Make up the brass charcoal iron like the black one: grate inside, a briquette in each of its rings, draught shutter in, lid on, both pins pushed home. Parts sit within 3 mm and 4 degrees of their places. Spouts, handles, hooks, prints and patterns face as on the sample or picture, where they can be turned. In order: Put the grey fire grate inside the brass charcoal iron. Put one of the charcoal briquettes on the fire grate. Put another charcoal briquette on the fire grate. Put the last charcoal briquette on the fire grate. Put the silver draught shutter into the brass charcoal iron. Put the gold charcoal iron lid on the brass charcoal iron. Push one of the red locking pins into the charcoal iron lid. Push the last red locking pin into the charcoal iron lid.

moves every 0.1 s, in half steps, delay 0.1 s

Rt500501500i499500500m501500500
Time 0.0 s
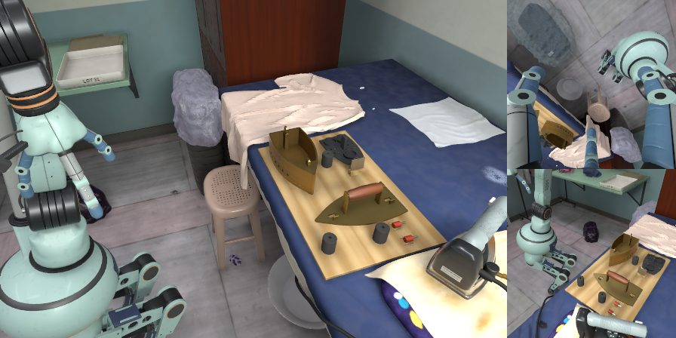C540 R423596358500600500434500576142t500418647i571541647m429541647e377568423

Rt500512500i490494500m510494500
R501500502
Rt500511499i491495499m509495499
R501500502t500507499i491495499m509495499
Rt500506500i490495500m510495500
Rt500505500i490494500m510494500
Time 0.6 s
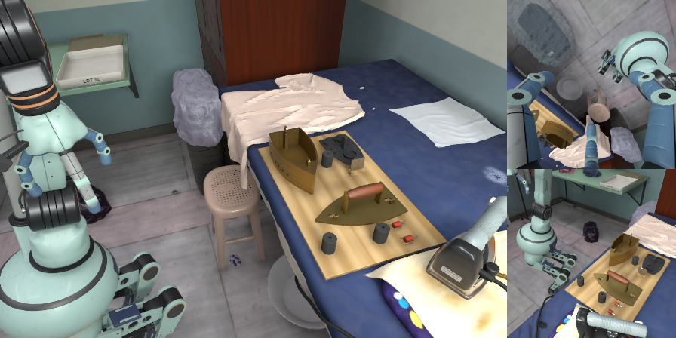C540 R423596358500600500435500576119t500432646i558534647m442534647e377568423

Rt500506500i489494500m511494500
Rt500507500i490494500m510494500
Rt500508500i490494500m510494500
Rt500508500i490494500m510494500 B504498498
Rt500508500i490494500m510494500 B513494494
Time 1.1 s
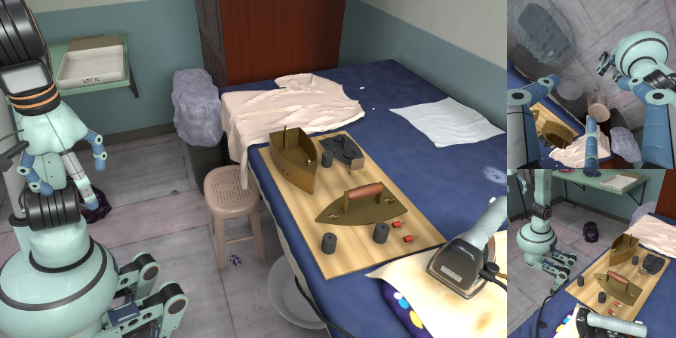C540 R423596358500600500435500576089t500442647i543525647m457525647e377568423

R503500501500498500500t500509500i490494500m510494500 B525488488
Rt500510500i490494500m510494500 B536482483
Rt500512500i490494500m510494500 B543478479
Rt500512500i489494500m511494500 B549475476
Rt500512500i496497500m504497500 B554473473
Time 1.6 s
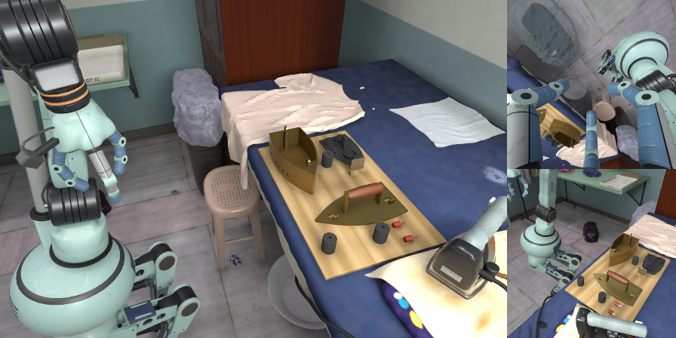C540 R436595359500600500438500578057t500457647i529517647m471517647e393568427

Rt500512500i495497500m505497500 B557472472
Rt500512500i497498500m503498500 B555472473
Rt500503499i493496498m507496498 B553473474
Rt500502500i498499500m502499500 B548476476
R500500500t500505499i494497498m506497498 B542479479
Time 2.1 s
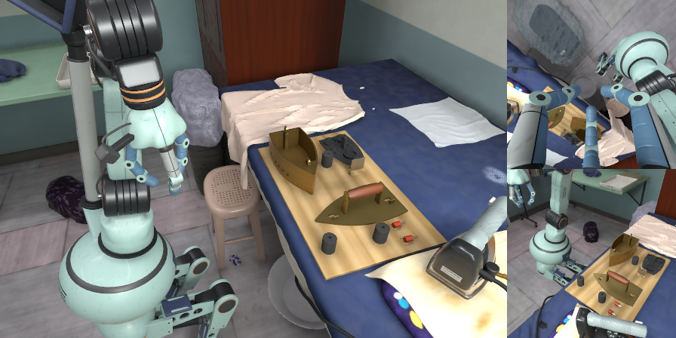C540 R464595360500600500446500584033t500474646i521512647m479512647e428568431

Rt500513496i487492494m513492494 B535483483
Rt500501500i499500500m501500500 B525488488
Rt500498501i505503502m495503502 B514493493
hold
hold
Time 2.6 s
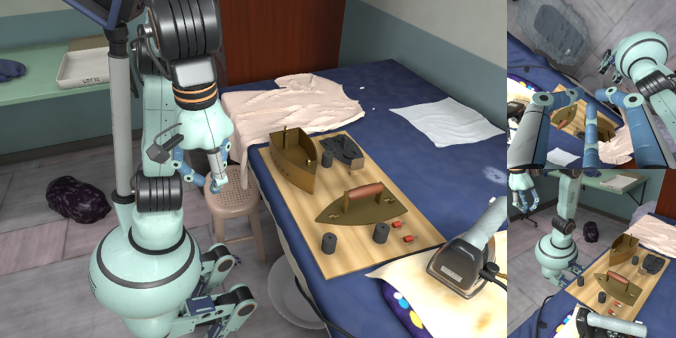C540 R479596359500600500451500587022t500478645i515509645m485509645e447568432

hold
hold
hold
hold
R508504512500488500500
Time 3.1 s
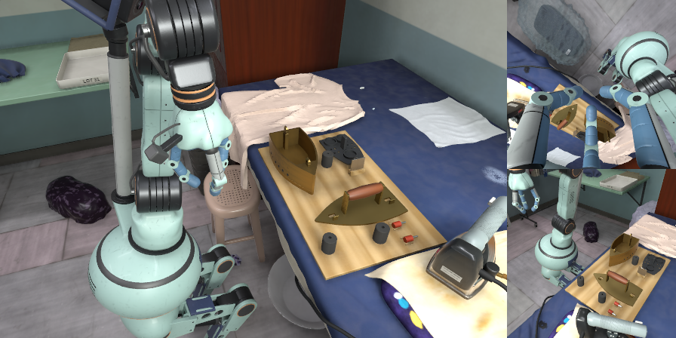C540 R478595359500600500451500587030t500476646i520512646m480511646e447568432

R520508525500474500500
R527510540500462500500
R533512548500452500500
R539514553500444500500
R542516558500440500500
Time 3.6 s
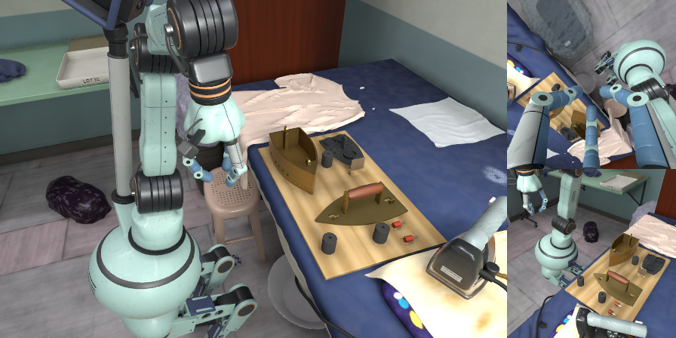C540 R484598366500600500429500571030t500476646i520512646m480512646e445568437

R542516558502440499500
R542518558501438497500
R542518558501438497500
R543516560502438499500
R542516558502440499500
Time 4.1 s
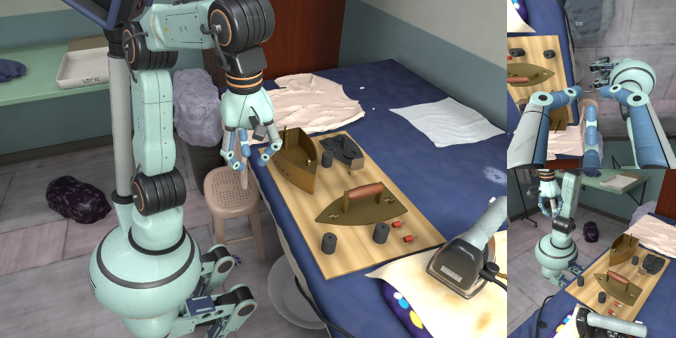C540 R496603383500600500402500519030t500476646i520512646m480512646e438568442

R542516558502440499500
R543516560502440499500
R545516559502440499500
R544516557502440499500
R544516557501438497500
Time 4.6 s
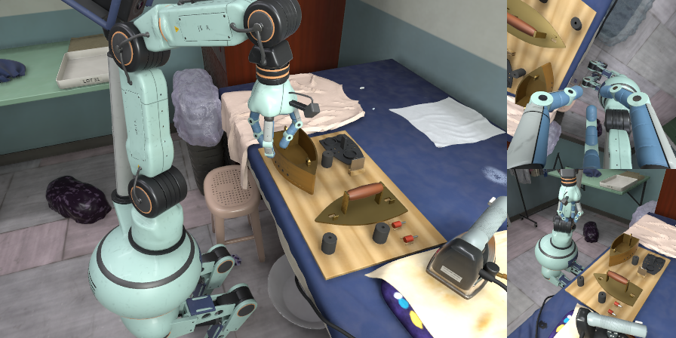C540 R508607399499600500407499463030t500476646i520512646m480512646e434567440

R541516557501440497500
R542516558502440499500
R544516557502440499500
R545518559502440499500
R545518559502440499500
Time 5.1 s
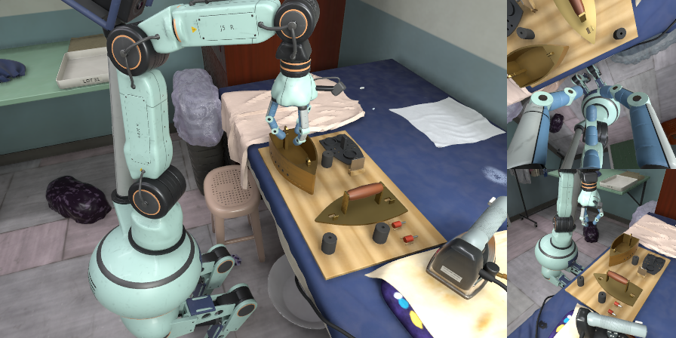C540 R521612417500600500449500414030t500476646i520512646m480512646e437567433

R542516558502440499500
R544516557502440499500
R544516557500440500500
R543516560500440500500
R542516558502440499500
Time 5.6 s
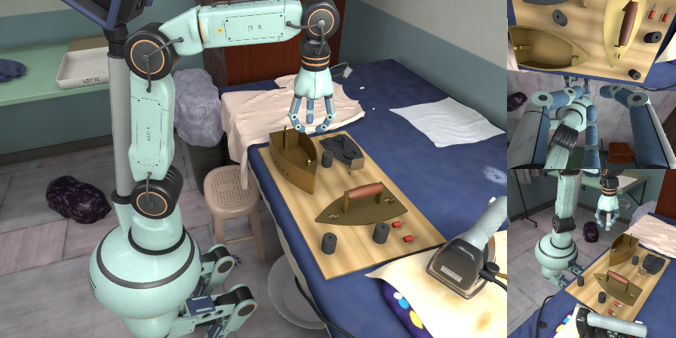C540 R533617434500600499505499400030t500476646i520512646m480512646e448568431

R541516557502440499500
R544518557502440499500
R545518559502440499500
R543516560502438499500
R542516558500440500500
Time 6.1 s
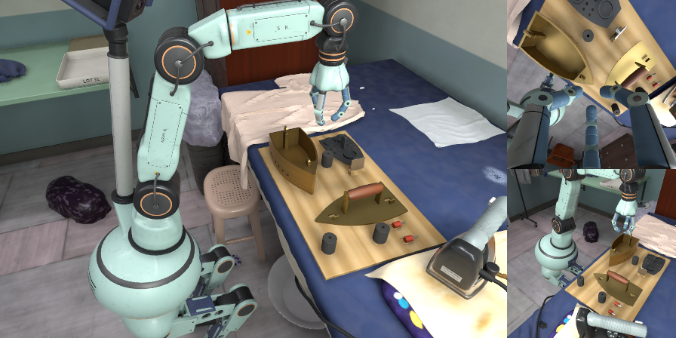C540 R544621449500600500555500416030t500476646i520512646m480512647e459571433

R545518559500440500500
R544520557502440499500
R542520558502438499500
R542524558502440499500
R545530559500440500500
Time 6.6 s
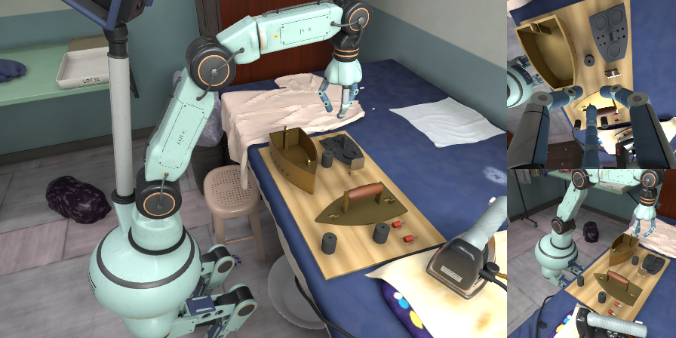C540 R555626465500600500592500461030t500476646i520512646m480512647e473579439

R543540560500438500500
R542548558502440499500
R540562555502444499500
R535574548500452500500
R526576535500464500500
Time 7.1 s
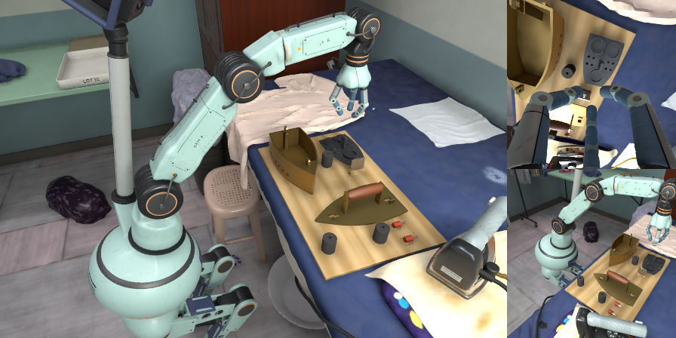C540 R567638482500600500599500517030t500476646i520512646m480512647e488592448

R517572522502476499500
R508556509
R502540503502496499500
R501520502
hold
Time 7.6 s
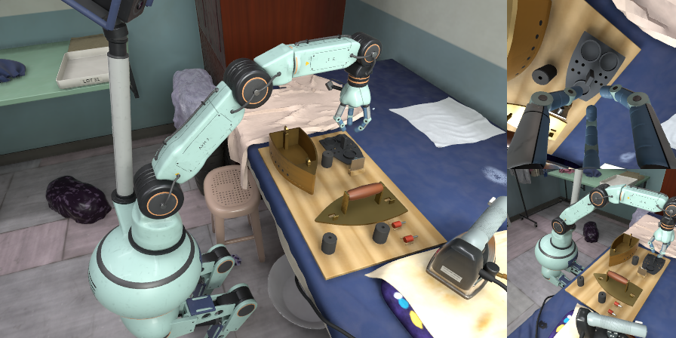C540 R571656487500600501593500537030t500476646i520512647m480512647e492597451

R500500500
hold
R497500502
R489498512
R478498525
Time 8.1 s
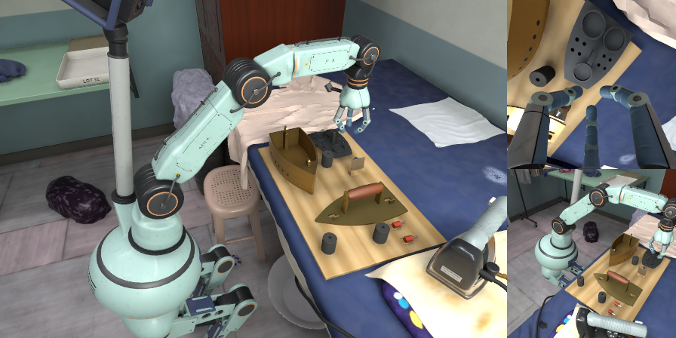C540 R571657488500600501593500536030t500476646i520512647m480512647e491596451

R467500537497500499500
R464502539
R471506532
R480510521
R491508511
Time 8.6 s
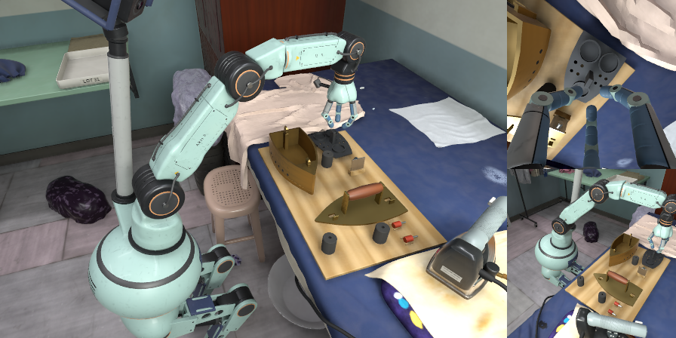C540 R562657497500600499593500536030t500476646i520512647m480512647e487593454

hold
hold
R502516499t500504500i496498500m504498500
R502534499499502503500
R500540500t500504500i496497500m504497500
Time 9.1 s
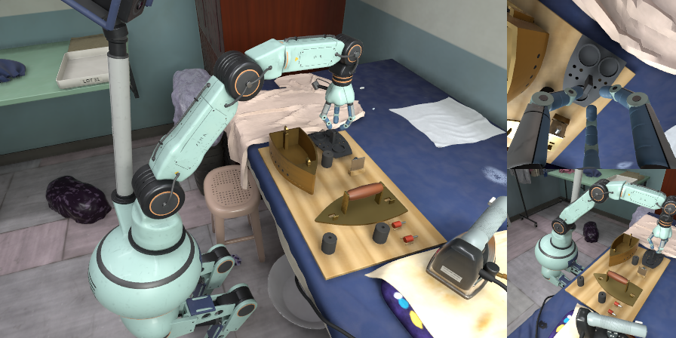C540 R562660497500600499593500536027t500478646i519511647m481511647e486593454

R500538500t500504500i496497500m504497500
R499532498t500504500i496497500m504497500
R500524500t500499500i495498500m505498500
R501514502i495498500m505498500
R500506500t500498500i495498500m505498500
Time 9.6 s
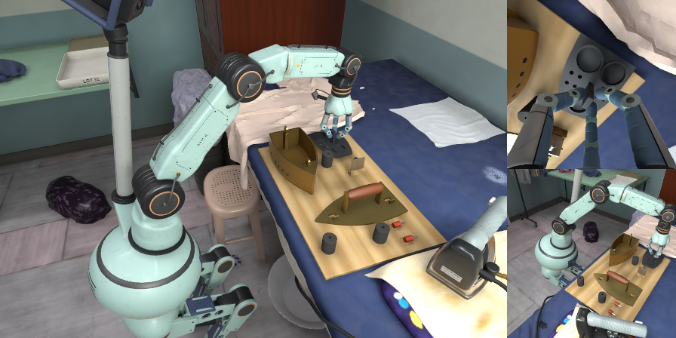C540 R562669497499600499593501535016t500481646i513507647m487507647e487594454

R500502500i495497500m505497500
Ri495497500m505497500
Ri495497499m505496499
Rt500501500i498498499m502498499
Rt500507497i492495494m508494494
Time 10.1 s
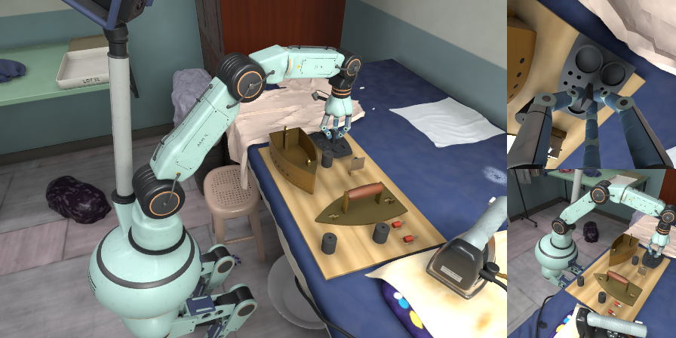C540 R562670497499600499593501535009t500480647i507505647m493505647e488595455

Rt500515493i482489487m518489487
R500496500t500522488i474485478m526485478
R500478500
R499454498t500521489
R494428495
R486406490
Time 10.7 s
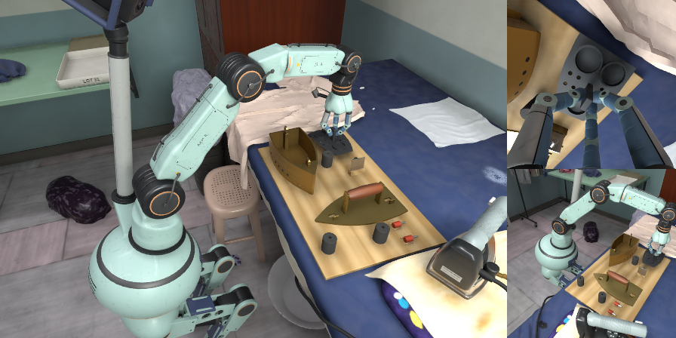C540 R562663497499600499593501536004t500483646i505503645m495503646e486593454

R471406479
R454412464500502500500
R436434449500504500500
R425454440500506500500
R418474437
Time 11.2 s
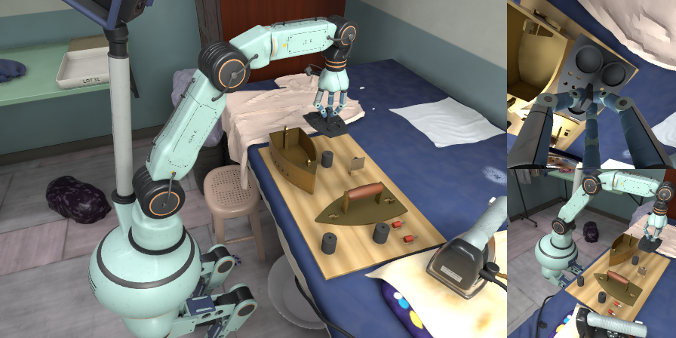C540 R550642488500600500594500534003t500483646i505503645m495503646e471579444

R414486435499504503500
R422496439499506503500
R436502449
R454508464498502501500
R473512478
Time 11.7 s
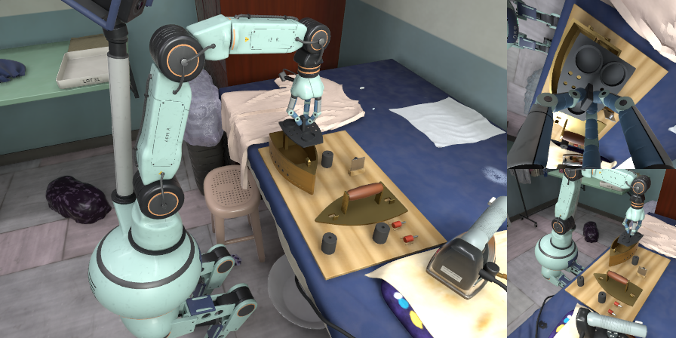C540 R531640473499600500595501530003t500483646i505503645m495503646e453570434

R489508491
hold
R500498500
hold
R499500498
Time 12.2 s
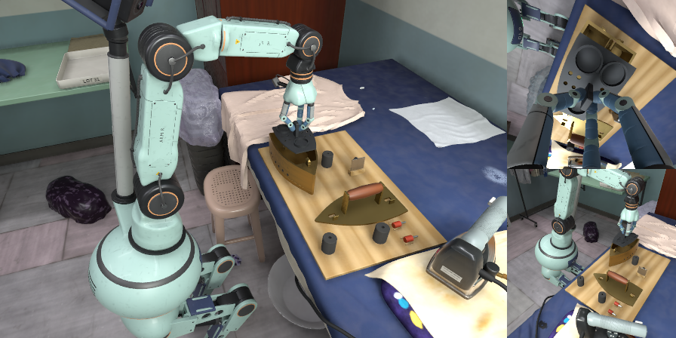C540 R527642470499600500596501530003t500483646i505503645m495503646e450568432

R501514497
R502532496501502502500
R502544499
R500550500
R500552500
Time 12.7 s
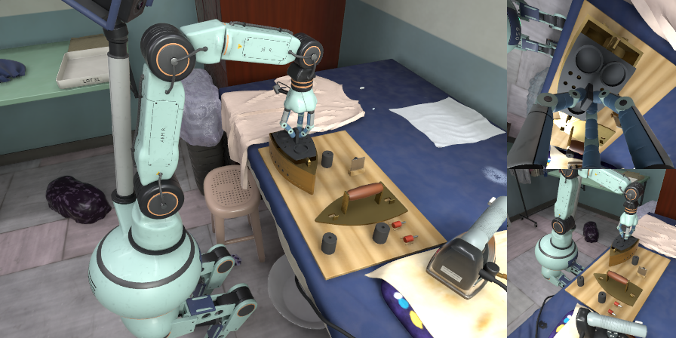C540 R528649469498600500596502529003t500483646i505503645m495503646e451569433

R500552500
R500544500
R499536498
R499526498
R500518500
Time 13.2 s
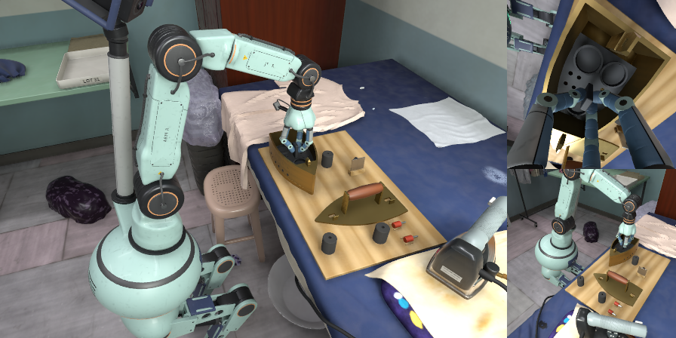C540 R528663469498600500596502529003t500483646i505503645m495503646e454570435

R498508501
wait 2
R500498500
R500500500t500515492i481489485m520489485
Rt500505498i493496496m507496496
Rt500499500i501500500m499500500
Rt500497500i503501500m497501500
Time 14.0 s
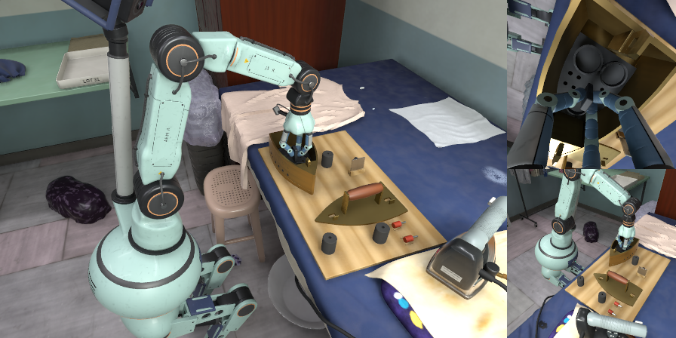C540 R528666469498600500596502529004t500483646i505503646m494504646e455570435

Rt500496500i504502500m496502500
Rt500489500i513507500m487507500
Rt500489500i514508500m486508500
Rt500496501i511506501m489506501
Rt500504501
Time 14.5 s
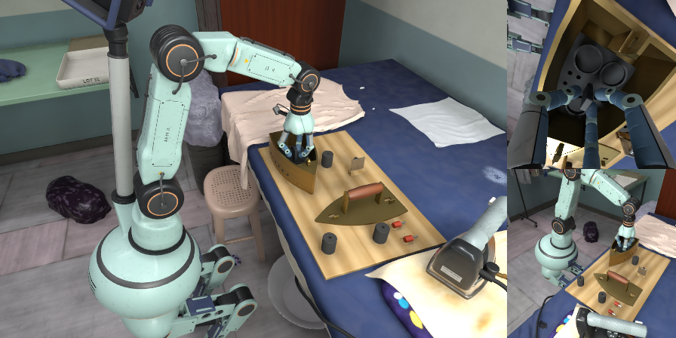C540 R527666469498600500596502529027t500472646i515509646m484509646e455570435

Rt500505500
hold
hold
R500480500
R502458499t500494500i506503500m495503500
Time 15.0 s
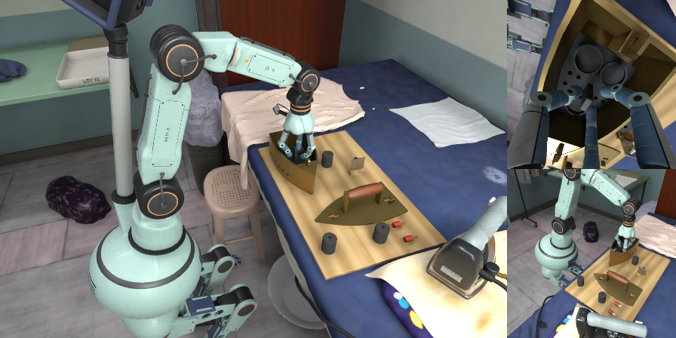C540 R527666469498600500596502529033t500475646i521512647m479512647e454570435

R502444496t500493500i507504500m493504500
R506438491
R519442470500498500500
R534452443
R548468424502498499500
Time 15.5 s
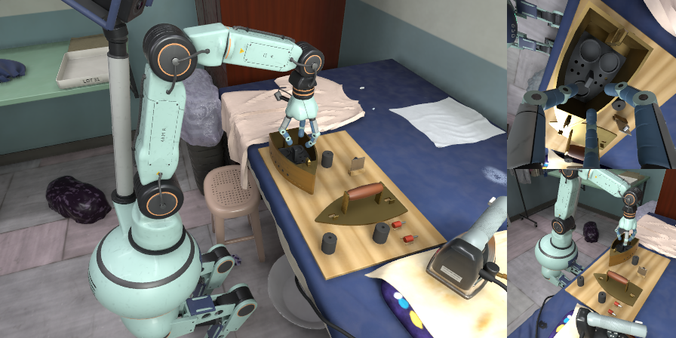C540 R530651466499600500596501529047t500469646i527516647m473516647e452569433

R552484414501498497500
R555494410
R555500410499498498500
R556504408501498497500
R558506407499498496500
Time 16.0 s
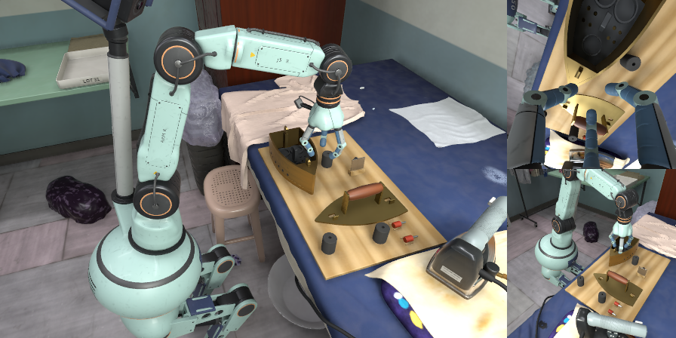C540 R544647443499600502595500531048t500468646i528516647m472516647e458571432

R556508408
R556508408499498498500
R556510408501496497500
R555512410
R556518411498498497500
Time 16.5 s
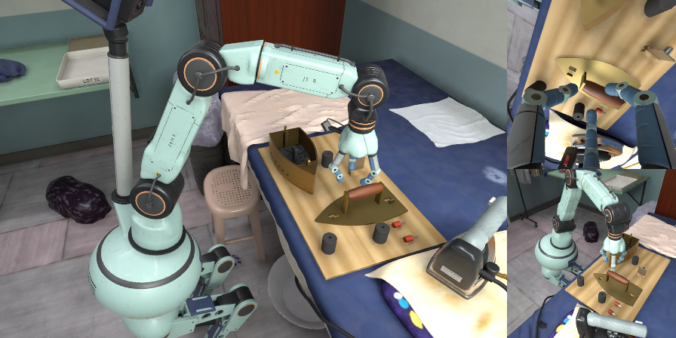C540 R561649415502600503594498534048t500468646i528516647m472516647e476578425

R554524415499498496500
R546532425
R538538438
R525538461
R510534483499498498500
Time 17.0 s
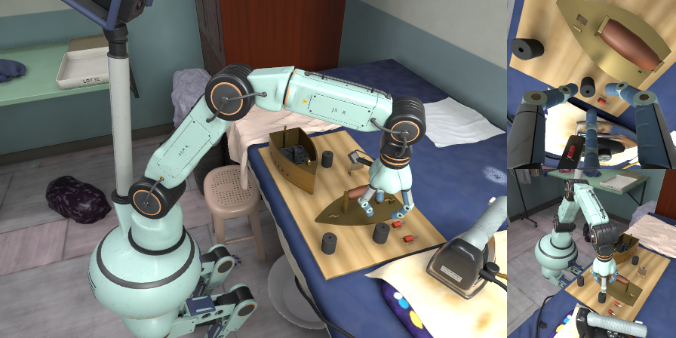C540 R573656396503600503594496534048t500468646i528516647m472516647e487586417

R502518496
R500506500499500498500
hold
hold
R502518499
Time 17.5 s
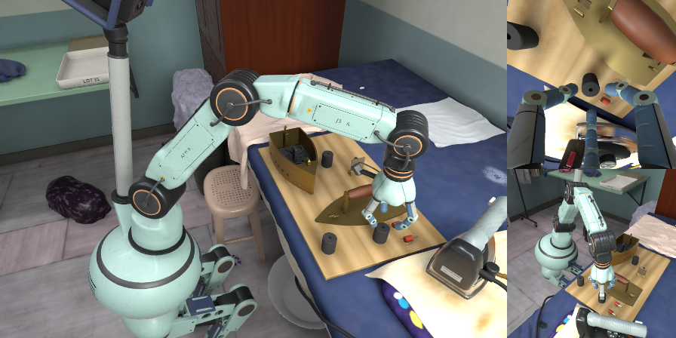C540 R575661393504600503594495535048t500468646i528516647m472516647e489587416

R502536499502502499500
R502538499
R500530500t500504500i495497500m505497500
R500518500
Rt500504500m505497500
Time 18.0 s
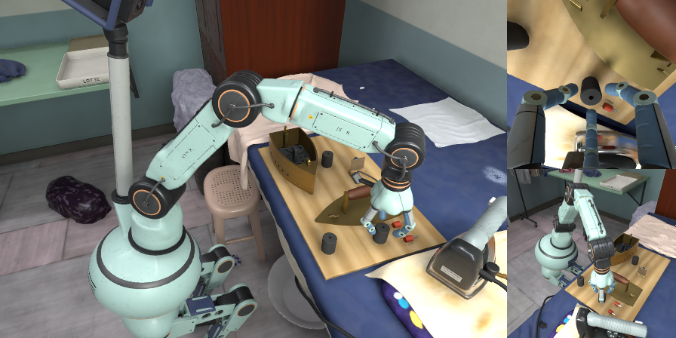C540 R575668393504600504594495534046t500469646i527515647m473516647e490588416

R500500500t500504501i495497500m505497500
Rt500504501i495497500m505497500
Rt500505500m505497500
R500500500t500506500i499500500m503499500
Rt500504498i496498498m505498498
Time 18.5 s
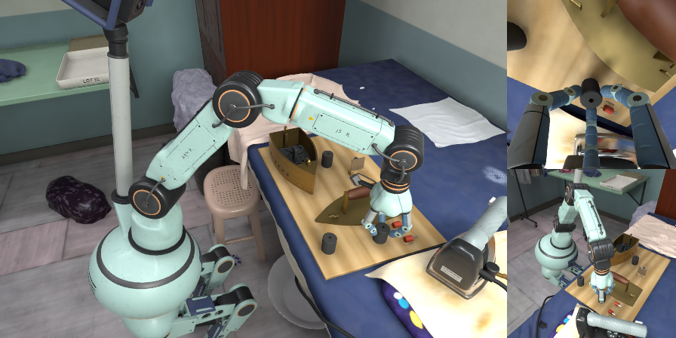C540 R575669393505600504594495534032t500475647i521512647m479512648e490588416

Rt500506497i491495496m509495496
Rt500509495i487492493m513492493
Rt500509496i487493494m512492494
Ri488493495
hold
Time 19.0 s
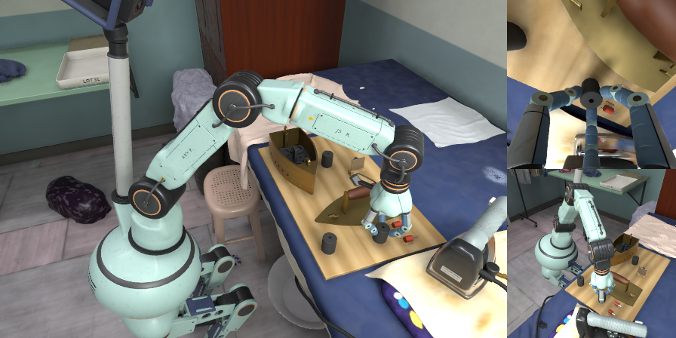C540 R575669393505600504594495534030t500477646i520511646m481511647e490588416

hold
R500478500
R498452501
R494428509
R489416522
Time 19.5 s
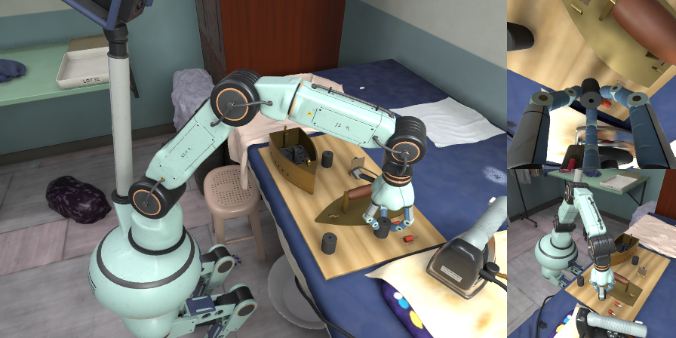C540 R575662393505600504594494534030t500477646i520511646m481511647e489588416

R477420547
R465432570501500502500
R455448586
R450468594
R450482597
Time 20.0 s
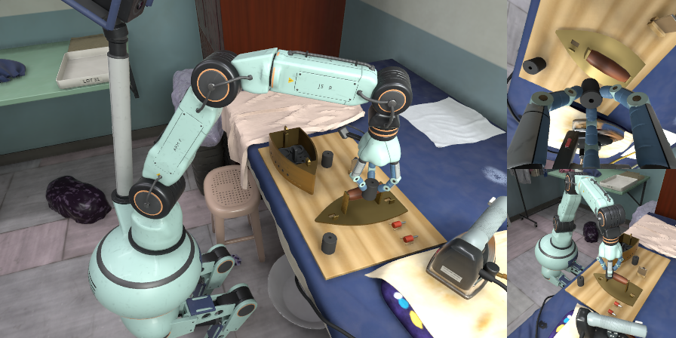C540 R564643413504600503594495534030t500477646i520511646m481511647e475578425

R452492596
R450498597
R448500598
R448500598
R450500597
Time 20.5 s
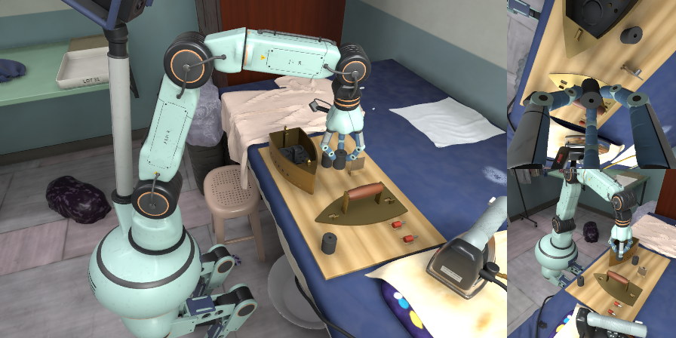C540 R550642441504600503594495534030t500477646i520511646m481511647e460572432

R452500596
R451500599
R449502600
R450504597
R456508588
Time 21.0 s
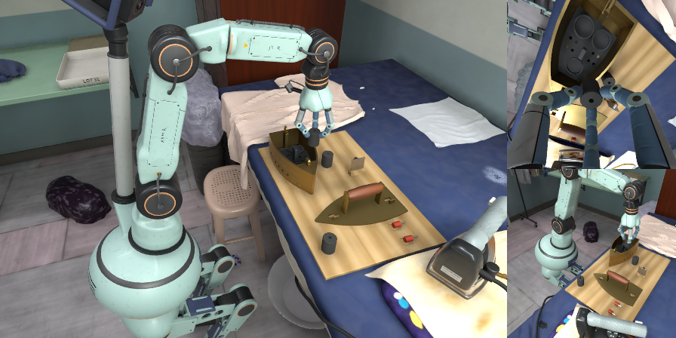C540 R536643468504600503594495534030t500477646i520511646m481511647e453569433

R461512575
R472516555
R484518533
R493512514
hold
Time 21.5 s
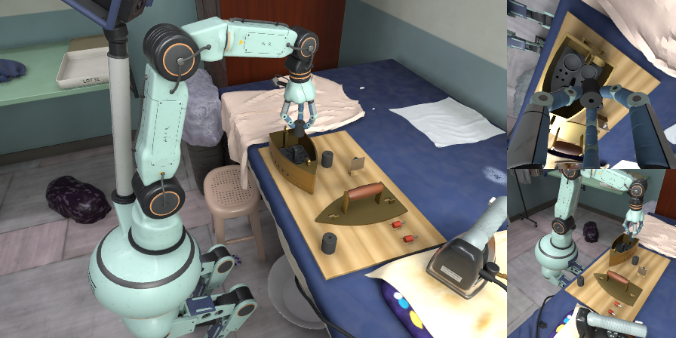C540 R529646481504600503594495534030t500477646i520511646m481511647e452569434

hold
hold
R500516500
R497534499
R497544499
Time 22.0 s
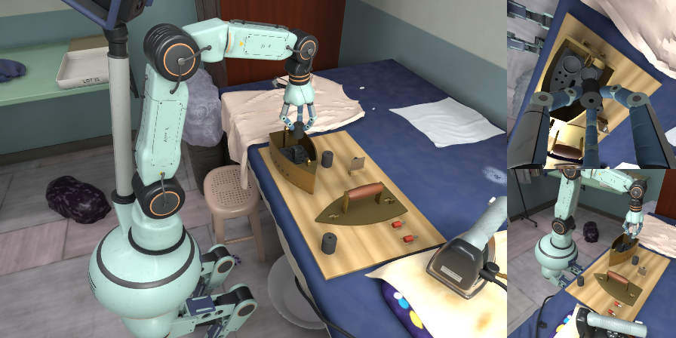C540 R529649481504600504594495534030t500477646i520511646m481511647e453569434

R497546499
R498542501
R500536500
R500528500
R500522500
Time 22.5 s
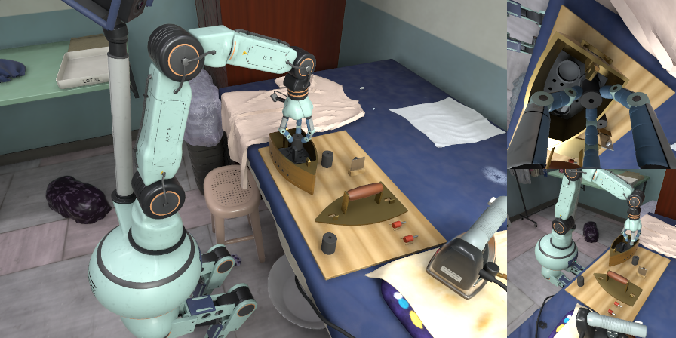C540 R529660481504600504594495534030t500477646i520511646m481511647e454570436

hold
R500502500
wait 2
Rt500504499i494497498m506497498
Rt500499500i499500500m501500500
Rt500498500i502501500m498501500
Rt500498500i502501500m498501500
hold
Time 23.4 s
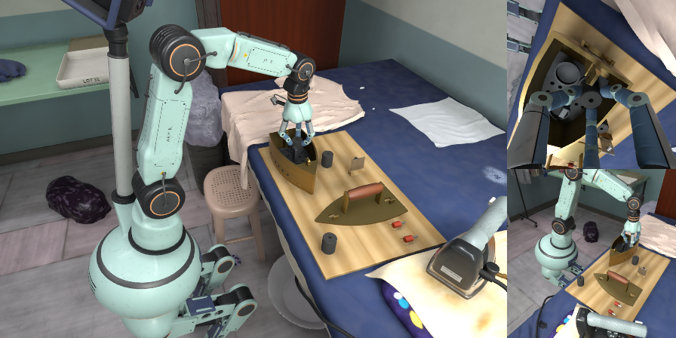C540 R528662481504600504594495534033t500475647i521512647m479512647e455570436

hold
Rm498501500
Ri501501500
hold
hold
R500478500
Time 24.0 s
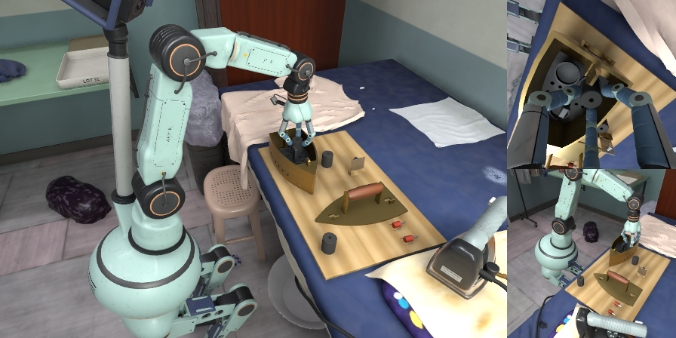C540 R528662481504600504594495534037t500474647i523513647m477513647e455570436

R501456497t500495500i505503500m496502500
R502446484500498500500t500494500
R503448469498496501500
R507458439496492501500
R511470410496490501500
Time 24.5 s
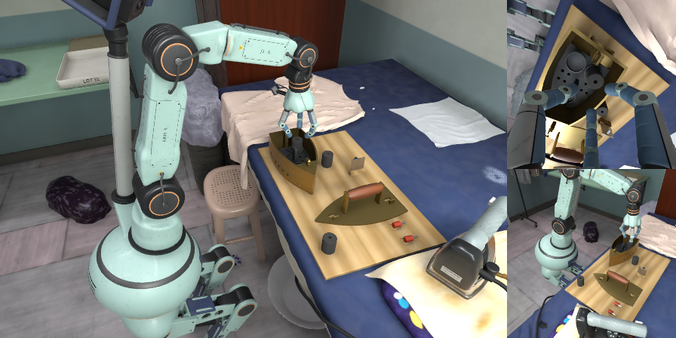C540 R529650476504600503593495536047t500468647i527516647m473515647e452569434

R513480394496488501500
R512488393496486501500
R512494390494486502500
R513498392494488502500
R514500389494486502500
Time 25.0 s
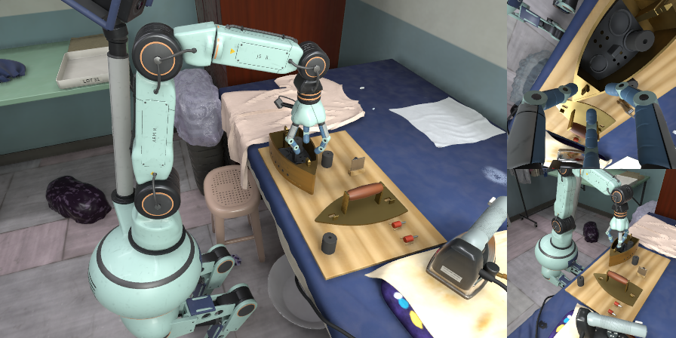C540 R533646447503600501588497548048t500468647i528516647m473515647e446568431

R513500392494486502500
R513500392494488502500
R513500392494488502500
R513504392491486501500
R514510389492486503500
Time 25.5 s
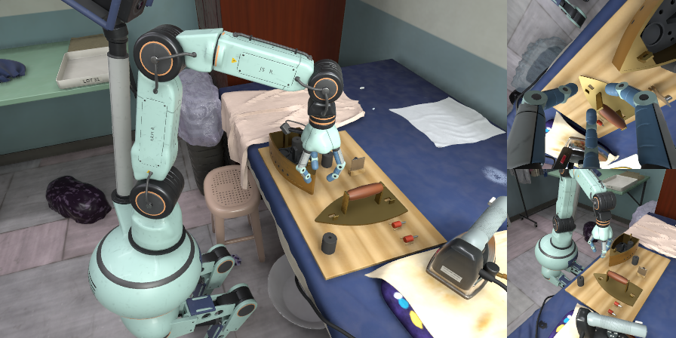C540 R536646416501600497581501558048t500468647i528516647m473515647e449568431

R514518393494486502500
R514528396494488502500
R510542416494490502500
R508552437496492501500
R506550462
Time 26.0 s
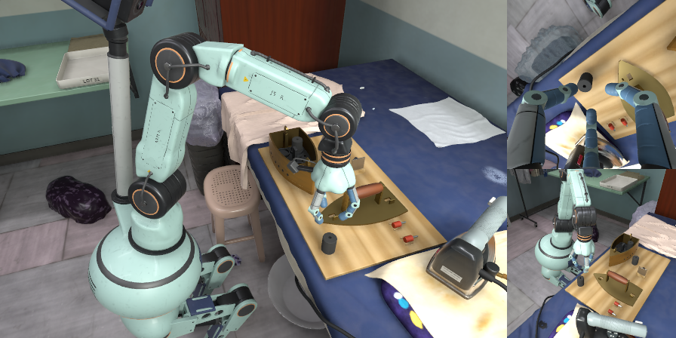C540 R540653390500600493574505567048t500468647i528516647m473515647e459571427

R503540483
R502522496
R500508500
hold
hold
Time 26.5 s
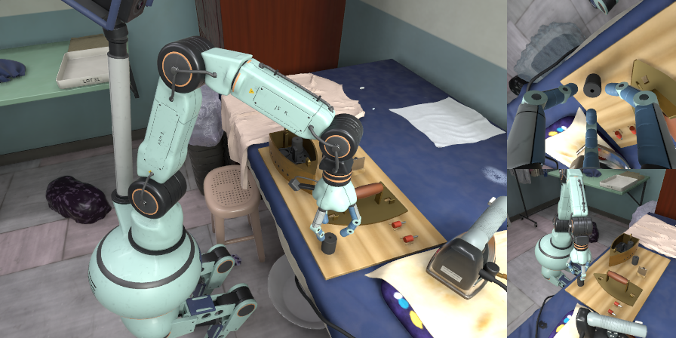C540 R540661386500600492573505568048t500468647i528516647m473515647e463572424

R503518498500498500500
R505536497
R503536498
R500528500t500505500i495497500m506497500
R500518500
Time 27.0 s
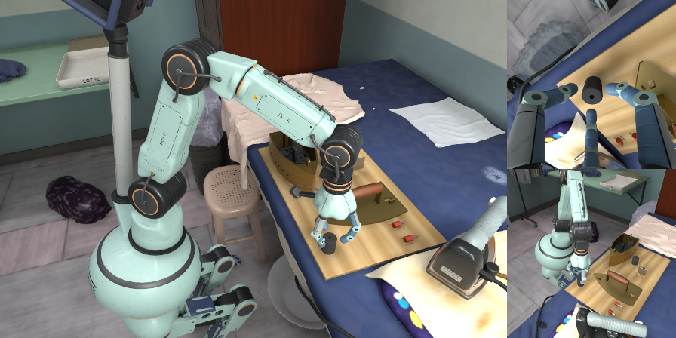C540 R541667386500600492573505569048t500468647i528516647m473515647e465573424

Rt500505500i495497500
Rt500505500i495497500m506497500
R500500500t500505500i495497500m506497500
Rt500505500i495497500m506497499
Rt500502499i497498499m503498498
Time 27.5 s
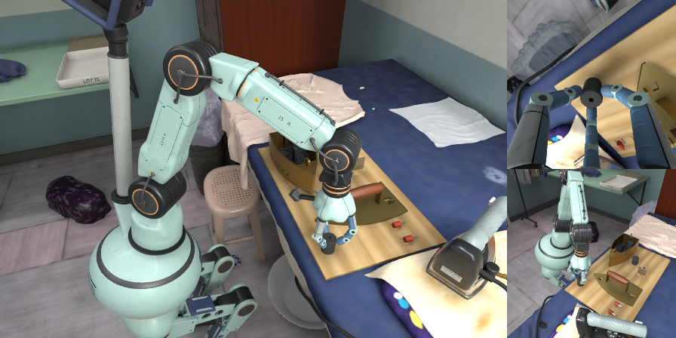C540 R541669386500600492573505569032t500475647i521512647m480512648e466573423

Rt500505498i493496497m507496496
Rt500508496i489494494m511493494
Rt500509496i488493494m513493494
hold
Rm512493495
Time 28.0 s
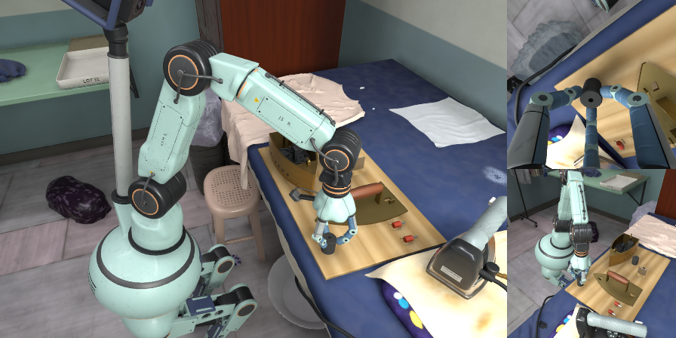C540 R541669386500600492573505569030t500476646i520511647m481511647e466573423

hold
hold
R500480500
R499456503
R498436511500498500500
R495426525501494502500
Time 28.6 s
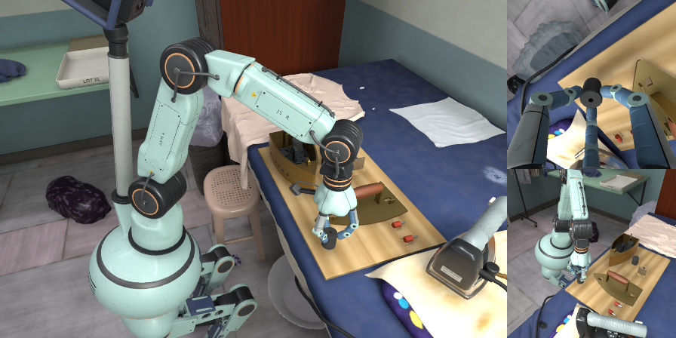C540 R541662386500600492572505569030t500476646i520511647m481511647e465573424

R494426548501486502500
R490434567500480500500
R487444584500478500500
R485454592500474500500
R487466594501474502500
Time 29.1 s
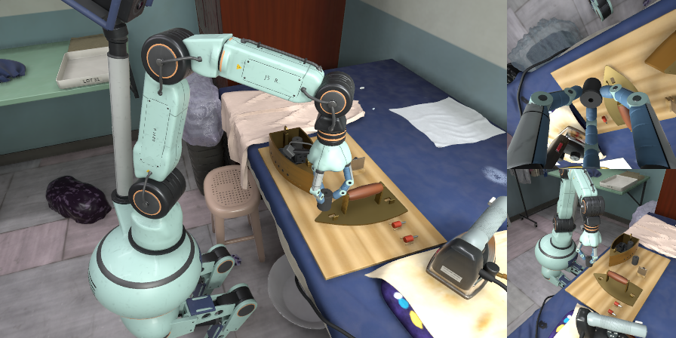C540 R538644403502600492560505579030t500476646i520511647m481511647e454569429

R486472597501474502500
R486478597503472501500
R484480601503472501500
R484484601500472500500
R485490602500472500500
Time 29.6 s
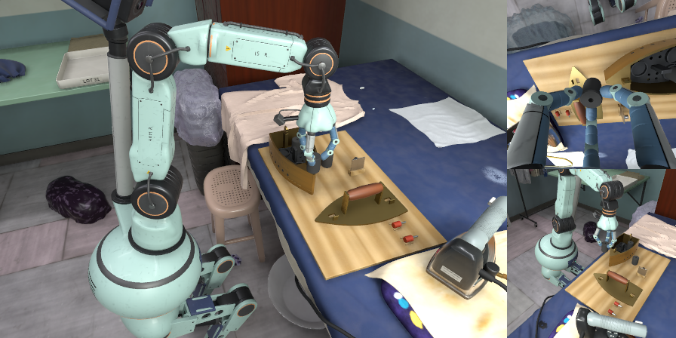C540 R534637430503600493538506592030t500476646i520511647m481511647e445567431

R485500599503472501500
R486512597503472501500
R489530580503478501500
R493542558503484501500
R496542534
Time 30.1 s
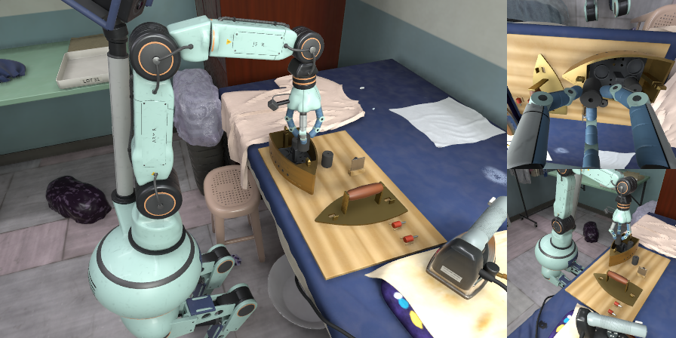C540 R530641455505600494515506599030t500476646i520511647m481511647e444567430

R497534514500496500500
R499520503
hold
hold
hold
R498516501
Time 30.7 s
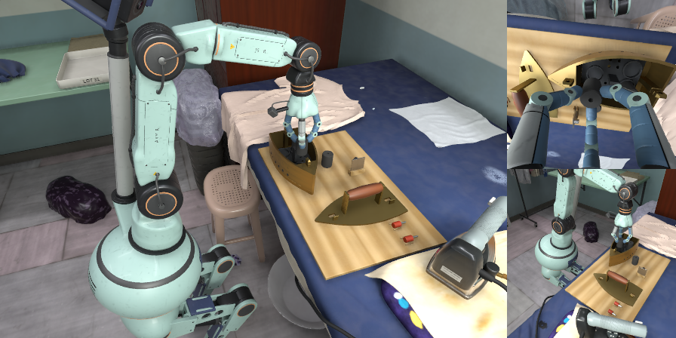C540 R530647458505600494512505599030t500476646i520511647m481511647e446568431

R499534503
R499542503
R499544503
R498540501
R500534500
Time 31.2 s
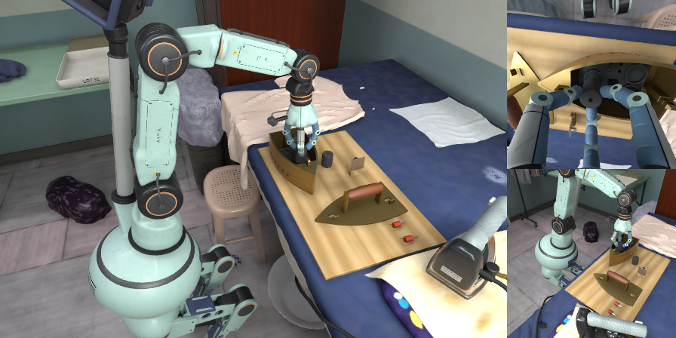C540 R529655459505600494512506599030t500476646i520511647m481511647e448568432

R500528500
R500522500
hold
R500502500
hold
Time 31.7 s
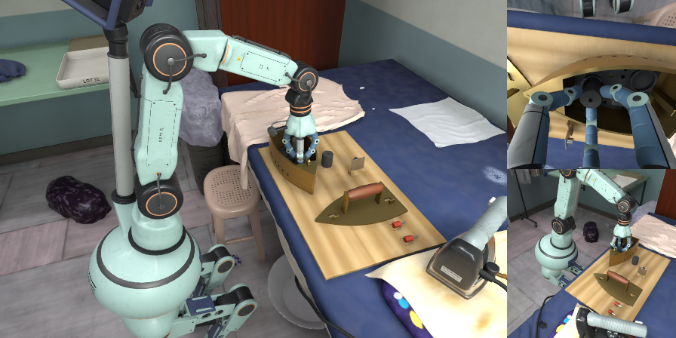C540 R529662459505600494512506599030t500476646i520511647m481511647e450569432

hold
Rt500504499i494497498m506496498
Rt500501500i499500500m501500500
Rt500498500i502501500m498501500
Rt500498500i502501500
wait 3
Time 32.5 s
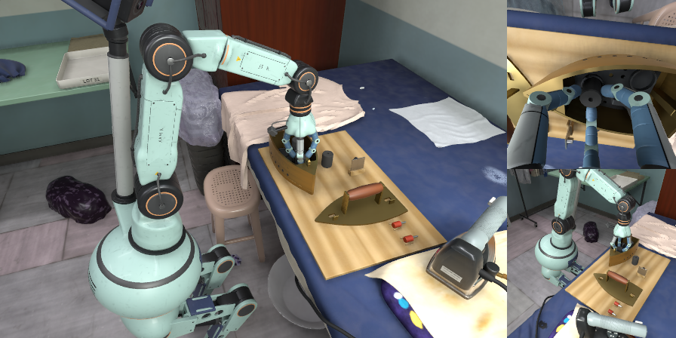C540 R529662459505600494512505599035t500474647i522513647m479512647e450568432

hold
R500482500
R503464501t500495500i505503500m494504500
R507460503501502502500m493504500
R516464506503506501500
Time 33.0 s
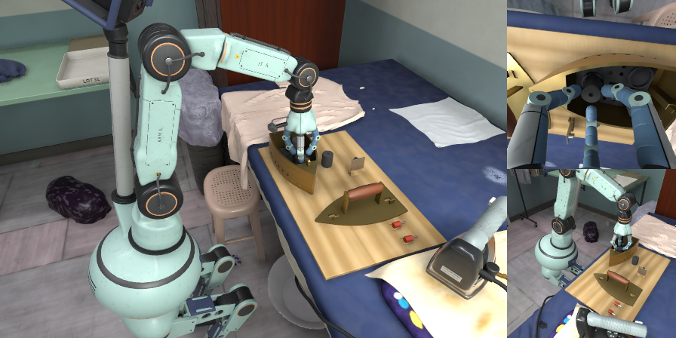C540 R529658459505600494512505599037t500473647i523513647m478512647e449568432

R537472516504510502500t500498500
R556484525505516504500
R573494533505520504500
R576504533505522504500
R562522528507518503500
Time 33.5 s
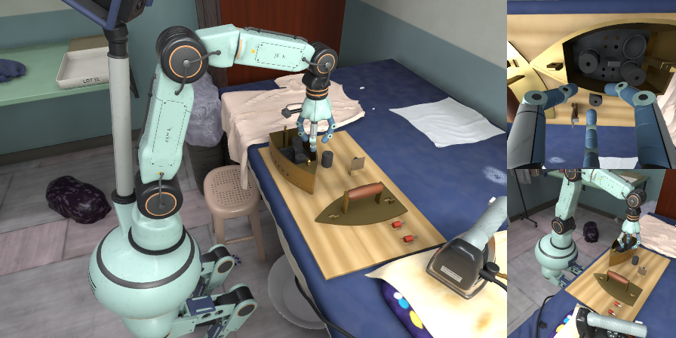C540 R541652464502600497524502597048t500468647i527516647m472516647e460572436

R547536519506512501500
R525536512503508501500
R511530505
R501518502
R500506500
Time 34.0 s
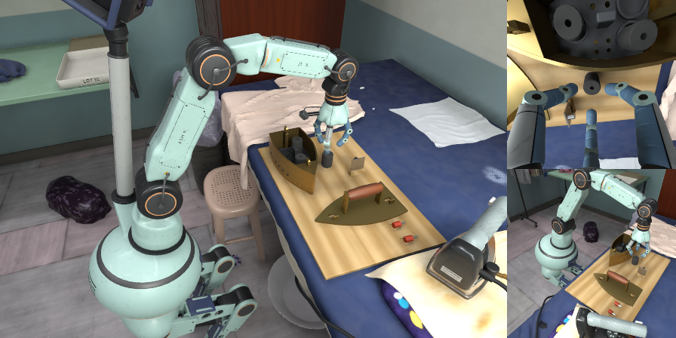C540 R552660469499600500534500594048t500468647i527516647m472516647e472578440

hold
hold
R498518501
R498534501
R501536502
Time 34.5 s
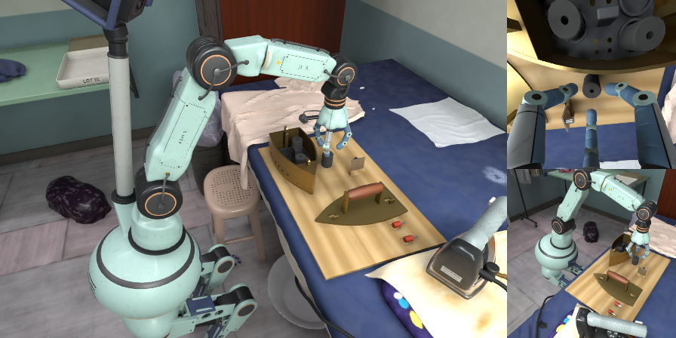C540 R552663469500600500534500594048t500468647i527516647m472516647e472578440

R501528502
R498516501
hold
hold
Rt500505500i495497500m505497500
R502502499
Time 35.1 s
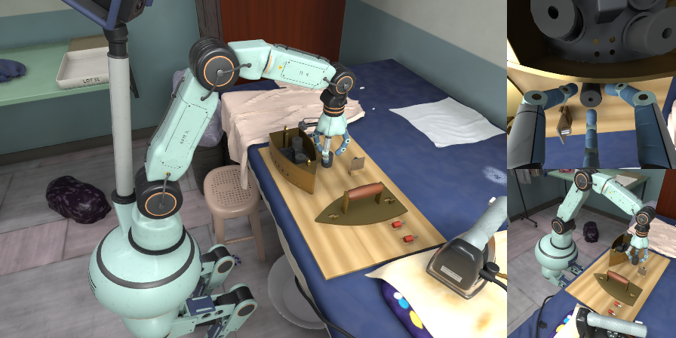C540 R552668470500600500534500594048t500468647i527516647m472516647e474579441

Rt500505500i495497500m505497500
Rt500505500i495497500m505497500
Rt500505500i495497500m505497500
Rt500505500i495497500m505497500
Rt500501499i498499499m502499499
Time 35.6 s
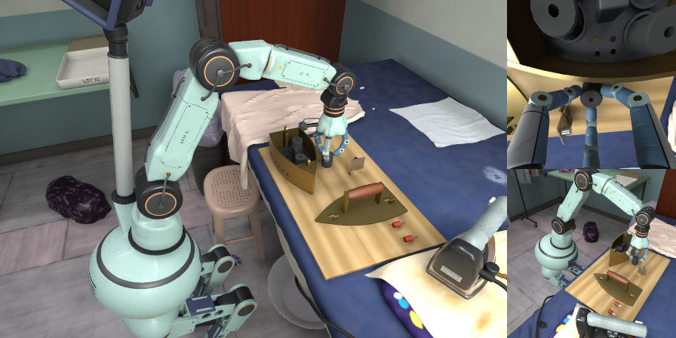C540 R552668469500600500534500594032t500476647i521512648m479512648e474579441

Rt500504498i494496497m506497497
Rt500508497i490494495m510494495
Rt500510496i487493494m512493494
hold
hold
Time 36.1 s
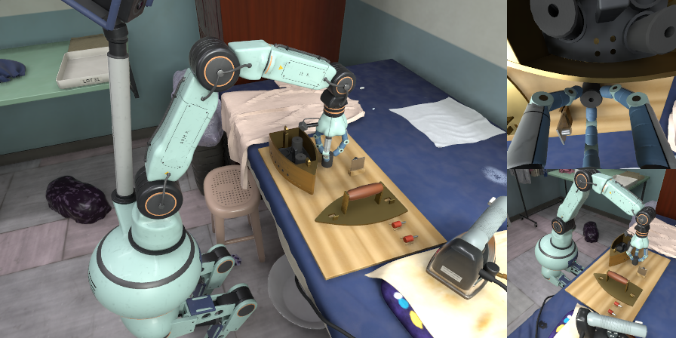C540 R552668469500600500534500594030t500477646i520512647m480511646e474579441

R500480500
R497458499i488492494
R496436501t500506498i492494496m508496497
R494420502498502501500i491494496m508495497
R482412505498506501500t500508497i490494495m509495496
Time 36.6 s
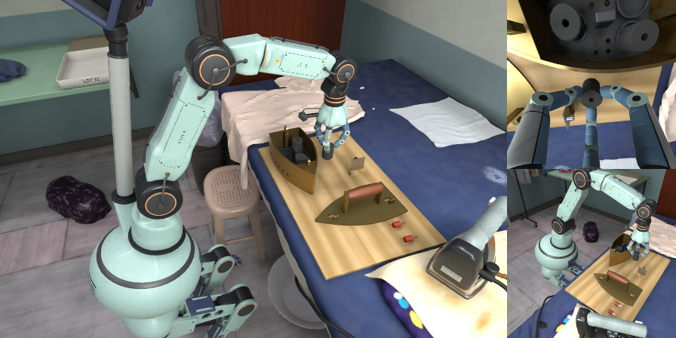C540 R552658469500600500534500594030t500476646i520511647m480511646e472578440

R462414509500510500500t500509497i489493495m511494496
R440432514500516500500i488493495m511494495
R421458520500522500500
R411490522500526500500
R408510521501526502500t500509496
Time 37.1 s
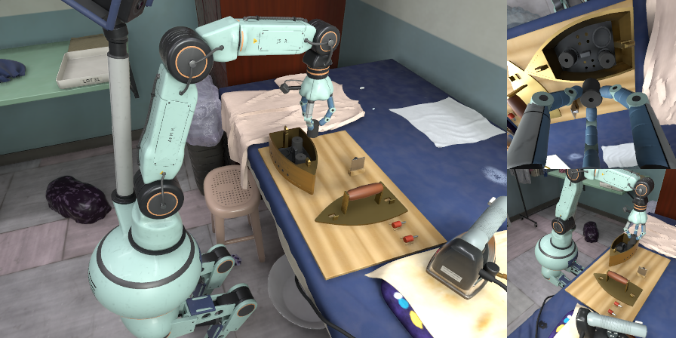C540 R537640473501600500548500588030t500477647i520511647m480511647e459572437

R419518519501524502500
R434520516501520502500
R452520511499514503500
R470518506499508503500
R488510503500504500500
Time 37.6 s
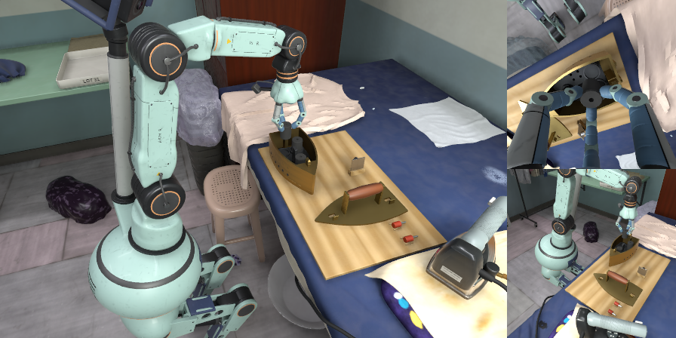C540 R518645477500600500563500578030t500477646i520511647m480511647e446568431

hold
hold
R500500500501500502500
hold
hold
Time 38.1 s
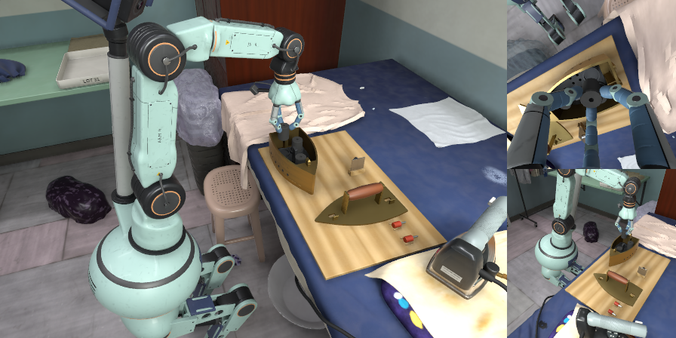C540 R517646478499600500564500577030t500477646i520511647m480511647e446567430

R500516500
R500532500
R501542502
R503546501
R500542500
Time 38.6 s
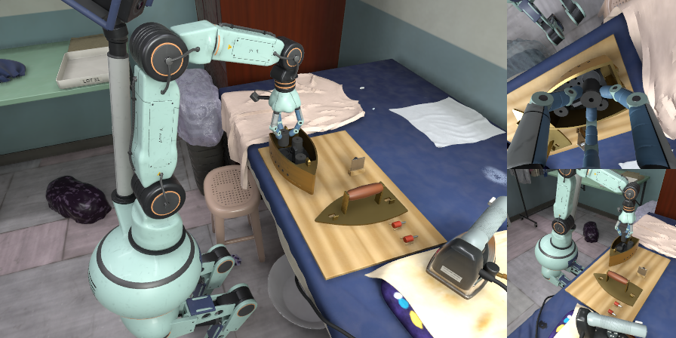C540 R517655478499600500564500577030t500477646i520511647m480511647e447568431

R500536500
R500526500
R500520500t500509497i488492494
R499510498
hold
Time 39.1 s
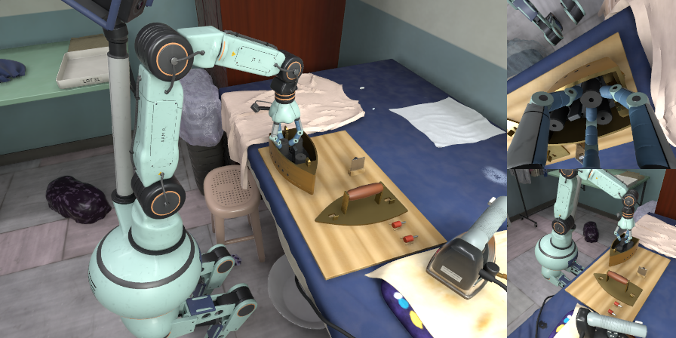C540 R517662478499600500564501577030t500477646i520511647m480511647e449568432

R500500500
hold
Rt500507497i491494496m508495496
Rt500502499i497498499m503498499
Rt500499500i501501500m499501500
Rt500497500i503502500m497502500
hold
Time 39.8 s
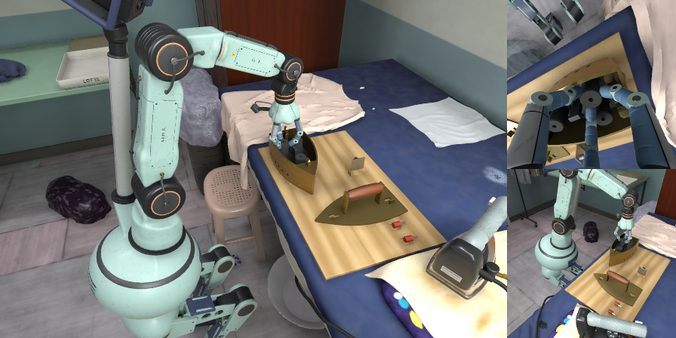C540 R517662478499600500564500577032t500475647i520511647m480511647e449568432

Ri502501500m499501500
hold
Ri502501500
hold
Ri503502501
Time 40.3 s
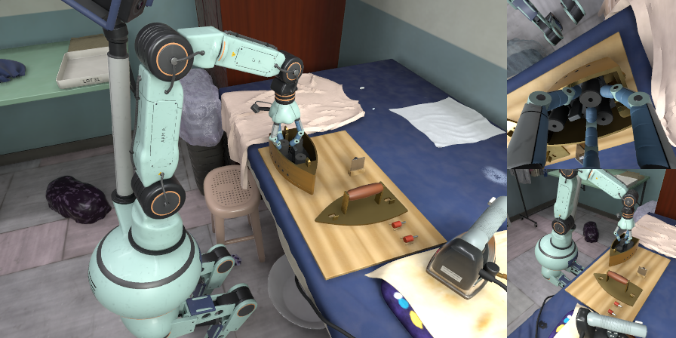C540 R517662478499600500564500577035t500474646i521512646m478513647e449568432

Rt500498500
R500498500i504502501
R500480500
R501462502t500503501i497498501m505497500
R509454499496500498500i495498500
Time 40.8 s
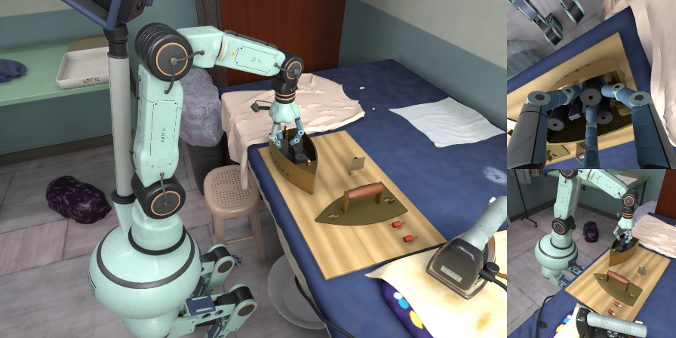C540 R517660478499600500564500577038t500473646i523513647m478513647e449568432

R521456495492500496500t500505500i494497499m505497500
R546468493485502496500i497499499m501499500
R573480489477502494500t500505499i494496498m505497498
R590494487472502490500t500503500i498499500m501500500
R596504485469502487500t500503499i496498498m505497498
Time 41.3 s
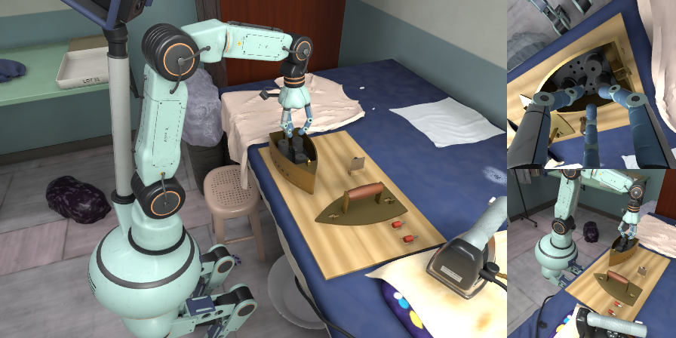C540 R527650476503599489565507576026t500478647i518510646m483510647e454570436

R600510483467502486500t500501501i501501501m499501501
R598512484467502486500
R599518486468502485500
R595524486469502487500i501500500
R580528486473502489500t500500499
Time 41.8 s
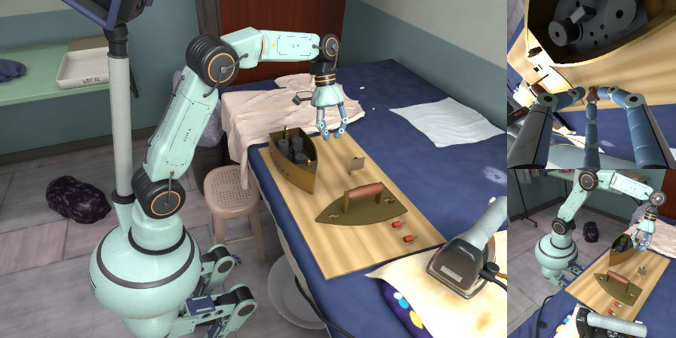C540 R557653470514589458568522570022t500481647i517510647m484510647e478585451

R565534489479502490500
R542534493487500492500
R521530498494498495500
R507516500
R503506501497500499500
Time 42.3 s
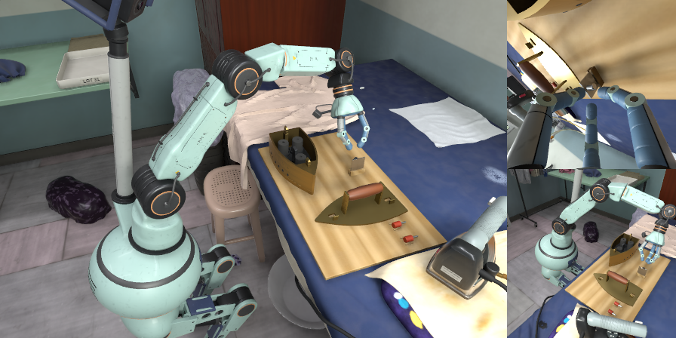C540 R570661468519582446570527566023t500481646i517510646m484510647e486594456

hold
hold
hold
hold
R503512493503500501500
R505522487506500501500
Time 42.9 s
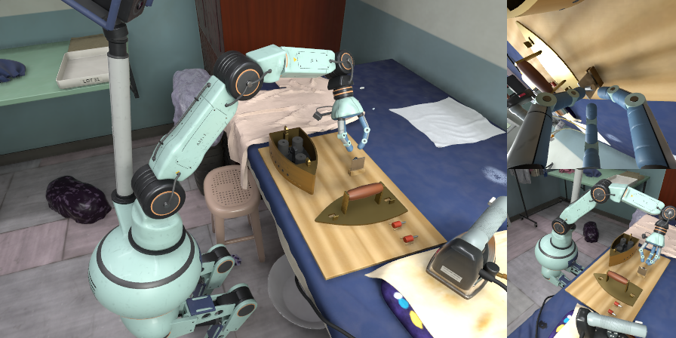C540 R570661468519581445570528565023t500481646i517510646m484510647e486594456

R506528484
R506528484503498501500
R505526487
R503520491t500504500i496498500m505497500
R501512494
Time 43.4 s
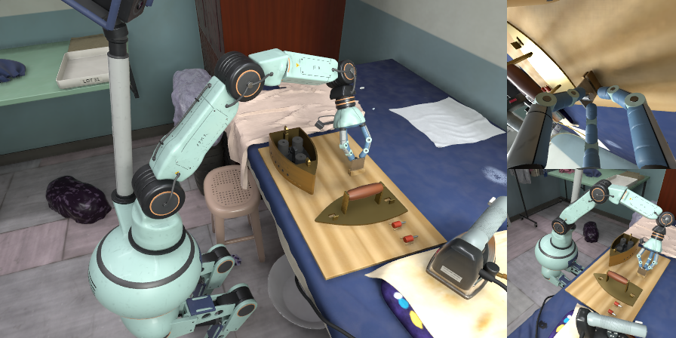C540 R572669464519583448570526567022t500481646i517510646m484510647e487594454

Rt500504500i496498500
Rt500500501i496498500m501499499
Rt500499500i496498500
Rt500502499i498499499m505497498
Rt500508496i493496495m511493495
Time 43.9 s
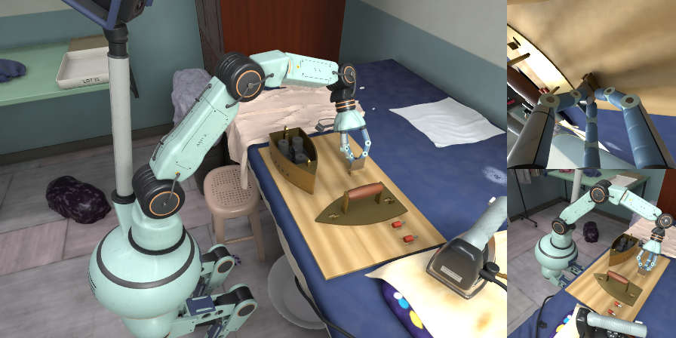C540 R572670464519583448570526567015t500483647i512507647m486508647e487594454

Rt500513494i488493492m516490491
Rt500513494i487493492m516489490
Ri492495495
R500500500t500512494i494496496m515488490
hold
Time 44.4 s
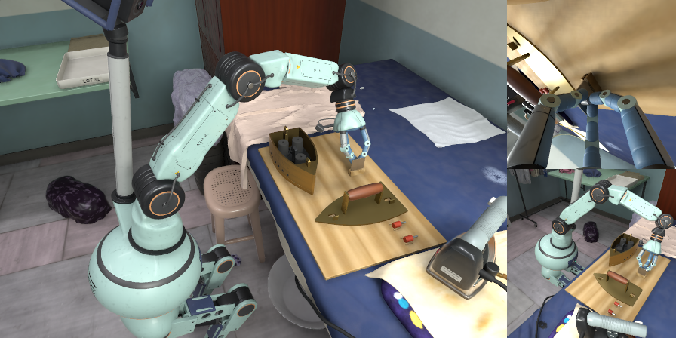C540 R572670463519583448570526567006t500486646i505503642m490508646e487594454

Rt500508496i499499499m510490493
hold
R500496500i498499499
R500480500m509490494
R498460501
R495440503m510489493
R487426509t500509496i496498498m511488493
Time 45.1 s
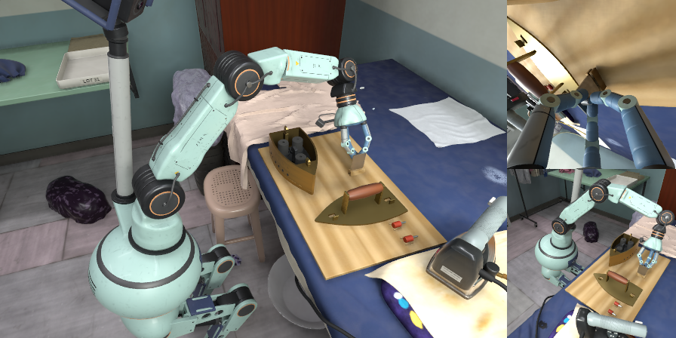C540 R572663464519583448570526567007t500486646i506503642m489508647e486593454

R467420520t500511495i494497497m512487491
R449422532501500502500t500512494i493496496m513486490
R434432542501502502500
R426446548501502502500m513486490
R421458551502500503500
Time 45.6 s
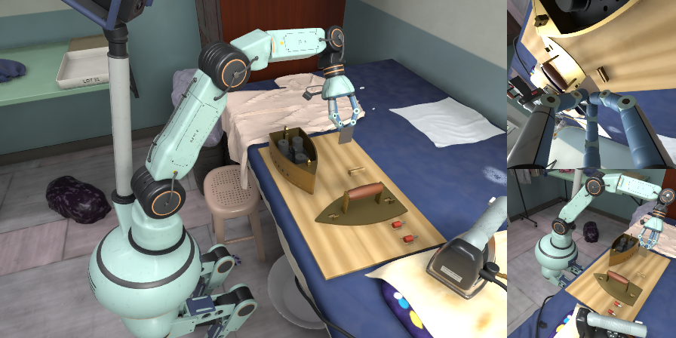C540 R557642473518584449570526567006t500486646i505502642m489507646e476585453

R418466554502500503500
R415474556504502502500
R413480557
R414490559502502503500m513485490
R416504557502502503500
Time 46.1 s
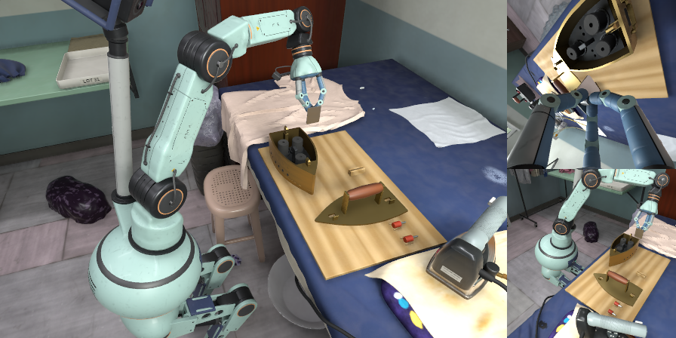C540 R536635487517585450570525567006t500486646i505502642m489507646e467580453

R419524555504502502500
R426544551
R447562536502500503500t500513493i495498497m512484490
R469570521
R487556509
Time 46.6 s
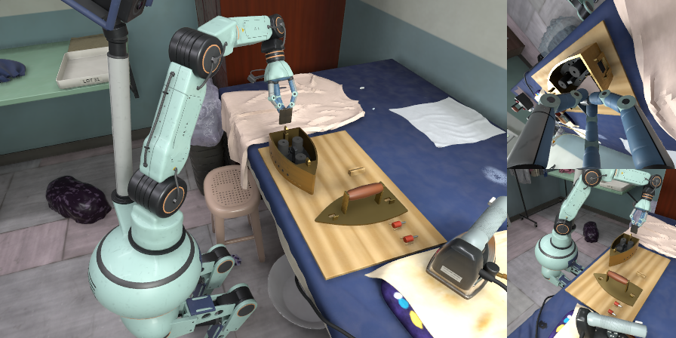C540 R517646499516586452570525567006t500486646i505502642m489507646e462579456

R495540503
R498520501
hold
R500500500
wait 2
R502508496491502494500i496498498
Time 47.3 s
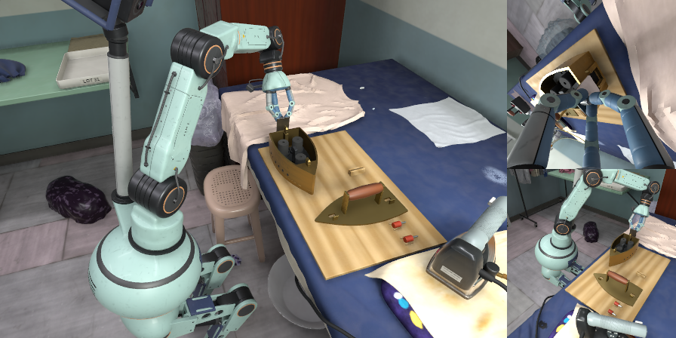C540 R516653500515587452570525567006t500486646i504503642m489507646e462579457

R503516491482502488500
R503520493486500490500
R501518494494500495500
R501520494499500498500
R502522499504500502500
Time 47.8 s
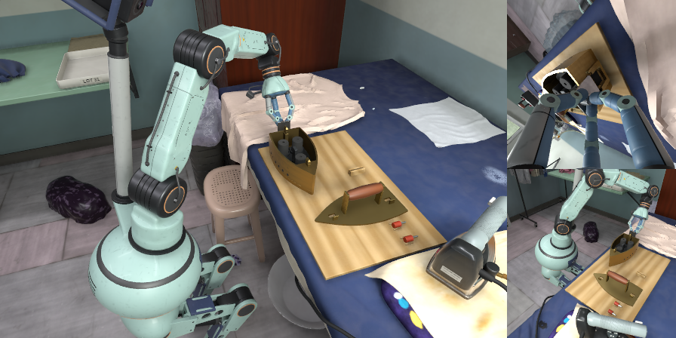C540 R517657498520581445572526564006t500486646i505503642m489507646e463581460

R500520500507500503500
R500520500509500503500
R500520500508500502500
R502520499
R500512500503500501500i497499498m512483489
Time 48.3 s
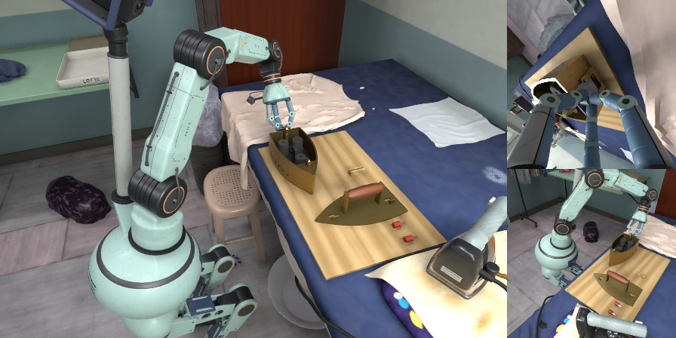C540 R517663498519584449572524566006t500486646i505503642m489507646e463581459

hold
hold
hold
hold
Rt500510495i498499499m509488493
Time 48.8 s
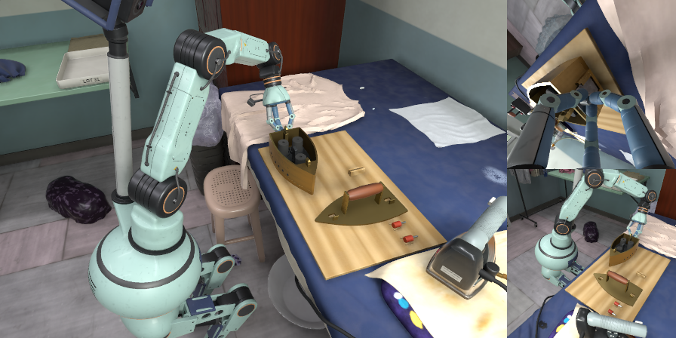C540 R517665498519585450571523566006t500486646i505503642m489507646e463581459

Rt500503499i499500500m503496498
Rt500499500i501501500m499500500
Rt500498500i502501500m498501500
Ri502501500
hold
hold
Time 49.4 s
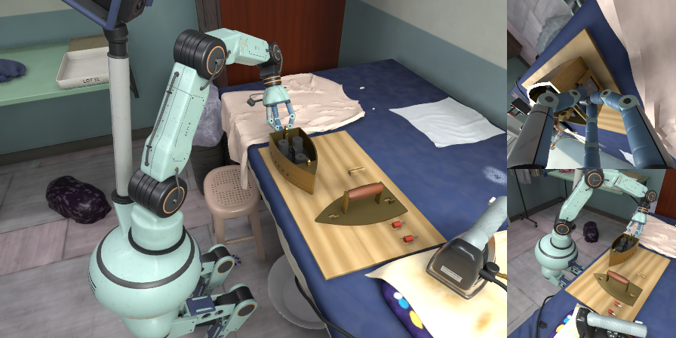C540 R517665498519585450571523566011t500483646i507504642m487508647e463581459

hold
R497482509
R494464516t500495500i506504501m494503500
R496454512t500482500i519511503m483509500
R502448503500502500500t500479500i524514503m480511500
R514444481506508498500t500484500i520512503
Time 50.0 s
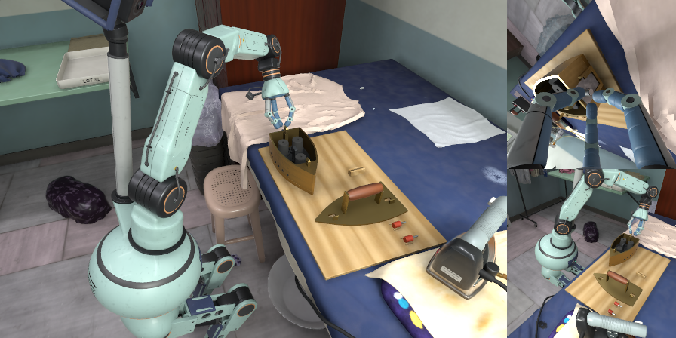C540 R516657501519585450572523566032t500473647i517510644m478513647e462580458

R528446456511514495500i512507502
R544456434515520494500
R554470422517524493500i503502500
R557480417520528494500
R556488416520528494500
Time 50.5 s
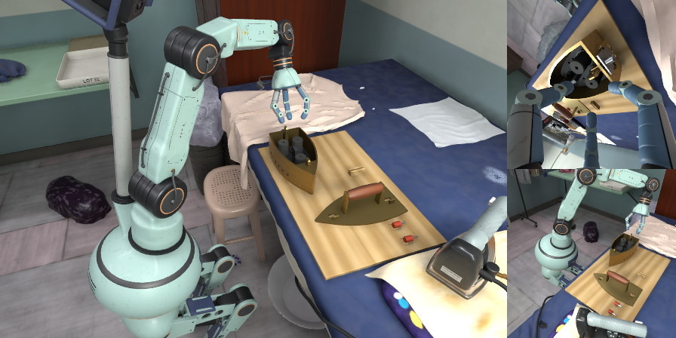C540 R525646488515589458581513557061t500461646i533519647m466520647e461575448

R556494418520528494500
R556498418520528494500
R556500418518528495500
R556500418517528496500
R557500417518528498500
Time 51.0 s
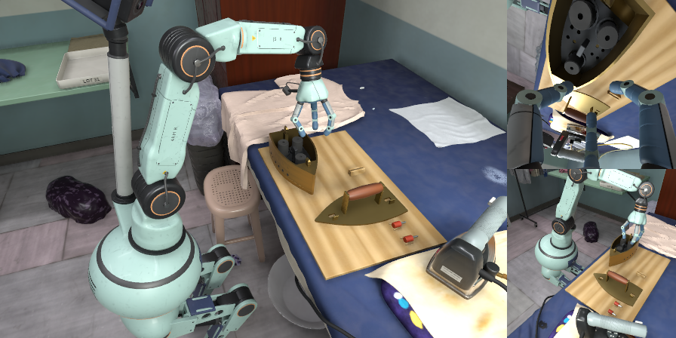C540 R541644465510596473594500533062t500461646i534520646m466520647e460572439

R557500417516528499500
R556500416516530499500
R556502416517530500500
R556506418516528502500
R556510418516528502500
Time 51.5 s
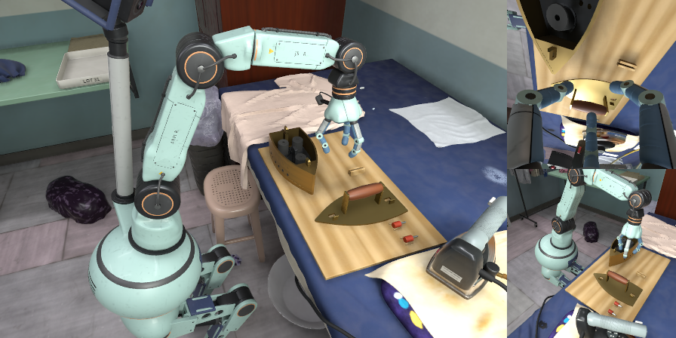C540 R557645443504599488600496505062t500461646i534520646m466520647e468575435

R549516430514526503500
R542520440511522502500
R526524460506514501500
R514524478503508501500
R505514494
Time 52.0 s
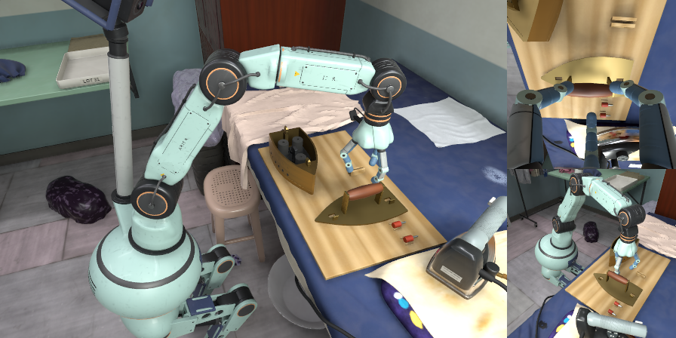C540 R569650425500600499598500482062t500461646i534520646m466520647e482582428

hold
R500500500
hold
R500502500
R501518497500502500500
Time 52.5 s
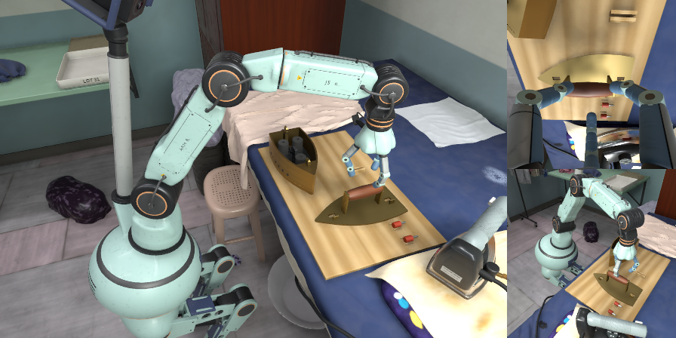C540 R570651424500600499598500482062t500461646i534520646m466520647e482583428

R502536496
R503548498
R502552499
R502546499
R500540500t500505500i496497500m505497500
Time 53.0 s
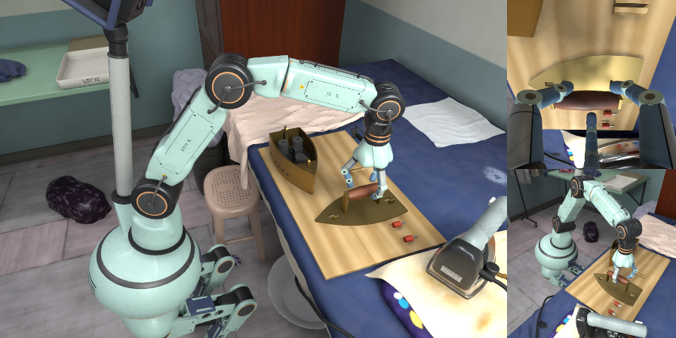C540 R570662423500600499598500481062t500461646i534520646m466520647e484584428

R500532500
R500526500t500505500
R500516500t500505500i496498500m505497500
R500508500t500505500i496498500m504497500
Rt500505500i496498500m505497500
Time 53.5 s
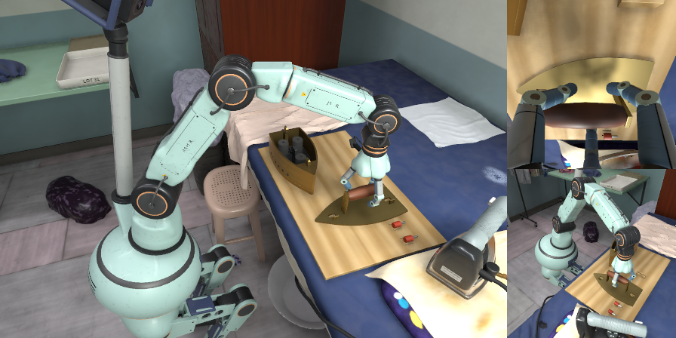C540 R570669423500600499598500481049t500468646i529517646m472516647e485585428

Rt500505500i496498500m505497500
Rt500504500i496498500m505498500
Rt500504500i496498500m505498500
Rt500504500i496498500m505497500
Rt500504500i496498500m504497500
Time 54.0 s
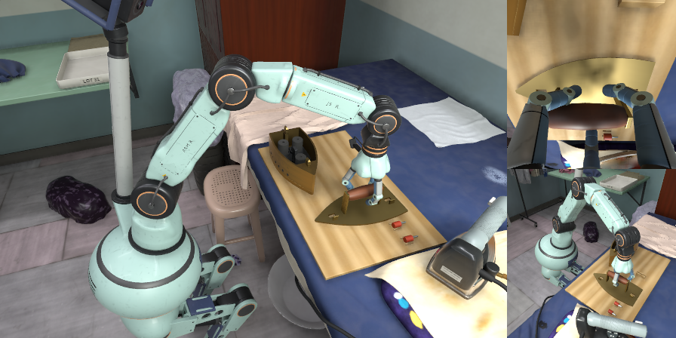C540 R570670423500600499598500481035t500475646i523514646m479513647e485585428

Rt500504500i496498500m505497500
Rt500504500i496498500m505497500
Rt500504500i496498500m505497500
Rt500504500i496497500m505497500
Rt500504500i496497500m505497500
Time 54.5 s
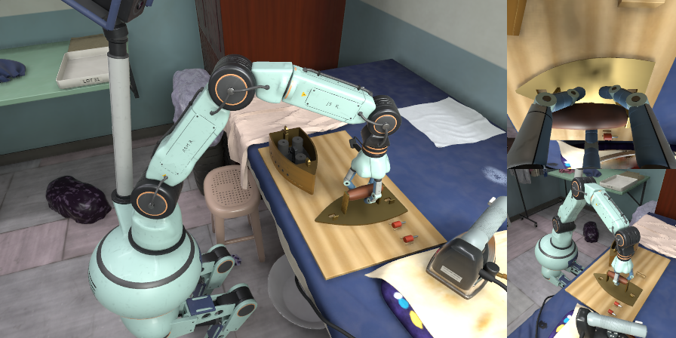C540 R570670423500600499598500481022t500481646i518511646m486508647e485585428

Rt500505500i496497500m505497500
Rt500499500i496498500m501499499
Ri496498500
Rt500498500i496498500m500500499
Ri496498500
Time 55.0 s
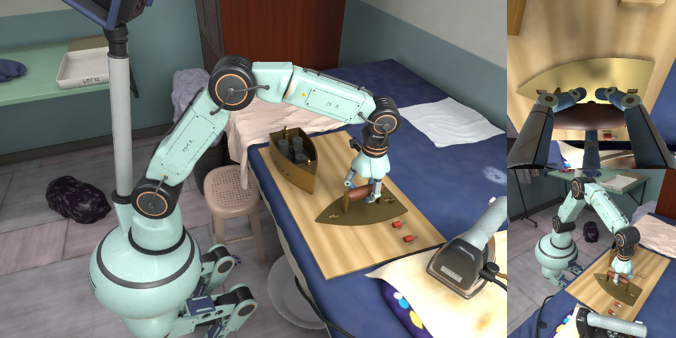C540 R570670423500600499598500481015t500482647i512507647m488507647e485585428

Ri496497500
Ri496497500
Ri495497500
Ri495498500
Rt500505498i494497497m506496497
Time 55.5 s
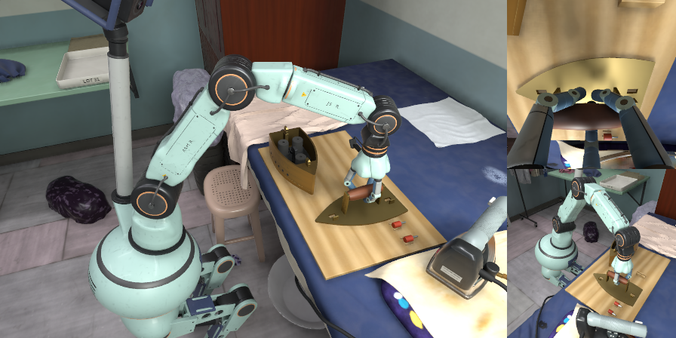C540 R570670423500600499598500481011t500482647i507504647m488507647e485585428

Rt500514494i485492489m517490490
Rt500520489i477487480m526486482
Rt500518489i478488480m526485480
Rt500511494i486493489m518490488
Rt500509495i487494491m516491489
R498494501
R498492501
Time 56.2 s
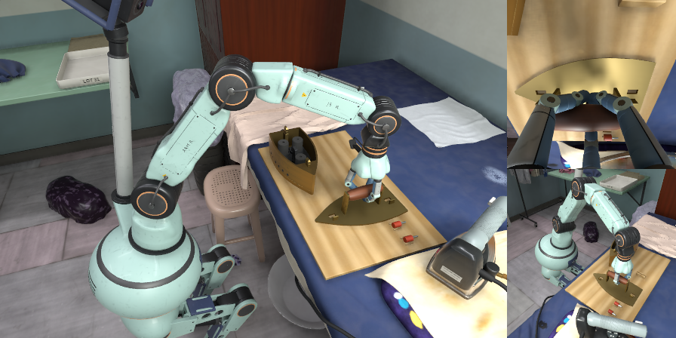C540 R570670423500600499598500481000t500489644i502500643m491505644e485585428

hold
Rt500512494i485492489m519489487
Rt500514493i482491486m522488485
Rt500516491i480490483m524487482
R500484500i480490484
R500466500
R497444502500498500500
R490416507500494500500
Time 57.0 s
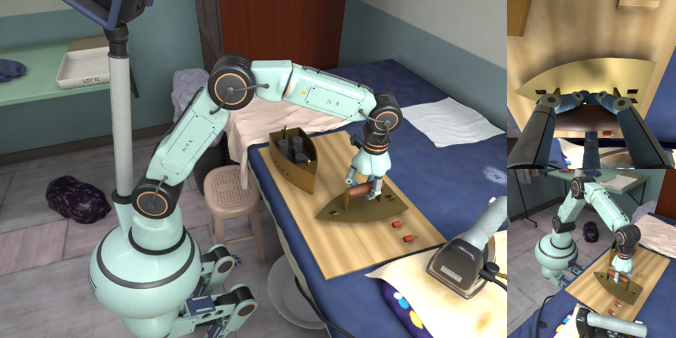C540 R570666424500600500598500481000t500489644i501500642m491505644e485584428

R481406518500484500500
R468410531500470500500
R456422545500458500500
R448436555498448501500
R443452558498444501500
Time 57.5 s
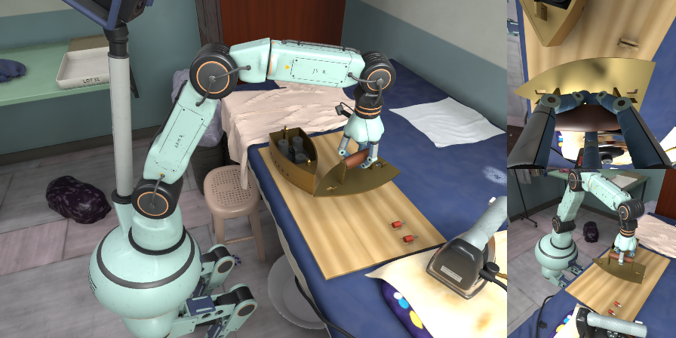C540 R562644432501600500600499508000t500489644i501500642m491505644e476578430

R442464561500442500500
R441472559500442500500
R443478558498442501500
R444480560499442503500
R442482561501442502500
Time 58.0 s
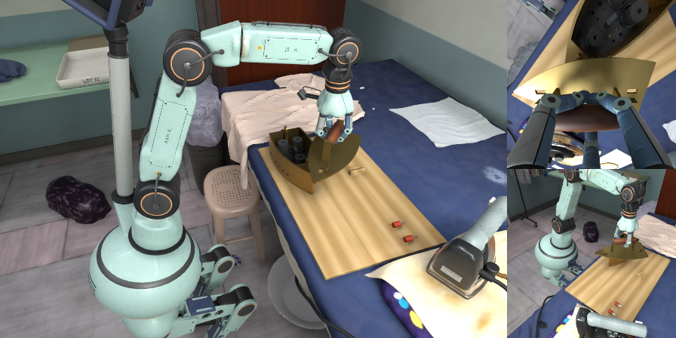C540 R546638448500600499580500560000t500489644i501500642m491505644e461572433

R443482558500442500500
R443482558500442500500
R448486555500448500500
R453490549500454500500
R463492538501462502500
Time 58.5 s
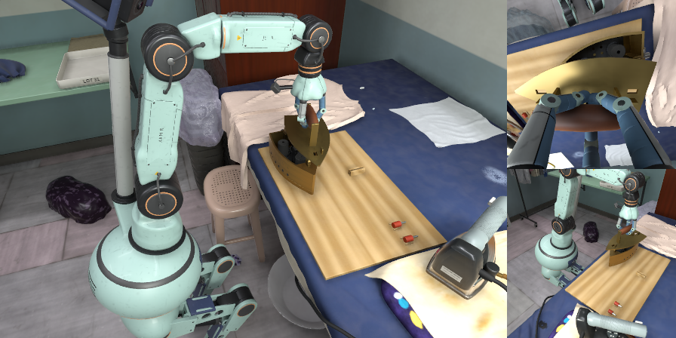C540 R531635464500600499539501592000t500489644i501500642m491505644e450569432

R475496524501474502500
R486500515502486499500
hold
R497492499500500500500
hold
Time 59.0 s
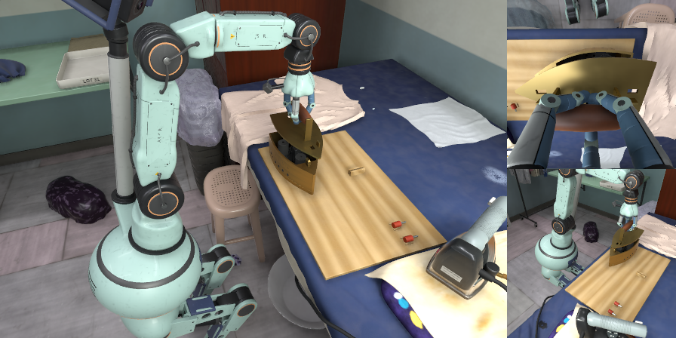C540 R526636469500600500522500597000t500489644i501500642m491505644e447568431

R500494500
hold
hold
R500496500
hold
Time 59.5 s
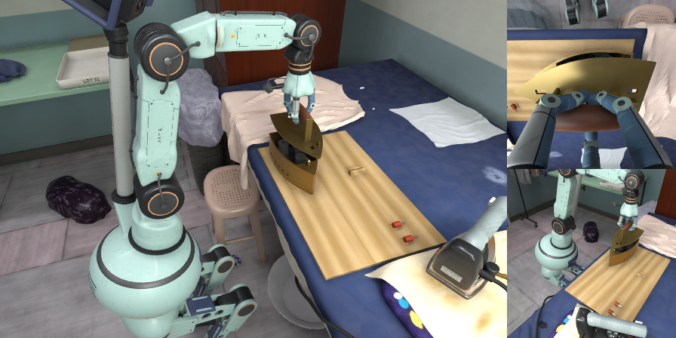C540 R526636470500600500523500597000t500489644i501500642m491505644e448568431

hold
hold
R492506498501500497500
R486520497502498496500
R485524496502498496500
R489522495502500496500
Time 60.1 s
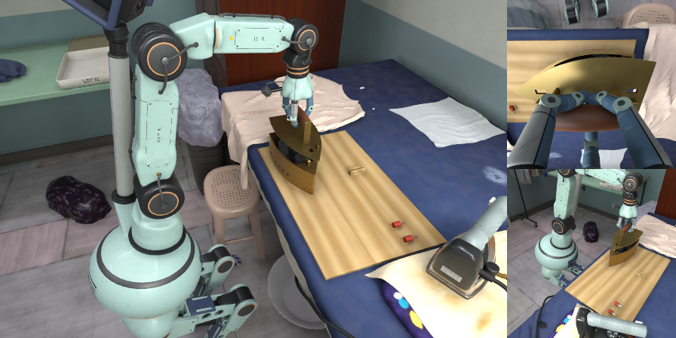C540 R525639469501600500522499598000t500489644i501500642m491505644e446567431

R493518497
R497518499501500497500
R500518500
R500516500
R499514498
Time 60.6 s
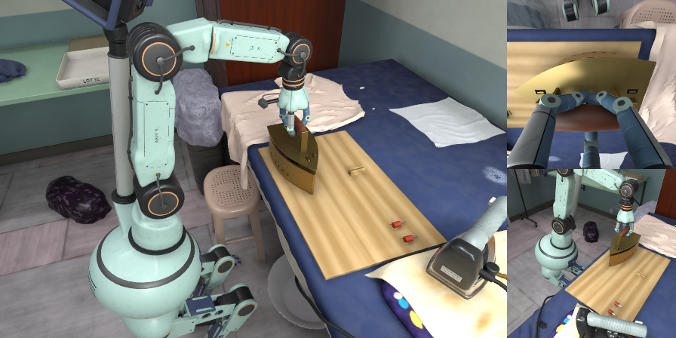C540 R524646469503600501522498598000t500489644i501500642m491505644e444567430

R500512500i481490484
R500504500
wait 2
R499500498500500500500t500508496i490495493m513493493
Rt500499500i499500500m501500500
Rt500498500i502501500m498501500
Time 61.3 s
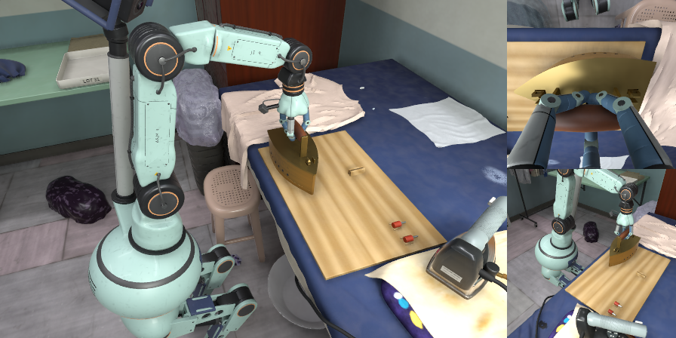C540 R524650469503600502522498598000t500489644i501500642m491505644e445567430

Rt500496500i503502500m497502500
Rt500489501i515509502m491505500
Rt500476502i531519502m478513500
Rt500479502i528517503m478513501
Ri519511502m485509501
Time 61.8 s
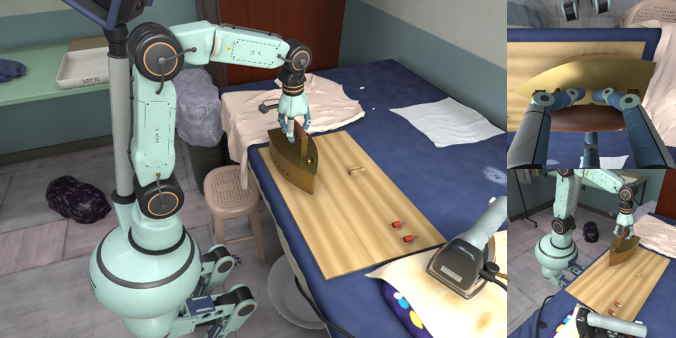C540 R523650469503600501522498598037t500471646i520511645m477513646e445567430

Ri507504501m495503500
Rt500498500m499501500
hold
hold
R498480501i501501500
R498458501
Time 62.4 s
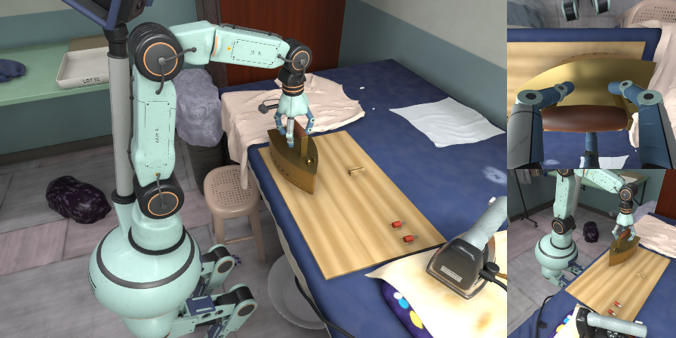C540 R523650469503600501522498598059t500462646i532518646m467519646e445567430

R500446500
R502444499t500505500i495497500m504497500
R505448494500502500500t500511500i490494500m510494500
R513454487500506500500t500511500
R531470467499516503500t500511500i490494500m510495500
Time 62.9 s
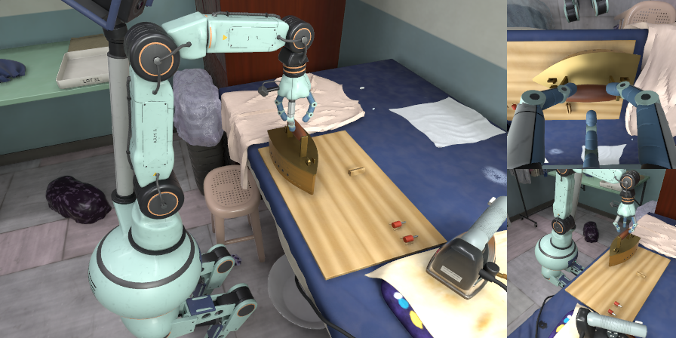C540 R524635468503600502523498597047t500469646i527516646m472516646e443567429

R550486449499524503500t500502499i497498499m502499499
R564500437500530500500t500509497i488493496m511494496
R570506428500534500500t500504500i497498500m503498500
R573512426500534500500t500502501m501499501
R575518425498534501500t500498501i501501501m499501501
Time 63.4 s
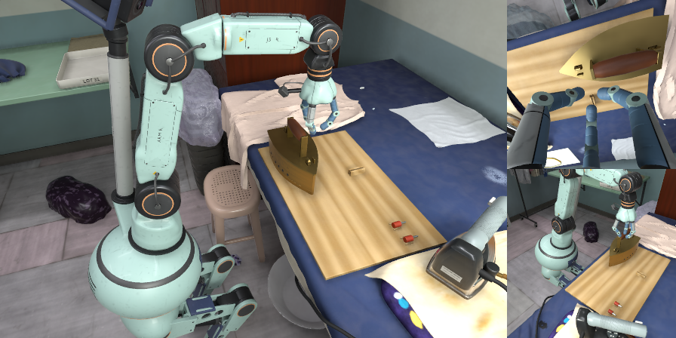C540 R540633452502600502548498588024t500480645i517510645m482510645e452569432

R573518426498534501500t500508497i488493495m511494495
R572520424500536500500t500501501i501500501m501500501
R573520426500536500500t500504499i495497498m505497498
R575520425497534499500t500496502i506504503m495503503
R573524426497534499500
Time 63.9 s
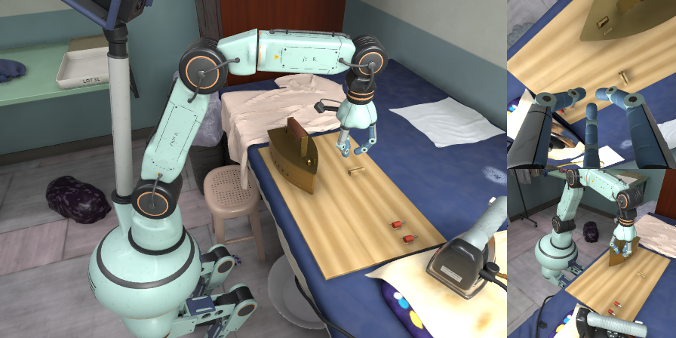C540 R561638431500600501574499567017t500482645i514508645m486508644e470576431

R570526428500534500500
R568532429500534500500m498501501
R568542432499532498500
R563556436499528498500i501500500
R554568444498524501500
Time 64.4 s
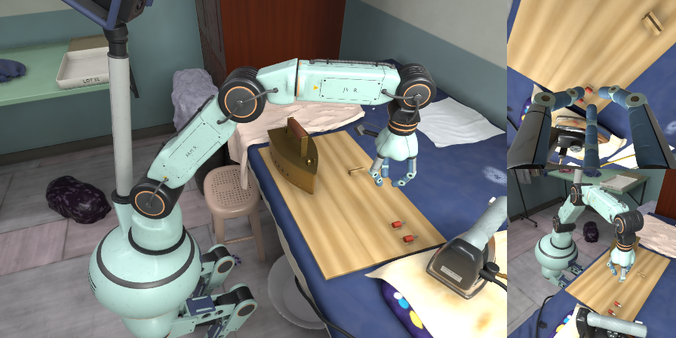C540 R580648411500600501591500541025t500479646i518510646m482511646e491589423

R539572461498518501500
R526572475499512498500
R513556487499506498500
R504540495
R502520499
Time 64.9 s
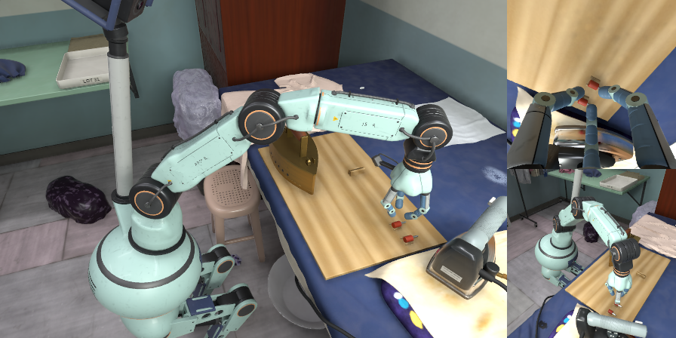C540 R587666403499600500596501529026t500479646i518510646m482511646e502601418

R500506500
hold
hold
R502516503501500497500
R505534504
R504540502
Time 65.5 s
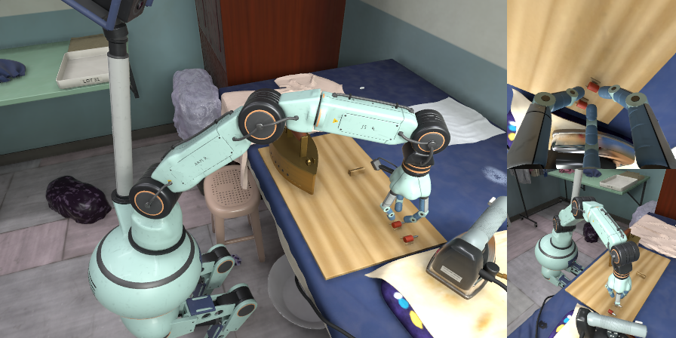C540 R588669403500600500596500529026t500479646i518510646m482511646e502600418

R506536501
R512524504
R519512506
R523504509
R522502507
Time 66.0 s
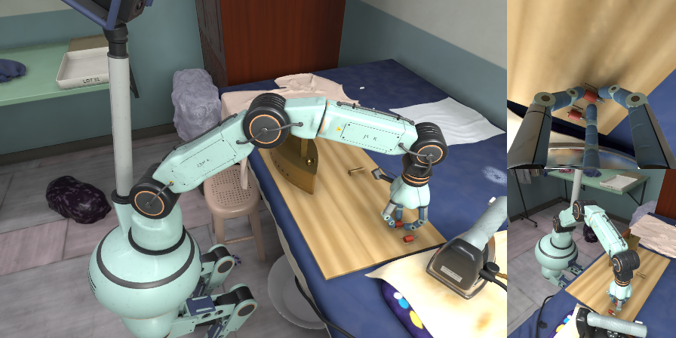C540 R591676404501600500596499529026t500479646i518510646m482511646e505604418

R504502499
R487504495t500506500i495497500m505497500
R485500496t500501499i498499499m502499499
R492502498t500504499i494497498m506496498
Rt500504500i496498500m504497500
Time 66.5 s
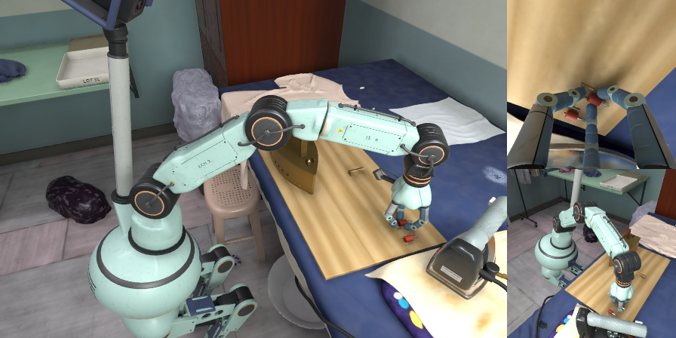C540 R591677404501600500596499529020t500482646i516509646m485509646e505604418

Rt500503501i500500501m500500501
Rt500503501i502501501m498502501
Rt500504500
Rt500502499i495498498m505497498
R500500500t500503498i492496497m508495497
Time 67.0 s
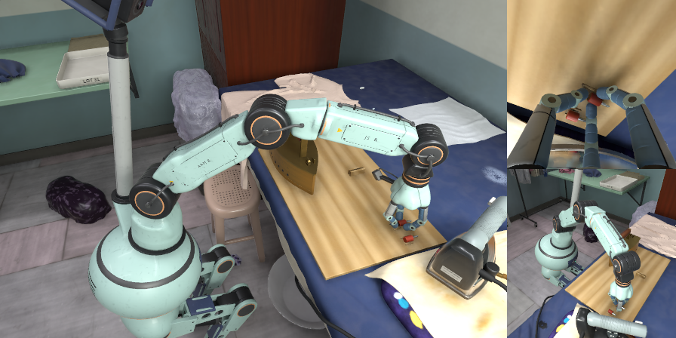C540 R591677404501600500596499529017t500486647i516509647m484509647e505604418

hold
hold
R500478500
R497454502m506498498
R486432507503500501500
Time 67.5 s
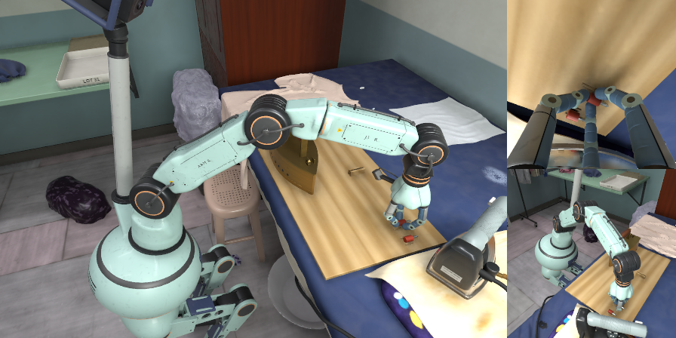C540 R591676404500600500596500529013t500488646i514507646m486507646e504604418

R470424513504500502500
R449426525506500505500m507498497
R428436537510500508500
R417454542510502508500
R411468544511502509500
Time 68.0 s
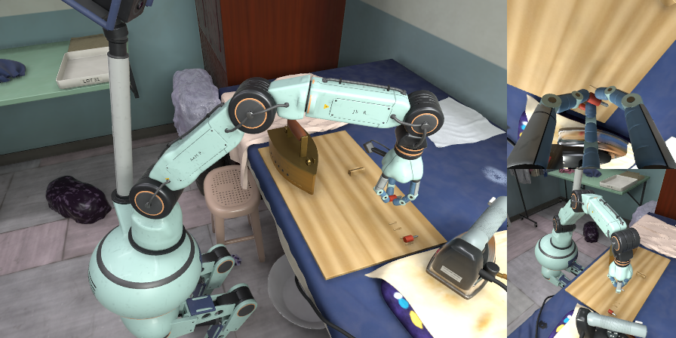C540 R580657410498600505596501529013t500488646i514507646m486507647e495593420

R406478547512500511500
R405486548512500511500
R403490549514502510500
R405492548514502510500
R405492548512500511500
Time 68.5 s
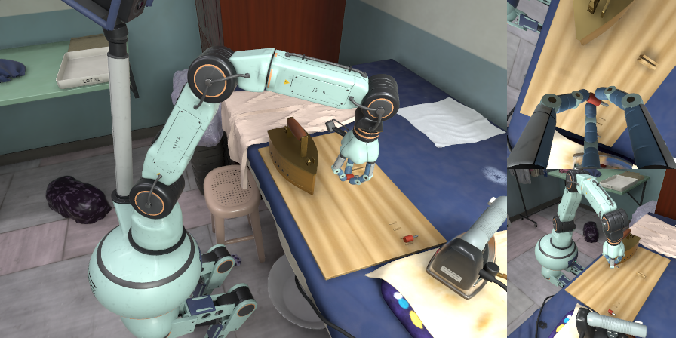C540 R554651423490598516596505528013t500488646i514507646m486507647e474577426

R405494548512500511500
R408496546511502509500
R414498544511502509500
R433506536508500509500
R454514529507500507500
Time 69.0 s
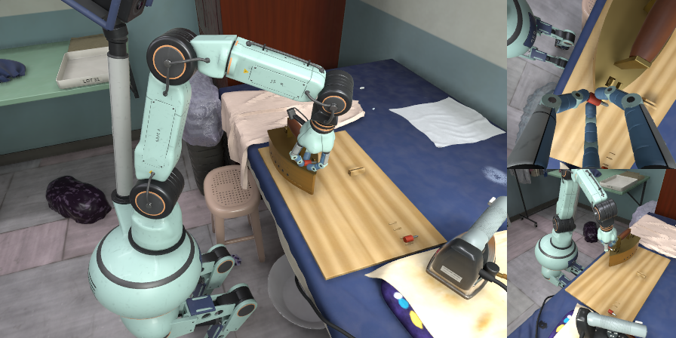C540 R528649436483595527596510528013t500488646i514507646m486507647e454569430

R479522522i494499498
R498524518
R502518511
R502506503
hold
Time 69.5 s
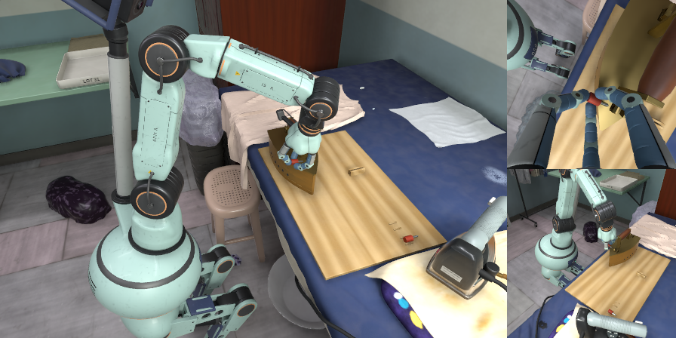C540 R522654442480593529595512528013t500488646i514507646m486507647e452569431

hold
R508504502502496499500
R516506502503494498500
R517504503503496498500
R514500503i493498497
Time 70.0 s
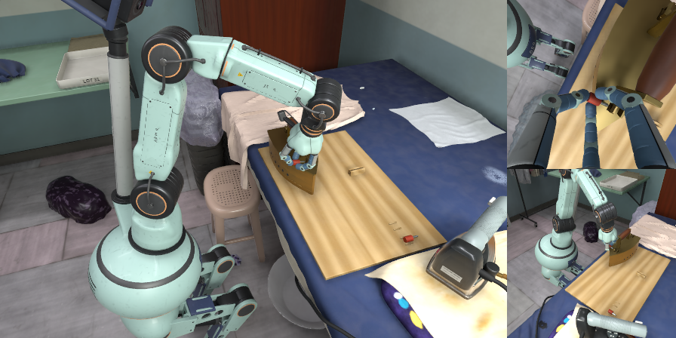C540 R524654442480593531595511531013t500488646i514507646m486507647e454569431

R507500503502502489500
R500502500505506479500
R499502498508510473500
R499502498507510471500
R500502500506508474500
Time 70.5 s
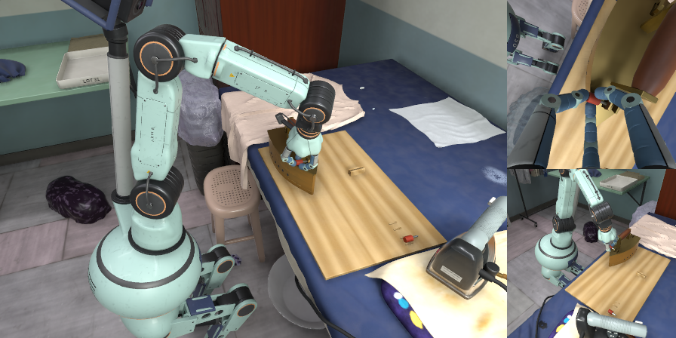C540 R526655443493594535596497527013t500487646i514506646m486506646e448568431

R500502500507506478500
R502500499505504487500
R503500501501502494500
hold
hold
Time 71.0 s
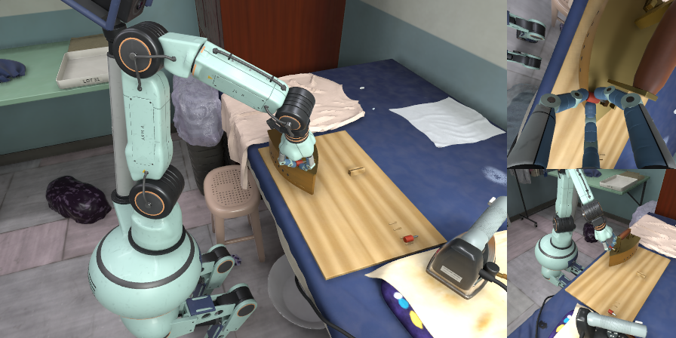C540 R526655443510592539596480522013t500486646i514505646m487505646e439567432

R509500503t500505498i493499497m507498497
R515500504t500508496i490498495m510497495
R519500506t500509496i489498495m510497495
R521498505
R521498505502500499500t500508497i490498496
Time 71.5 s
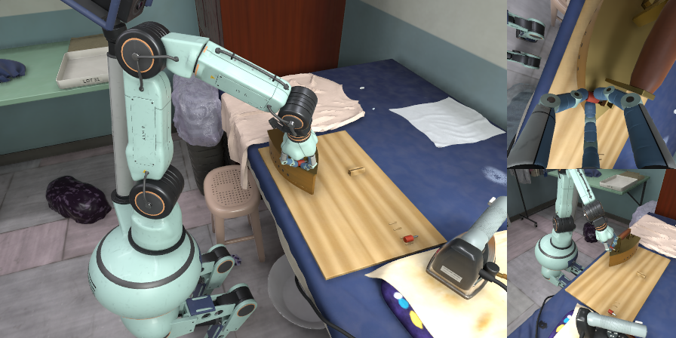C540 R528655443510592539596480522012t500486646i513505645m488505646e441567432

R519500506
R515500504
R509504503
R498504501t500510495i493499497m508499497
R486504497
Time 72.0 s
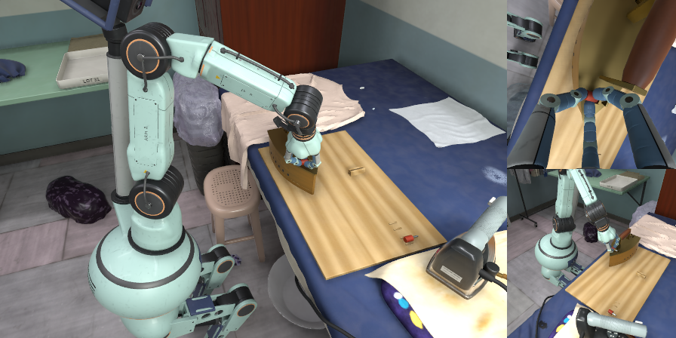C540 R530655444510591539596480522011t500484647i512504645m488503645e443567432

R488504496t500510495i493497497
Ri492494496m508495496
Rt500504498i491493495m508494495
R498502501
Rt500502499i493495496m506496496
Rt500501500i498499499m502499499
Rt500499500i501501500m499502500
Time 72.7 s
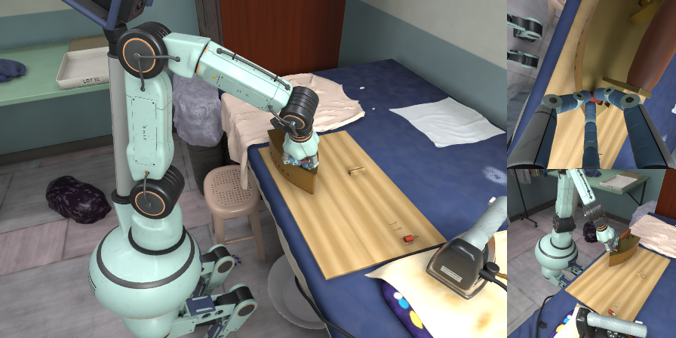C540 R528655443511591539595479522009t500490645i513506646m488505645e441567432

Rt500498500i502502500m498502500
hold
Ri501501500
Rt500499500
Rm500501501
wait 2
R489486498
R481470494t500496500i503502500m495503500
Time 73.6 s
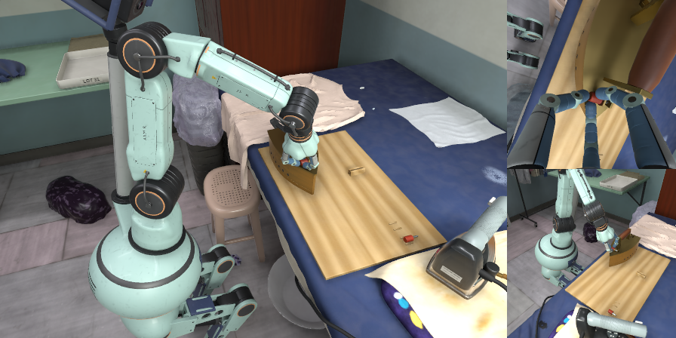C540 R528655443510591539595480522013t500488644i515508646m487507646e441567432

R491468487498500501500t500494501m495503500
R511474478494500502500t500493502i503502501
R540484466492500503500
R561492454491500504500t500497501
R574500445488498503500
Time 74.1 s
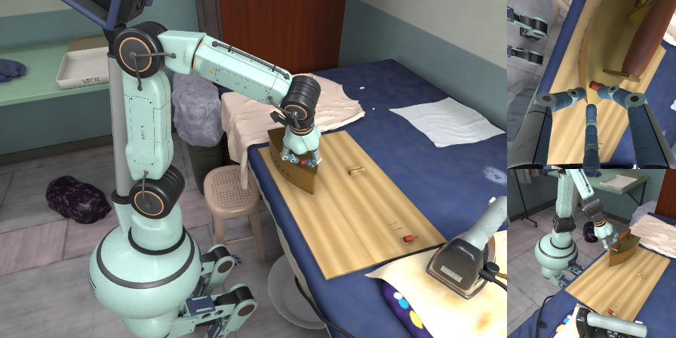C540 R530648438509593536596482522024t500481646i518510646m482510646e441567432

R579502442485498503500i500501500
R580504440485500503500
R580506440485500503500
R580508440485500503500
R579508442485500503500
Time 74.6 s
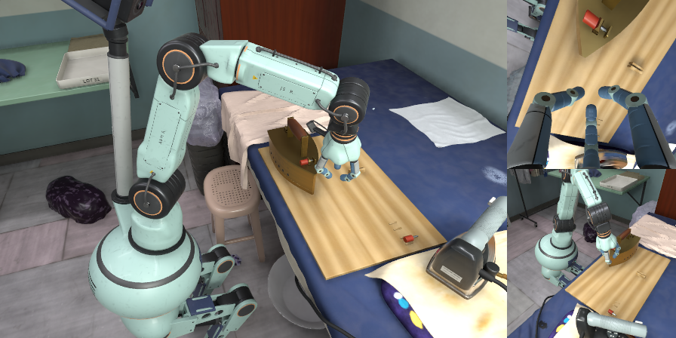C540 R551649422505597524596489526026t500479646i518511647m482510646e464573427

R580508440485500503500
R580510440487500502500
R580514440487498502500
R577520443487498502500
R575530444485500503500
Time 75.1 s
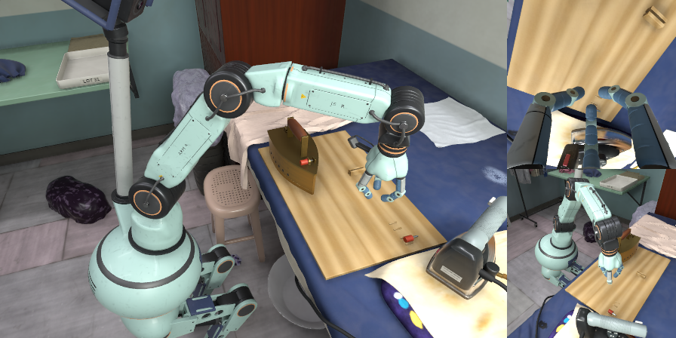C540 R576652403501599510596496528026t500479646i518511647m482510646e492591417

R570540447487500502500
R557548459491500501500
R540552470493500500500
R523546484
R511534495497498499500
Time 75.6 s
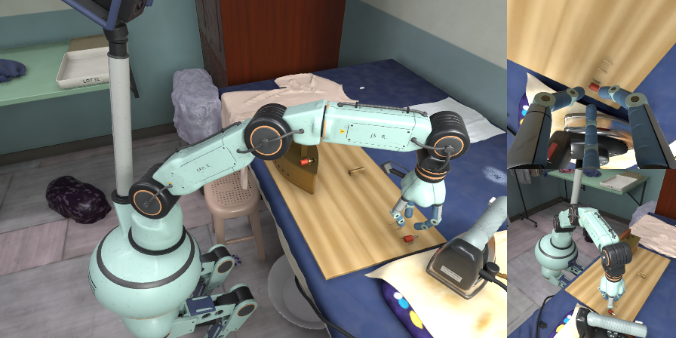C540 R590663392498600501596501528026t500479646i518511647m482510646e506608410

R502516499
R500506500
R500500500
hold
R500502500
R504514502501500497500
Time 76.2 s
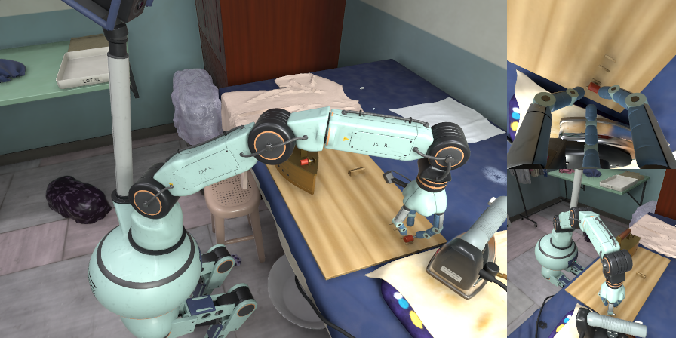C540 R591668391498600500596501529026t500479646i518511647m482510646e507609410

R505528504
R505534504
R506536501
R512524504
R519512506
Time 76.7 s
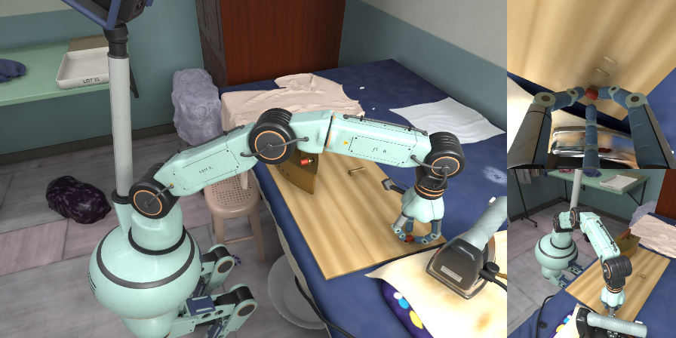C540 R593675392500600500596500529026t500479646i518511647m482510646e508610411

R523504506
R521502505
R504502502
R486504497t500505500i496497500m504498500
R485502496t500510500m509495500
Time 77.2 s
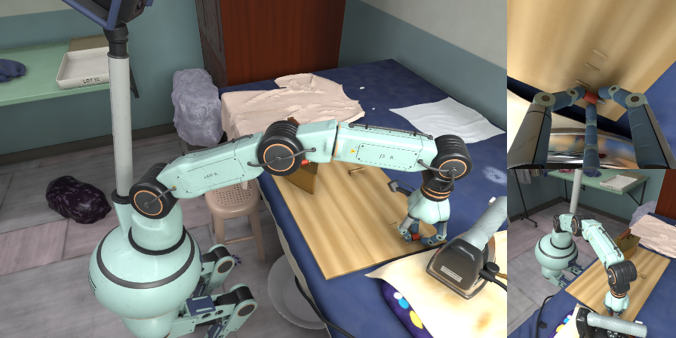C540 R597677393499600500596500529026t500479646i518511647m482510646e511616410

R493500497t500505500i495497500
Rt500505500i495497500m504498500
Rt500501499i496498498m502499498
Rt500503498i493497496m505498496
hold
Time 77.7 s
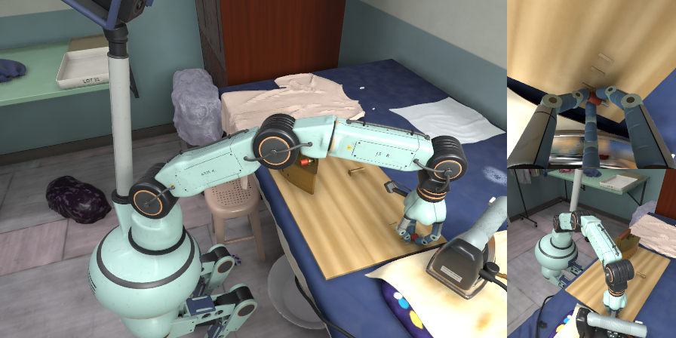C540 R595677393500600500596500529014t500487646i515508648m486507647e510613411

R500498500
R498480501m505499498
R498456501
R495432503
R491416508i495498498
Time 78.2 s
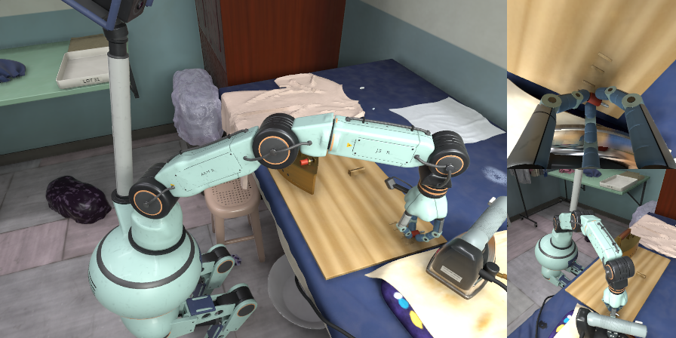C540 R595672393500600500596500529013t500488645i514507646m486506646e509613411

R482408520497500499500
R473408531496500501500
R458414545496498501500
R448430555494498502500
R439442566493500500500
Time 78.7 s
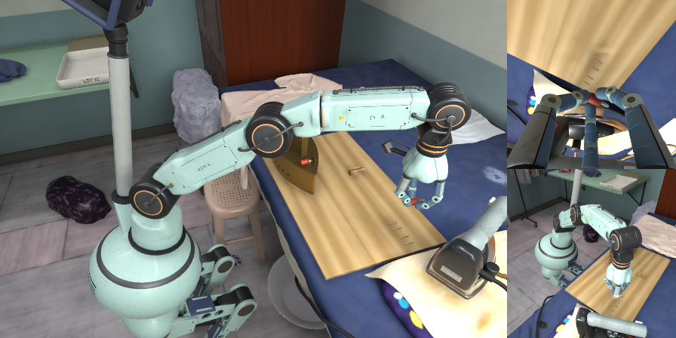C540 R589649399500600498596501529013t500488645i514507646m486506646e504604414

R434458574491500501500
R429470577491500501500
R429480577491500501500
R428484578491498501500
R428486578491498501500
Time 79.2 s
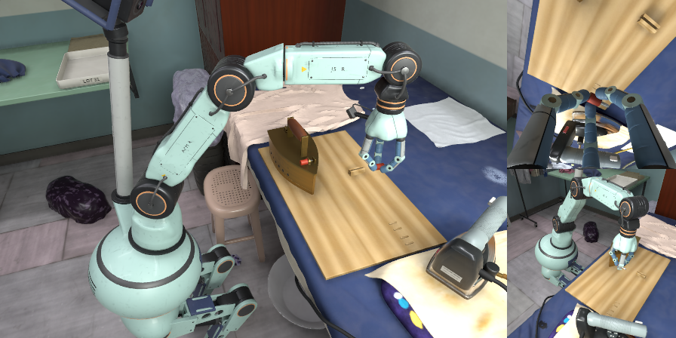C540 R570637419500599489595503530013t500488645i514507646m486506646e483583428

R429488577493500500500m505500498
R430488579494500502500
R429488580492498503500
R429488577492500503500m505499498
R429488577492500503500
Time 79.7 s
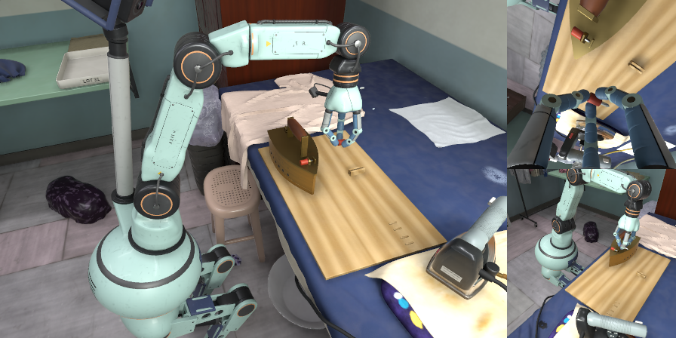C540 R550634441500598481595506531013t500488645i514507646m486507646e464573434

R429488580491498501500i494498497
R430490579493498500500
R428490578494500502500
R429494577492500503500i494498498
R429500580492500503500
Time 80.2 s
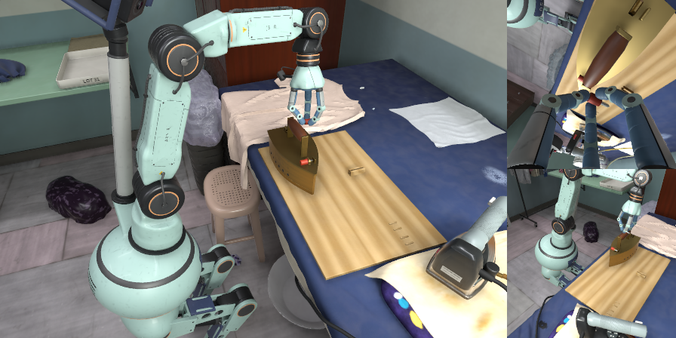C540 R528630464500596472595509531013t500488645i514507646m486506646e453570435

R430514579492500503500
R433530575494500502500
R446552563494500502500
R457570551497500502500
R477572530499500503500
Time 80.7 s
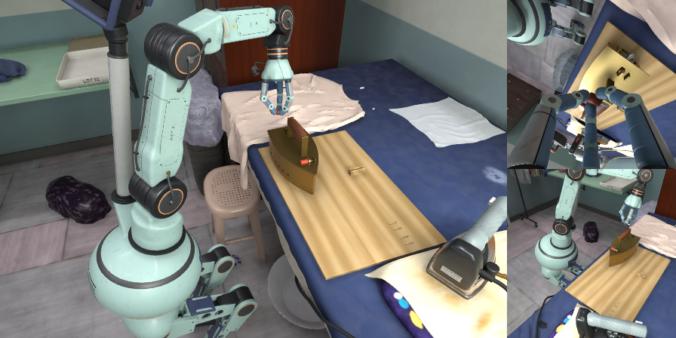C540 R511637482500594465595511531013t500488645i514507647m486507646e454571439

R492564513
R503552505
R508536502
R507518500500500500500
R503504501
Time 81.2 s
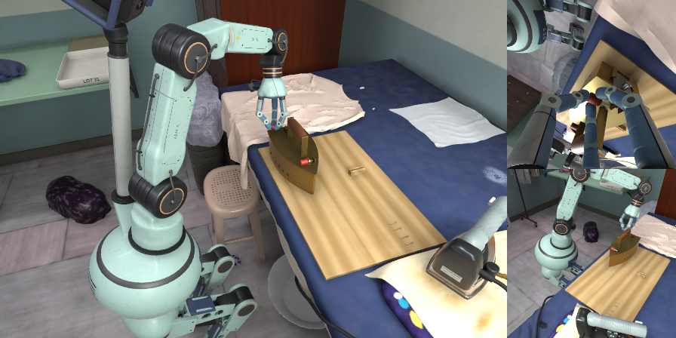C540 R509653487499593464594513530013t500488645i514507647m486507646e456572443

hold
hold
R504504499498500504500i493499497
R510508500497498507500
R513506501
R511502502501500497500i494498497
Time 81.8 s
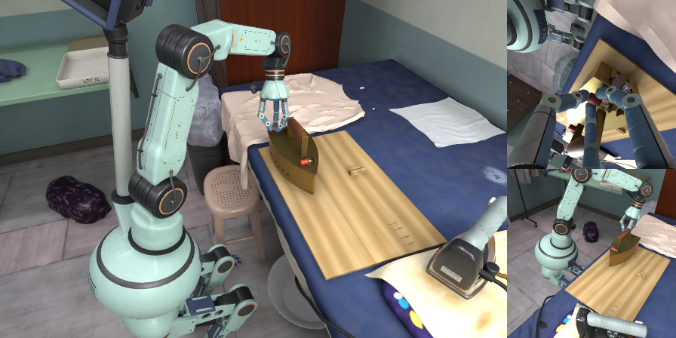C540 R510654487497593463594515531013t500488645i514508647m486506646e458573444

R506500501504498485500
R500502500509496474500
R497502499510494469500
R498502501510494469500
R501502502510494472500i494500498
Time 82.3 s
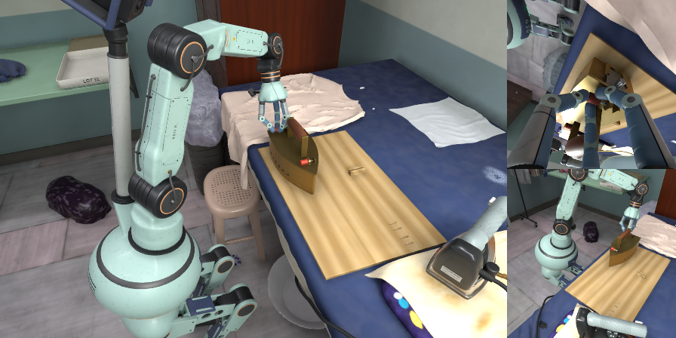C540 R511655487513594468594498534013t500487645i514507646m486506646e453571440

R500502500508496476500
R500500500504498485500
hold
hold
R503500501
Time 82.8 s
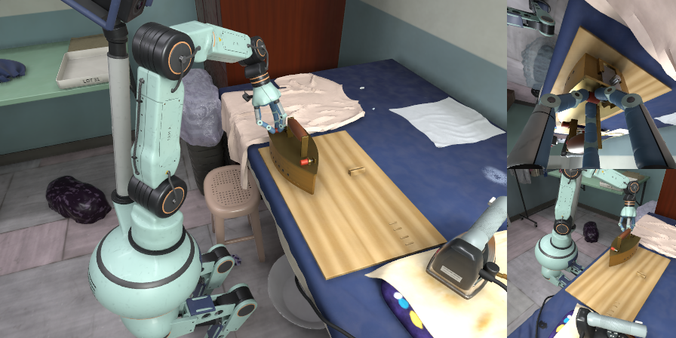C540 R512655487530592474591480536013t500487646i513507646m487506646e449568434

Rt500505498i494499498m505498498
R511502502t500508497i491497496m508496496
R517502503
R521500505
R522502507t500508496i491498496
R522502507
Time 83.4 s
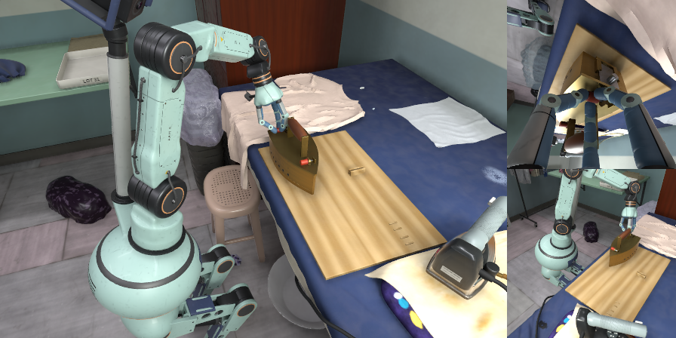C540 R514655488530592474591481536011t500486646i513506646m488504645e450569435

R521500505
R517502503
R511506502i493499497m506500498
R499506498
R489506495
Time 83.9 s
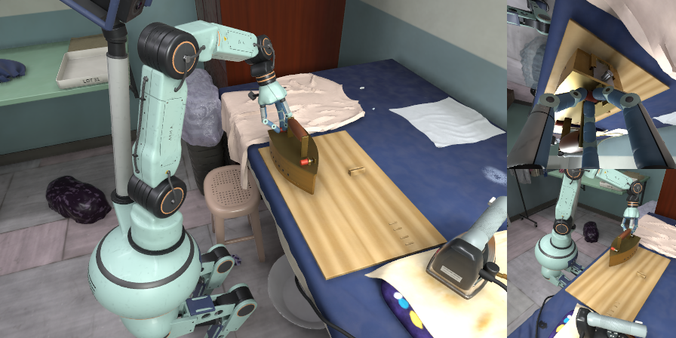C540 R516655489530592474591481536011t500484647i512504645m488503644e451569437

R489504495
R495502496500500500500t500509496i493496497m506495497
Ri493494496
Rt500506497m507493496
Rt500504498i495495497m505496497
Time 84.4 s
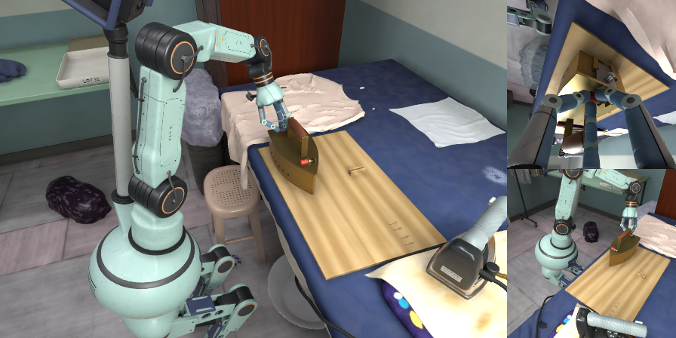C540 R515655488531592474591480536009t500490645i512508646m488505645e450569435

Rt500501499i498499499m502499499
Rt500499500i501501500m499502500
Rt500498500i502502500m498502500
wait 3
R489486495
R478470493t500493500i506504501m495504500
R481458494t500486501i510506501m491506501
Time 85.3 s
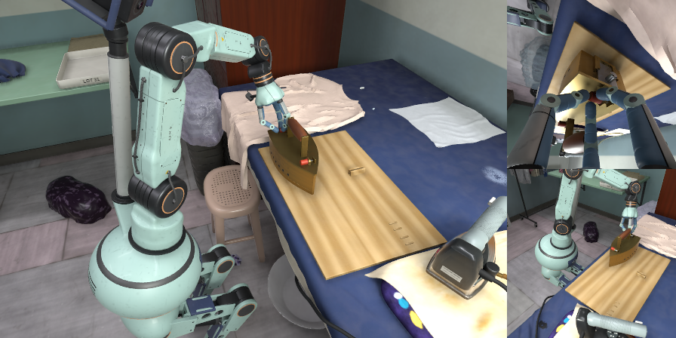C540 R513653487530592474591480536014t500488645i514509645m486507645e448568433

R491452494502500503500i509505501m491506501
R500442490507500510500t500491501
R508436483513500515500t500496501m497503501
R512444475516500520500
R514458471519500524500
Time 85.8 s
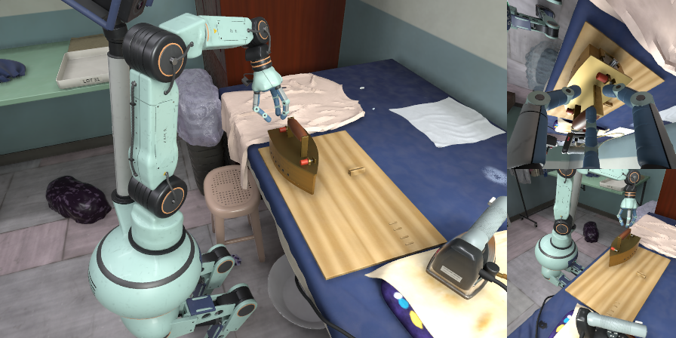C540 R512640485524595479592484536038t500473646i524514647m477513646e445567428

R517470472519500524500
R515478473519500524500
R513490477516500520500
R510500483512500514500
R506504491507500507500
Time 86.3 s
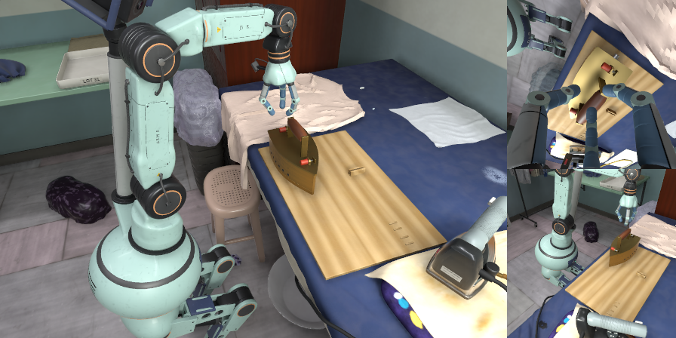C540 R515632478503600497594499534039t500472646i524514647m476514647e443567428

hold
hold
R498478501t500494500i505503500m494503500
R498456501t500492500i507504500m493504500
R500440500i506503500
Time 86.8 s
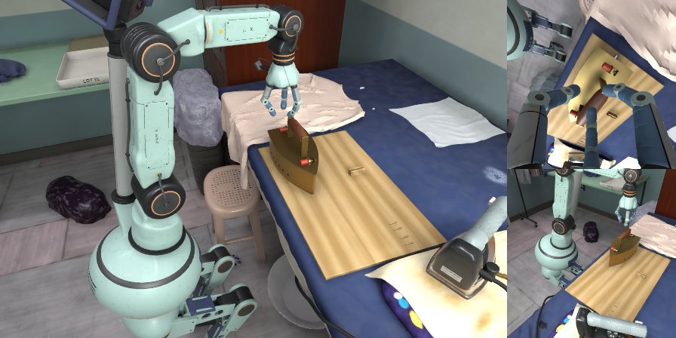C540 R516629477500600500594500534044t500470647i526515647m474515647e443567428

R500436500
R500444500
R500460500
R500480500
hold
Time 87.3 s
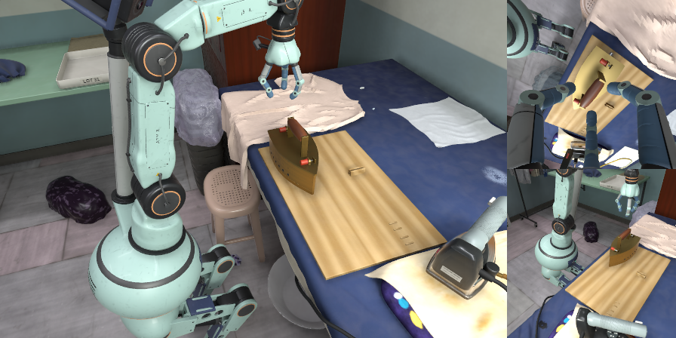C540 R516616477500600500594500534055t500464647i530518647m470518647e444567429

hold
hold
hold
hold
hold
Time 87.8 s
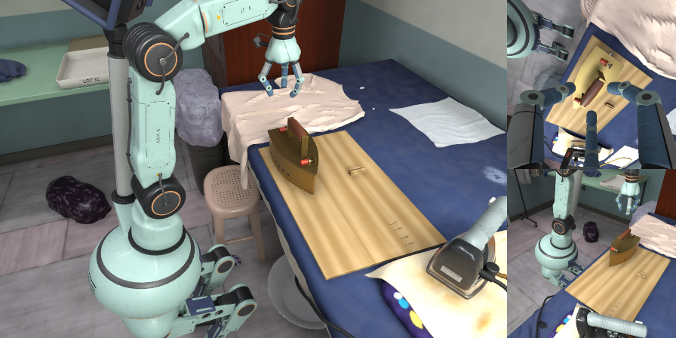C540 R515615477500600500594501534055t500464647i530518647m469518647e444567429

hold
hold
hold
hold
hold
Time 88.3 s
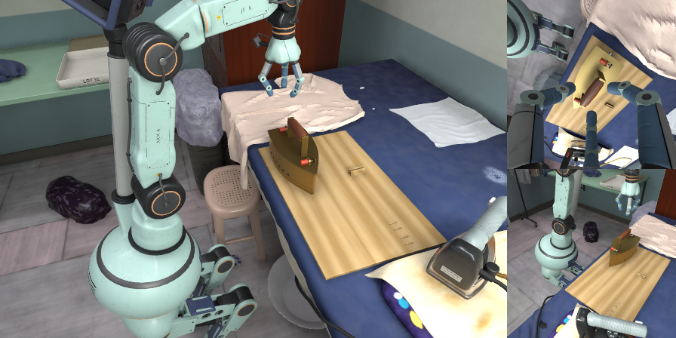C540 R516615477500600500594501534055t500464647i530518647m469518647e444567429

done
